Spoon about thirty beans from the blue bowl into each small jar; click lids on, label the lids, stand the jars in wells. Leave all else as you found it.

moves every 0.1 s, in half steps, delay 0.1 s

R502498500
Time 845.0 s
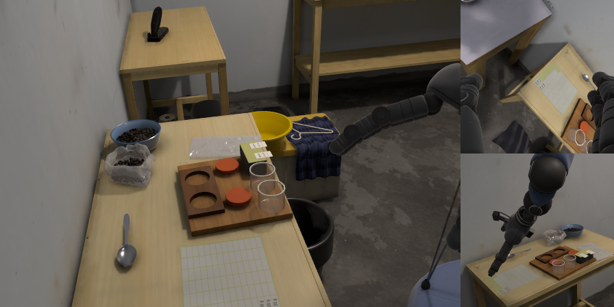C532 R550590366435572476432459561152t500408677i515590678m485590678e571447448

R504494499
R504484499e496490499
R502470500e496476499
R502458500e496464499
R504450499e497458503
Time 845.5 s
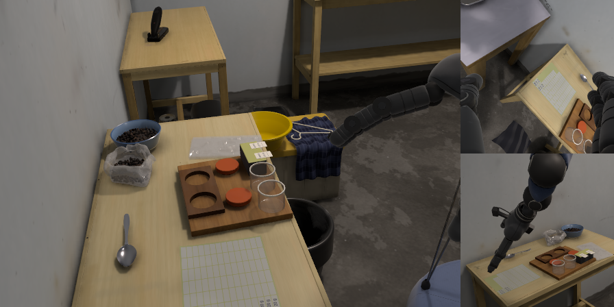C532 R550586366435572476432459561152t500408677i515590678m485590678e571444448

R504442499e497454507
R502446500e497456505
R502454500e496460501
R502458500e496464499
R502456500e496464499
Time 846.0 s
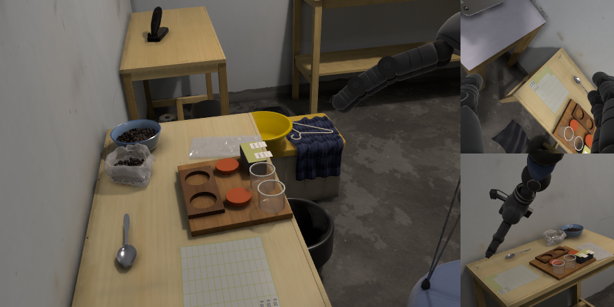C532 R550573366435572476432459561152t500408677i515590678m485590678e571431449

R502456500e496464499
R504458499e496464499
R504458499e496464499
R504458499e496464499
R502456500e496462499
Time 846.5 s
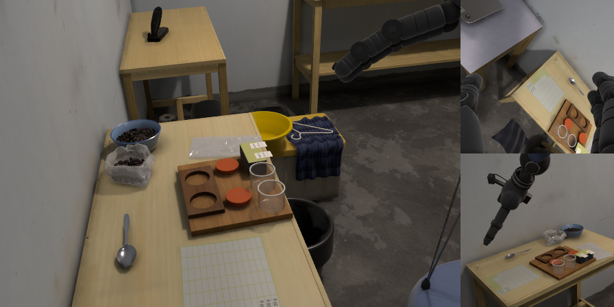C532 R550562366435572476432459561152t500408677i515590678m485590678e571421449

R502458500e495464497
R502466500e494468493
R504480499e494482493
hold
hold
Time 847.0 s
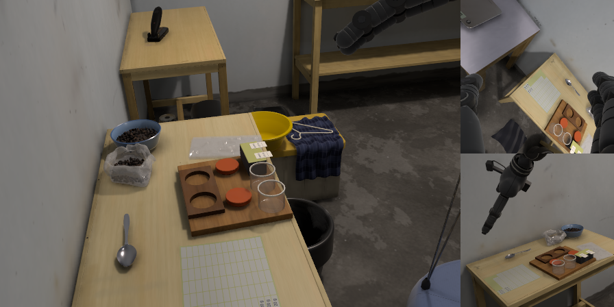C532 R550554366435572476432459561152t500408677i515590678m485590678e571411448

hold
hold
hold
B501503498
B506511492
B514523482
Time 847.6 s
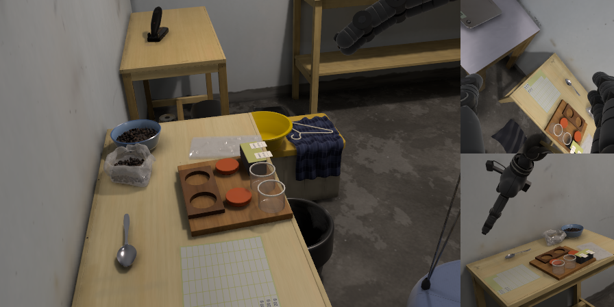C532 R550554366435572476432459561152t500408677i515590678m485590678e571411448

B521535473
B527544466
B530549462
B532551460
B530548462
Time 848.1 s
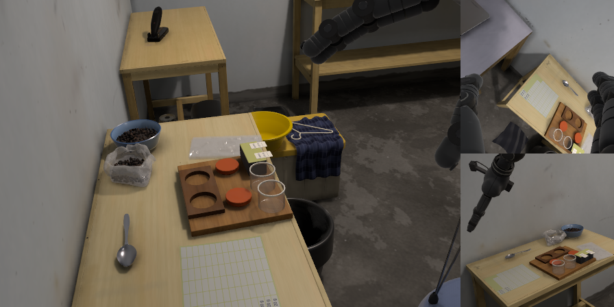C532 R537555358433572483439459568152t500408677i515590678m485590678e566412438

B527543467
B521534474
B513522483
B505510493
hold
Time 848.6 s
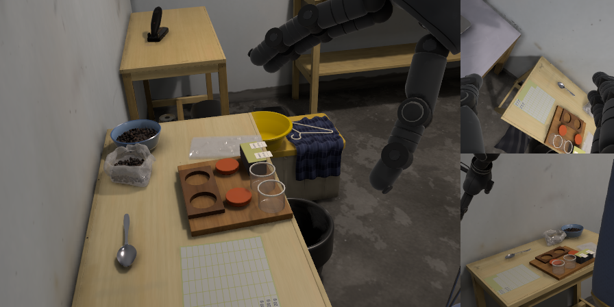C532 R522555352432572491447459574152t500408677i515590678m485590678e560411430

hold
R500498500
hold
hold
hold
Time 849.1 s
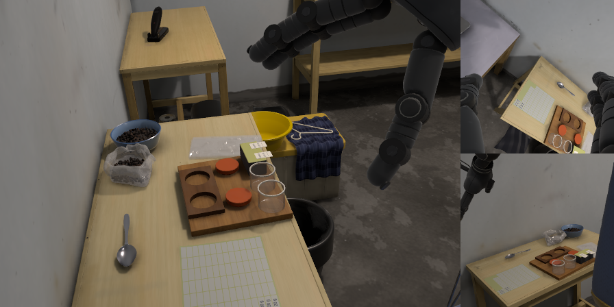C532 R522554353431572491447459574152t500408677i515590678m485590678e560411429

hold
hold
hold
hold
hold
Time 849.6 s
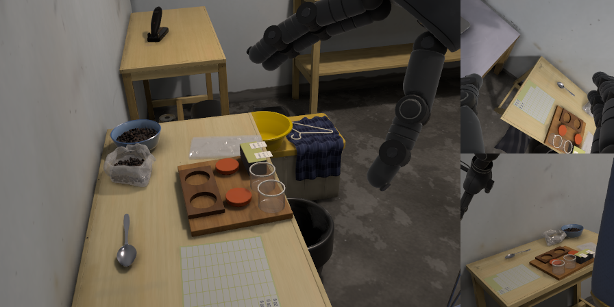C532 R522554353431572491447459574152t500408677i515590678m485590678e560411429

hold
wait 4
R498502502498502498500t500501500i500499500m500499500
R476524523488514492500t500502501
R455548548479526486500t500509503i500493502m500493502
R441562561474532483500t500504500i500496500m500496500
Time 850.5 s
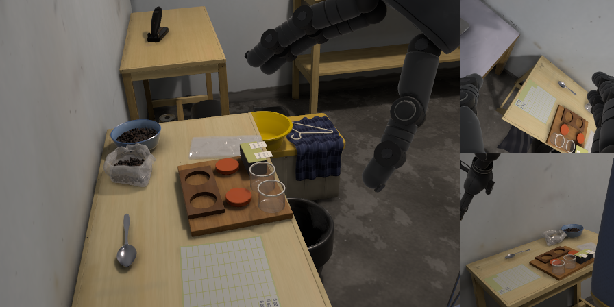C532 R520556355433573491449463577152t500409677i515589678m485589678e557413432

R440564566473534481500t500507499i500492500m500492500
R443560561476534483500t500507498i500491499m500491499e433558588
R445558561476534483500t500509499i500491499m500491499e441558586
R447558558476536483500t500508499i500490499m500490499
R447560558478536482500t500507500i500494500m500494500
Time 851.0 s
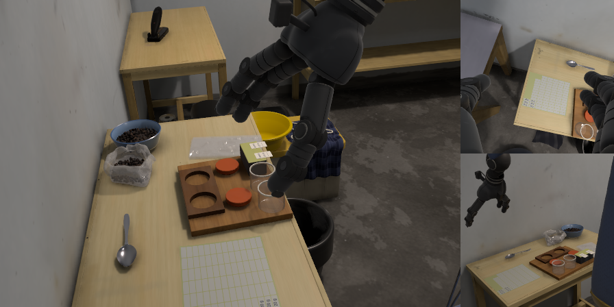C532 R504573371443582493473490596133t500421677i515576679m485576679e538427454

R441562560480538484500t500506500i500496500m500496500
R441562561480538484500t500506500i500492500m500492500
R443560559480538484500t500507500i500489500m500489500e457588597
R443560559480538484500t500508500i500489500m500489500e458604603
R443560561482538483500t500508500i500490500m500490500e468596589
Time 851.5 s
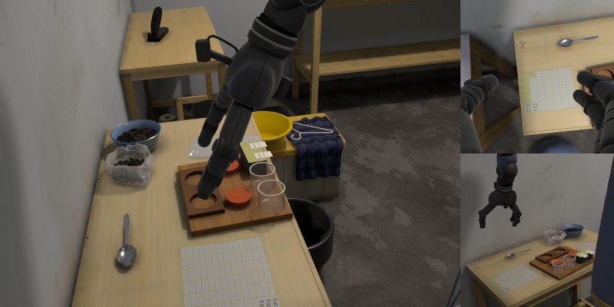C532 R489591387455589494507510599111t500432677i515565678m485565678e526446477

R443560561484540483500t500507500i500493500m500493500e474594581
R445560559486540484500t500506500e480588570
R443562559486542484500t500507500i500492500m500492500
R443560559486542484500t500508500i500489497m500489497
R443560559489542486500t500508500i500488493m500488493
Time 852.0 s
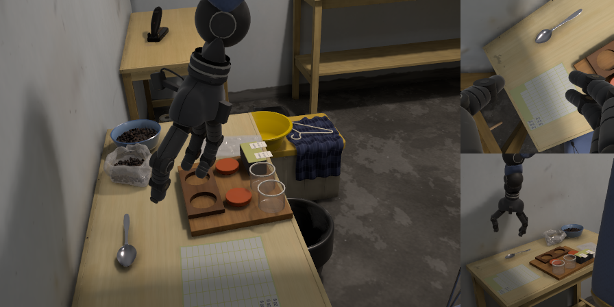C532 R473608403468595496545519587089t500442677i515554678m485554678e519469497

R443560561491542486500t500509497i500490490m500490490
R443560561491542486500t500511490i500492488m500492488
R443562561493542485500t500512486i500496493m500496493e495562517
R443560559493542487500t500512485i500493492m500493492e495560505
R443560557495544487500t500510490i500496495m500496495
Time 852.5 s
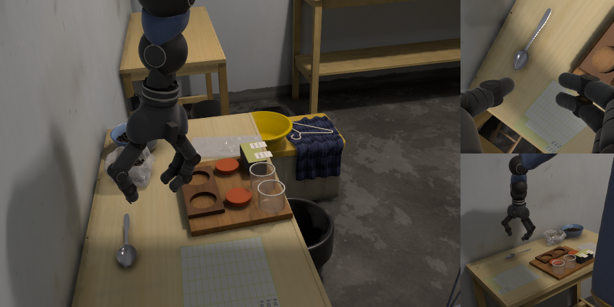C532 R458625419481598498578516561056t500458668i515537665m485537665e517486505

R443560559495544487500i500493496m500493496
R443560559497544486500t500504499i500491499m500491499
R448556556499540488500t500503500i500495500m500495500
R469534535500526492500t500504500i500495500m500495500
R490508512t500504500i500497500m500497500
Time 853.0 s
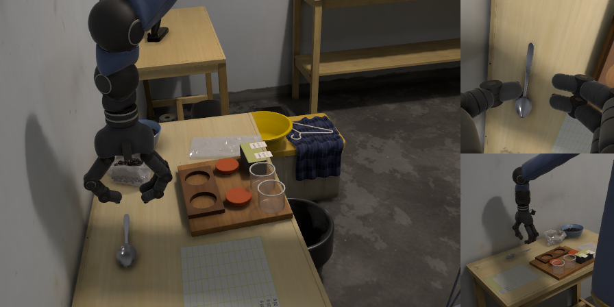C532 R442642435495600499597505525035t500469658i515527660m485527660e516502502

Rt500505500i500499500m500499500
Rt500506499i500498499m500498499
Rt500499500i500499500m500499500
R502498498t500501499i500496499m500496499
R501498496t500499501i500500501m500500501
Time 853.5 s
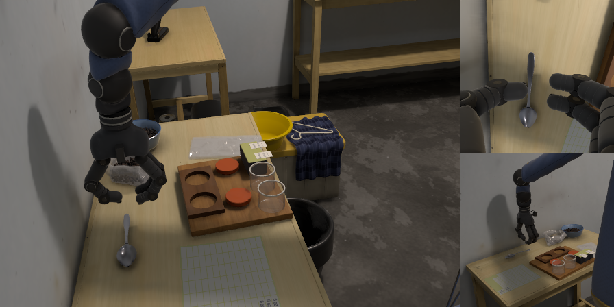C532 R441643437496600500598504521026t500476658i515524660m485524660e516504502

R503496495t500500501
hold
Ri500501500m500501500
hold
R502496498
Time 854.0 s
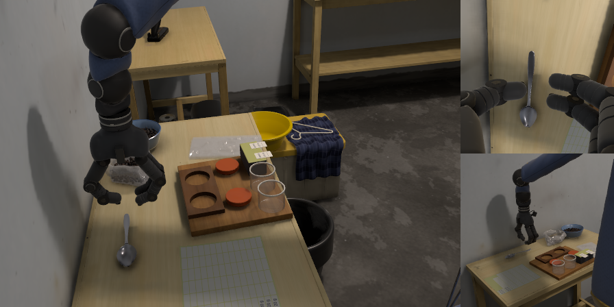C532 R441643436496600500598504522027t500475659i515524660m485524660e516504501

R496506499500500498500
R484526501499502494500
R478546503501502494500
R485556499501502496500
R498552498
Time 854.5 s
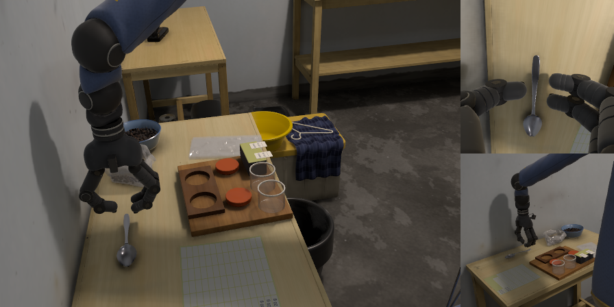C532 R437650436500600500598500521027t500475659i515524660m485524660e515509495

R504536499
R504522499
R504518499
R502516500
hold
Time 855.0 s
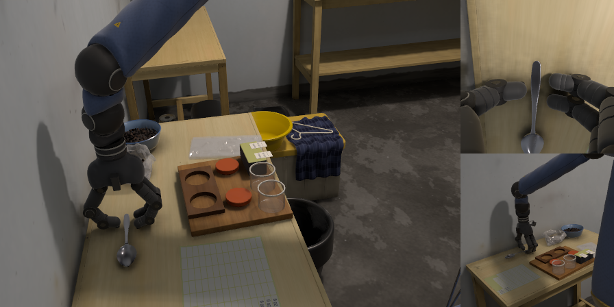C532 R437660436500600500598500520027t500475659i515524660m485524660e516517491

hold
hold
R502498498t500504500i500496500m500496500
Rt500505500
Ri500495500m500495500
Rt500503500i500496500m500496500
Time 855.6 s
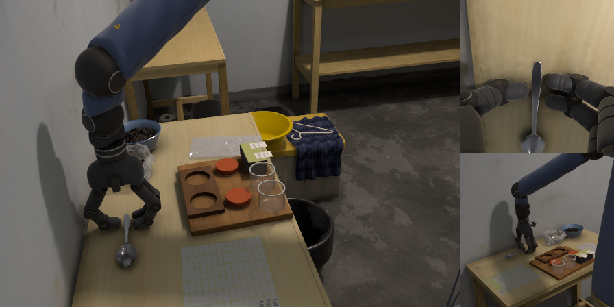C532 R437660436500600500598500520020t500478658i515521659m485521660e516518491

Ri500496501m500496501
Rt500503500i500496500m500496500
Rt500503500i500496500m500496500
Rt500504500i500495500m500495500
Rt500504500
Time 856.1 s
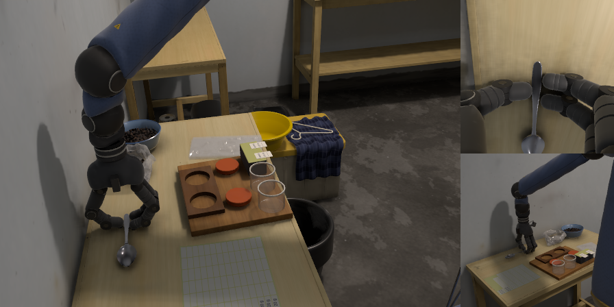C532 R437660436500600500598500520011t500482658i515515659m485515659e516517491

Ri500496501m500496501
Rt500504500i500496500m500496500
Rt500500499i500499500m500500499
Rt500501499i500499499m500499499
hold
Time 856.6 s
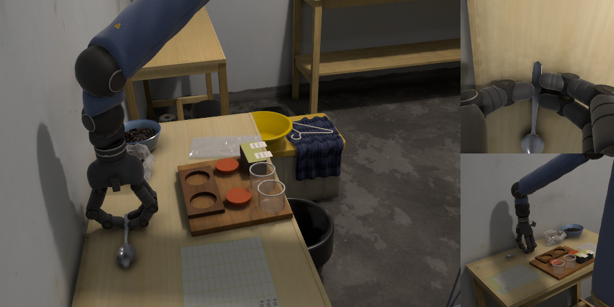C532 R437660436500600500598500520005t500485658i515512660m485512660e516517491

Rt500502499i500498499m500498499
hold
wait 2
R504492499
R504484499
R502478500
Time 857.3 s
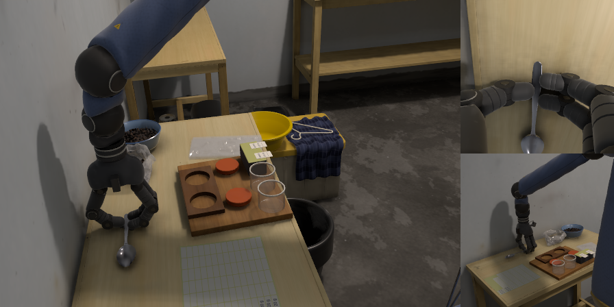C532 R437660436500600500598500520005t500485658i515512660m485512659e516517491

R502474500
R504470499
R504468499e499484494
R504466499
R502468498
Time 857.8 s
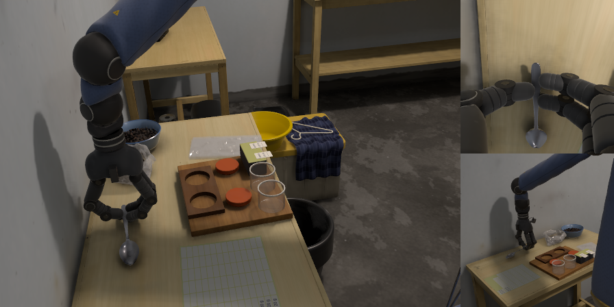C532 R437654436500600500598501520003t500485658i515511659m485511659e515513493

R502480498
hold
hold
R504496499
hold
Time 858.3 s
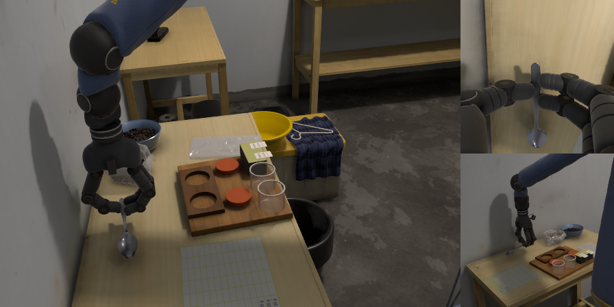C532 R437650436500600500598500520003t500485658i515511659m485511659e515510494

R503490503m500499500
R507460523506502501500t500501500
R512428548515502503500i500500501
R512416567517504503500
R510422576517504503500
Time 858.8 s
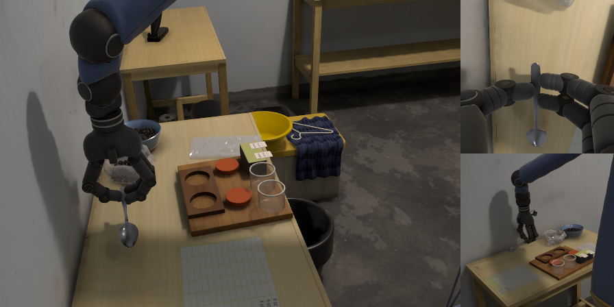C532 R438642441498600505598501519003t500485658i515511659m485511660e516504498

R505432583518504500500
R502438587518504500500t500499500
R501442592519504502500e506462519
R500448596517504503500m500500499e507466521
R498454597517504503500t500501500m500501500e509472523
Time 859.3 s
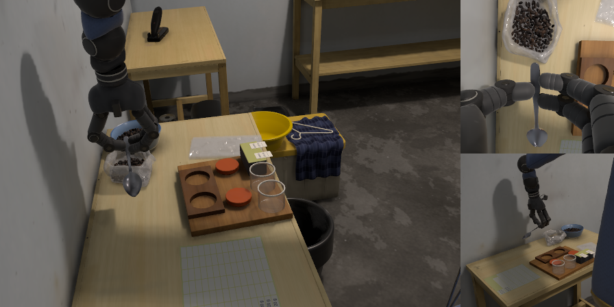C532 R438625464496598519599501516004t500485658i515511660m485511660e518490508

R497458601517504503500m500499500e509478523
R494464599517504503500
R491466600517504503500m500499500
R491474602517502503500
R491476602517502503500
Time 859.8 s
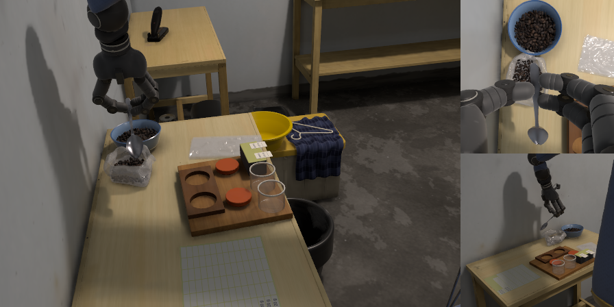C532 R436615491494594533599502513004t500485659i515511660m485511660e521482517

R491480602517504503500
R489486603517504505500e502506508
R485492603517502505500e501510506
R485496603517502505500e499518504
R485502601517504505500e498538509
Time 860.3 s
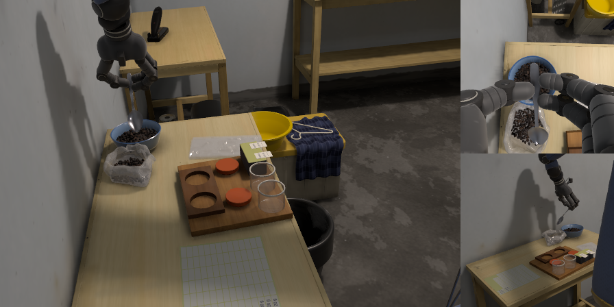C532 R432612519493588546599503511004t500485659i515511660m485511660e523481523

R482510600518504506500e498564519
R481520602520504506500e500578518
R483524596520502506500
R490514557515502505500
R497502517
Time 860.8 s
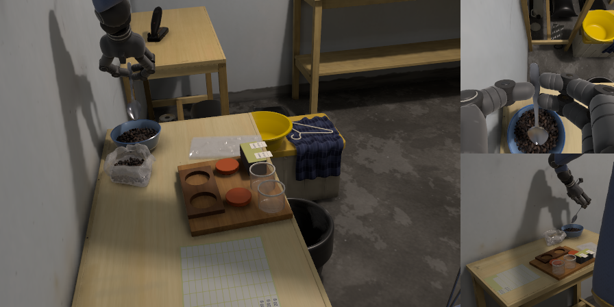C532 R426616546491580559600505508004t500485659i515511660m485511660e523492528

hold
hold
hold
hold
R502496500
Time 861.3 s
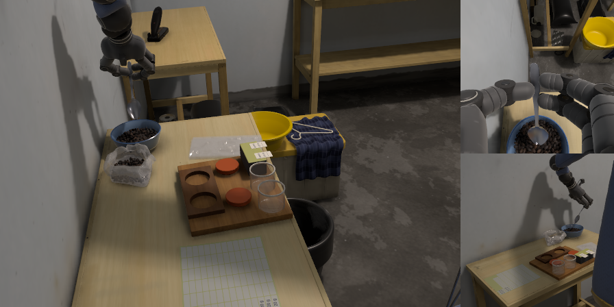C532 R425616549490578562599506508004t500485659i515511660m485511660e523494527

hold
R504496499
R504496499
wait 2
R516518497496502501500
R525542495494504501500
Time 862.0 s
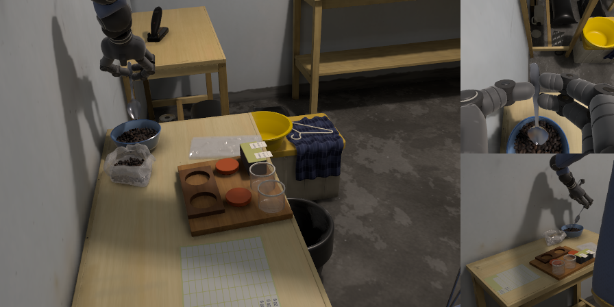C532 R425617549490578562599506508004t500485659i515511660m485511660e523494527

R526556499490506500500e507556521
R518554496485504499500
R512554499481502498500
R505548495477500499500
R505542493473500498500
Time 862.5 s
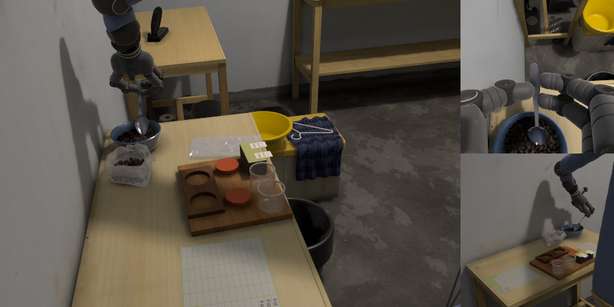C532 R430631549493584554600506504004t500485659i515511660m485511660e525502533

R506540489469500496500
R505536487464500495500
R503528483460498496500
R503520487460498496500
R504510491460500496500
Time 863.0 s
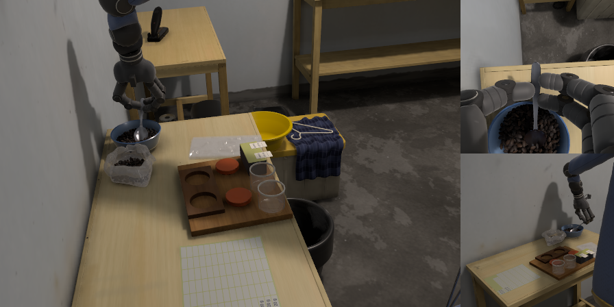C532 R430642545497596528600502503003t500485659i515511660m485511660e529509541

R504496499461500498500
R502486510465500497500
R501474516471500498500
R501472514475500497500
R503478514473500498500
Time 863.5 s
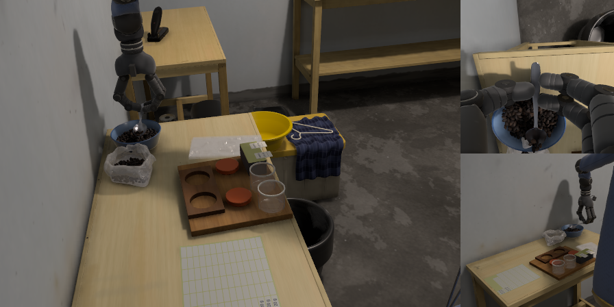C532 R430642545500600497600500502003t500485659i515511660m485511660e532512548

R504486509469500496500
R504490507467500497500
R502490502469500496500
R508490498477498497500
R510490488484496499500
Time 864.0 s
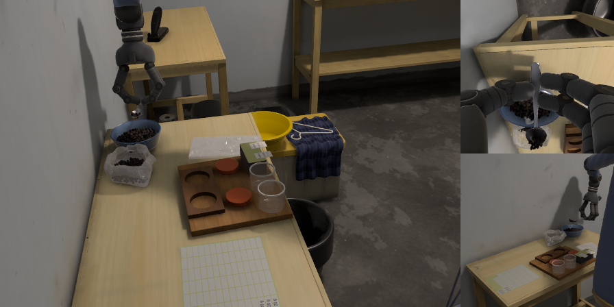C532 R430639547504596471600496503003t500485659i515511660m485511660e530518542

R516492480492492500500
R523496473498488500500
R530496457502482500500
R535496444502476502500
R539496424500470502500
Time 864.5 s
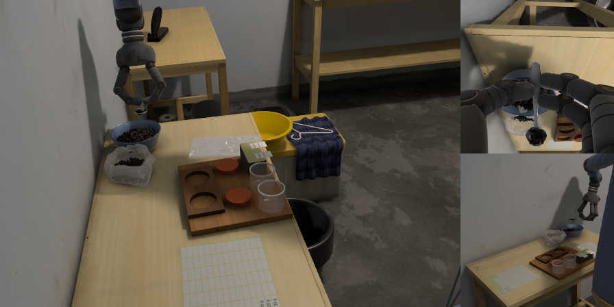C532 R432638542508593465599496512003t500485659i515511660m485511660e530518542

R544496417500466502500
R544494407502462502500
R545494405502462500500
R546494400502462500500
R548494398502462502500
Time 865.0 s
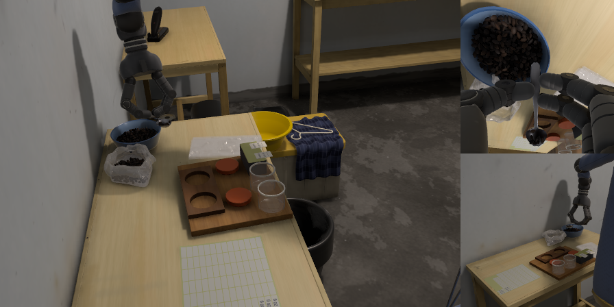C532 R443638520516594470590498543003t500485659i515511660m485511660e532509548

R550492397500462502500
R552492397500462500500
R553494395502464500500
R551494395502464502500
R553494395500464502500
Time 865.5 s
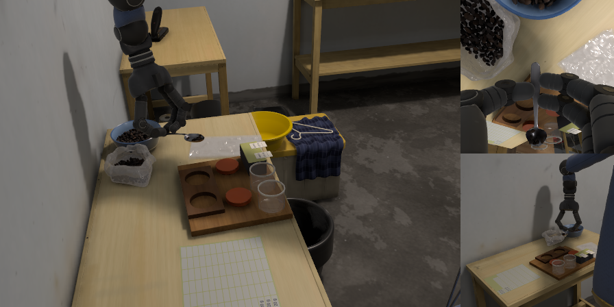C532 R456637493523595479570498571003t500485659i515511660m485511660e530504544

R556494396500466500500
R556494398502468500500
R556494398502468500500
R555494401500468502500
R555494404500470502500
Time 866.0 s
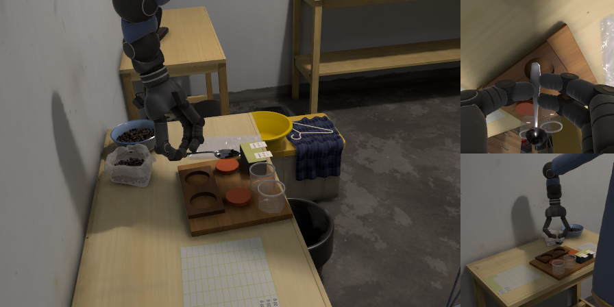C532 R471637467527596489545497589003t500485659i515511660m485511660e525501534

R549494420500474500500e479488447
R541496434500478500500
R527496455500486500500
R519496473500492500500
R510496488
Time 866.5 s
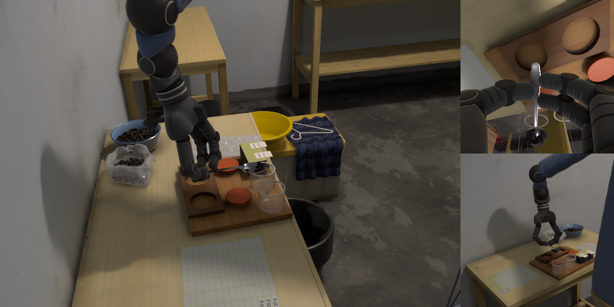C532 R482636448527596496525497597003t500485659i515511660m485511660e521498523

hold
hold
hold
hold
hold
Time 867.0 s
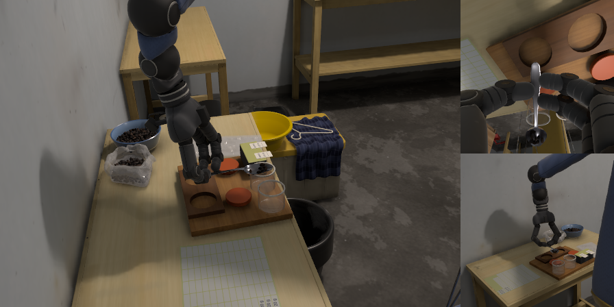C532 R483636447528596496523497597003t500485659i515511660m485511660e521498523

Rm500499499
R502494500
hold
hold
R503498497
R503498497500500502500
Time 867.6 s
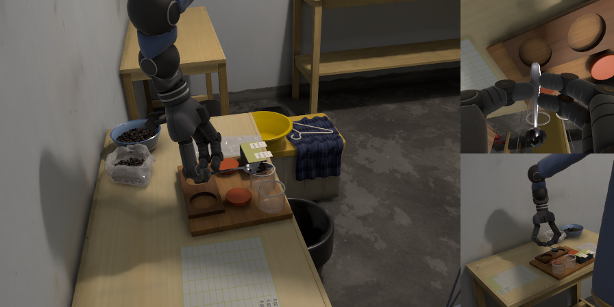C532 R483636447528596496523497597003t500485659i515511660m485511660e521497523

R504500499502500512500
R506502499505500523500
R510504498506500529500
R511500496505500532500
R511486496505500534500
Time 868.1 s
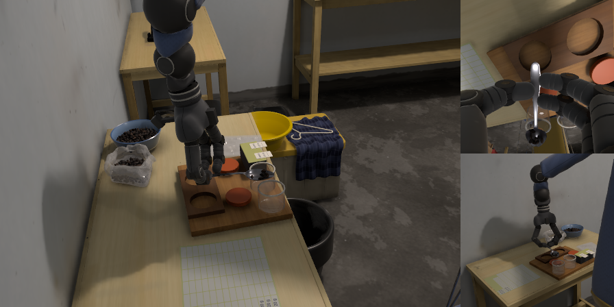C532 R483637447514599499524498597003t500485659i515511660m485511660e523496527

R513472495506500538500
R520464496506500538500
R522464495504500538500
R522468497502500538500
R524470499498498539500e511492524
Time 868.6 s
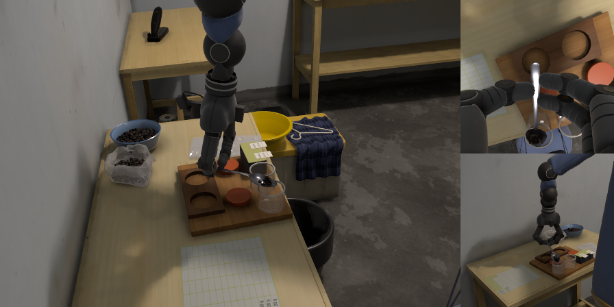C532 R486631446482598502524502597003t500485659i515511660m485511660e526491534

R525472501494496538500e515496534
R525472501491496537500e522508546
R527476502489496535500e525534558
R529478502487496535500e539562580
R526484507482494530500e561568606
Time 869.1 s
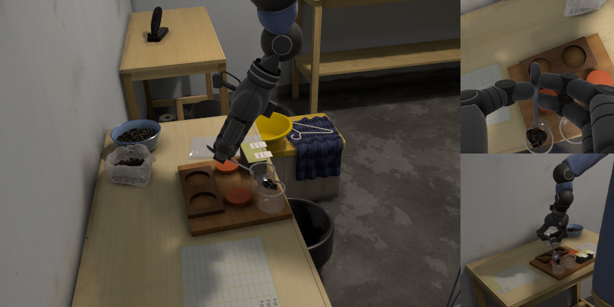C532 R491624446450587496518515597003t500485659i515511660m485511660e530491543

R521490510479490525500
R515492513476490521500
R515492511475490518500e607570629
R513492512475488518500e616578623
R511494514475488518500
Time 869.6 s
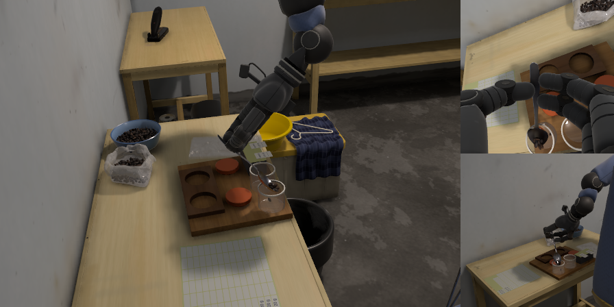C532 R496621448434572478508535593003t500485659i515511660m485511660e548507570

R511494514476488520500
R511494512474486520500
R509496514470484521500
R508498519466484522500
R508500521466484522500
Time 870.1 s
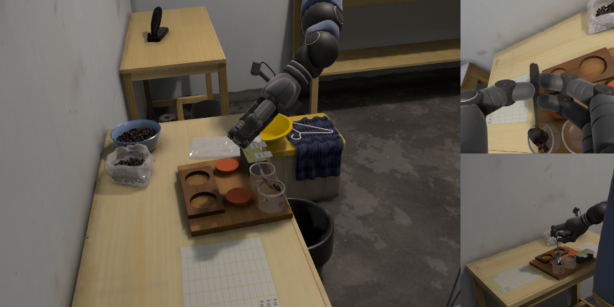C532 R498620451428555457493555583003t500485659i515511660m485511660e568519589

R506500517471486518500
R504500509481490514500
R503486503
R503466497
R501450494510506498500
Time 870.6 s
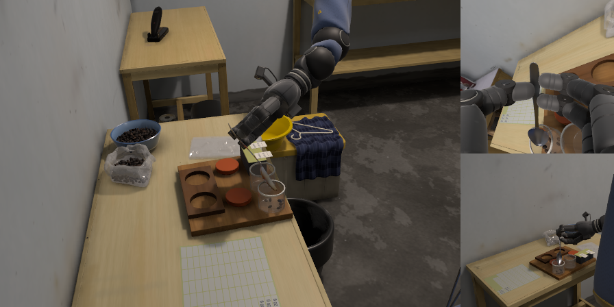C532 R499619455428537442478568570003t500485659i515511660m485511660e577525594

R500454492529516492500e482464494
R498460490539522490500m500500501
R498470488537522490500
R498480490535520491500
R498486492529516492500m500499500
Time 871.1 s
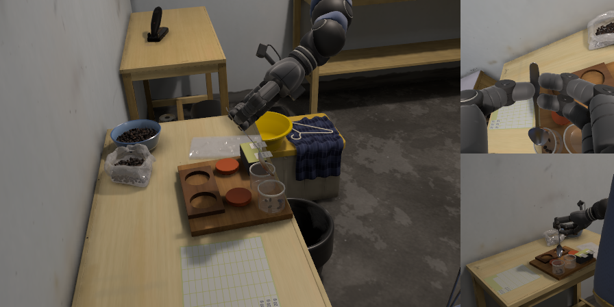C532 R499609453424551461492552585003t500485659i515511660m485511660e571517591

R499488494521512493500m500499499e444458457
R499490496517510494500e443454453
R501494494515510495500e436456448
R499494496516510497500e434458438
R499494494515508495500e427456427
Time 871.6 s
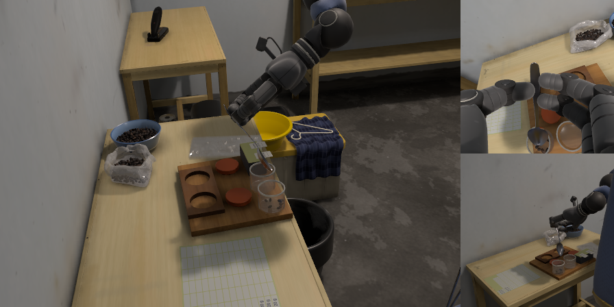C532 R498607453423560479503536593003t500485659i515511660m485511660e557508580

R499496496515508495500
R498494498515510495500e417458399
R497494497515510495500
R493492497518512496500
R493492497520512496500
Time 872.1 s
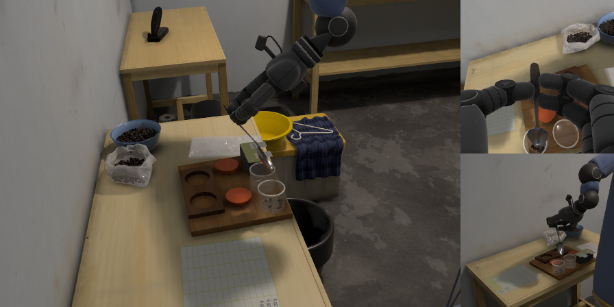C532 R498606452424564490509525596003t500485659i515511660m485511660e539498559

R495492495520512496500e432464371
R498494490517512494500e438436362
R496492493518514496500e445404348
R496492499e468424388
R498492502508506500500e487464448
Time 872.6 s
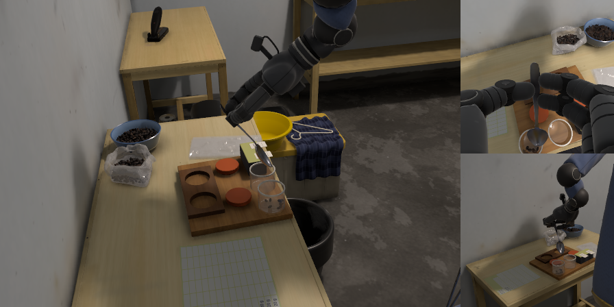C532 R496606451426567505517512598003t500485659i515511660m485511660e524484527

Re497492486
hold
R502498500502502500500
R501494496
hold
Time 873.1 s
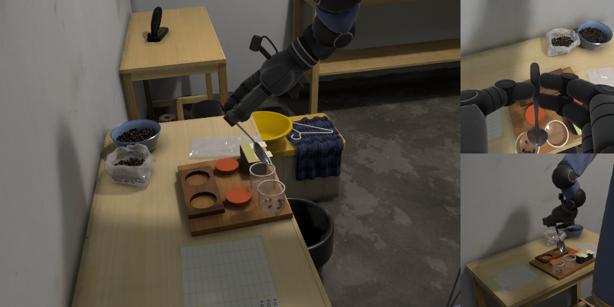C532 R496605452426567509520509598003t500485659i515511660m485511660e522479518

hold
hold
R504498499
hold
R504498499
hold
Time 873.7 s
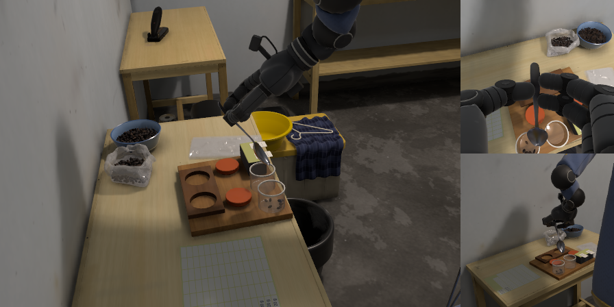C532 R496605452426567510520508598003t500485659i515511660m485511660e522479518

hold
R476498532500512498500e511476524
R449500566497524497500e523466548
R436498583497530497500
R439500587497532497500
R437498587495532497500
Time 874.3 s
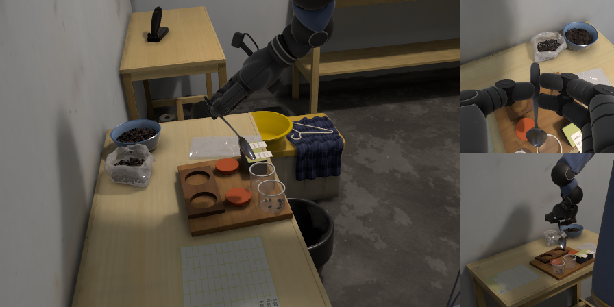C532 R487606463429568519533509594003t500485659i515511660m485511660e525474524

R438500583495530497500e523508559
R438500585497530497500e521506549
R440498582497532497500e517508539
R440498584497532497500e518526547
R440498584497532497500
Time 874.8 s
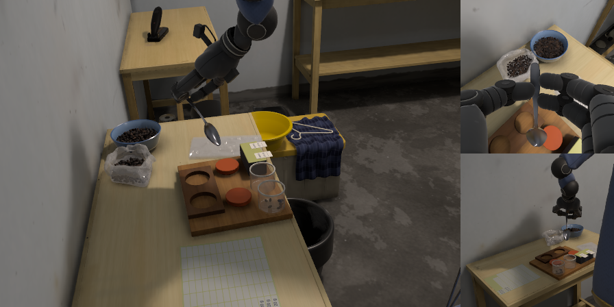C532 R469607487440571536559510580003t500485659i515511660m485511660e530475538

R441502588497532497500
R441498586498534498500
R441498588498534498500
R443500586498534498500
R444500583497534497500e492520491
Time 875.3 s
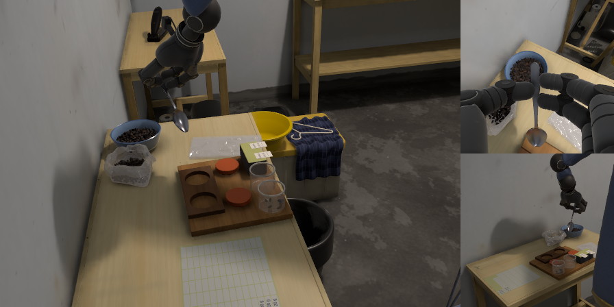C532 R452608510455574550581510558003t500485659i515511660m485511660e532481545

R444498583495534497500e489520486
R444498581498534498500e488522480
R444500583498534498500
R445500579498534498500
R448502574498532498500
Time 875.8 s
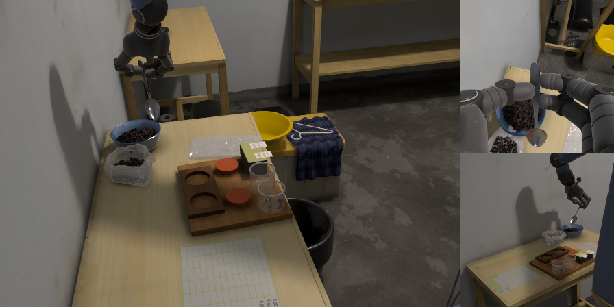C532 R437609533476577559595508529003t500485659i515511660m485511660e529486541

R456520564498528498500
R466538550498522498500
R481530527500512500500
hold
R503496497
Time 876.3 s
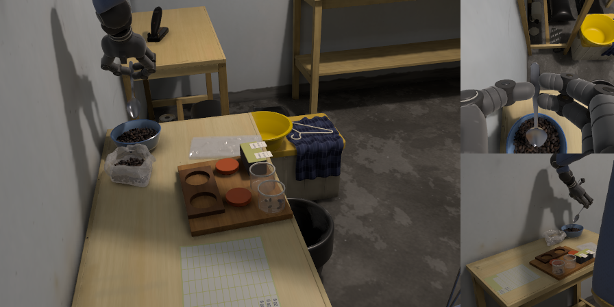C532 R426616549492579560600505506003t500485659i515511660m485511660e524497530

hold
R504496499
hold
R502496498
R500496498
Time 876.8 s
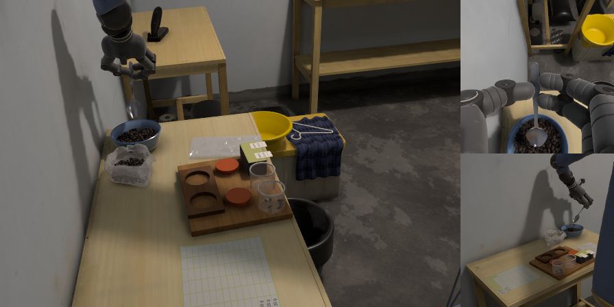C532 R426616549491579561600506506003t500485659i515511660m485511660e524497530

R502494498
hold
hold
hold
R494510493509498504500
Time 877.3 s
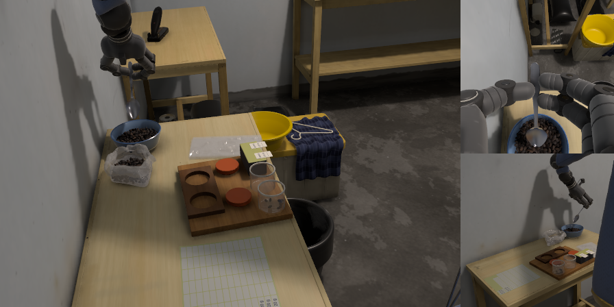C532 R426616549491579561600506506003t500485659i515511660m485511660e524497530

R488526490516496507500
R487538486515496505500
R490542490511496504500
R494540493502498502500
R502538498494500501500
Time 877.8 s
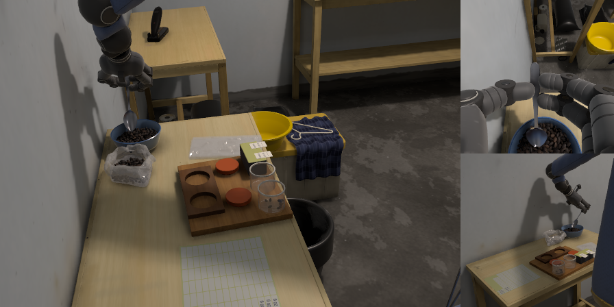C532 R422625547487572568599509510003t500485659i515511660m485511660e521504522

R504538499483500497500
R504544499474498495500
R502542498466500495500
R501536496464500495500
R502532491462500494500
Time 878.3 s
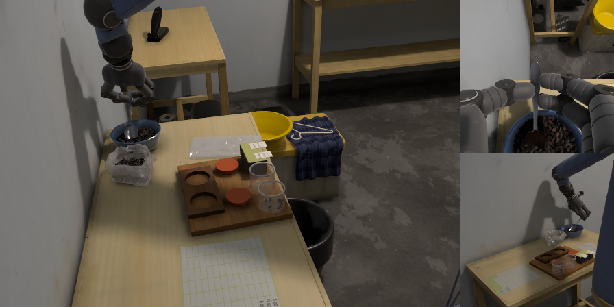C532 R422637546490585552599507507003t500485659i515511660m485511660e522510526

R503528487462500494500
R503520485462500494500
R504512489462498494500
R503504495460498494500
R502494502462500496500
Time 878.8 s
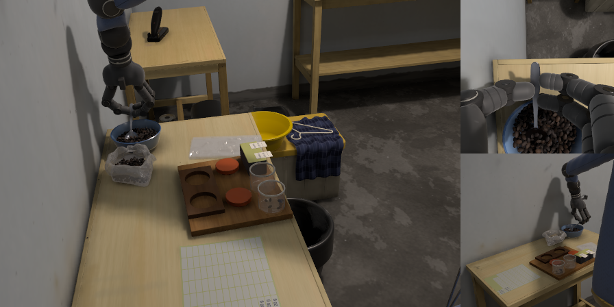C532 R422644543497598522600502507003t500485659i515511660m485511660e525515533

R502486508467500497500
R503480514469500496500e492526473
R505478515469500496500e485532460
R505476513469500496500e481544439
R506480509469500498500e480560426
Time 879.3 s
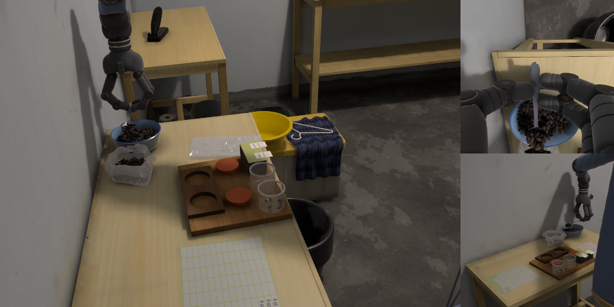C532 R422641545501600492600499506003t500485659i515511660m485511660e526518534

R504480501469500498500e484558436
R508484500473502498500e495546466
R512482498477500499500e505532493
R517488492485498499500e505518503
R519494486494494499500e503506505
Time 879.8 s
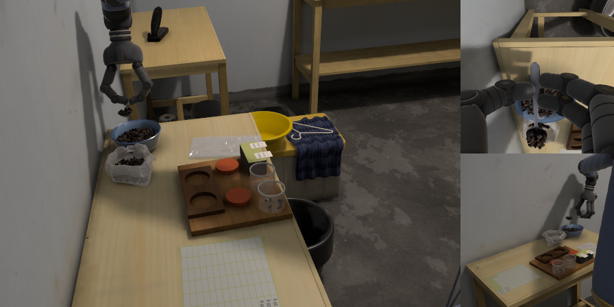C532 R421638546503595469600499506003t500485659i515511660m485511660e524526524

R523496473498488500500e501496506
R529496461500484502500e502488512
R537494445500478502500e505476525
R546496435502472502500e512472538
R551496424502468502500
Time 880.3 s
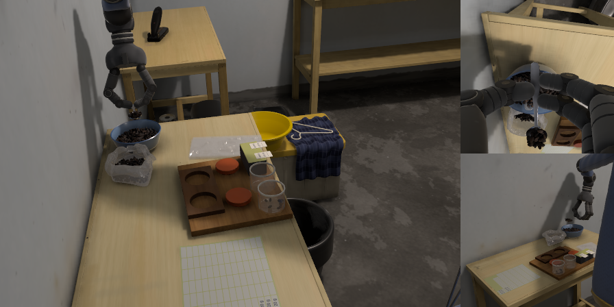C532 R427638536507595469598500522003t500485659i515511660m485511660e525520531

R555494415502464500500
R557494410502464500500
R553496405502462500500
R554496407500464500500
R555496402500464500500
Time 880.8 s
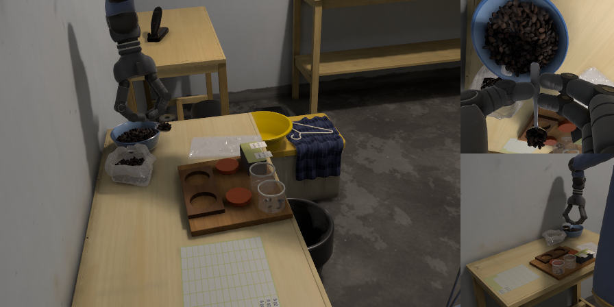C532 R440637514515596475585500552003t500485659i515511660m485511660e530510544

R557496404502464500500
R557494400502464500500
R558494398500464500500
R560496397500464500500
R559496402502466500500e479488459
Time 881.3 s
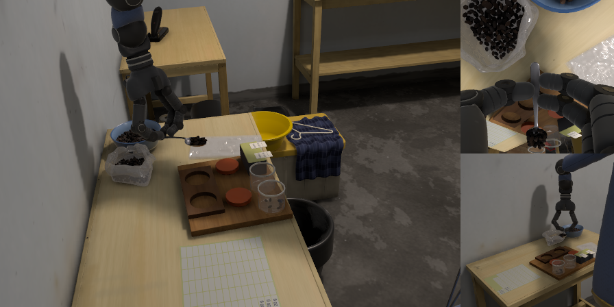C532 R455637489521596483564500577003t500485659i515511660m485511660e530505543

R561494401502468500500e477484458
R563494401502468502500e481488459
R563496403500468502500
R561494403500468500500
R561496409502470500500
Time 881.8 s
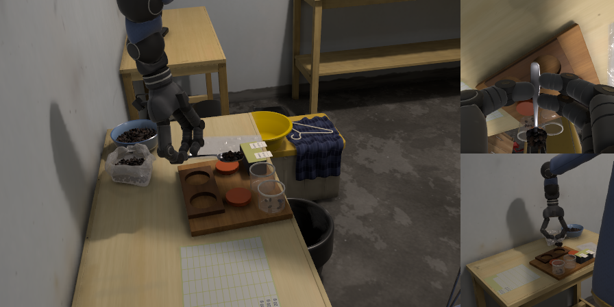C532 R471636463523597491538499593003t500485659i515511660m485511660e526500535

R551496424502476500500
R544496438500482500500
R530496459500488500500
R519496473500492498500
R508496488
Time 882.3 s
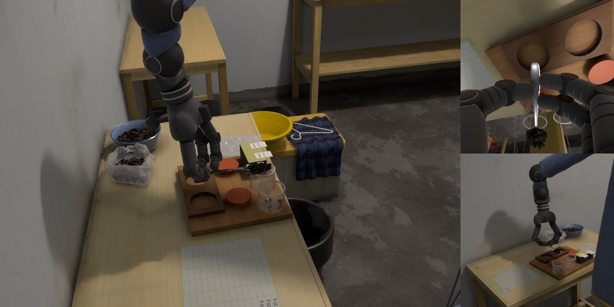C532 R483636447524597497521498598003t500485659i515511660m485511660e522499526

R505498495
hold
hold
hold
R503498497503500514500
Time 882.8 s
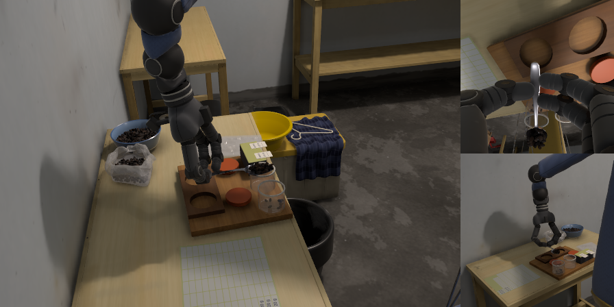C532 R483636446525597497520498598003t500485659i515511660m485511660e522499524

R505500497504500528500
R510498498505498534500
R512496498505500534500
R513484495506500536500e512480526
R514470497504500538500
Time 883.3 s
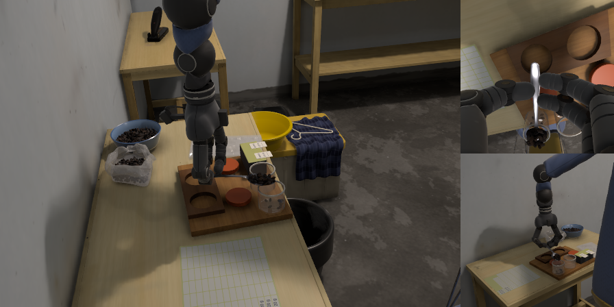C532 R484637446500600500520500598003t500485659i515511660m485511660e524497530

R518464496506500538500
R522464495504500538500
R523468495502498536500
R524470499498498537500
R525472501493498536500
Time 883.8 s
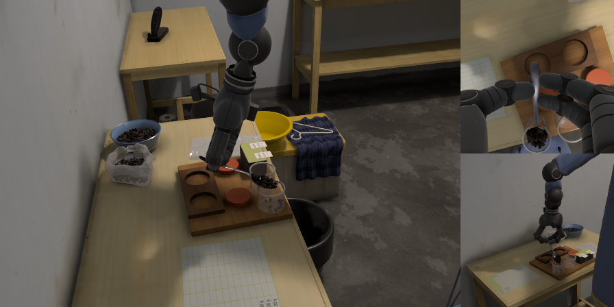C532 R487628446467594502518504598003t500485659i515511660m485511660e527491536

R525474503491496537500
R527476502489496537500
R529480502487496535500e529526557
R526484505483494528500
R520490506480492521500e571550612
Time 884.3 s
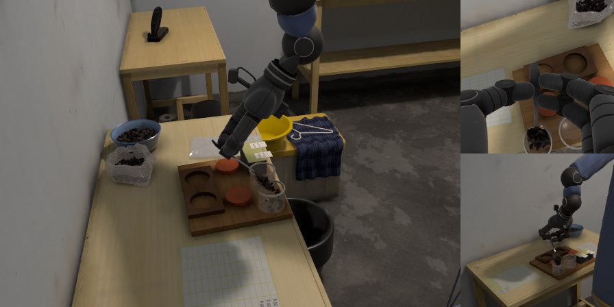C532 R493622446439579492512519597003t500485659i515511660m485511660e532494547

R516496509477490517500e594570633
R513494512477490517500e604576631
R511492512477490517500e605574619
R511494512477488517500e604572603
R511492512475486518500e598566586
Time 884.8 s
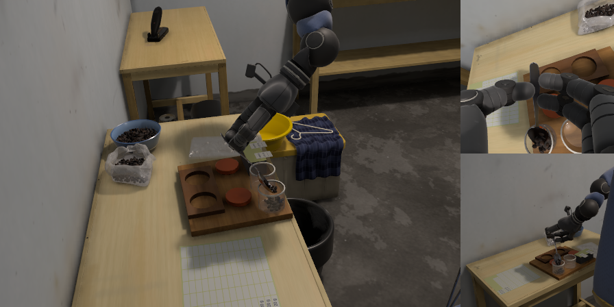C532 R496621449430566474502538593003t500485659i515511660m485511660e550509573

R511494514474486520500e586556570
R510496516472486522500
R510498518468486523500
R508498519466484522500
R506500519468484521500
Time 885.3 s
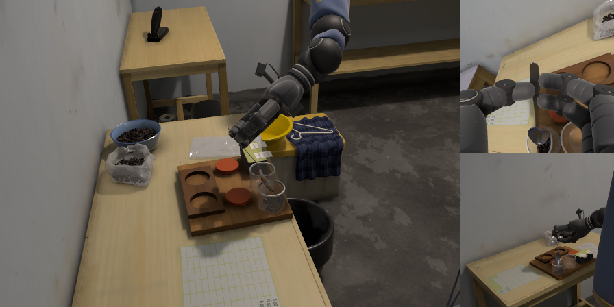C532 R499619452425547453485558580003t500485659i515511660m485511660e569522589

R505500513477488515500
R506496507488492509500
R502476500497498505500
R501456496504502501500
R500450492520512496500
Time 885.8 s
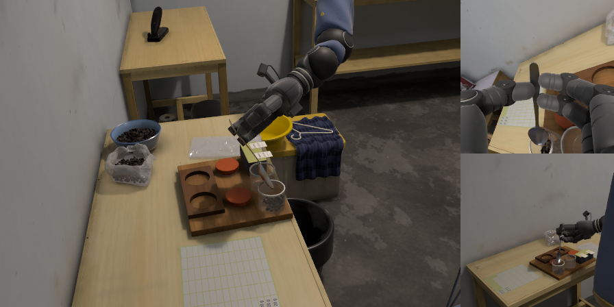C532 R499616454425534443476566571003t500485659i515511660m485511660e576525593

R498454492535520493500e475466489
R498466488541524489500
R498476488541524489500
R498482490533520491500
R499486494523512493500
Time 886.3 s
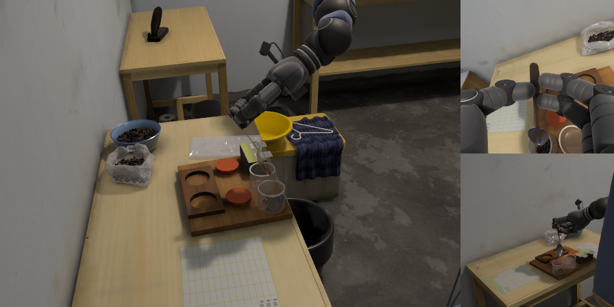C532 R499608453421553469493543590003t500485659i515511660m485511660e568518589

R500490498514508497500
R501494496512506498500
R503498493509506496500e465474469
R500496492509506496500
R499494494511506496500e457474460
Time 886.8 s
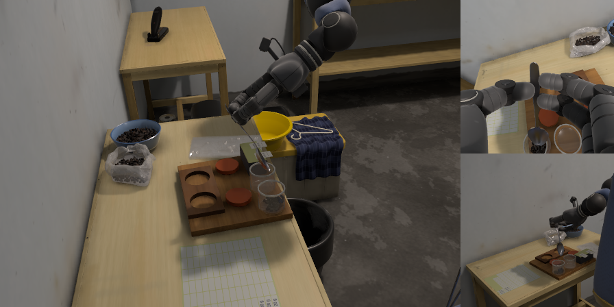C532 R498607452421557481500532595003t500485659i515511660m485511660e559513582

R503498495511506496500e451480451
R503500495511508496500
R500496498511508496500e438488431
R496492499511508496500
R498496498509506496500e444492428
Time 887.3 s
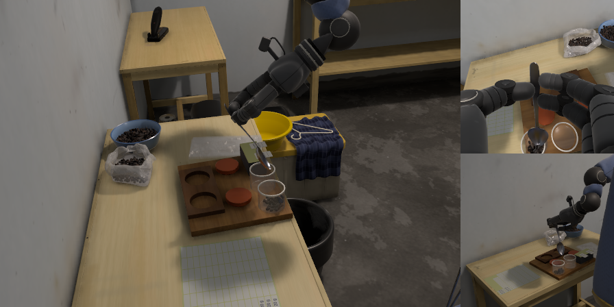C532 R498606452421561489505524597003t500485659i515511660m485511660e546508569

R500502498509506496500e448500427
R496494499510508498500e449494423
R501494484510508498500e435456395
R505502476509506496500e430410372
R501500487511506496500t500501499e433378359
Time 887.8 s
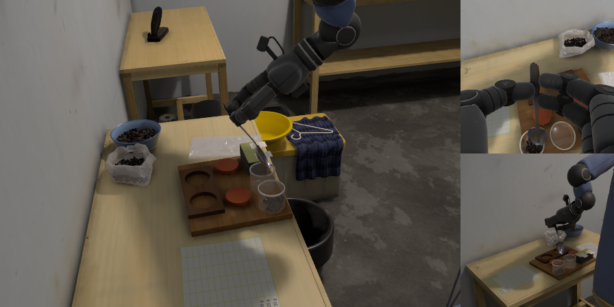C532 R498606450422563495509518598003t500485659i515511660m485511660e533504549

R494492511514510499500e453370367
R491484514512510499500e469406390
R495490507512510498500e479450421
R500496500511508496500e484474436
R500496498510506498500
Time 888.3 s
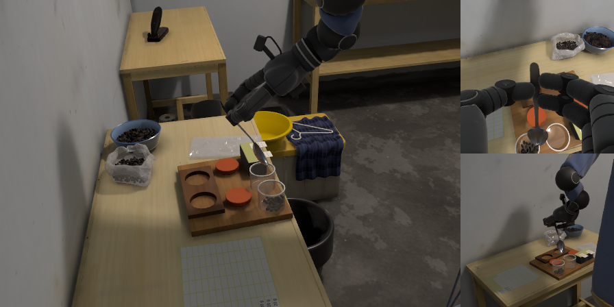C532 R496605452423564505515509598003t500485658i515511660m485511660e522479520

Re494490471
hold
R504498499502502500500
hold
hold
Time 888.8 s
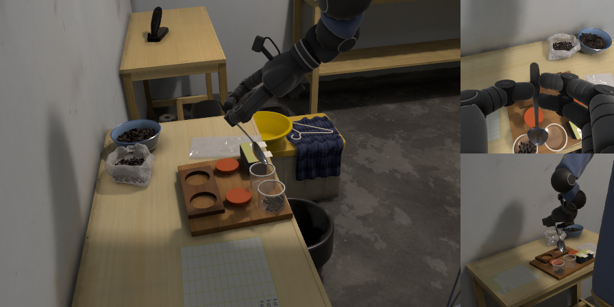C532 R496605452424564509517506598003t500485658i515511660m485511660e520476511

hold
hold
R505498497
hold
hold
R476498534498512498500e513470524
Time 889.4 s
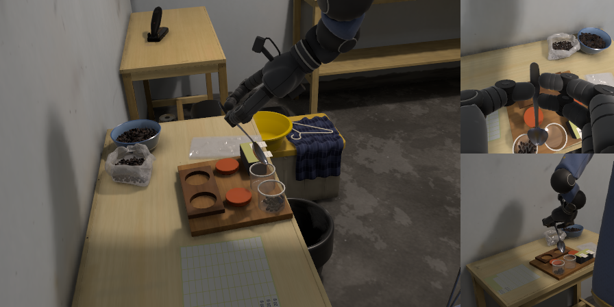C532 R496605452424564510517506598003t500485658i515511660m485511660e520476510

R449498568495526497500e523462550
R435496581495530497500t500501500e527480580
R436500585495530495500e528508592
R436498585495532495500e528520592
R438500583495532495500
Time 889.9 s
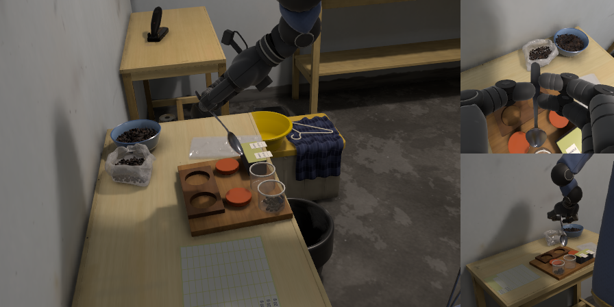C532 R481606470429566524539508592003t500486659i515511660m485511660e524471522

R438498583495532497500
R438498585495532497500
R440498584495532497500
R441500586495532497500e513510530
R441500586495534497500
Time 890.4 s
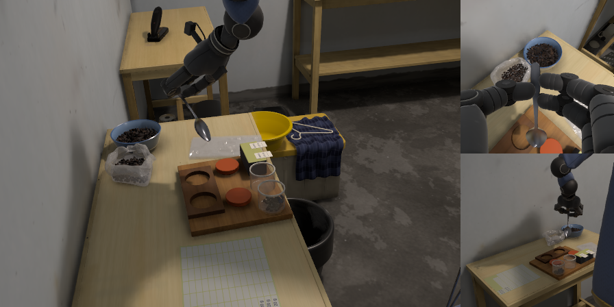C532 R464607493442570541565510576003t500486659i515511660m485511660e530475538

R441498586495534497500
R441498588495534497500
R441500588495534497500
R441500586495536497500e492520493
R442500584497536497500
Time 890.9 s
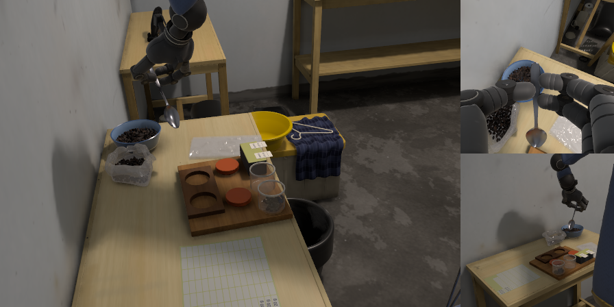C532 R448608517460575553585510551003t500486659i515511660m485511660e532478543

R444498581497534497500
R446500581495534497500
R446500583496534499500
R449502578496534499500
R454522565496530499500
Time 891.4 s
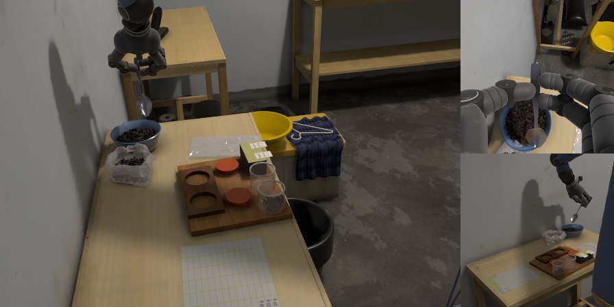C532 R432610540481578560598508520003t500486659i515511660m485511660e528485538

R466540550498522498500
R483530526500512500500
R495508507
hold
hold
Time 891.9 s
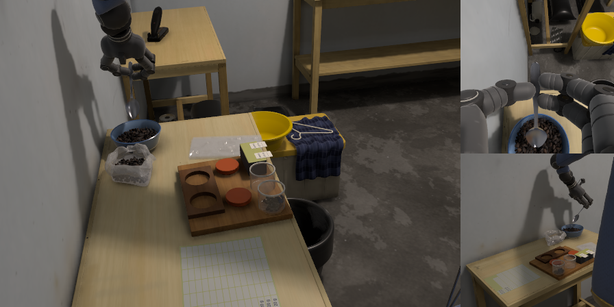C532 R426616549491579560600507506003t500486659i515511660m485511660e524495530

hold
hold
hold
R500496498
hold
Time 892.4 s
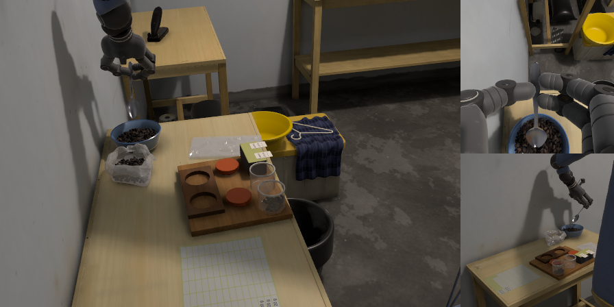C532 R426616549491579560600507506003t500486659i515511660m485511660e524495530

hold
R503496497
hold
R507502496504500499500
R517514494514498499500
R523528493518498498500
R523538493516498499500
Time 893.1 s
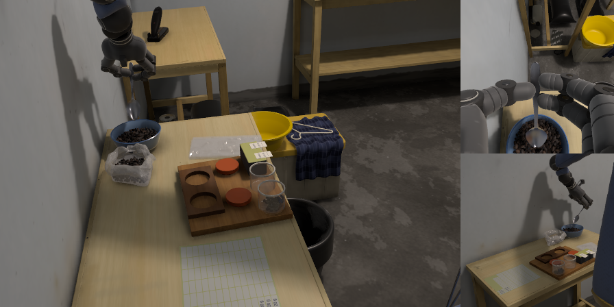C532 R427618548491577563600506507003t500486659i515511660m485511660e523497527

R520540496510498498500
R512538498502498498500e493534479
R506538499489500498500e499528496
R502540500479500498500
R504544501471500498500
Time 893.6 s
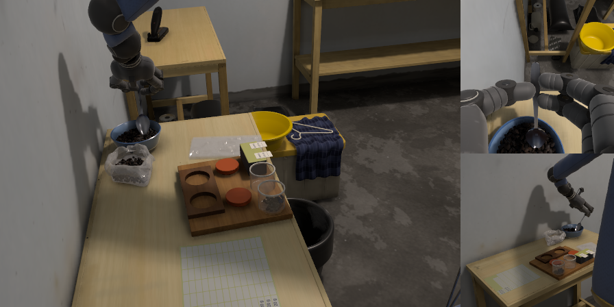C532 R430629548491574567600504509002t500486659i515511660m485511660e521503524

R504540499467500497500e521538551
R503536495462500496500e523538552
R502532491460500496500i500499500e522536546
R503526487458500497500e521530543
R503518487458500497500e517522533
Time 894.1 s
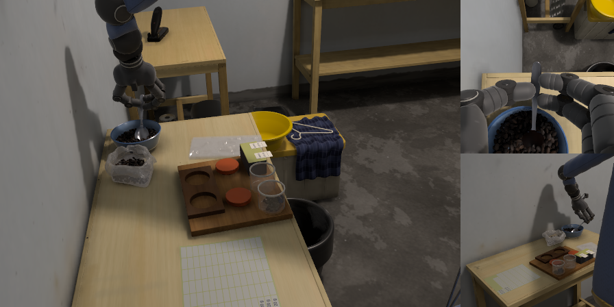C532 R430641546495590542600502507002t500486659i515511660m485511660e526509536

R504512491460498496500
R501502496460498496500
R503490503463500498500
R502480512465500497500
R501478516469500496500
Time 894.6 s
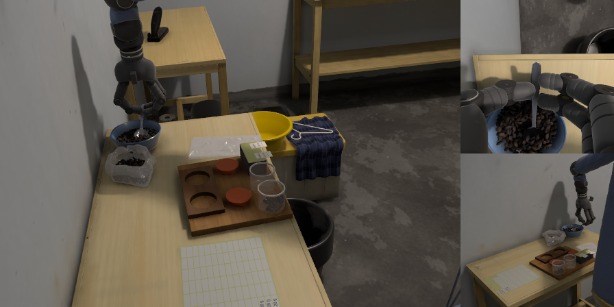C532 R430644544499600510600500507003t500486659i515511660m485511660e531512546

R501478514469500496500
R502478510469500496500
R504480509469500496500
R505482503469500498500
R506486501471500498500
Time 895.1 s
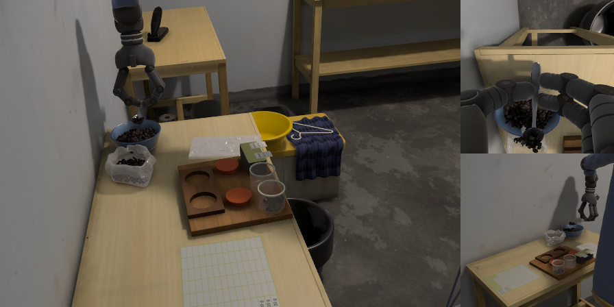C532 R430640547503598482600498507003t500486659i515511660m485511660e532516546

R508486498479498498500
R509490486490496500500
R522496479498492500500
R530498469502486500500
R538494455502478500500
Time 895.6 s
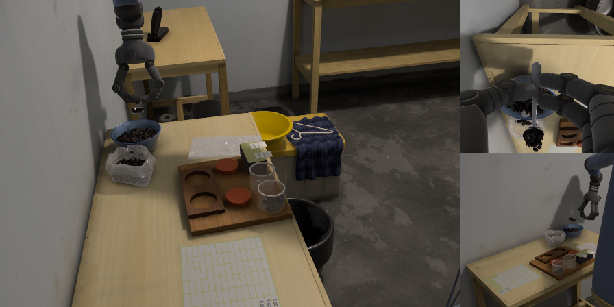C532 R430638545505594467599498511002t500486659i515511660m485511660e530519543

R542494440502472500500
R549494430502466502500
R551494422500464502500
R554494415500462502500
R555494411502462500500
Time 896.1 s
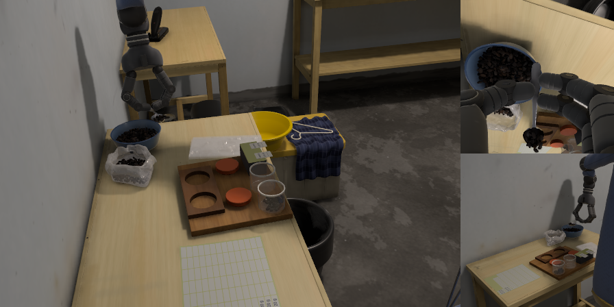C532 R441637530512595472593499536003t500486659i515511660m485511660e535511553

R554492409502462500500
R556494406502462502500
R559494404500462502500
R561492401500462500500
R563494401502462500500
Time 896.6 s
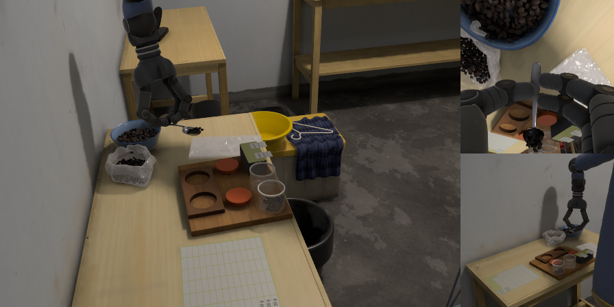C532 R456637506518596480575500566003t500486659i515511660m485511660e536506555

R562494399502462500500
R561494403502464500500
R562494405500466502500
R556494419500472502500
R547494433500478500500e483492469
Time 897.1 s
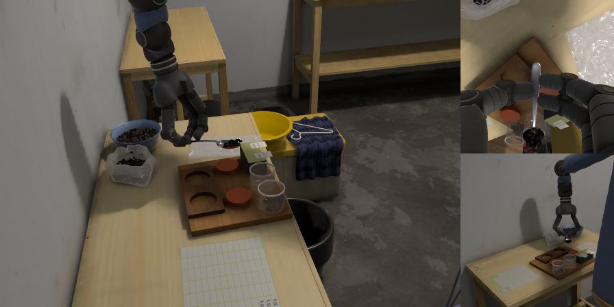C532 R472636481522597489549499587003t500486659i515511660m485511660e533503549

R534496450500484498500e481492469
R524496466500488500500e488498480
R515498483500494500500e494508491
hold
R504498499500500498500
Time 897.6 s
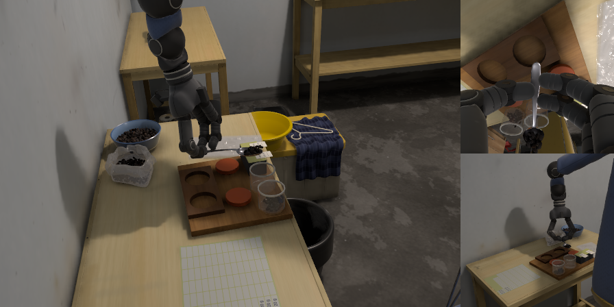C532 R480636470523597492536499593003t500486659i515511660m485511660e530501544

hold
R502496498
hold
hold
R504498499504500509500
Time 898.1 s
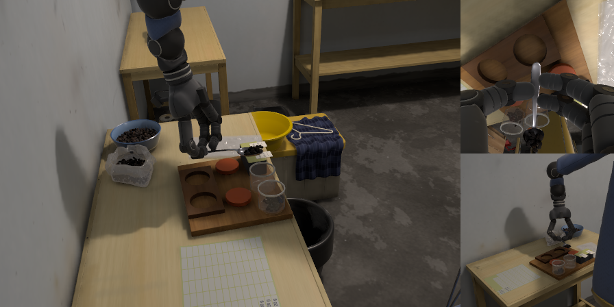C532 R481636470524597492536499593003t500486659i515511660m485511660e530501544

R505500497509500523500
R509500496511500530500
R509498496511500532500
R511488496511500532500
R515474493511500534500
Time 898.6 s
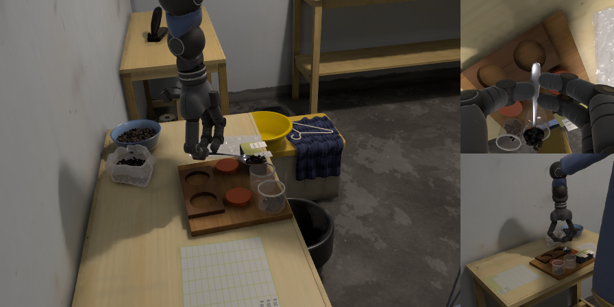C532 R481637470505600499536499593002t500486659i515511660m485511660e532500549

R517464492512500536500
R521464493512500538500
R523466493508498539500
R525470495506498538500e512490516
R524470497502498538500
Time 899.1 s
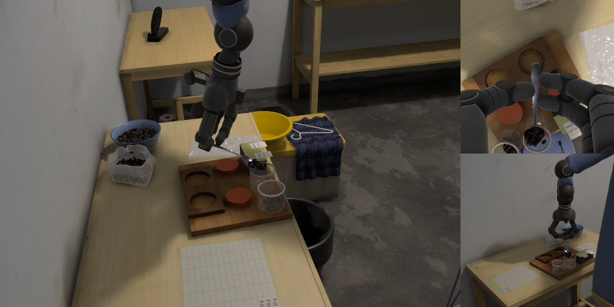C532 R484629469472596508535503594002t500486659i515510660m485511660e535496554

R524472497498496539500
R528474498496496538500
R530478498494496538500
R527484500491494533500
R521490504485492526500
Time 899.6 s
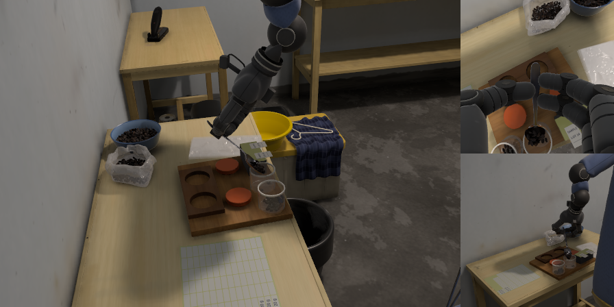C532 R490622468441581504529517594002t500486659i515510660m485511660e540497561

R516492507482490520500e601550611
R514492507481490518500e612558611
R514494507483490518500e609560602
R512494508483490518500e604556584
R509492506483490516500e597554571
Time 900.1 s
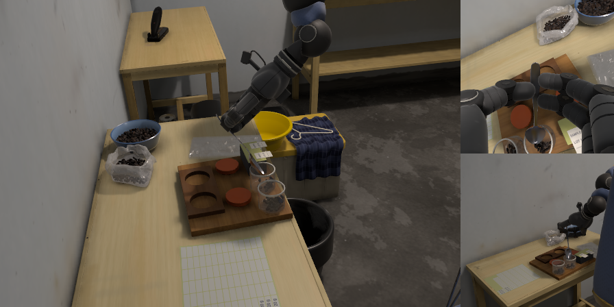C532 R494621470428568490519534592002t500486659i515510660m485511660e560509583

R510494508481490518500e588554559
R511496512480488521500e573538546
R511496514478488523500
R511496514475486526500
R512500518473484526500
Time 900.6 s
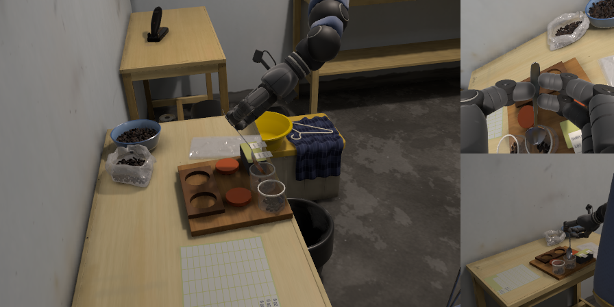C532 R496619472421555474506550587002t500486659i515510660m485511660e578519596

R510500518471484527500e545532521
R509500514476486523500
R506500509487492515500
hold
R500496498
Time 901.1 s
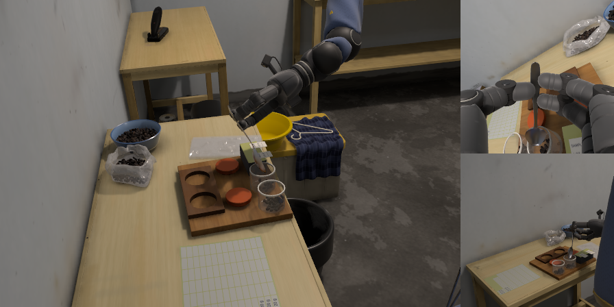C532 R498619475417534456488566574002t500486659i515510660m485511660e587525600

hold
R502496498
hold
hold
R498468498505504497500
R492444500512510489500
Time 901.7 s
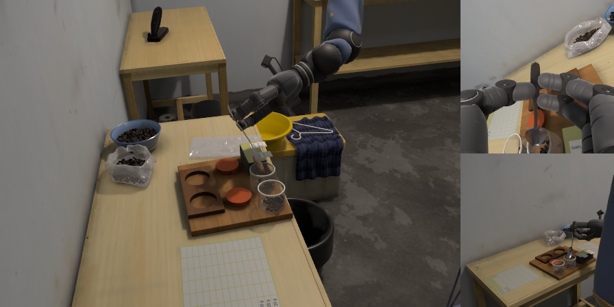C532 R498619475416533456487566574002t500486659i515510660m485511660e587526600

R485448499519518484500
R479470498526522478500
R479482496526522478500
R484486499519518484500
R490492500514514487500e466474483
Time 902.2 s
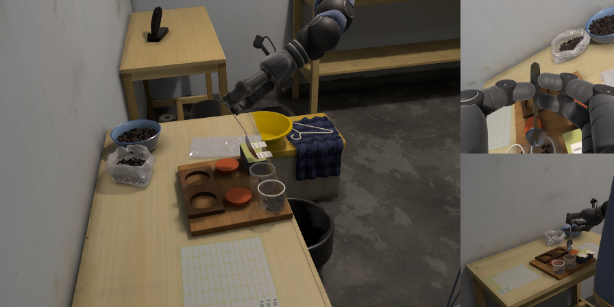C532 R494610475417550476507553585002t500486659i515510660m485511660e584519600

R491492498514512489500e457468479
R491492498514510489500e451466473
R491494498514510489500e444466465
R491494498514512489500e431468455
R489494498512512489500e423462445
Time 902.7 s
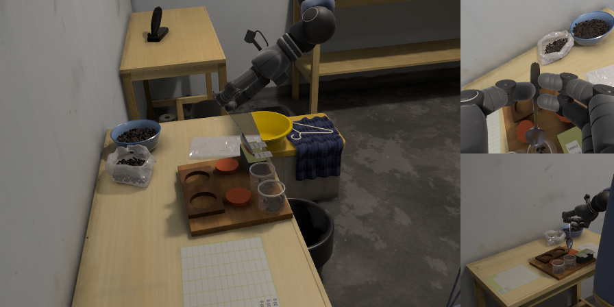C532 R491609476420560490520541589002t500486659i515510660m485511660e573512593

R490494500512512487500e418462432
R490496502514512487500e412466425
R488492502514512489500e414468420
R488494501514514489500e417476417
R486494503516516488500
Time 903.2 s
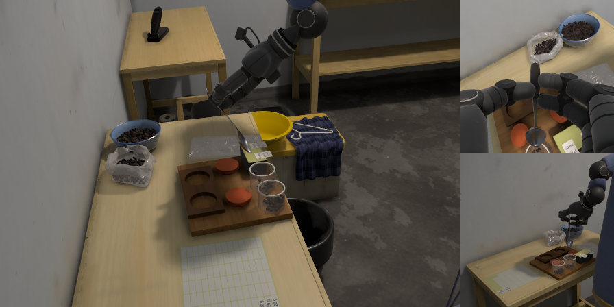C532 R488608476425566503530530590002t500486659i515510660m485511660e554503578

R481492506517518486500
R474498512521524483500e419466390
R468496515523526481500e419430376
R456492534517530484500e441406394
R440490562510536490500e468400425
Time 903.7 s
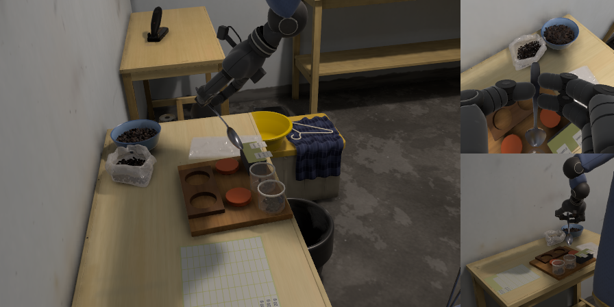C532 R481608480435573524546512588002t500486659i515510660m485511660e536494553

R432496584505538493500e488440462
R429496591501536496500e501478496
R432500592499534496500
R431500590498534498500
R434496584498534498500
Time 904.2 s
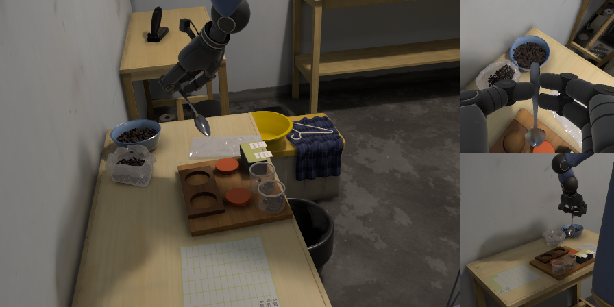C532 R463608501451575545572506569002t500486659i515510660m485511660e533480545

R434496584498534500500
R435498581498532500500e492518491
R435498581498532500500e488518484
R437498581498532500500e482524475
R437498581498532500500
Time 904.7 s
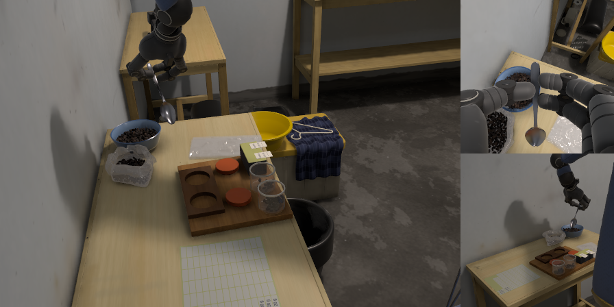C532 R445608523467576556590506544002t500486659i515510660m485511660e532483545

R437498579498532500500
R439498576498532500500
R446518565498528500500
R456540554498524500500
R474540532500514502500
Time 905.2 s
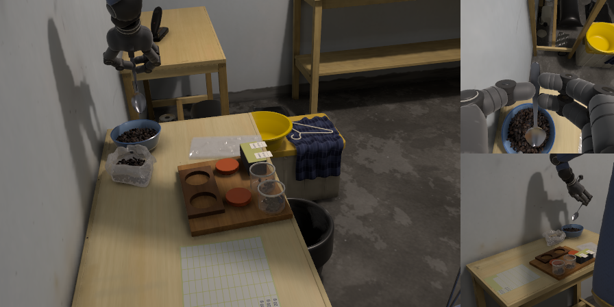C532 R429610544486578561599505516002t500486659i515510660m485511660e526492535

R492518510
hold
R506494499
hold
R502498500500500500500
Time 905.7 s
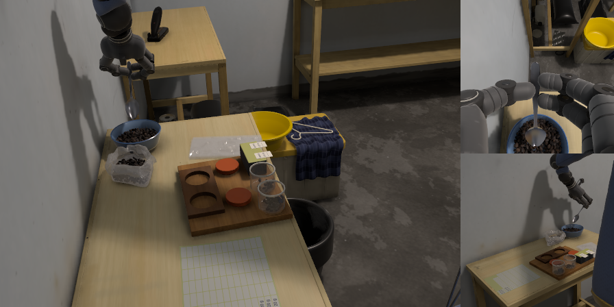C532 R425616548489578562599506509002t500486659i515510660m485511660e524498531

R502502498502500500500
R503514493510500500500
R504530491516500499500
R504542489514500499500
R503544493
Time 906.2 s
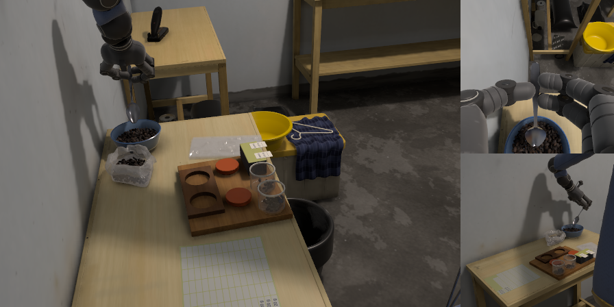C532 R425620548490574566599505510002t500486659i515510660m485511660e522502525

R503540497498500498500
R504536501489500498500
R506540499479500496500
R505544497471500496500
R503538495467500497500
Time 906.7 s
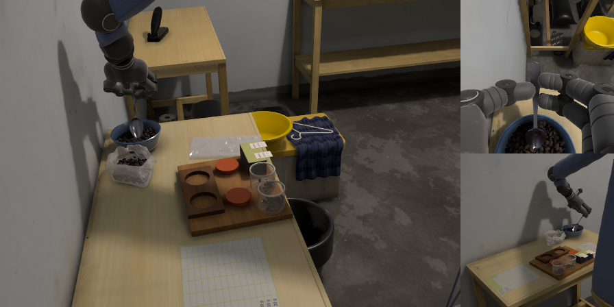C532 R425632547492578563600503509002t500486659i515510660m485511660e522509524

R502532491465500497500
R504530489462500496500
R503526487462500496500e513522522
R505518487462500496500e512518520
R503512487460500496500
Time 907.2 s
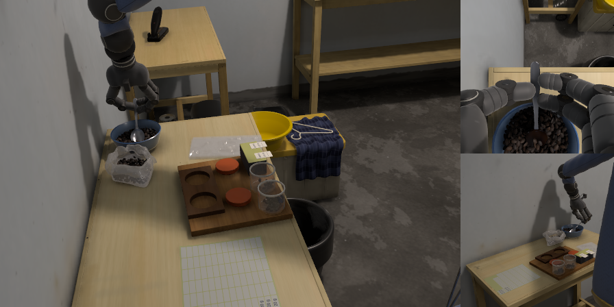C532 R426642544496593536600501508002t500486659i515510660m485511660e525513533

R503504495460500496500
R505496503463500498500
R502486508467500499500
R503478514469500498500
R503476514469498496500
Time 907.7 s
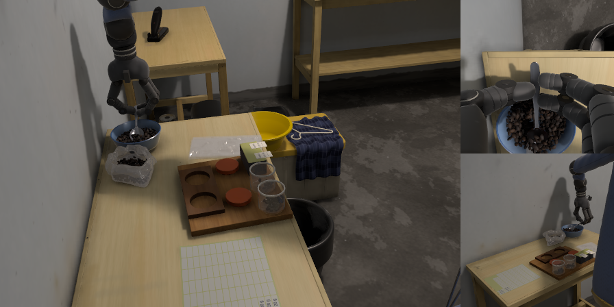C532 R426644543500600505600500507002t500486659i515510660m485511660e529516540

R505478513469500496500
R504482507471500496500
R505484505471500496500
R504482499471500498500
R507482496475500499500
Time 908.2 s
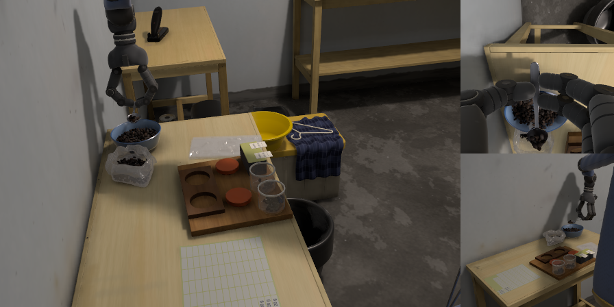C532 R425640546504597478600498508002t500486659i515510660m485511660e526523531

R512486499
R512494499496500499500
hold
R509496496
hold
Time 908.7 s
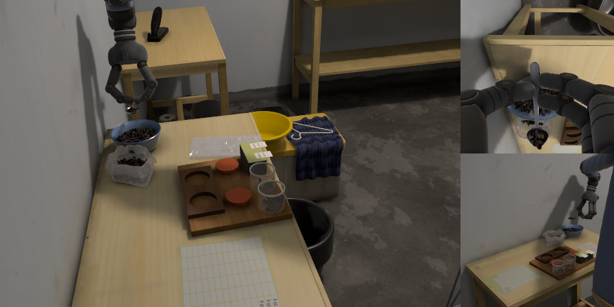C532 R425638546506594467600497509002t500486659i515510660m485511660e525526527

hold
hold
hold
hold
hold
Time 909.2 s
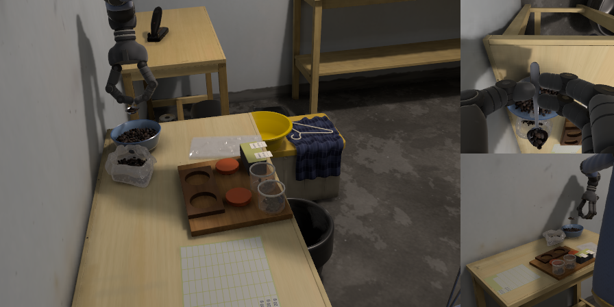C532 R425638546505594467600497508002t500486659i515510660m485511660e525526527

hold
hold
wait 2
Re506498511
Re507488521
Re506488519
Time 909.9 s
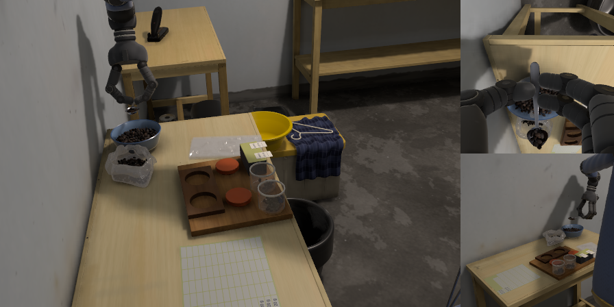C532 R425638546506594467600497508002t500486659i515510660m485511660e525524529

R508488500511502504500e502490510
R507480505524502505500e504478518
R507472505534500505500
R511470504537500502500
R508468500535500503500
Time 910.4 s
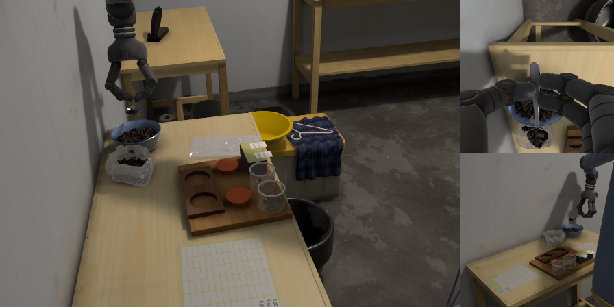C532 R425636548502598481600499508002t500486659i515510660m485511660e528514540

R505472497536500505500
R505474495538500504500
R506474491538500504500
R506472489536500505500
R506474489536500505500
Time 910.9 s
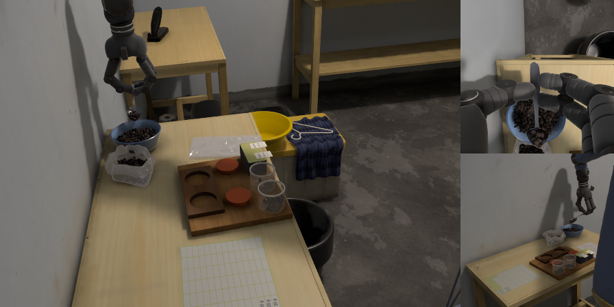C532 R425629548498599513600501508002t500486659i515510660m485511660e530502544

R505474485537500502500
R506478482537500502500
R506480478536500505500
R506482480534502505500
R505486483525502503500
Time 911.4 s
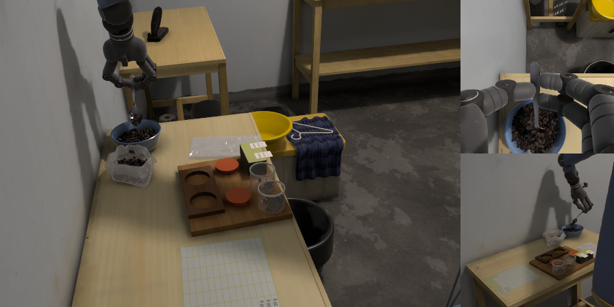C532 R426624546493590544600503508002t500486659i515510660m485511660e526497536

R504492491
hold
hold
hold
hold
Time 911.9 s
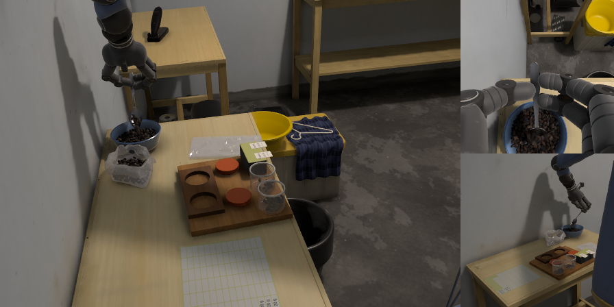C532 R427622544492584553600504508002t500486659i515510660m485511660e524497530

hold
R504494499
R506492499
hold
hold
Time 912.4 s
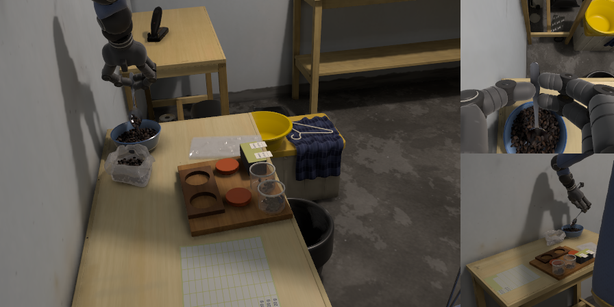C532 R427622544492584553600504508002t500486659i515510660m485511660e524497530

hold
hold
hold
hold
hold
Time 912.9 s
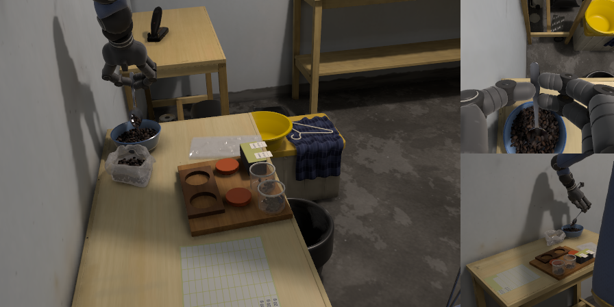C532 R427622544492584553600504508002t500486659i515510660m485511660e524497530

hold
hold
R500502508485500497500
R500510518469498496500
R500514527460498496500
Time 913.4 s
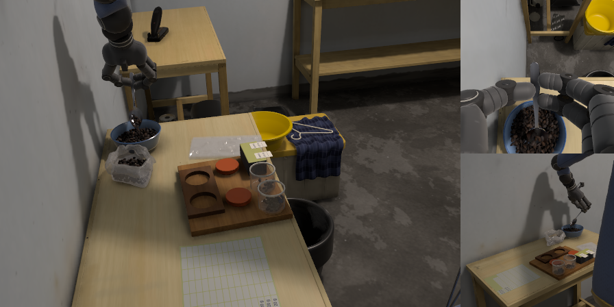C532 R427622544493586550600503508002t500486659i515510660m485511660e524497532

R500514520458500495500
R499514515458500495500
R499516513458498497500
R500518508458498497500
R500520508458500497500
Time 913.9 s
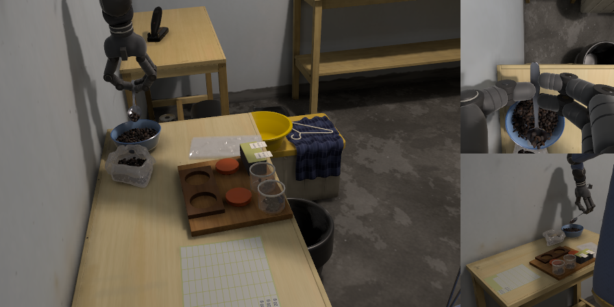C532 R426628548498599517600500508002t500486659i515510660m485511660e530502543

R502522502458500495500
R504522499460500496500
R505522493462500496500e472574428
R508518490465498497500e476578423
R511506483477494499500
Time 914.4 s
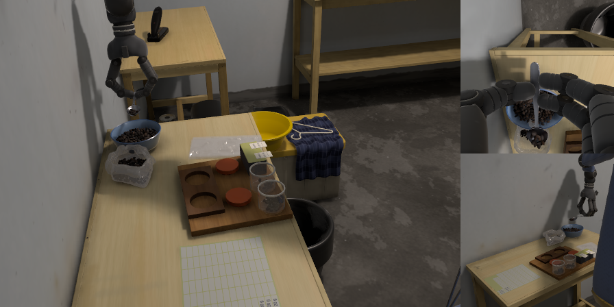C532 R425635548504598481600498508002t500486659i515510660m485511660e528514538

R520498479492492500500
R530496467500486500500
R540496459500480502500
R548498447500474502500
R551496434500468500500
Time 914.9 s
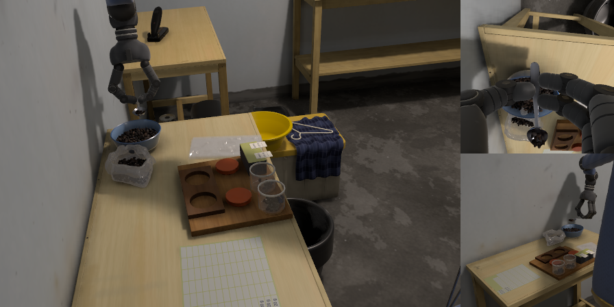C532 R429636542507596473598498519002t500486659i515510660m485511660e529515541

R555496421500464500500
R556496419500464500500
R560496416500464500500
R559496414500462500500
R559496414500462498500
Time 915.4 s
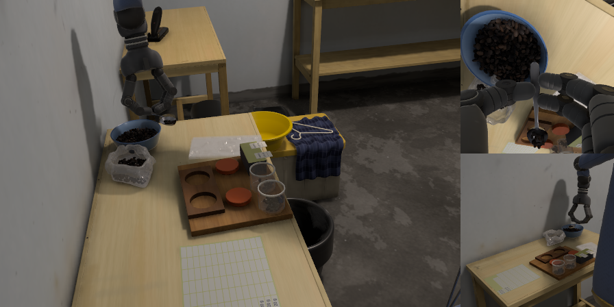C532 R443636522514596477587499549002t500486659i515510660m485511660e534506551

R560496408500464498500
R562496405500464500500
R566496404500464500500
R568494404500464500500
R568494404500464500500
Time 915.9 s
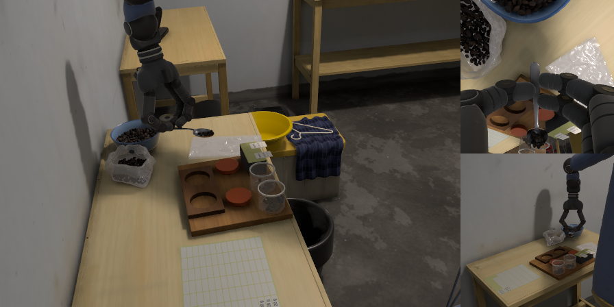C532 R460636499520597484566499575002t500486659i515510660m485511660e534501551

R566496406500466498500
R563498413500470498500e480494465
R554498427500474498500
R545496441500480500500
R530496459500486500500
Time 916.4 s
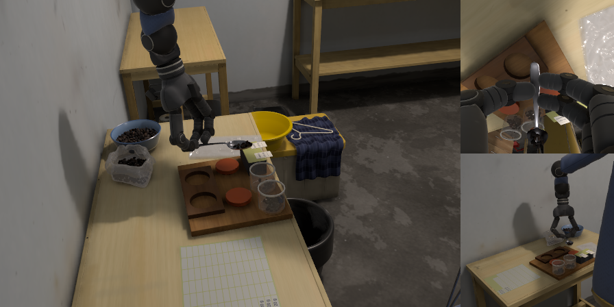C532 R477636476524597491541499591002t500486659i515510660m485511660e531498545

R521496473500492500500
R510496488500496498500
hold
R502496500
hold
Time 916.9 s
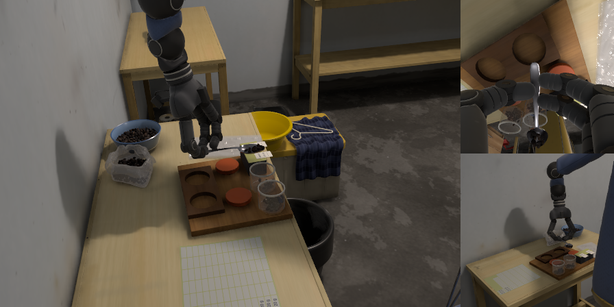C532 R481636470525597493534498594002t500486659i515510660m485511660e529498542

hold
hold
hold
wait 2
R502502500505502513500
R504504499509504525500
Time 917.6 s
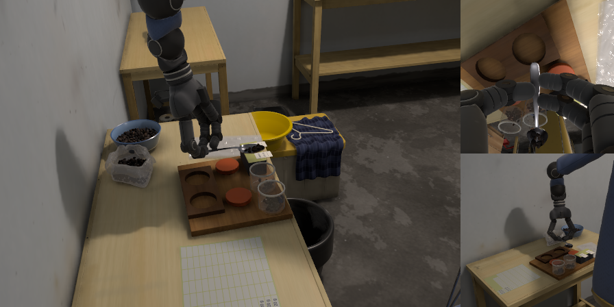C532 R481636470525597492534498594002t500486659i515510660m485511660e529498542

R507502496510504529500
R507498494511504530500
R511486494511504534500
R515470493510502537500
R519462494512500536500e512476516
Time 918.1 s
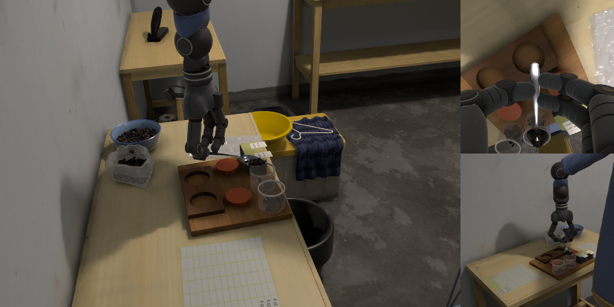C532 R481637470499600501538500593002t500486659i515510660m485511660e533496549

R521464493512500536500e508476510
R521468493508498537500
R521468493504498538500
R526472497500498539500e522518536
R528474496498496539500e533540550
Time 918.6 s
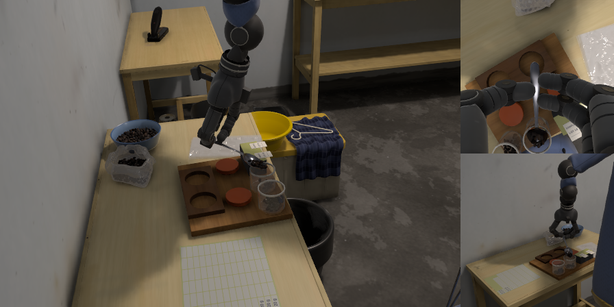C532 R485628469466594507536506593002t500486659i515510660m485511660e536491554

R529476500496496538500e534546556
R529478500494496538500e536538556
R525484501488494531500
R521490504483490524500
R516494509480490521500e613562617
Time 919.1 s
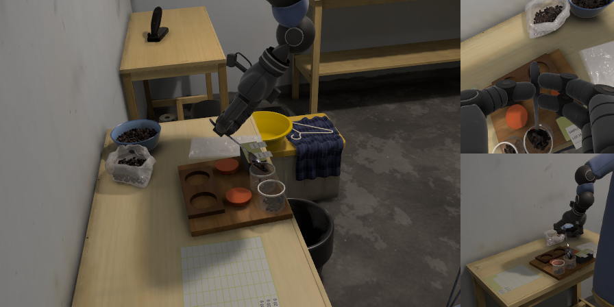C532 R491622469438578500529522593002t500486659i515510660m485511660e545499567

R515494511482490520500e620574614
R514494509482490520500e615566598
R512492508482490520500e607558582
R510492508482488520500e600554569
R510494510480488521500e587548553
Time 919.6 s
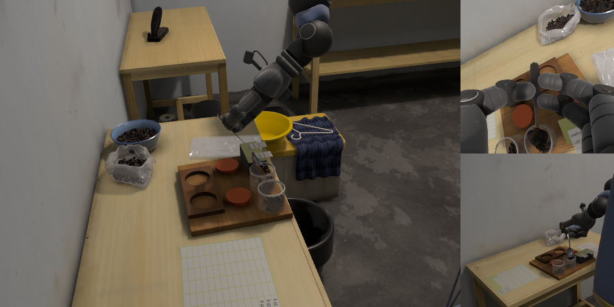C532 R494621470426566484517540590002t500486659i515510660m485511660e569514590

R511496512478488521500e575536543
R511498514474486524500e562530534
R512498518471484527500e550526524
R510498518471482529500
R509500514475484526500
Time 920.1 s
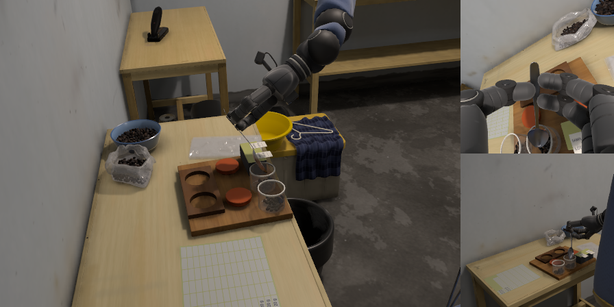C532 R497620473420548465500559581002t500486659i515510660m485511660e585523600

R506500509
hold
hold
hold
R502498500498500502500
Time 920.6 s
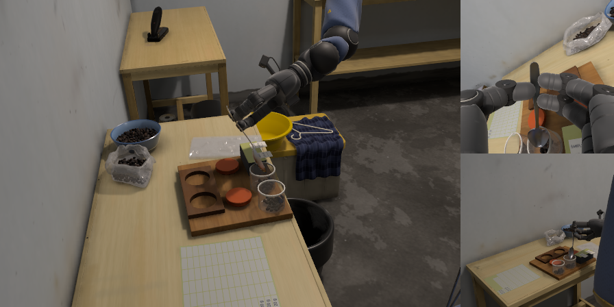C532 R498620475418535455488567573002t500486659i515510660m485511660e588525601

R502496500
R502480500
R502458498
R503446497
R502446498500500498500
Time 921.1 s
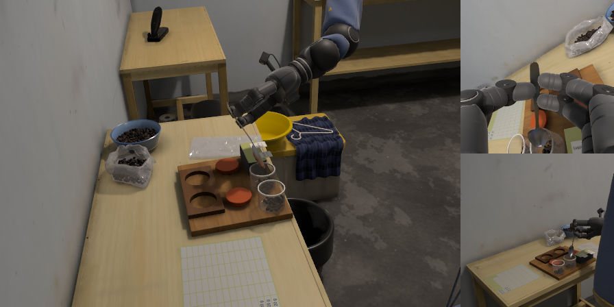C532 R498616476417534455488568573002t500486659i515510660m485511660e590524602

R483458485497502486500
R461478471494508471500
R447488460492510463500e457466482
R442494457493514458500
R436500458495516458500
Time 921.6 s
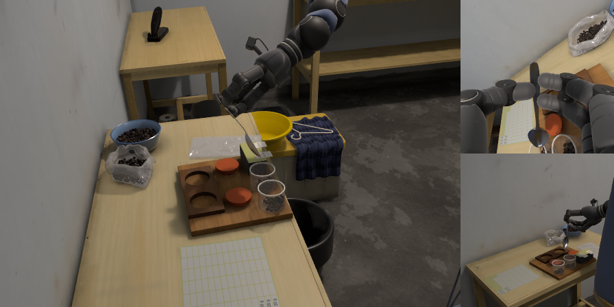C532 R491609470422546457503571570002t500486659i515510660m485511660e588517602

R431506453497518456500
R424514451496520454500
R419522446498524453500e371472403
R417530446500526453500e370476387
R417534444501526455500e376480377
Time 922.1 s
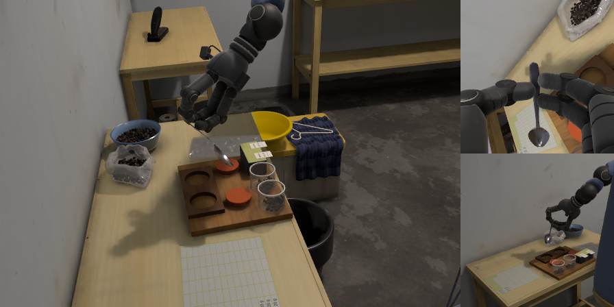C532 R472613459438571466541566563002t500486659i515510660m485511660e562511585

R419540446503528456500
R422548449505530456500
R426552452505530458500
R433556455508530461500e419532358
R441558461511532463500
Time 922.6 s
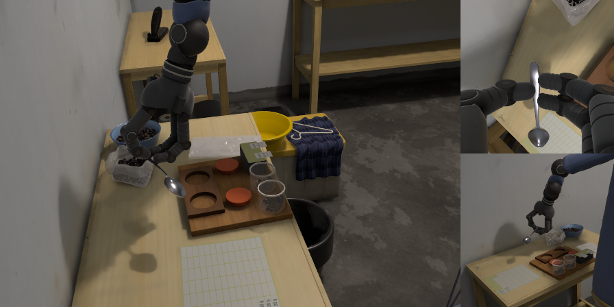C532 R451626446464591480577542548002t500486659i515510660m485511660e534510551

R450562468511532465500
R460564474512530469500
R470566482512528471500
R477566488511524475500
R490562492508514482500
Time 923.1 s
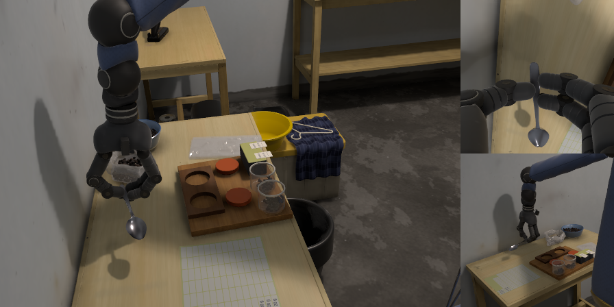C532 R438644438491599495596510526002t500486659i515510660m485511660e520519513

R500552498
R502536502502500498500
R502524502
R502518498
R503518497i500501500
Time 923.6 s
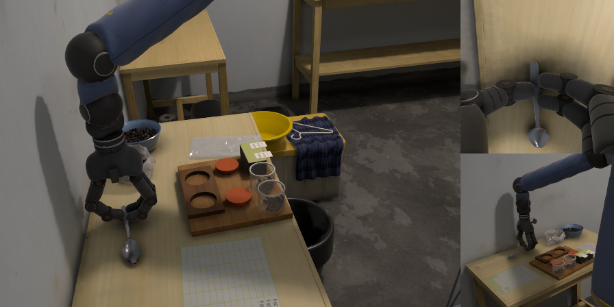C532 R437656438500600499598500520002t500486659i515510660m485511660e518527498

R502510498t500498500i500504500m500503501
Rt500494500i500509500m500508501
R504498499t500492500i500510500m500510501
Rt500493499i500508500m500508500
hold
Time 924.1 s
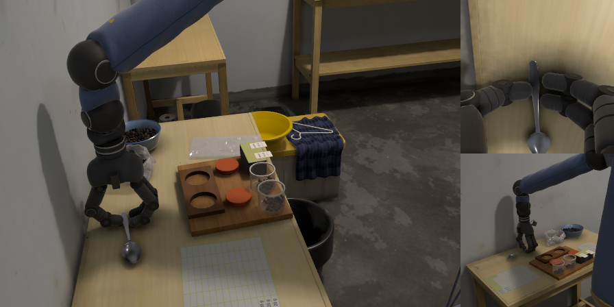C532 R437659437500600499598500521014t500480659i515517660m485517660e518529497

hold
hold
hold
hold
R502478500502500502500
R506458501t500499501i500502500m500502500
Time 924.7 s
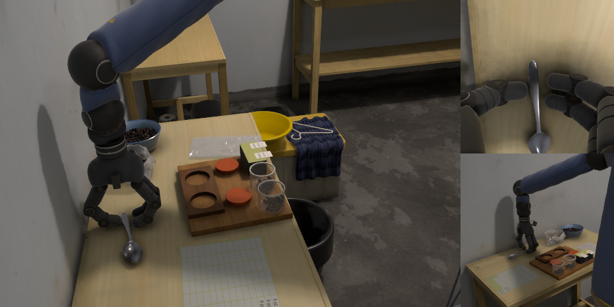C532 R437659438500600499598500521023t500476658i515521660m485521660e518529497

R519438502
R536430505t500497500i500504500m500504500
R548426506
R554430505t500497500i500503500m500503500e504460546
R554428505t500497500i500503500m500504500e502444540
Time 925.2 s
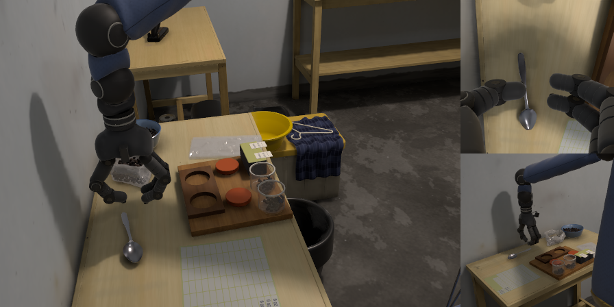C532 R444643439498600500598502521029t500473658i515525660m485525660e519520509

R552432503m500503500e500442531
R533458503t500498500
R515484501
hold
hold
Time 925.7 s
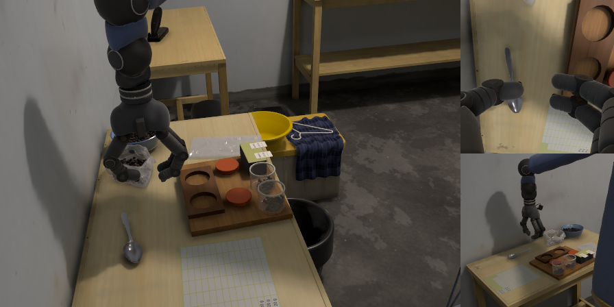C532 R453632440499600500598501521035t500471659i515528660m485528660e520509518

Ri500501500
Rt500493508i500508507m500507507
Rt500476517i500527517m500526517
Rt500453519i500548518m500548518
Rt500452511i500552510m500552510
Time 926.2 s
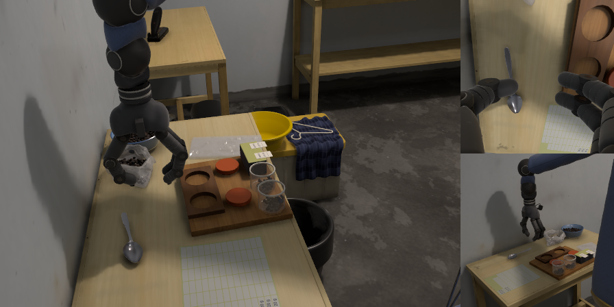C532 R453632440499600500598501521066t500456672i515545673m485544673e520509518

Rt500466502
Rt500481497i500517498
Rm500505499
Rt500495499
R504496499500498500500t500503500i500496500m500496500
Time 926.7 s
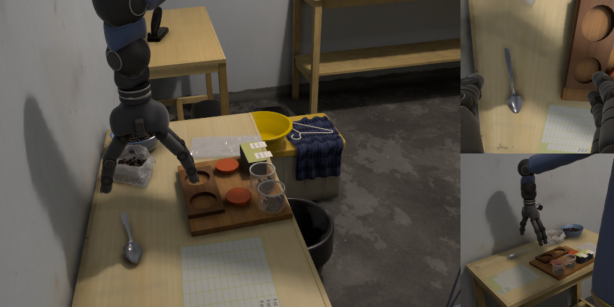C532 R453632440499600500598501521152t500409677i515590678m485590678e520509518

R515496501500488500500t500505500
R527496502502476500500i500496500m500496500
R533496503502470500500t500504499i500497499m500496499
R533496503500468500500t500503500i500496500
R533498503500470498500t500503500i500496500m500496500
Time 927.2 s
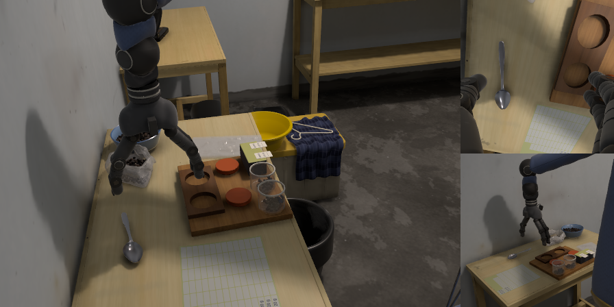C532 R458632441499600501593500537146t500415677i515584678m485583678e520508520

R533498503500470498500t500503500i500496500m500495500
R533496503500468500500t500503500i500496500m500495500
R532496506500468500500t500503500i500496500m500495500
R531496504500470500500t500503500i500496500m500496500
R533496503500470500500t500507500i500496500m500495500
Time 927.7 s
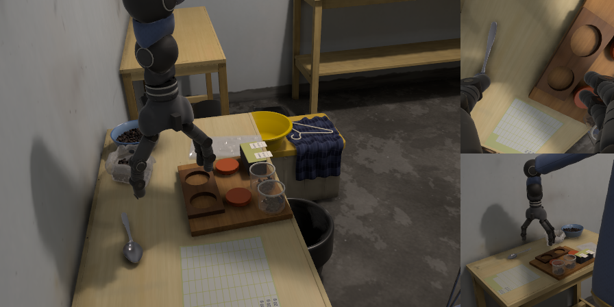C532 R466632442499600500578500562134t500420677i515577679m485576678e522506525

R533496503500470498500t500503500i500496500m500495500e502492510
R533498503500470498500t500506500i500496500m500495500e502488508
R533498503500470500500t500502500i500496500m500495500e502492512
R531496504500470500500t500506500i500496500m500495500
R534496505502470500500t500507500i500496500m500495500
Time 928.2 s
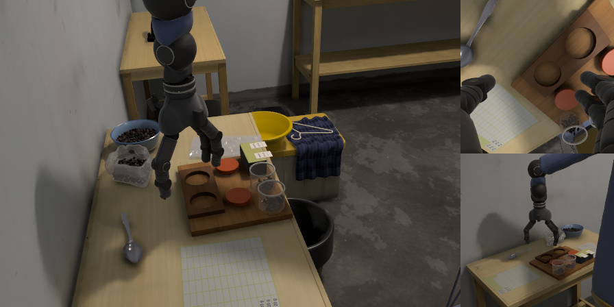C532 R474632444499600500558500582120t500427677i515571678m485569678e523503529

R533494503500470500500i500492500m500495500
R533498503500470498500t500507500i500496500m500495500
R533498503500470498500t500504500i500496500m500495500
R533498503502470500500t500506500i500496500m500495500
R533496503502470500500t500504500i500492500m500495500
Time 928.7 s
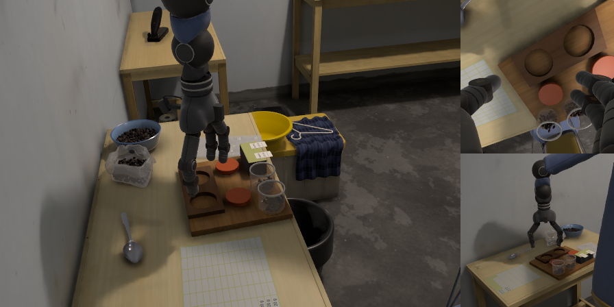C532 R482632445500600500533500594104t500436677i515565678m485561678e525501533

R531496504500470500500t500502500i500496500m500495500
R532496506500468498500t500504500i500496500m500495500
R534496505500468498500t500506500i500496500m500495500
R533496503500470500500i500491500m500495500
R533498503500470500500t500507500i500496500m500495500
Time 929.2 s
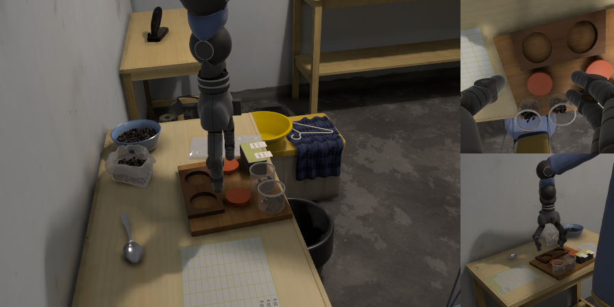C532 R490632447500600500505500600090t500443677i515557678m485554678e526499537

R531502504500470500500t500504500i500495500m500495500e504492507
R529514502500472500500i500495500m500495500e501498504
R527524502500476500500t500504500e502512500
R519522502500486498500t500502500i500499500m500498500
Rt500510499i500494500m500493500
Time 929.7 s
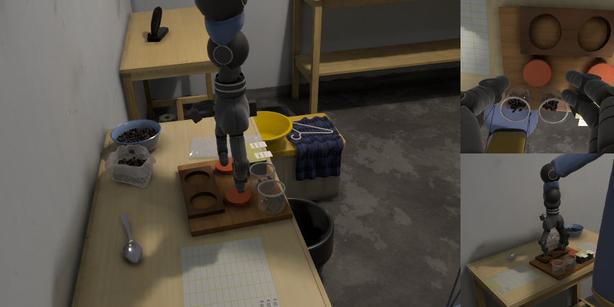C532 R498636448500600500480500598077t500449677i515549678m485548678e527498538

R500492498500500500500t500503500i500497500m500497500
Rt500499500i500499500m500501500
Rt500496500
hold
R502512500t500502500i500498500m500499500
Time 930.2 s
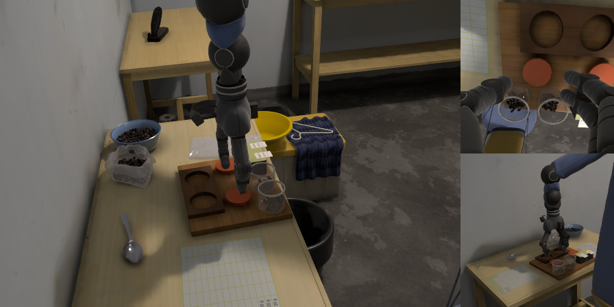C532 R498636448500600500479500598073t500451677i515547678m485547678e527499538

R504538499t500502500i500498500
R503554497
R503550497500502502500t500507499i500494499m500494499
R503538497t500503500i500498500m500498500
R504528499t500501500
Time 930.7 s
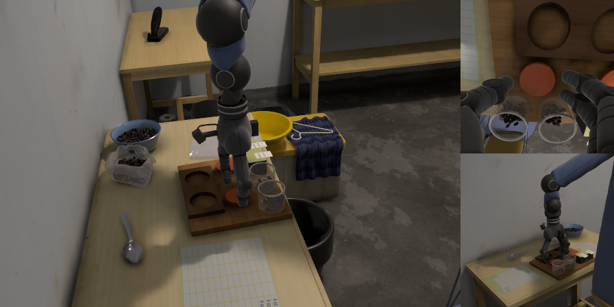C532 R498647448500600500480500598065t500456676i515543678m485543678e526505536

R504520499t500497500i500502500
R502508500t500498500m500501500
hold
hold
Rt500508500i500492500m500492500
Rt500502500i500498500m500498500
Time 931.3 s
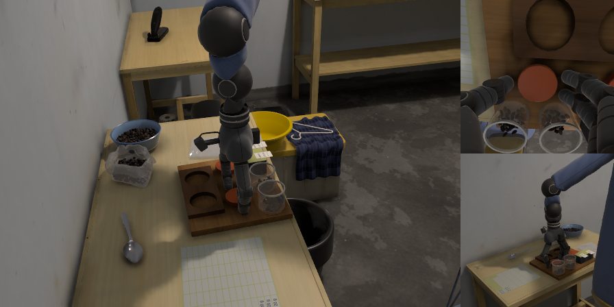C532 R498651448500600500480500598067t500454676i515544678m485544678e526508536

Rt500512498i500491499m500491499
Rt500521495i500484497m500484497
Rt500525493i500480496m500480496
Rt500521494i500482496m500482496
Rt500522494i500480496m500481496
hold
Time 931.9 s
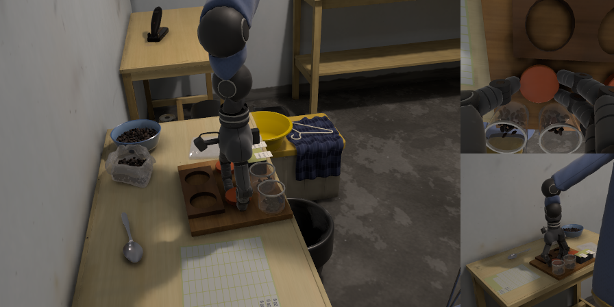C532 R498651448500600500480500598049t500465675i515536677m485536677e526508536

Ri500481496
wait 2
R502458498
R503418497e505454515
R512396491500514500500
R526408486500530500500
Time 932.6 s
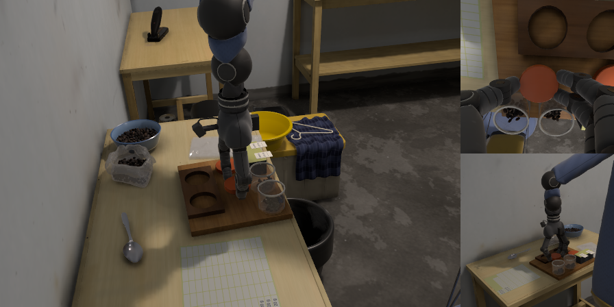C532 R498640448499600500481500598048t500465675i515536677m485535677e527503537

R531438483500542500500
R535474482500548498500
R535494480500548498500
R537500480500548498500
R537498480500548500500
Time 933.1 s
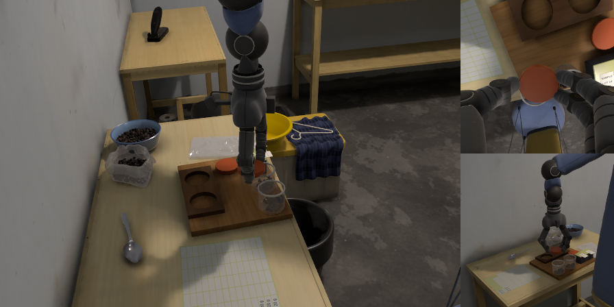C532 R506630444500600500521501598048t500465675i515536677m485535677e528499540

R537496480502550500500e494508489
R537496482500548498500e494506491
R537498480500548498500e496512493
R537500482500548500500
R535498482500544500500
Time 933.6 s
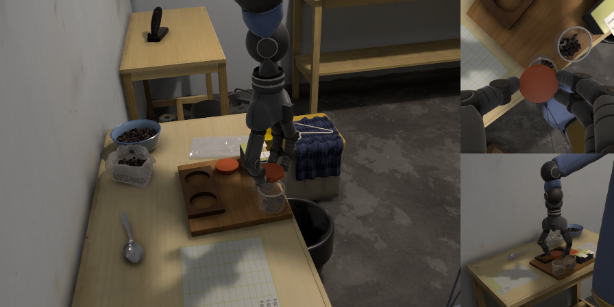C532 R516630439500600500562500579048t500465675i515536677m485535677e527502538

R520496490500528500500
hold
R503498497
R503498497500500500500
hold
R500498500
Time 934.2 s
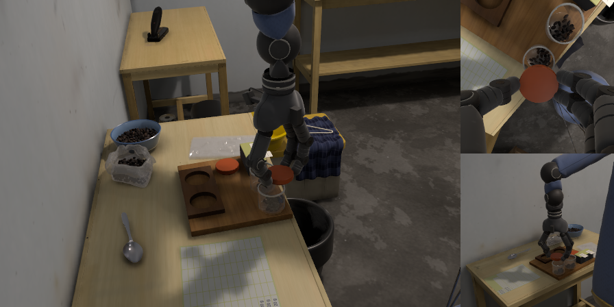C532 R519630437500600500574500567048t500465675i515536677m485535677e526504537

R495506505
R490514512
R487520517
R486524519
R490520512
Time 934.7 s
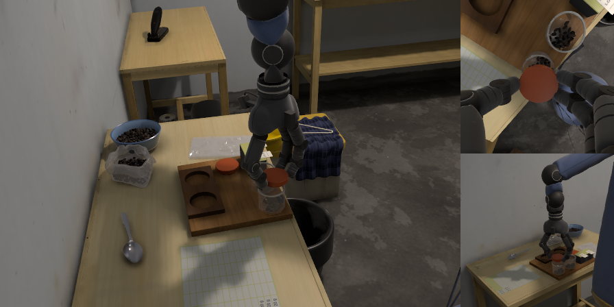C532 R516634440500600500574500567048t500465675i515536677m485535677e527506538

R497516505
R502512498
R503514497e500508498
R502516498e500508498
R502516500e500508498
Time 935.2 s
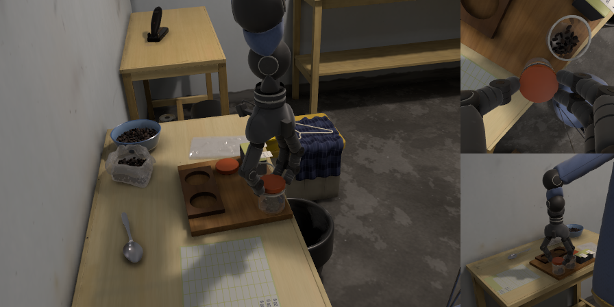C532 R515639441500600500574500567048t500465675i515536677m485535677e527508539

R502516500e500510498
R502518500e500514500
Re502518502
hold
hold
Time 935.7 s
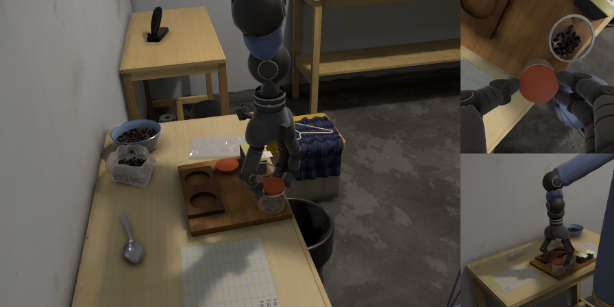C532 R515640441500600500574500567048t500465675i515535677m485535677e527509538

hold
R504508499
R504500499
R504492499
R504486499
hold
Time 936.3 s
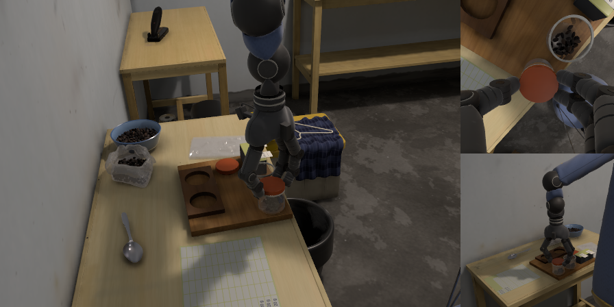C532 R515639441500600500574500567048t500465676i515535677m485535677e527509538

hold
hold
hold
R502504500
R502508500t500517495i500486497m500486497
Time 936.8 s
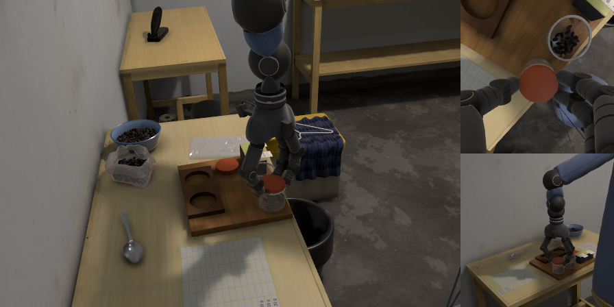C532 R515638441500600500574500567048t500465676i515535677m485535677e527508539

R502506498t500506499i500495499m500495499
R502500498t500499500i500501500m500501500
Rt500498500i500502500m500502500
Rt500497500i500503500m500503500
Rt500496500i500504500m500504500
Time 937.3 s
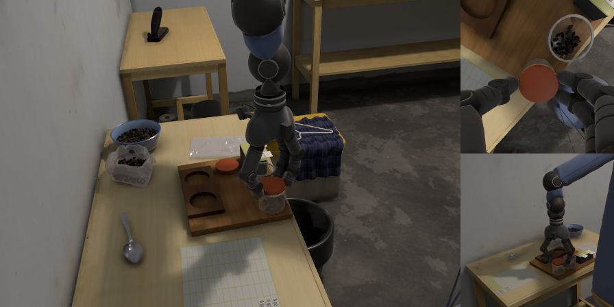C532 R515640441500600500574500567053t500462676i515538678m485537677e527509538

Rt500491500i500508500m500508500
Rt500493501
Rm500505501
hold
Rt500499500
hold
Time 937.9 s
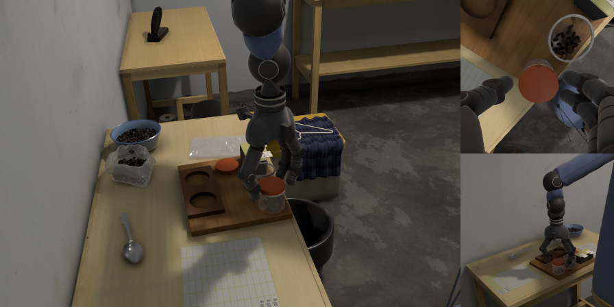C532 R515640441500600500574500567070t500453677i515546678m485546678e527509538

hold
R492464518500488500500
R478436539500474500500t500499500
R464448561500460500500e523454550
R457482577502450500500i500501501m500501500
R450498582502446500500
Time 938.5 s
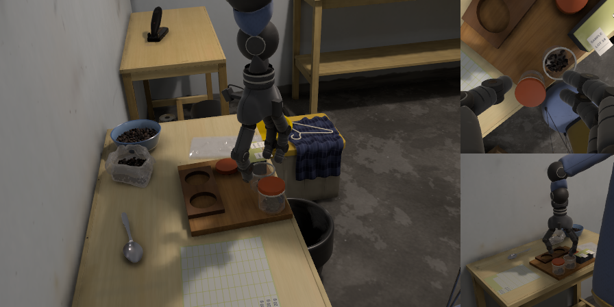C532 R510631451500600500558500582071t500452677i515546678m485546678e531502546

R450500584500444500500t500499500i500501500
R450498584500442502500m500501500
R452500584502444502500t500499500i500501500m500501500
R457514575502450500500e518494527
R462526563500456500500m500501500
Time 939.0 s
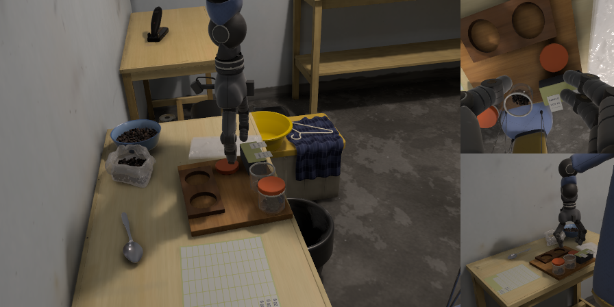C532 R495632473500600500510500599073t500452677i515547678m485547678e538499558

R479520537500474502500
R495508513
hold
hold
hold
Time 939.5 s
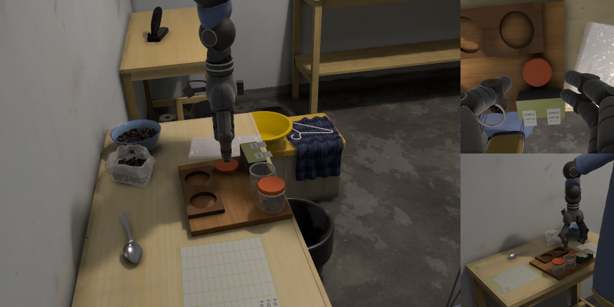C532 R491636480500600500494500600074t500451677i515548678m485547678e541499561

R502524500500498500500
R502550498t500504500i500497500m500497500
R503556497t500503500
R502542498t500506499i500495499m500495499
R504532499t500501500i500499500m500499500
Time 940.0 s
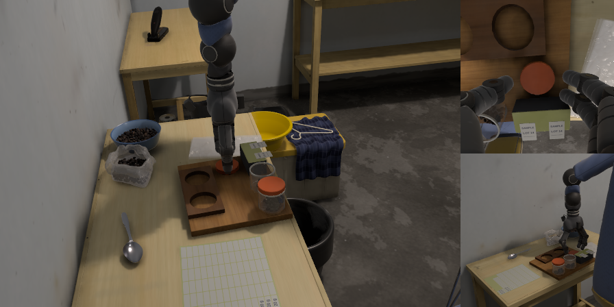C532 R491646480501600500493500600069t500454677i515545678m485545678e539503559

R503522497t500499500
R502512498
hold
R502498500
Rt500504500i500496500m500496500
Rt500512500i500488500m500488500
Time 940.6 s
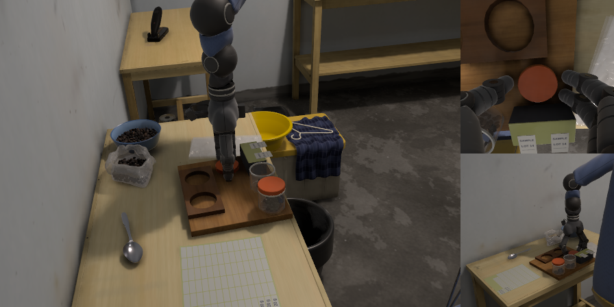C532 R492650479500600500493500600068t500454676i515545678m485544678e539507558

Rt500506500i500496500m500496500
Rt500514497i500488498m500488498
Rt500522494i500481496m500481496
Rt500524493i500479495m500479495
hold
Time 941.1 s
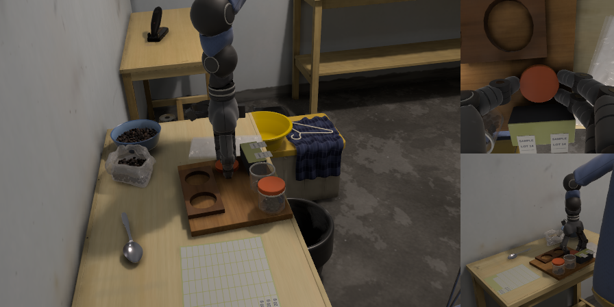C532 R492651480500600500493500600049t500465675i515537678m485536677e539507558

Rt500523493i500480495
Ri500481496
Rt500522494
hold
R502490498
R502452498
R503412495500504500500t500521494i500482496m500483496e507458515
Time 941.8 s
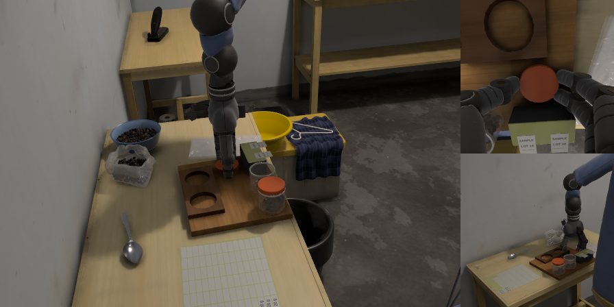C532 R492650479500600500493500600048t500465676i515536678m485535677e539507558

R518398480500520500500t500520494i500483496
R533410464500538500500
R542448456502548500500m500484497
R545482454502552498500
R546498449500554498500
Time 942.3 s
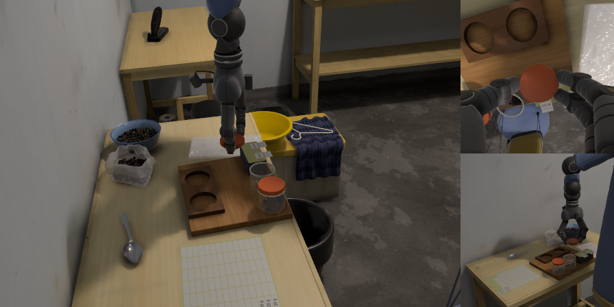C532 R497630474499600500516500599048t500465676i515536678m485535678e541498561

R547498451500554498500e484510481
R546496449500554500500e483506477
R548496449500556500500e482510475
R551500450500554498500t500519495i500484497
R543496454500550498500
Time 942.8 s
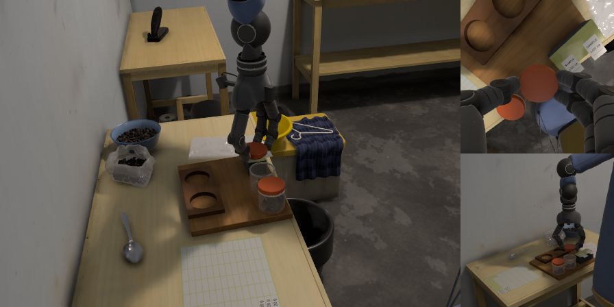C532 R509630461500600500562500578048t500465676i515536678m485535678e537501555

R529498471500532500500m500485497
R512498487500512500500t500518495i500484496
R503498497
Ri500485496
R500498500
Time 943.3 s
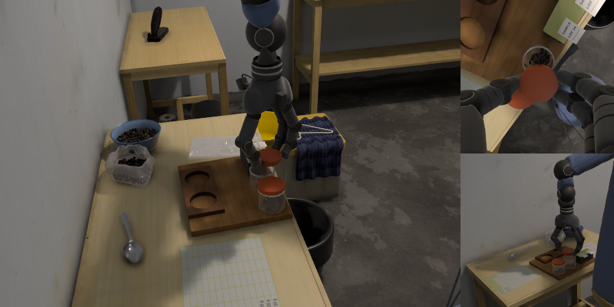C532 R515630455500600500579500561049t500465676i515536678m485535678e534503552

R497504505
R492512512
R488520519
R486522519
R491518514
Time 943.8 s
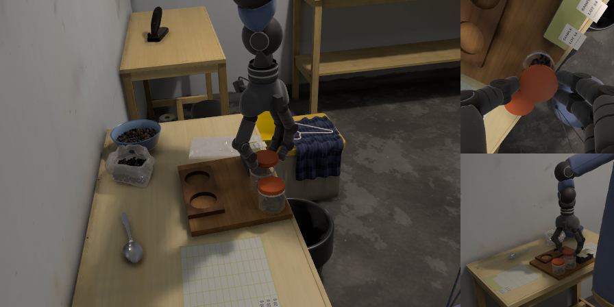C532 R513633457501600500579499561049t500465676i515536678m485535678e535504553

R499514504
R502512498500500502500
R502514498
R502514498
R502516500
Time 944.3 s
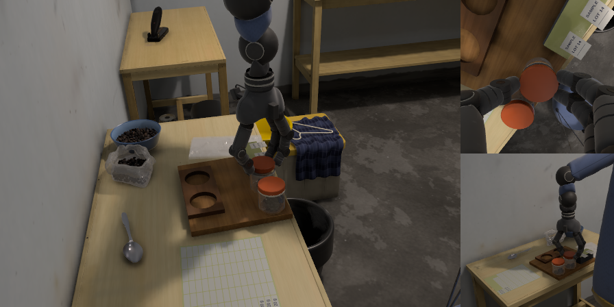C532 R512638459500600500579500561049t500465676i515536678m485535678e536507554

R502514500
R504516499
R502516500e500506500
hold
Rt500519495i500484497m500484497
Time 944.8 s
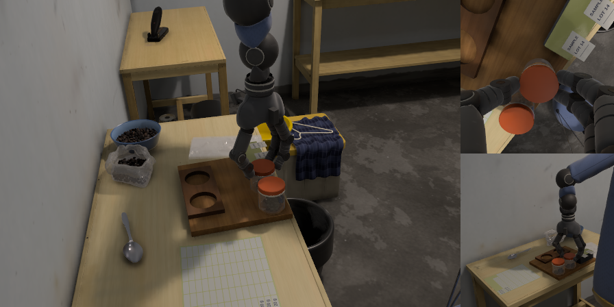C532 R512640459500600500579500561048t500465676i515536677m485535678e535508553

hold
Rt500520494i500483497m500483496
R504506501
R504498501
R502492500i500482496
R504486499
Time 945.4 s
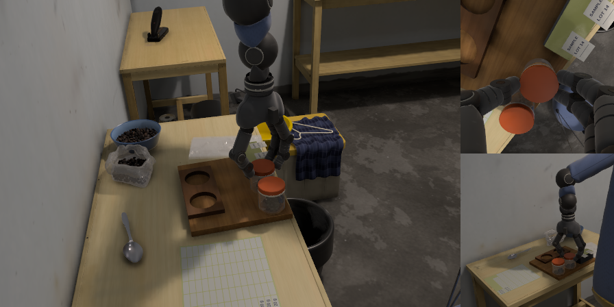C532 R511640459500600500579499561048t500465676i515536678m485535678e535508553

R504486499
hold
hold
hold
R502504498
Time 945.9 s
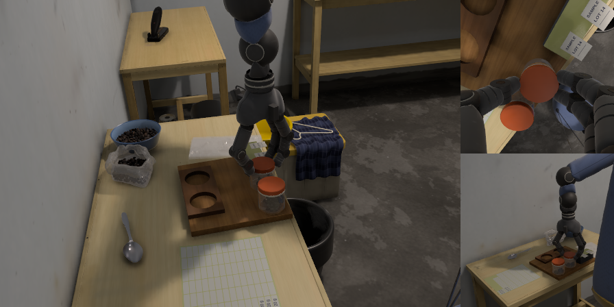C532 R512638459500600500579500561048t500465676i515536678m485535678e536507554

R502510500t500515496i500487497m500487497
Rt500505499i500495499m500496499
R504500499t500499500i500501500m500501500
Rt500498500i500502500m500502500
Rt500498500i500504500m500503500
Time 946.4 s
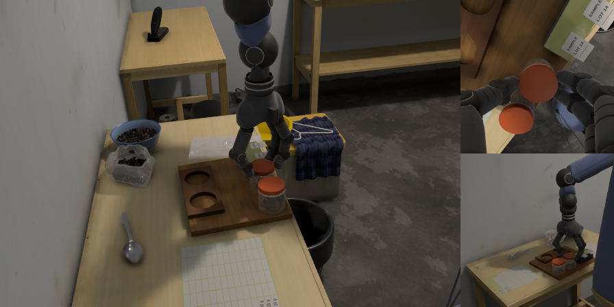C532 R512640459500600500579500561051t500463676i515537678m485537678e535508553

Rt500497500i500504500m500504500
Rt500491500i500508500m500508500
Ri500506500
hold
hold
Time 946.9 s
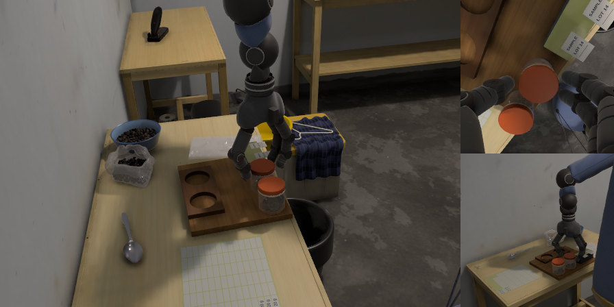C532 R512640459500600500579500561068t500454676i515544677m485544678e535508553

Rt500499501i500501501
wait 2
R510464508494506511500t500503500i500497500m500498500
R518436519488510523500t500505499m500497500
R529448531485514536500t500503500i500497500
R536482533482518543500t500505500i500495500m500495500e585514603
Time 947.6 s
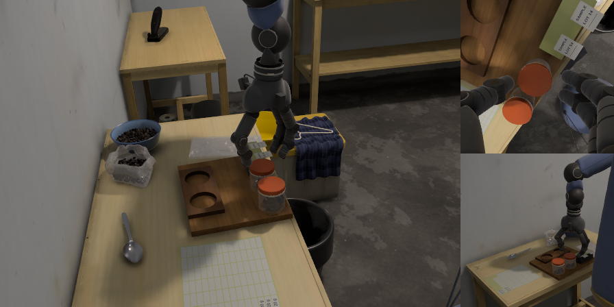C532 R513632462489599495581512557065t500456676i515544678m485543678e541505562

R536500535479520545500t500505500i500495500m500495500
R534502534479520545500t500508500i500491500m500492500
R531502530482518539500t500503500i500497500m500498500
R526500525486514532500t500510498i500492498m500492499
R523502522488512529500t500505500i500494500m500495500
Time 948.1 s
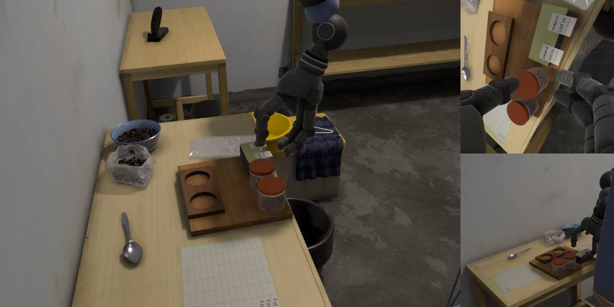C532 R520632471453587484578549538051t500463676i515536678m485537678e563512586

R520502516487510527500i500495500m500490500
R518500517488508523500t500503501i500497501m500496501
R513498514492506518500t500504500i500495500m500496500
R513498512492506518500t500504499i500496499m500498499
R512500508492506518500t500511497i500491498m500491498
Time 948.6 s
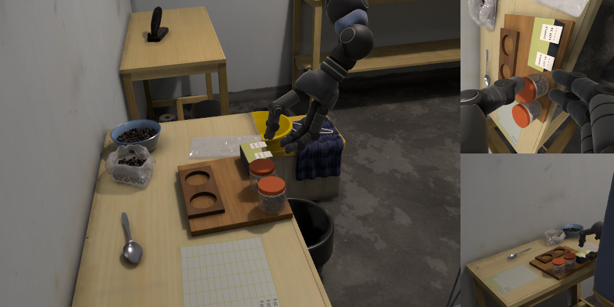C532 R524632475436575482570566527035t500471676i515529678m485528678e582520598

R513500514492506518500t500502500i500498500m500498500e546544517
R511502512492506518500t500506499i500495499m500495499e537552509
R509508514492506520500t500498502i500501501m500501501e524560499
R506512511492506522500t500507498i500494499m500494499
R506514511494506522500t500497501i500502501m500502501
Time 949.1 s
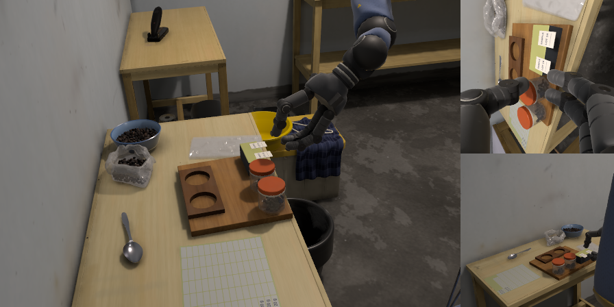C532 R526633478425564481561577518024t500477676i515523677m485523677e590530601

R506514509494506522500t500505499i500496499m500497499
R506520509493506526500t500497502i500502501m500502501
R499540506491506535500t500501500i500499500m500499500
R497550505491506537500t500497501i500501501m500501501
R498536502495504526500
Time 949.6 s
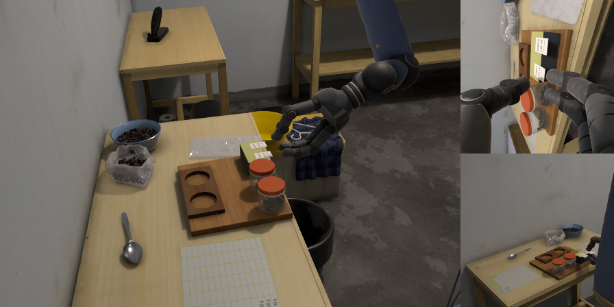C532 R526639481413545480544589509022t500478676i515522677m485522677e590548595

Rt500498501
R503500495501502504500
hold
hold
R502498500
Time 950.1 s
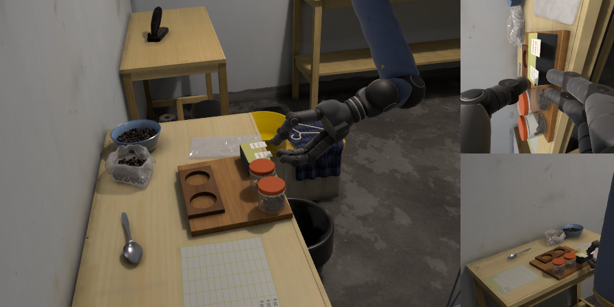C532 R526642481409538481537593507024t500476677i515522678m485523678e589558590

hold
R496502499
R487506497t500502500i500499500m500499500
R480508494t500503499e507502503
R476508493t500501500e518506506
R480504494t500504500i500496500m500496500e513502505
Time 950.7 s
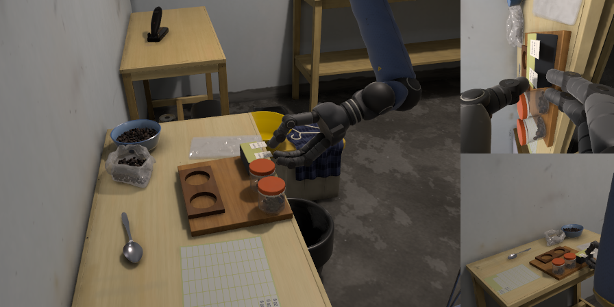C532 R523644480409537481537593507022t500477677i515522678m485522678e589559589

R483500497t500502500i500498500m500499500e503494503
R491498498t500501500i500499500
Rt500501500i500499500m500499500
R502496498t500504499i500497499m500497499
Rt500503500i500496500m500496500
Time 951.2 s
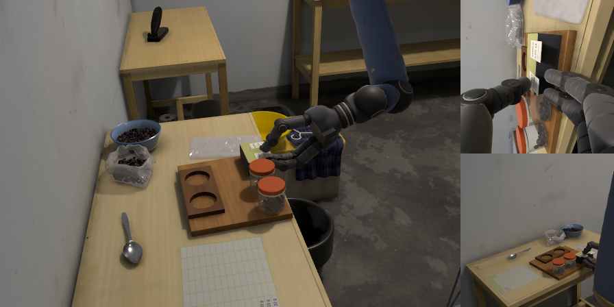C532 R519645480409537481537593507018t500480676i515520678m485520678e590559590

Rt500504500i500496500m500496500
Rt500503501i500496501m500497501
Rt500504500i500496500m500496500
Rt500505500i500495500m500496500
Rt500505500i500495500m500495500
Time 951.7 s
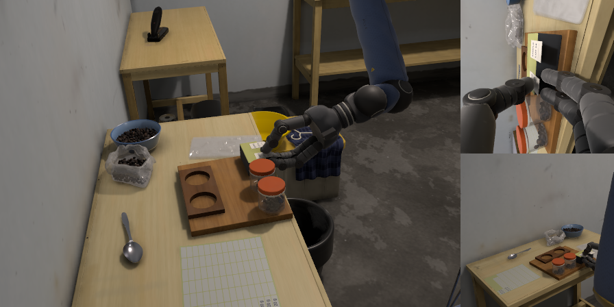C532 R519645480409537481537593507007t500485677i515514678m485515678e590559590

Rt500504500i500495500m500495500
Rt500499500i500495500m500495500
Rt500501500i500499500m500499500
Rt500505498i500498499m500499499
hold
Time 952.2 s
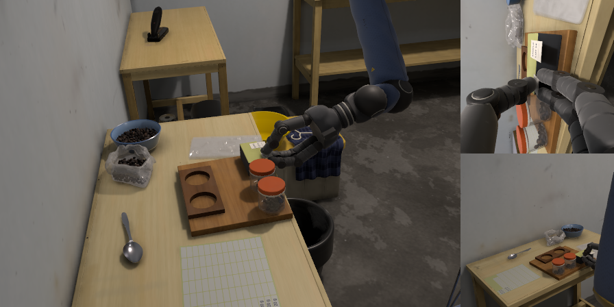C532 R519645480409537481537593507000t500487677i515509679m485510678e590559590

Rt500506498i500497499m500498499
hold
Rm500497499
R503490497i500496498
R503482497502500500500
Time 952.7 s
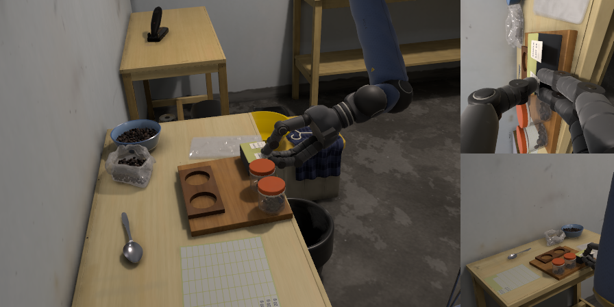C532 R519645480409537481537593507000t500489677i515509679m485510678e590559590

R503464497503500497500
R502450498502500491500
R501438487503500483500
R500436473505500476500
R502450463505500474500
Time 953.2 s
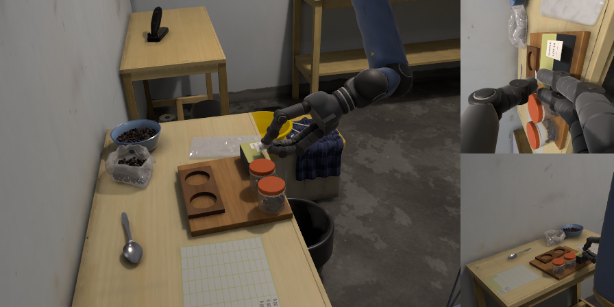C532 R519635479412544482543590509000t500490677i515508678m485510678e591552594

R503468454504500479500e477456507
R504482450504498481500e471464498
R505486448504498481500e469460496
R505490456503500483500e473460498
R506494468501500487500e478458501
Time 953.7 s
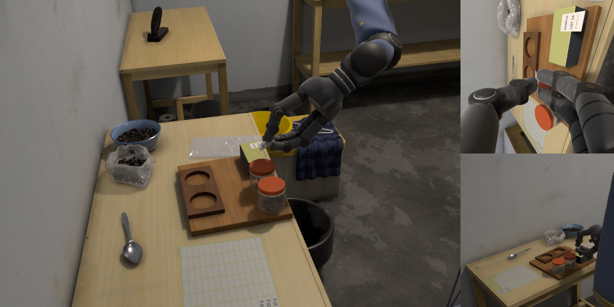C532 R519628468422561484559580513000t500490677i515508678m485510678e584544593

R506496472500500490500e477462499
R508498472500498492500e477466497
R507498476502498491500e474468493
R507500474500498492500e468472484
R507500474500500490500e461476480
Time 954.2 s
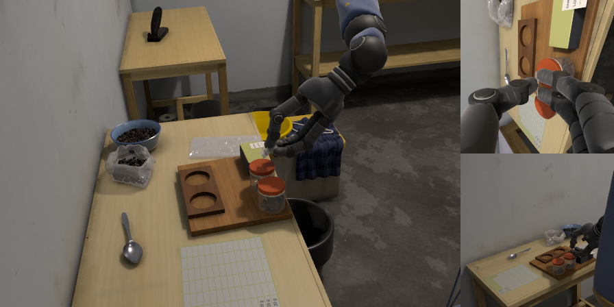C532 R520628460427567485566574514000t500490677i515508678m485510678e576537590

R507500476502500489500e455484473
R506500478502500489500e449488464
R504500479502500491500e443490455
R503500475504500489500e430494439
R502498469503500487500e420488423
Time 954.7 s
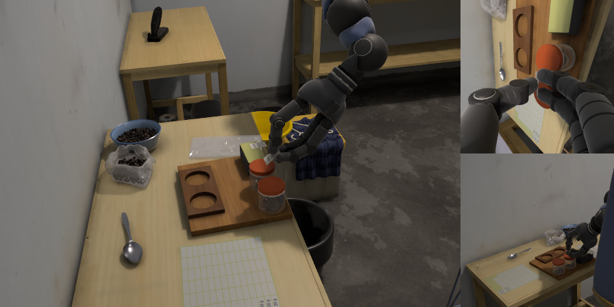C532 R521627454432572485570570515000t500490677i515508678m485510678e564534581

R501498465503502487500e414482414
R501500465505502485500e421484417
R501498465505502485500e434486422
R503498465505502487500
R504498469504502489500
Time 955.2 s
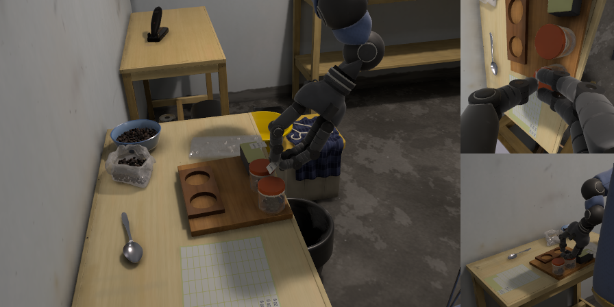C532 R521627446440579487577562516000t500490677i515508678m485510678e545531562

hold
hold
R503498497
hold
Ri500498499
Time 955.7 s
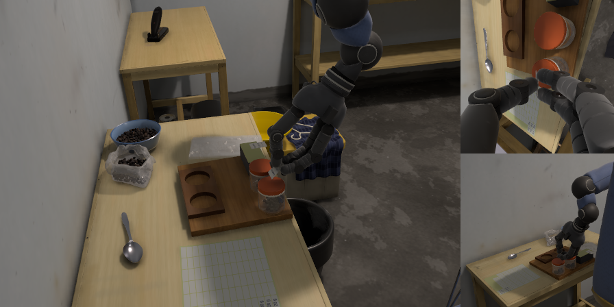C532 R521628443444582488580558517000t500490677i515508678m485510678e540529555

hold
R503496495
hold
hold
R503498497
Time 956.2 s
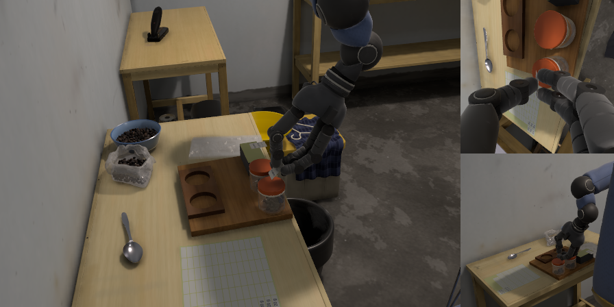C532 R521628442444582488580558517000t500490677i515509678m485510678e539529554

hold
Rt500503499
R493500497501500496500t500501500i500499500m500499500
R483504495502500491500t500499500i500501500m500501500
R478506494503500487500t500498500i500502500m500502500
R480506494503500487500t500497500i500504500m500504500
R489508496503500485500t500496500i500505500m500505500
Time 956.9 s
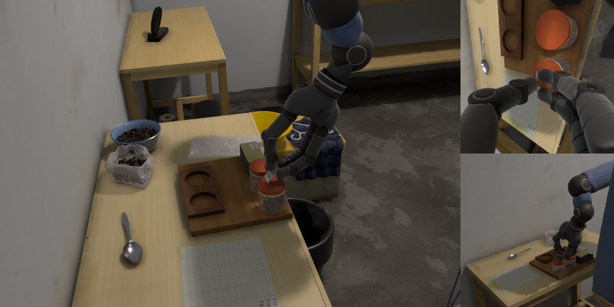C532 R518629442448585490583553517000t500489677i515510678m485511678e539529554

R500512498503500483500t500495500m500503500
R506512499504500479500i500503500m500502500
R508512500505500474500t500498500i500501500e490476492
R508510498506500470500e480456482
R506508499507500466500e476450474
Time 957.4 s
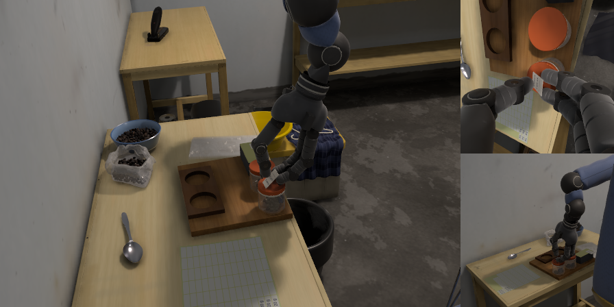C532 R517633442464593493591537519010t500483677i515515678m485515678e537526552

R506508499506500468500e482460481
R504508499504500471500e486470481
R502510500505500474500e485476477
R502512500506500478500i500503501e485482477
Rt500501500m500501501e491492486
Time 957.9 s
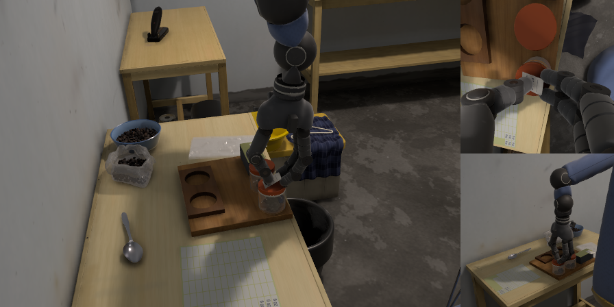C532 R518635442489599498597511520010t500482677i515514678m485515678e531515545

Rt500498500i500504500m500503500
R509514502501500496500
R511514502t500496500i500505500m500505500
R513512501t500495501i500506500m500506500
R513512501t500493502i500509501m500508501
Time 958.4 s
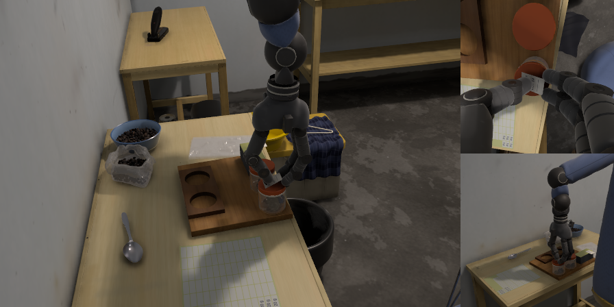C532 R519635442493600498598507520014t500481676i515517677m485517678e530513544

R513512501t500494501i500509501m500508501
R510506500t500495501i500502500m500502500
R508506500i500498500m500499500
hold
Rt500498502
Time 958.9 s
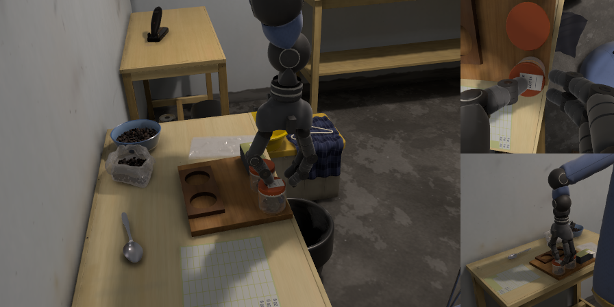C532 R520636442494600499598506520027t500475676i515525678m485524678e531513544

hold
hold
R504494499
R505480503500500500500
R508470527499500515500t500500501
R514466558494500530500t500502499
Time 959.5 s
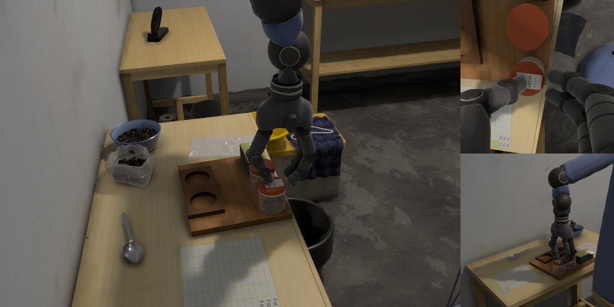C532 R520635443494600499598506520027t500473678i515523678m485523678e531513545

R519478580492500540500e571490612
R519492588492500547500t500502499e586500617
R517500578493500544500e589510610
R514504565493500536500e587506602
R512502555493500532500e598508598
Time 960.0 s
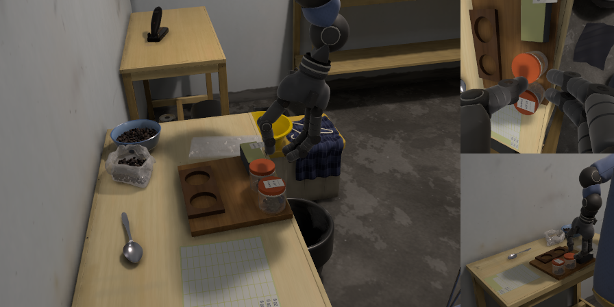C532 R523630462461592492590540519025t500476677i515523678m485523678e547511570

R511502551494500530500
R511500545495500526500
R510500537496500521500
R508498527495498517500
R505500525495498517500e604530564
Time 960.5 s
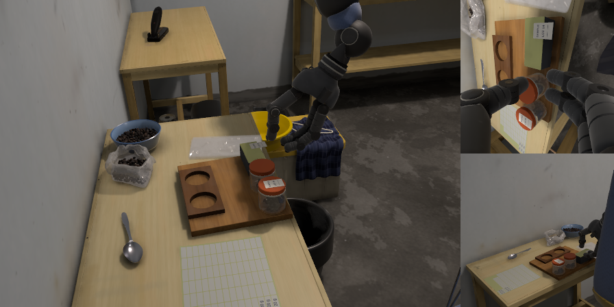C532 R525631474441580489578560516024t500476677i515523678m485523678e570516591

R503498526495498517500e597532553
R506498527495498517500e585526545
R504498528495500517500e568526533
R504504528494500520500e554534521
R502508528494498522500e537538511
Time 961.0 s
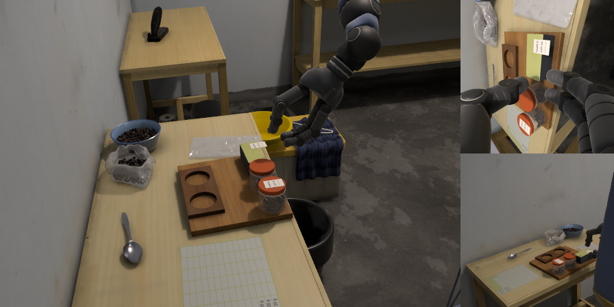C532 R526631482431571487570570515024t500476677i515523678m485523678e590523602

R500510529495498524500e525540503
R500510529497500525500e518546498
R501512526497500525500
R501520524496500528500
R494540522493500536500
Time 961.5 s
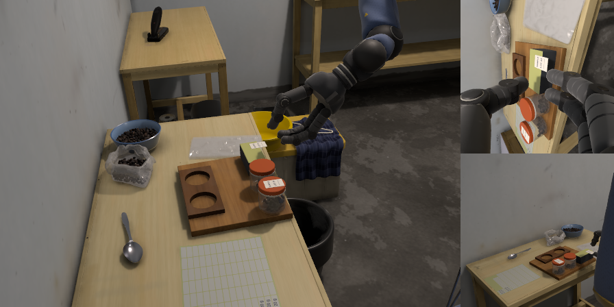C532 R525634489420558483556582512024t500476677i515523678m485523678e596532603

R492550518494502538500
R496534509496502528500
hold
hold
R494504493
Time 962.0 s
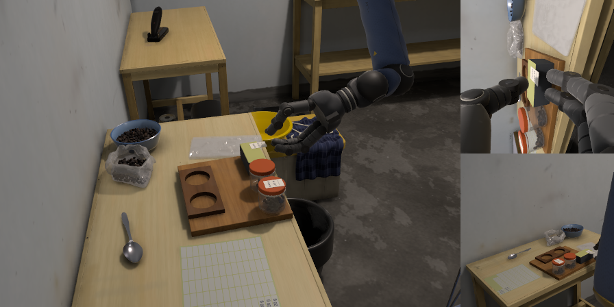C532 R523642493409538481537593507024t500476677i515522678m485523678e594547598

R484510491t500501500
R476512491502500502500t500504499i500497499m500497499
R476510491t500504500i500497500m500496500
R478504492t500502500i500498500m500498500
R485498495t500503499i500497499m500498499
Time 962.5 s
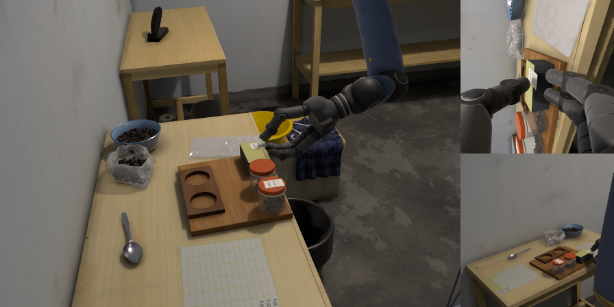C532 R519645492409537482536593508020t500479676i515521678m485521678e592550595

R493496497t500501500i500499500m500499500
Rt500503499i500498499m500498499
Rt500500501i500499501m500498501
Rt500501500i500499500m500499500
Rt500502501i500499501m500499501
Rt500505500i500496500m500496500
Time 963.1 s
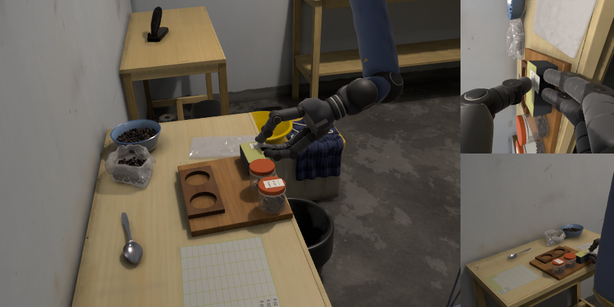C532 R516645491409537482536593508014t500481676i515518678m485518678e591550595

Ri500496500
Rt500505500i500495500m500495500
Rt500505500i500495500m500495500
Rt500505500i500495500m500495500
Rt500502500i500495500m500495500
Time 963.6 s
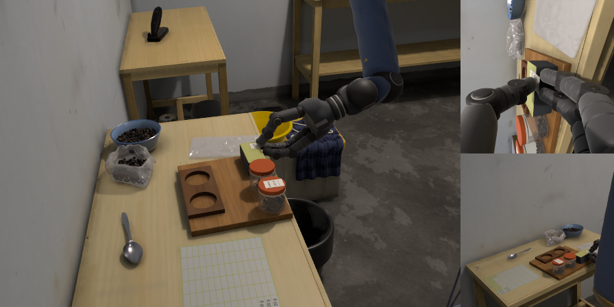C532 R516645491409537482536593508002t500488677i515512678m485512678e591550595

Rt500499500i500495500m500495500
Rt500503498i500498499m500499499
Rt500505498m500499499
Rt500507498i500499499m500499499
Ri500498499
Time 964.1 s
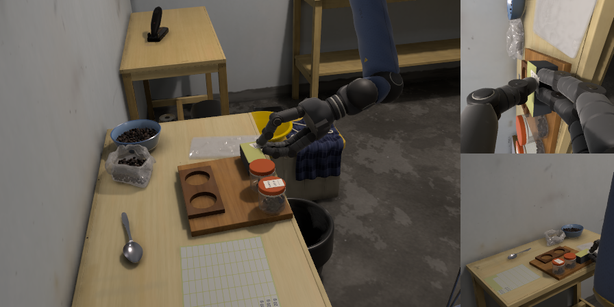C532 R516645491409537482536593508000t500489676i515510678m485509678e591550595

R502496498i500497499
R502488500498500500500m500497499e499488504
R502478500498500498500e500476510
R500462500501500494500
R499446496501500487500
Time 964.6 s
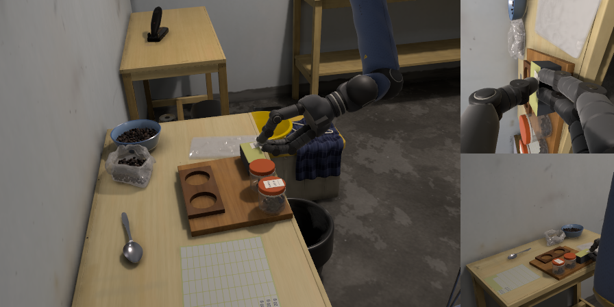C532 R516642491409538482537592508000t500491677i515510678m485510678e591548595

R501440485502500481500
R501438475505498476500t500503499
R503454465505498474500
R501470459505500476500
R502480453503500477500t500504498
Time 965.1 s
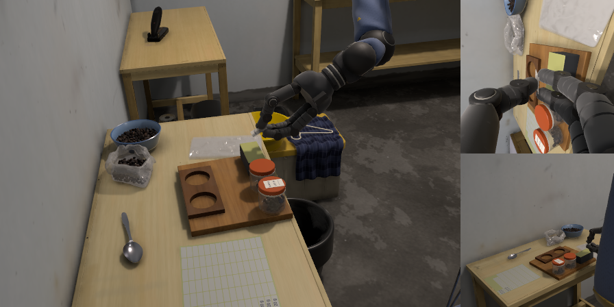C532 R516630486418554483553584511000t500490677i515510678m485510678e593533602

R503482454504498479500
R503488458502498481500e474462495
R504494460503498483500
R502496461503498483500
R504498460503500483500e441470474
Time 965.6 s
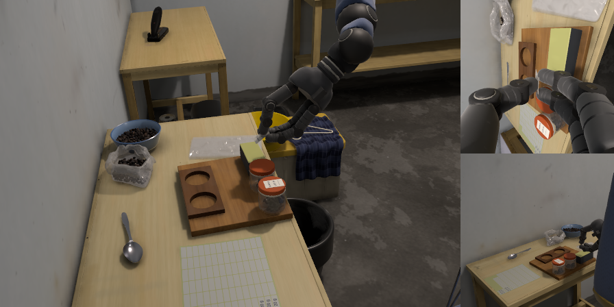C532 R517627475427567485566574514000t500490677i515510678m485510678e586527600

R502496461502500481500e419460458
R501496459504500481500e404462445
R500496461504500481500e409470436
R502498461504500481500
R502498461506502480500
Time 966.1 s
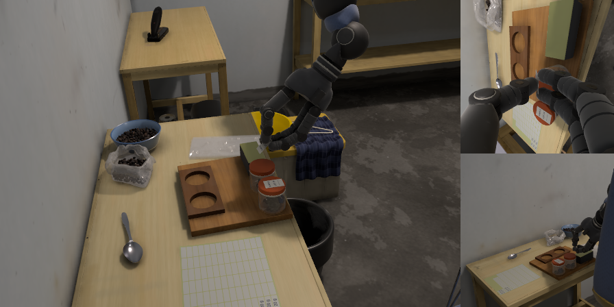C532 R517627465437577486575564515000t500490677i515510678m485510678e567520588

R502496471505502487500
hold
Rt500503499
R502498500502500498500
R502498498
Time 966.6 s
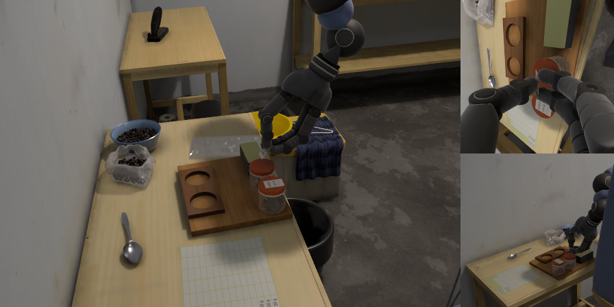C532 R518627461443581488580558516000t500490677i515510678m485510678e555517577

hold
Rt500503499i500498499m500498499
R495500495501502496500t500501500i500499500m500499500
R486506493502502491500t500499500i500501500m500501500
R478508492504500489500t500498500i500502500m500502500
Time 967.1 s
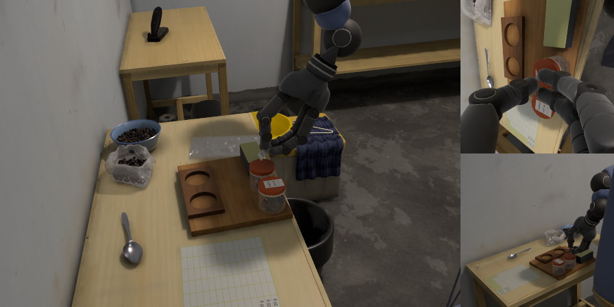C532 R516628460445583488581556516000t500490677i515510678m485510678e554517576

R478510494503500487500t500497500i500503500m500503500
R487510495503500485500t500496500i500504500m500504500
R497510497503500485500t500495500i500505500m500504500
R504510499504502481500
R506512501505500476500t500499500i500501500m500501500
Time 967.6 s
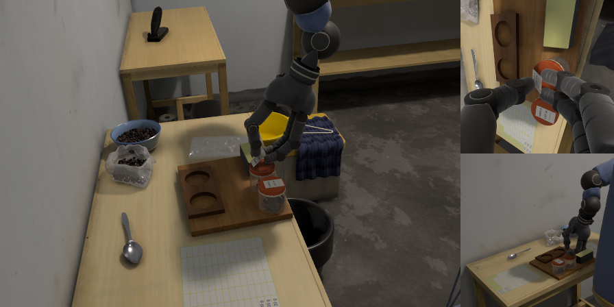C532 R513632460456589491588545518008t500485677i515515678m485514678e549515571

R506510499506500470500t500499500i500501500
R508510498507500466500i500499500e473480467
R506508499507500466500e473482467
R502508498506500470500
R502510500507500474500
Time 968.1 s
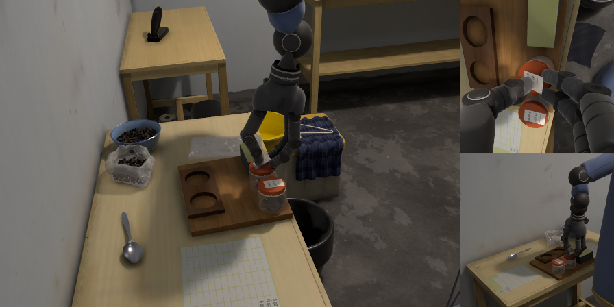C532 R515635460482598496596519520009t500483677i515514678m485514678e543512564

R502510500506500478500i500502501m500502501
R504512499503500485500i500502500m500502500
R506514501502500491500t500500499i500503500m500503500
Rt500498500i500503500m500504500
R511514502t500498500i500503499
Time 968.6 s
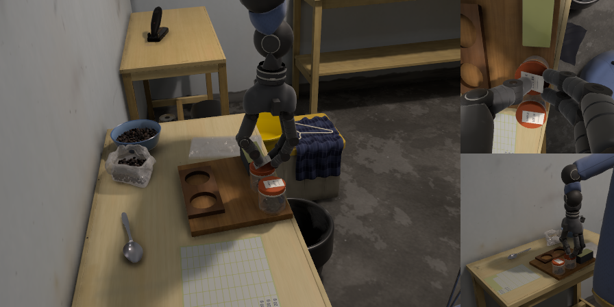C532 R515635460493600499598507520013t500482676i515517678m485517678e540511559

R513512501t500496501i500506500m500506500
R513512501t500496501i500507500m500507500
R510510500t500495501i500507501m500508501
R510508500t500495501i500502500m500502500
Ri500499500
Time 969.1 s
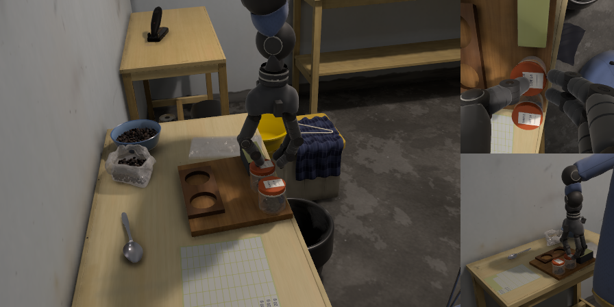C532 R516636460494600499598506520024t500477676i515524678m485524678e540511559

Rt500497501
Rm500499500
R504506499t500498502
Rt500494502i500503500m500503500
R503496497t500493502i500504500
R502482498504496499500i500503500m500502500
R499476494511492502500t500490501i500506500m500505500e477470470
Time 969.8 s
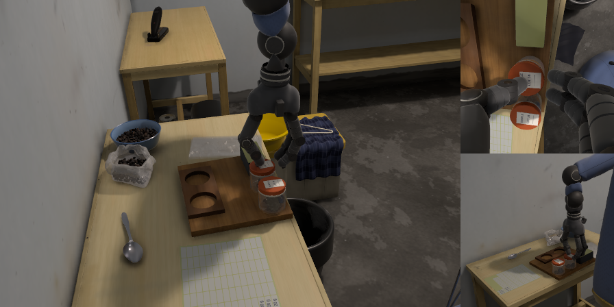C532 R517636461494600499598506520029t500473677i515525678m485525678e540511560

R498480492517486503500t500498500i500502500m500502500e463456449
R498486490519484504500t500496499i500507500m500508500e456448436
R496490493520482506500t500502499i500502500m500503500
R497488495520482506500t500494499i500509500m500509500e463458432
R499488494519482504500t500499500i500502500m500502500e462450426
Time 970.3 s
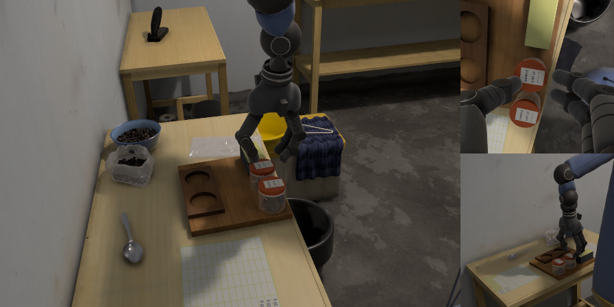C532 R516632460490599511594506532043t500466677i515531678m485531678e531501547

R497490495519484504500t500491500i500509500m500509500e466458425
R496490493520484506500t500499500i500502500m500502500e470468425
R499494494520484506500t500491500i500510500m500509500e472478428
R496486493520482506500t500499500i500502500m500501500e474466424
R498488492520482506500t500491500i500509500m500509500e474456414
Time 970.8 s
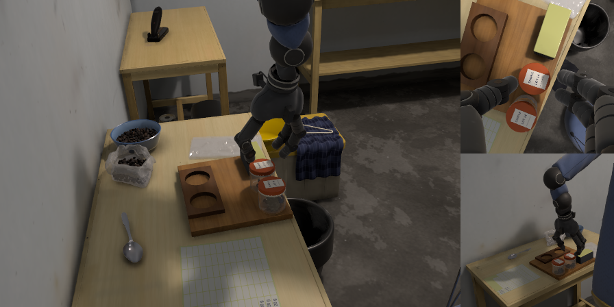C532 R514630459483595525588503547056t500460677i515539678m485539678e523491527

R501494494519484504500t500493500i500507500m500508500e478456405
R499490494513488503500t500493500m500507500e487464429
R500494498
hold
hold
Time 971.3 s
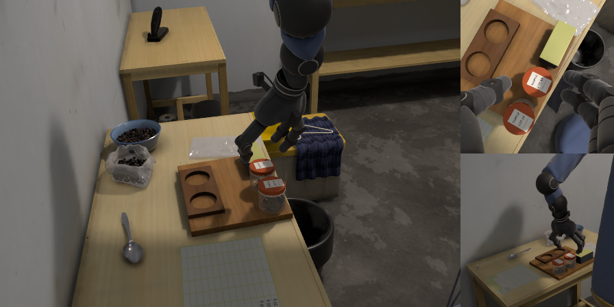C532 R513628458476591534581500558075t500451677i515548678m485548678e519481509

R500516500
R500532500502500502500t500501500i500499500m500499500
R500544502t500504500i500497500m500497500
R500546502t500502500i500498500m500498500
R500540502t500503500i500497500m500497500
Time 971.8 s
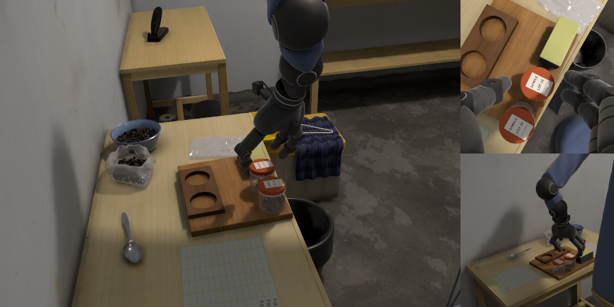C532 R512635459475590535581500558074t500451677i515547678m485547678e518486507

R502532502t500501500i500499500m500499500
R502528500
R504526499
R502516498e500510498
Re500500500
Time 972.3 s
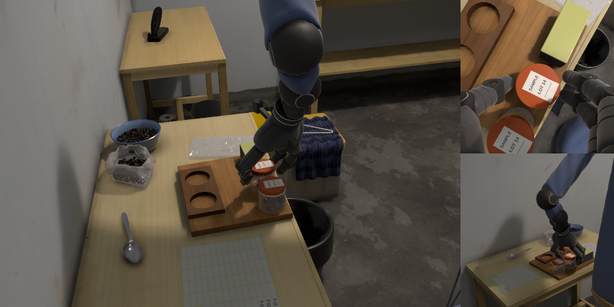C532 R512644459476590535582499558070t500453677i515545678m485545678e517494506

hold
Rt500504500i500496500m500496500
Rt500512500i500488500m500488500
Rt500504500i500498500m500498500
Rt500504499i500497499m500497499
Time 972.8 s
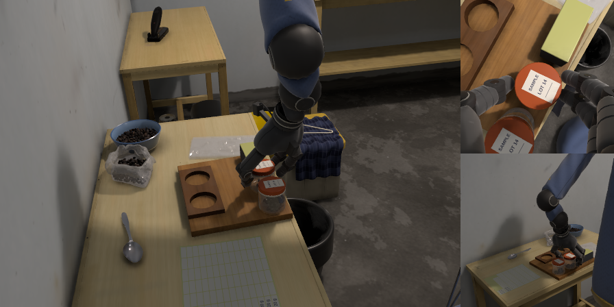C532 R512645459475590535581500558062t500457677i515542678m485542678e517493505

Rt500507498i500494499m500494499
Rt500510498i500491499m500491499
hold
hold
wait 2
R502470500
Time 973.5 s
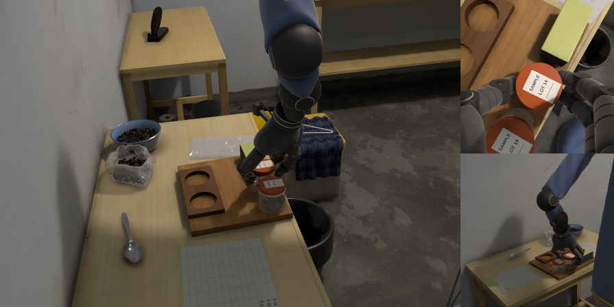C532 R512645459475590535581500558051t500463676i515536678m485537678e517493505

R498446498
R469444496498500500500
R438460495
R411478494
R402492492e500498498
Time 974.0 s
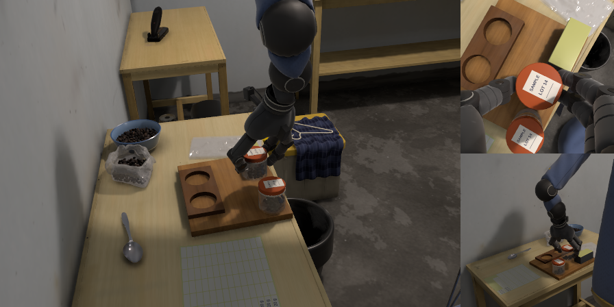C532 R505636459475591534581501558051t500463676i515536678m485537678e518486509

R400496493e497498486
R406494491
R443494494
R481496498
hold
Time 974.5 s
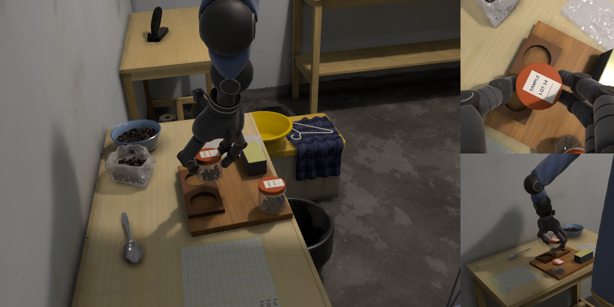C532 R482635457476591535582499558051t500463676i515536678m485537678e518485507

R504496499500498502500
hold
hold
hold
hold
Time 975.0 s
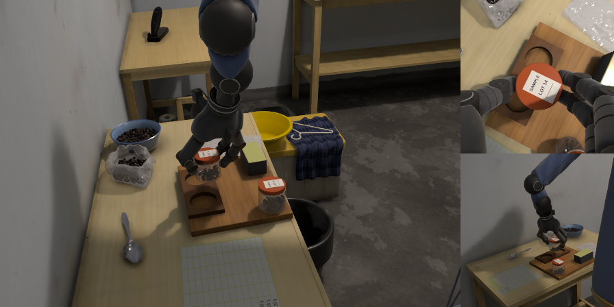C532 R482635457475591534581500559051t500463676i515536678m485537678e518485507

hold
R498500509
R490506519
R478512533500500498500
R472516543e506532538
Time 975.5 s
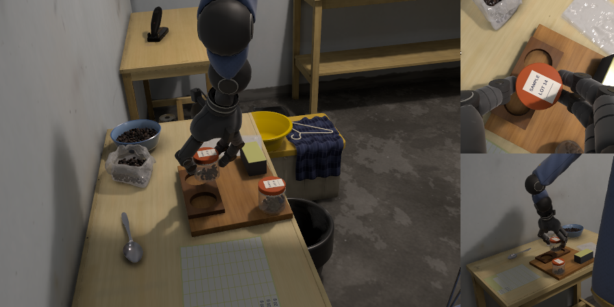C532 R480636459475591534581500558051t500463676i515536678m485537678e518486509

R472514543502500498500e508546545
R480510533e508536537
R491510516
R499512504
R502514498
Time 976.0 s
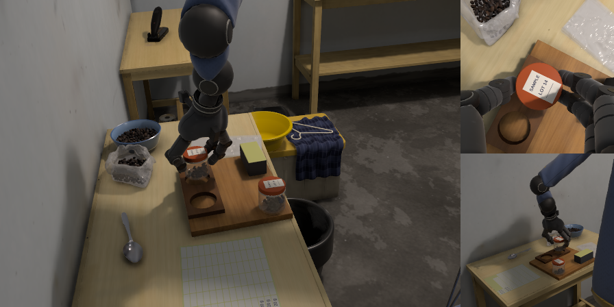C532 R474640468477591535581498558051t500463676i515536678m485537678e520493517

R502516498
R502518498
R502516500
R504510499
hold
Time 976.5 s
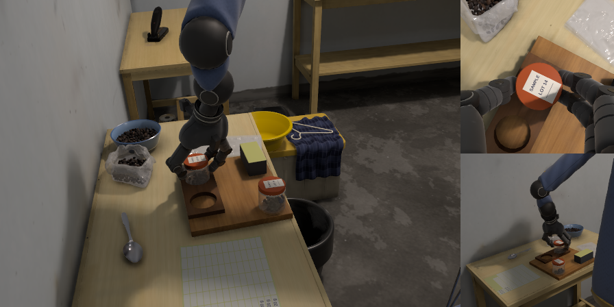C532 R474645468477591535581498558051t500463676i515536678m485537678e519496516

hold
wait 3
Rt500503500i500498500m500497500
Rt500499500i500501500m500501500
Rt500498500i500502500m500502500
Rt500497500i500503500m500503500
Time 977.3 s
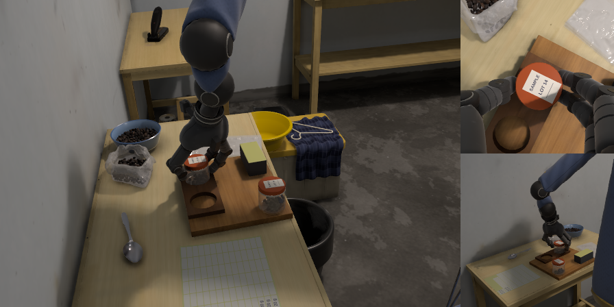C532 R474646468477591535581498559052t500462676i515536678m485537678e519496516

Rt500496500i500504500m500504500
Rt500492500i500508500m500508500
hold
Rt500495500
Ri500503500
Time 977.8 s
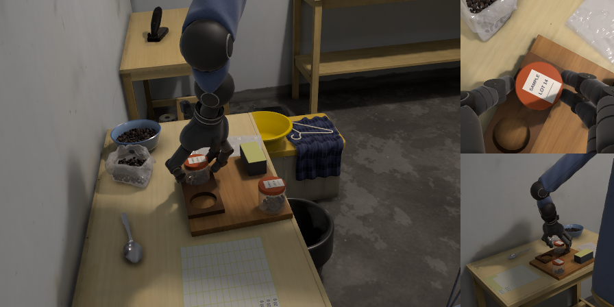C532 R474646468477591535581498559067t500455676i515544678m485544678e519497516

hold
Rt500499500
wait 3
R502490500
R502454500
R507418494
R527412482e506448507
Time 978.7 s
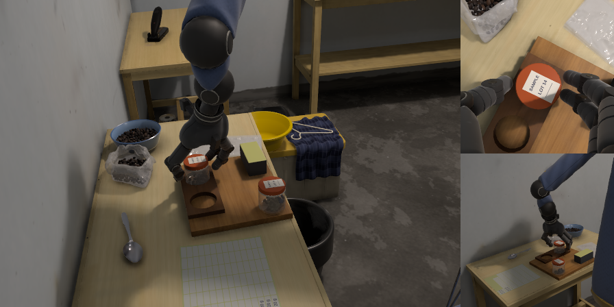C532 R474643468477591535581499559072t500452676i515546678m485546678e520494517

R550430467500498500500t500499500i500501500m500501500e500460492
R570462453e495480478
R583486446502498500500
R586500443502496500500m500501500
R588498441500496500500
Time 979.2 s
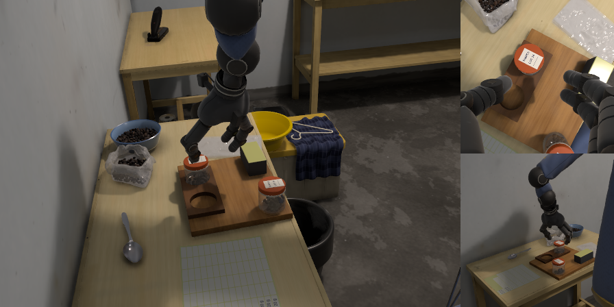C532 R487628459475591534580500560073t500452676i515547678m485547678e520485515

R588500441500496500500e486490435
R590500440t500498500i500502500m500502500e486470415
R590498440502496500500e488482413
R583498446500496500500i500501500m500501500e491502430
R552498466e495510466
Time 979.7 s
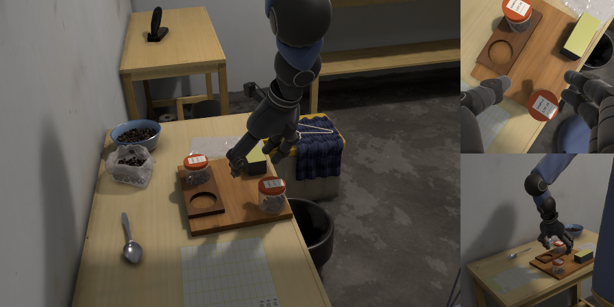C532 R510629444473590533578500563075t500450676i515548678m485548678e517481496

R520498488
hold
hold
R502498498
hold
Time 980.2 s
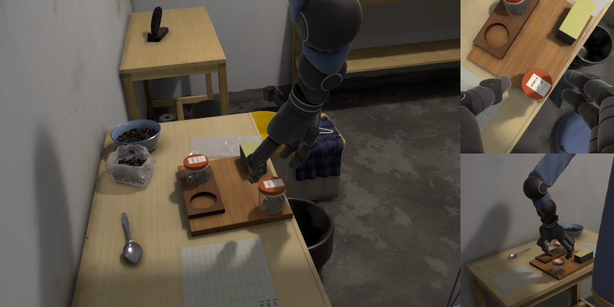C532 R517629440473591532577500564076t500450676i515548678m485548678e516482491

R502512500t500502500i500498500m500498500
R500538502t500506500i500496500m500496500
R500554502t500502500i500499500m500499500
R500552500t500505500i500496500m500496500
R500544498500500500500t500499500i500499500m500499500
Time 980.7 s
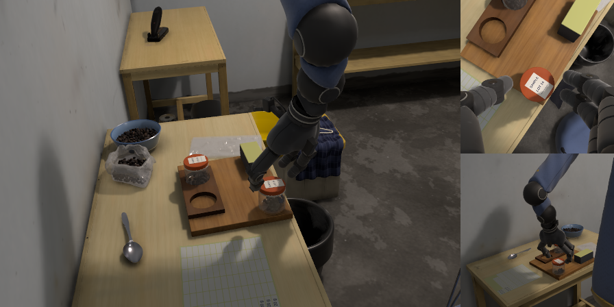C532 R516636441473591533577500564070t500454676i515546678m485546678e515488490

R504540499e498530488
R504530499i500501500m500501500e498522492
Re500512500
hold
hold
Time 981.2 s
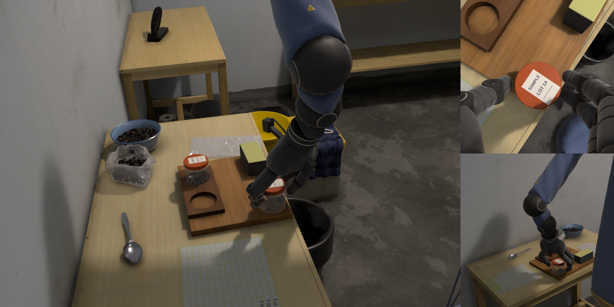C532 R516645441473591533577500564070t500453676i515545678m485545678e515495487

Rt500508500i500492500m500491500
Rt500512500i500488500m500488500
Rt500511500m500489500
Rt500503500i500498500m500498500
Rt500504499i500497499m500497499
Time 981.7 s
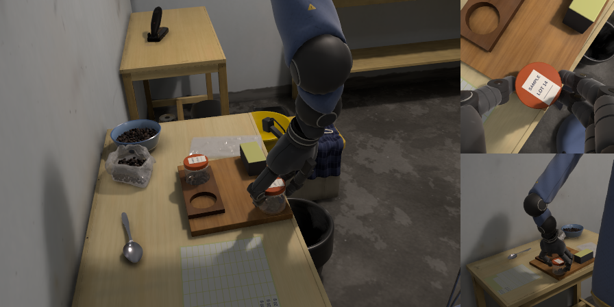C532 R516645441473591533577500564052t500462676i515536678m485536678e515494488

Rt500507499i500495499m500495499
hold
Rt500508499i500494499m500493499
hold
Rt500508498i500494499
hold
R502484500
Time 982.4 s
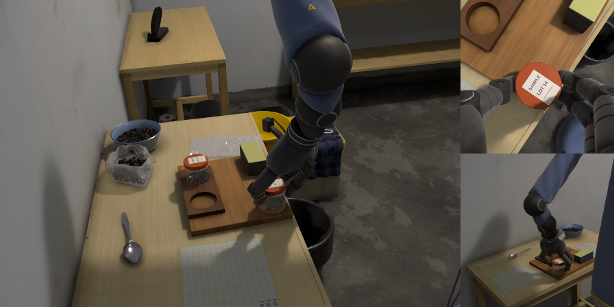C532 R516645441473591533577500564051t500463676i515536678m485536678e515494488

R502460500
R485448495
R455454491
R428472487
R412488482e501490496
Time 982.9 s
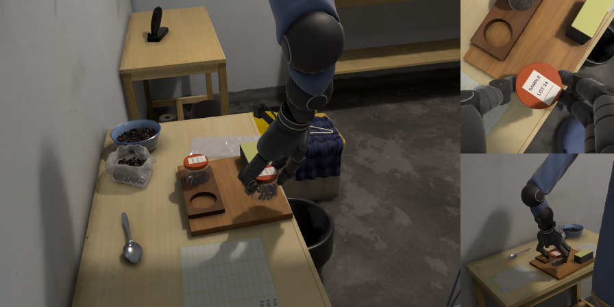C532 R510636440473591533577500564050t500463676i515536678m485536678e515488490

R406498479
R406500479500498502500
R427498485
R466496493
hold
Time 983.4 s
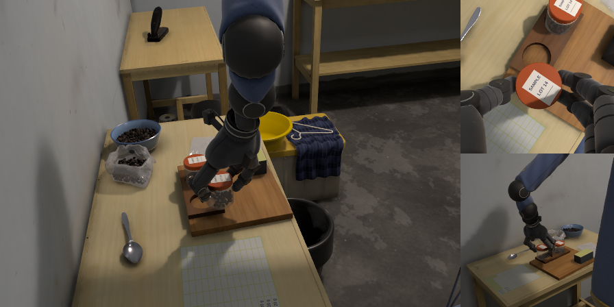C532 R488636435473591533577499564051t500463676i515536678m485536678e515488488

hold
hold
hold
hold
hold
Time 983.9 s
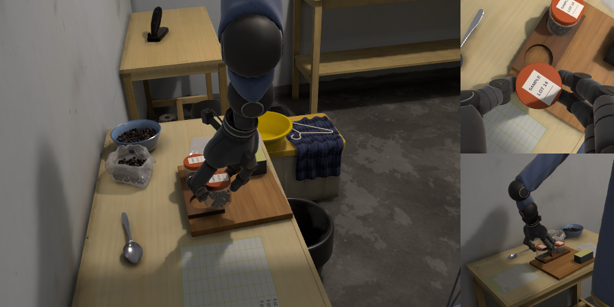C532 R488636435473590533577500564051t500463676i515536678m485536678e515488488

R502498500
R495500507
R486502519
R475506534498500498500
R468510544
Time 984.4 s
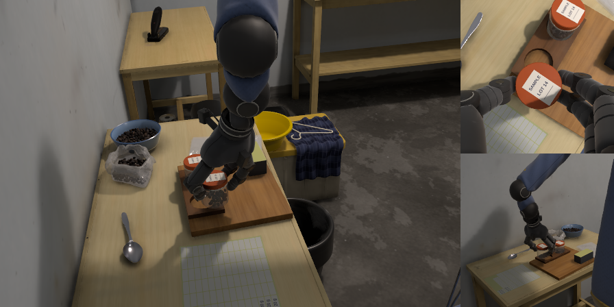C532 R485637438473591533577500564050t500463676i515536678m485536678e515488490

R470508541498500498500
R476506530
R487508517e501508512
R497512505
R502514498
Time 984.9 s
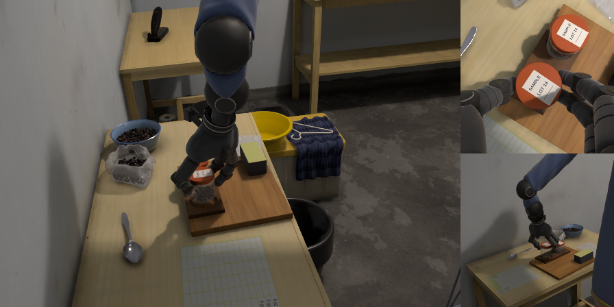C532 R479641446474591531577500564050t500463676i515536678m485536678e516489498

R503518497e500534508
R504518499e499546515
R502518502e499544515
hold
R504504499
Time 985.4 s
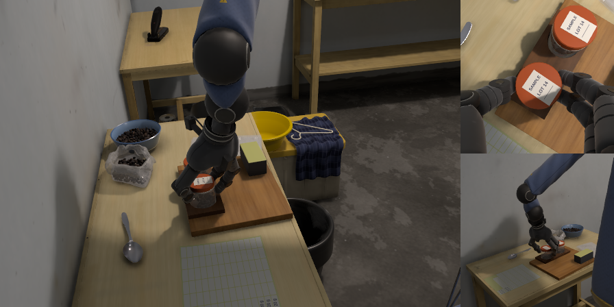C532 R479645446474591531577500564050t500463676i515536678m485536678e516496500

hold
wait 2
Rt500505499i500496499m500495499
Rt500501500i500499500m500499500
Rt500499500i500501500m500501500
Rt500498500i500503500m500503500
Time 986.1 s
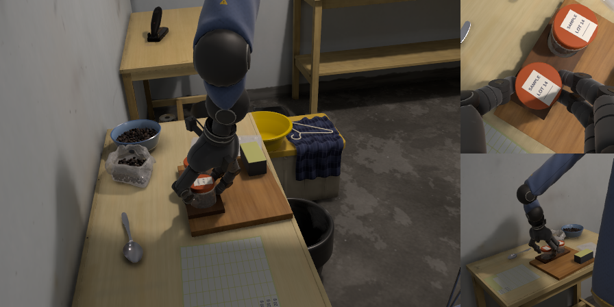C532 R479645446474591531577500564052t500462676i515536678m485536678e516497500

Rt500497500i500504500m500504500
Rt500495500i500506500m500506500
Rt500491500i500508500m500508500
Rt500493500
hold
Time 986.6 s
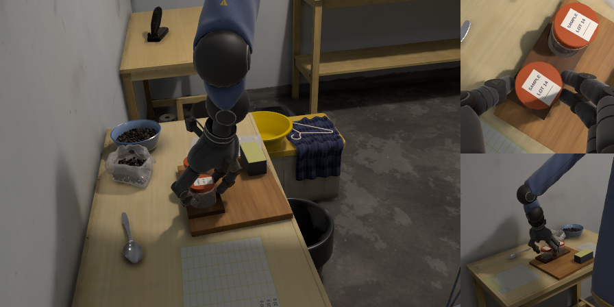C532 R479646446474591531577500564066t500455676i515544678m485544678e516497500

hold
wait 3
R502452500
R506406501500498500500t500498500i500502500m500502500
R522388508500490502500
R543404520502480502500t500497500i500503500m500503500e518432547
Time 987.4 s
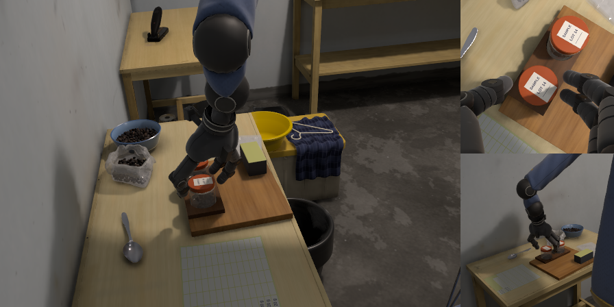C532 R479637446473591531576500565072t500452676i515546678m485546678e517491503

R557424527503470503500e522440557
R564438531503464503500t500497500i500503500m500503500e526448564
R569446535505462503500e527458570
R570448532505462503500t500497500i500503500m500503500e530464573
R570448532503462503500e535468578
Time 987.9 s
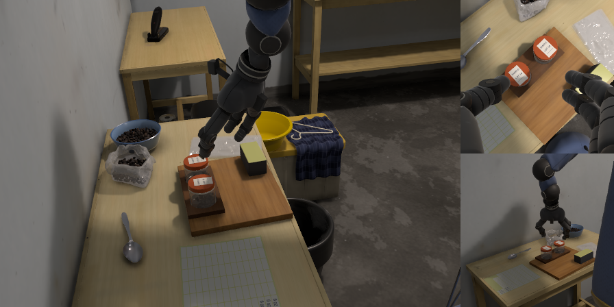C532 R492617453462590524556502583079t500448676i515550678m485550678e523475519

R570448532503462503500t500497500i500504500m500504500
R571446534503462503500i500503500m500503500
R569448535505462503500t500497500i500504500m500504500
R569448535505462503500
R562452530503464503500e562494601
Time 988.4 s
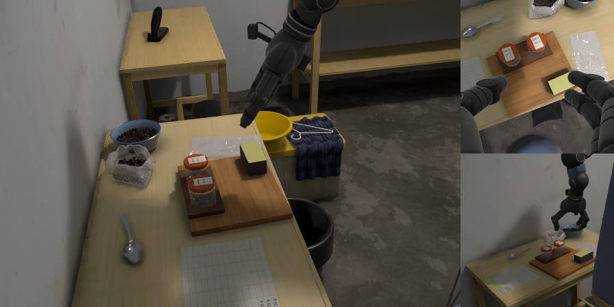C532 R510604462453587510523501597087t500445676i515554678m485554678e533467540

R541468518500478502500e549496577
R515488505500492500500e521504532
hold
hold
hold
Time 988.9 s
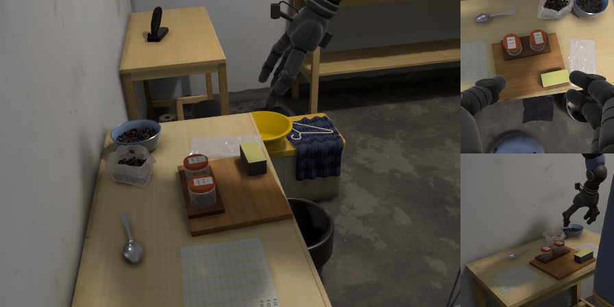C532 R518597467450587503505500600089t500444676i515556678m485555678e541465553

hold
R504494501
R504494501
hold
hold
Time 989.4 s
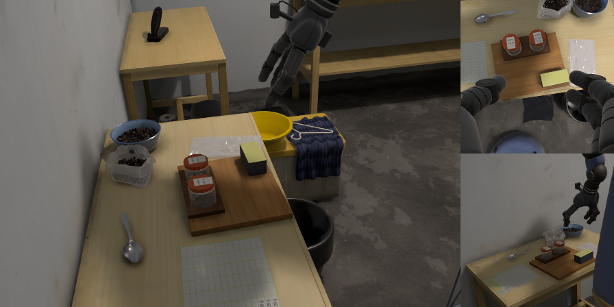C532 R518597467450587503506500600089t500444676i515556678m485555678e542465554

hold
hold
hold
hold
hold
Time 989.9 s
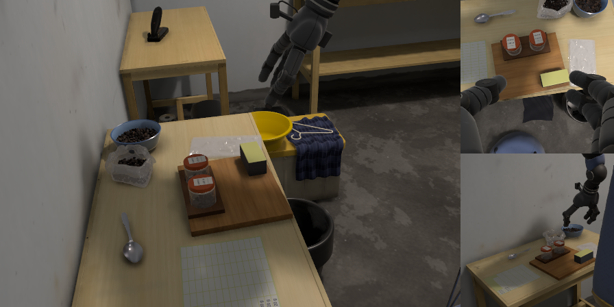C532 R518597467450587503506500600089t500444676i515556678m485555678e542465554

hold
hold
hold
hold
hold
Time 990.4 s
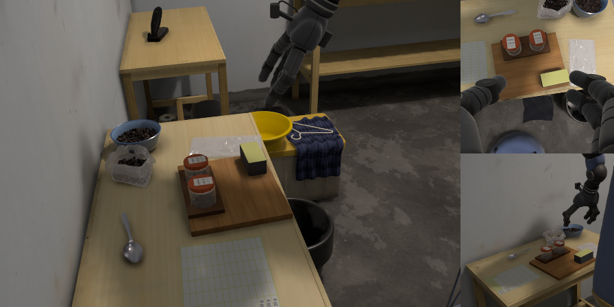C532 R518597467450587503506500600089t500444676i515556678m485555678e542465554

done
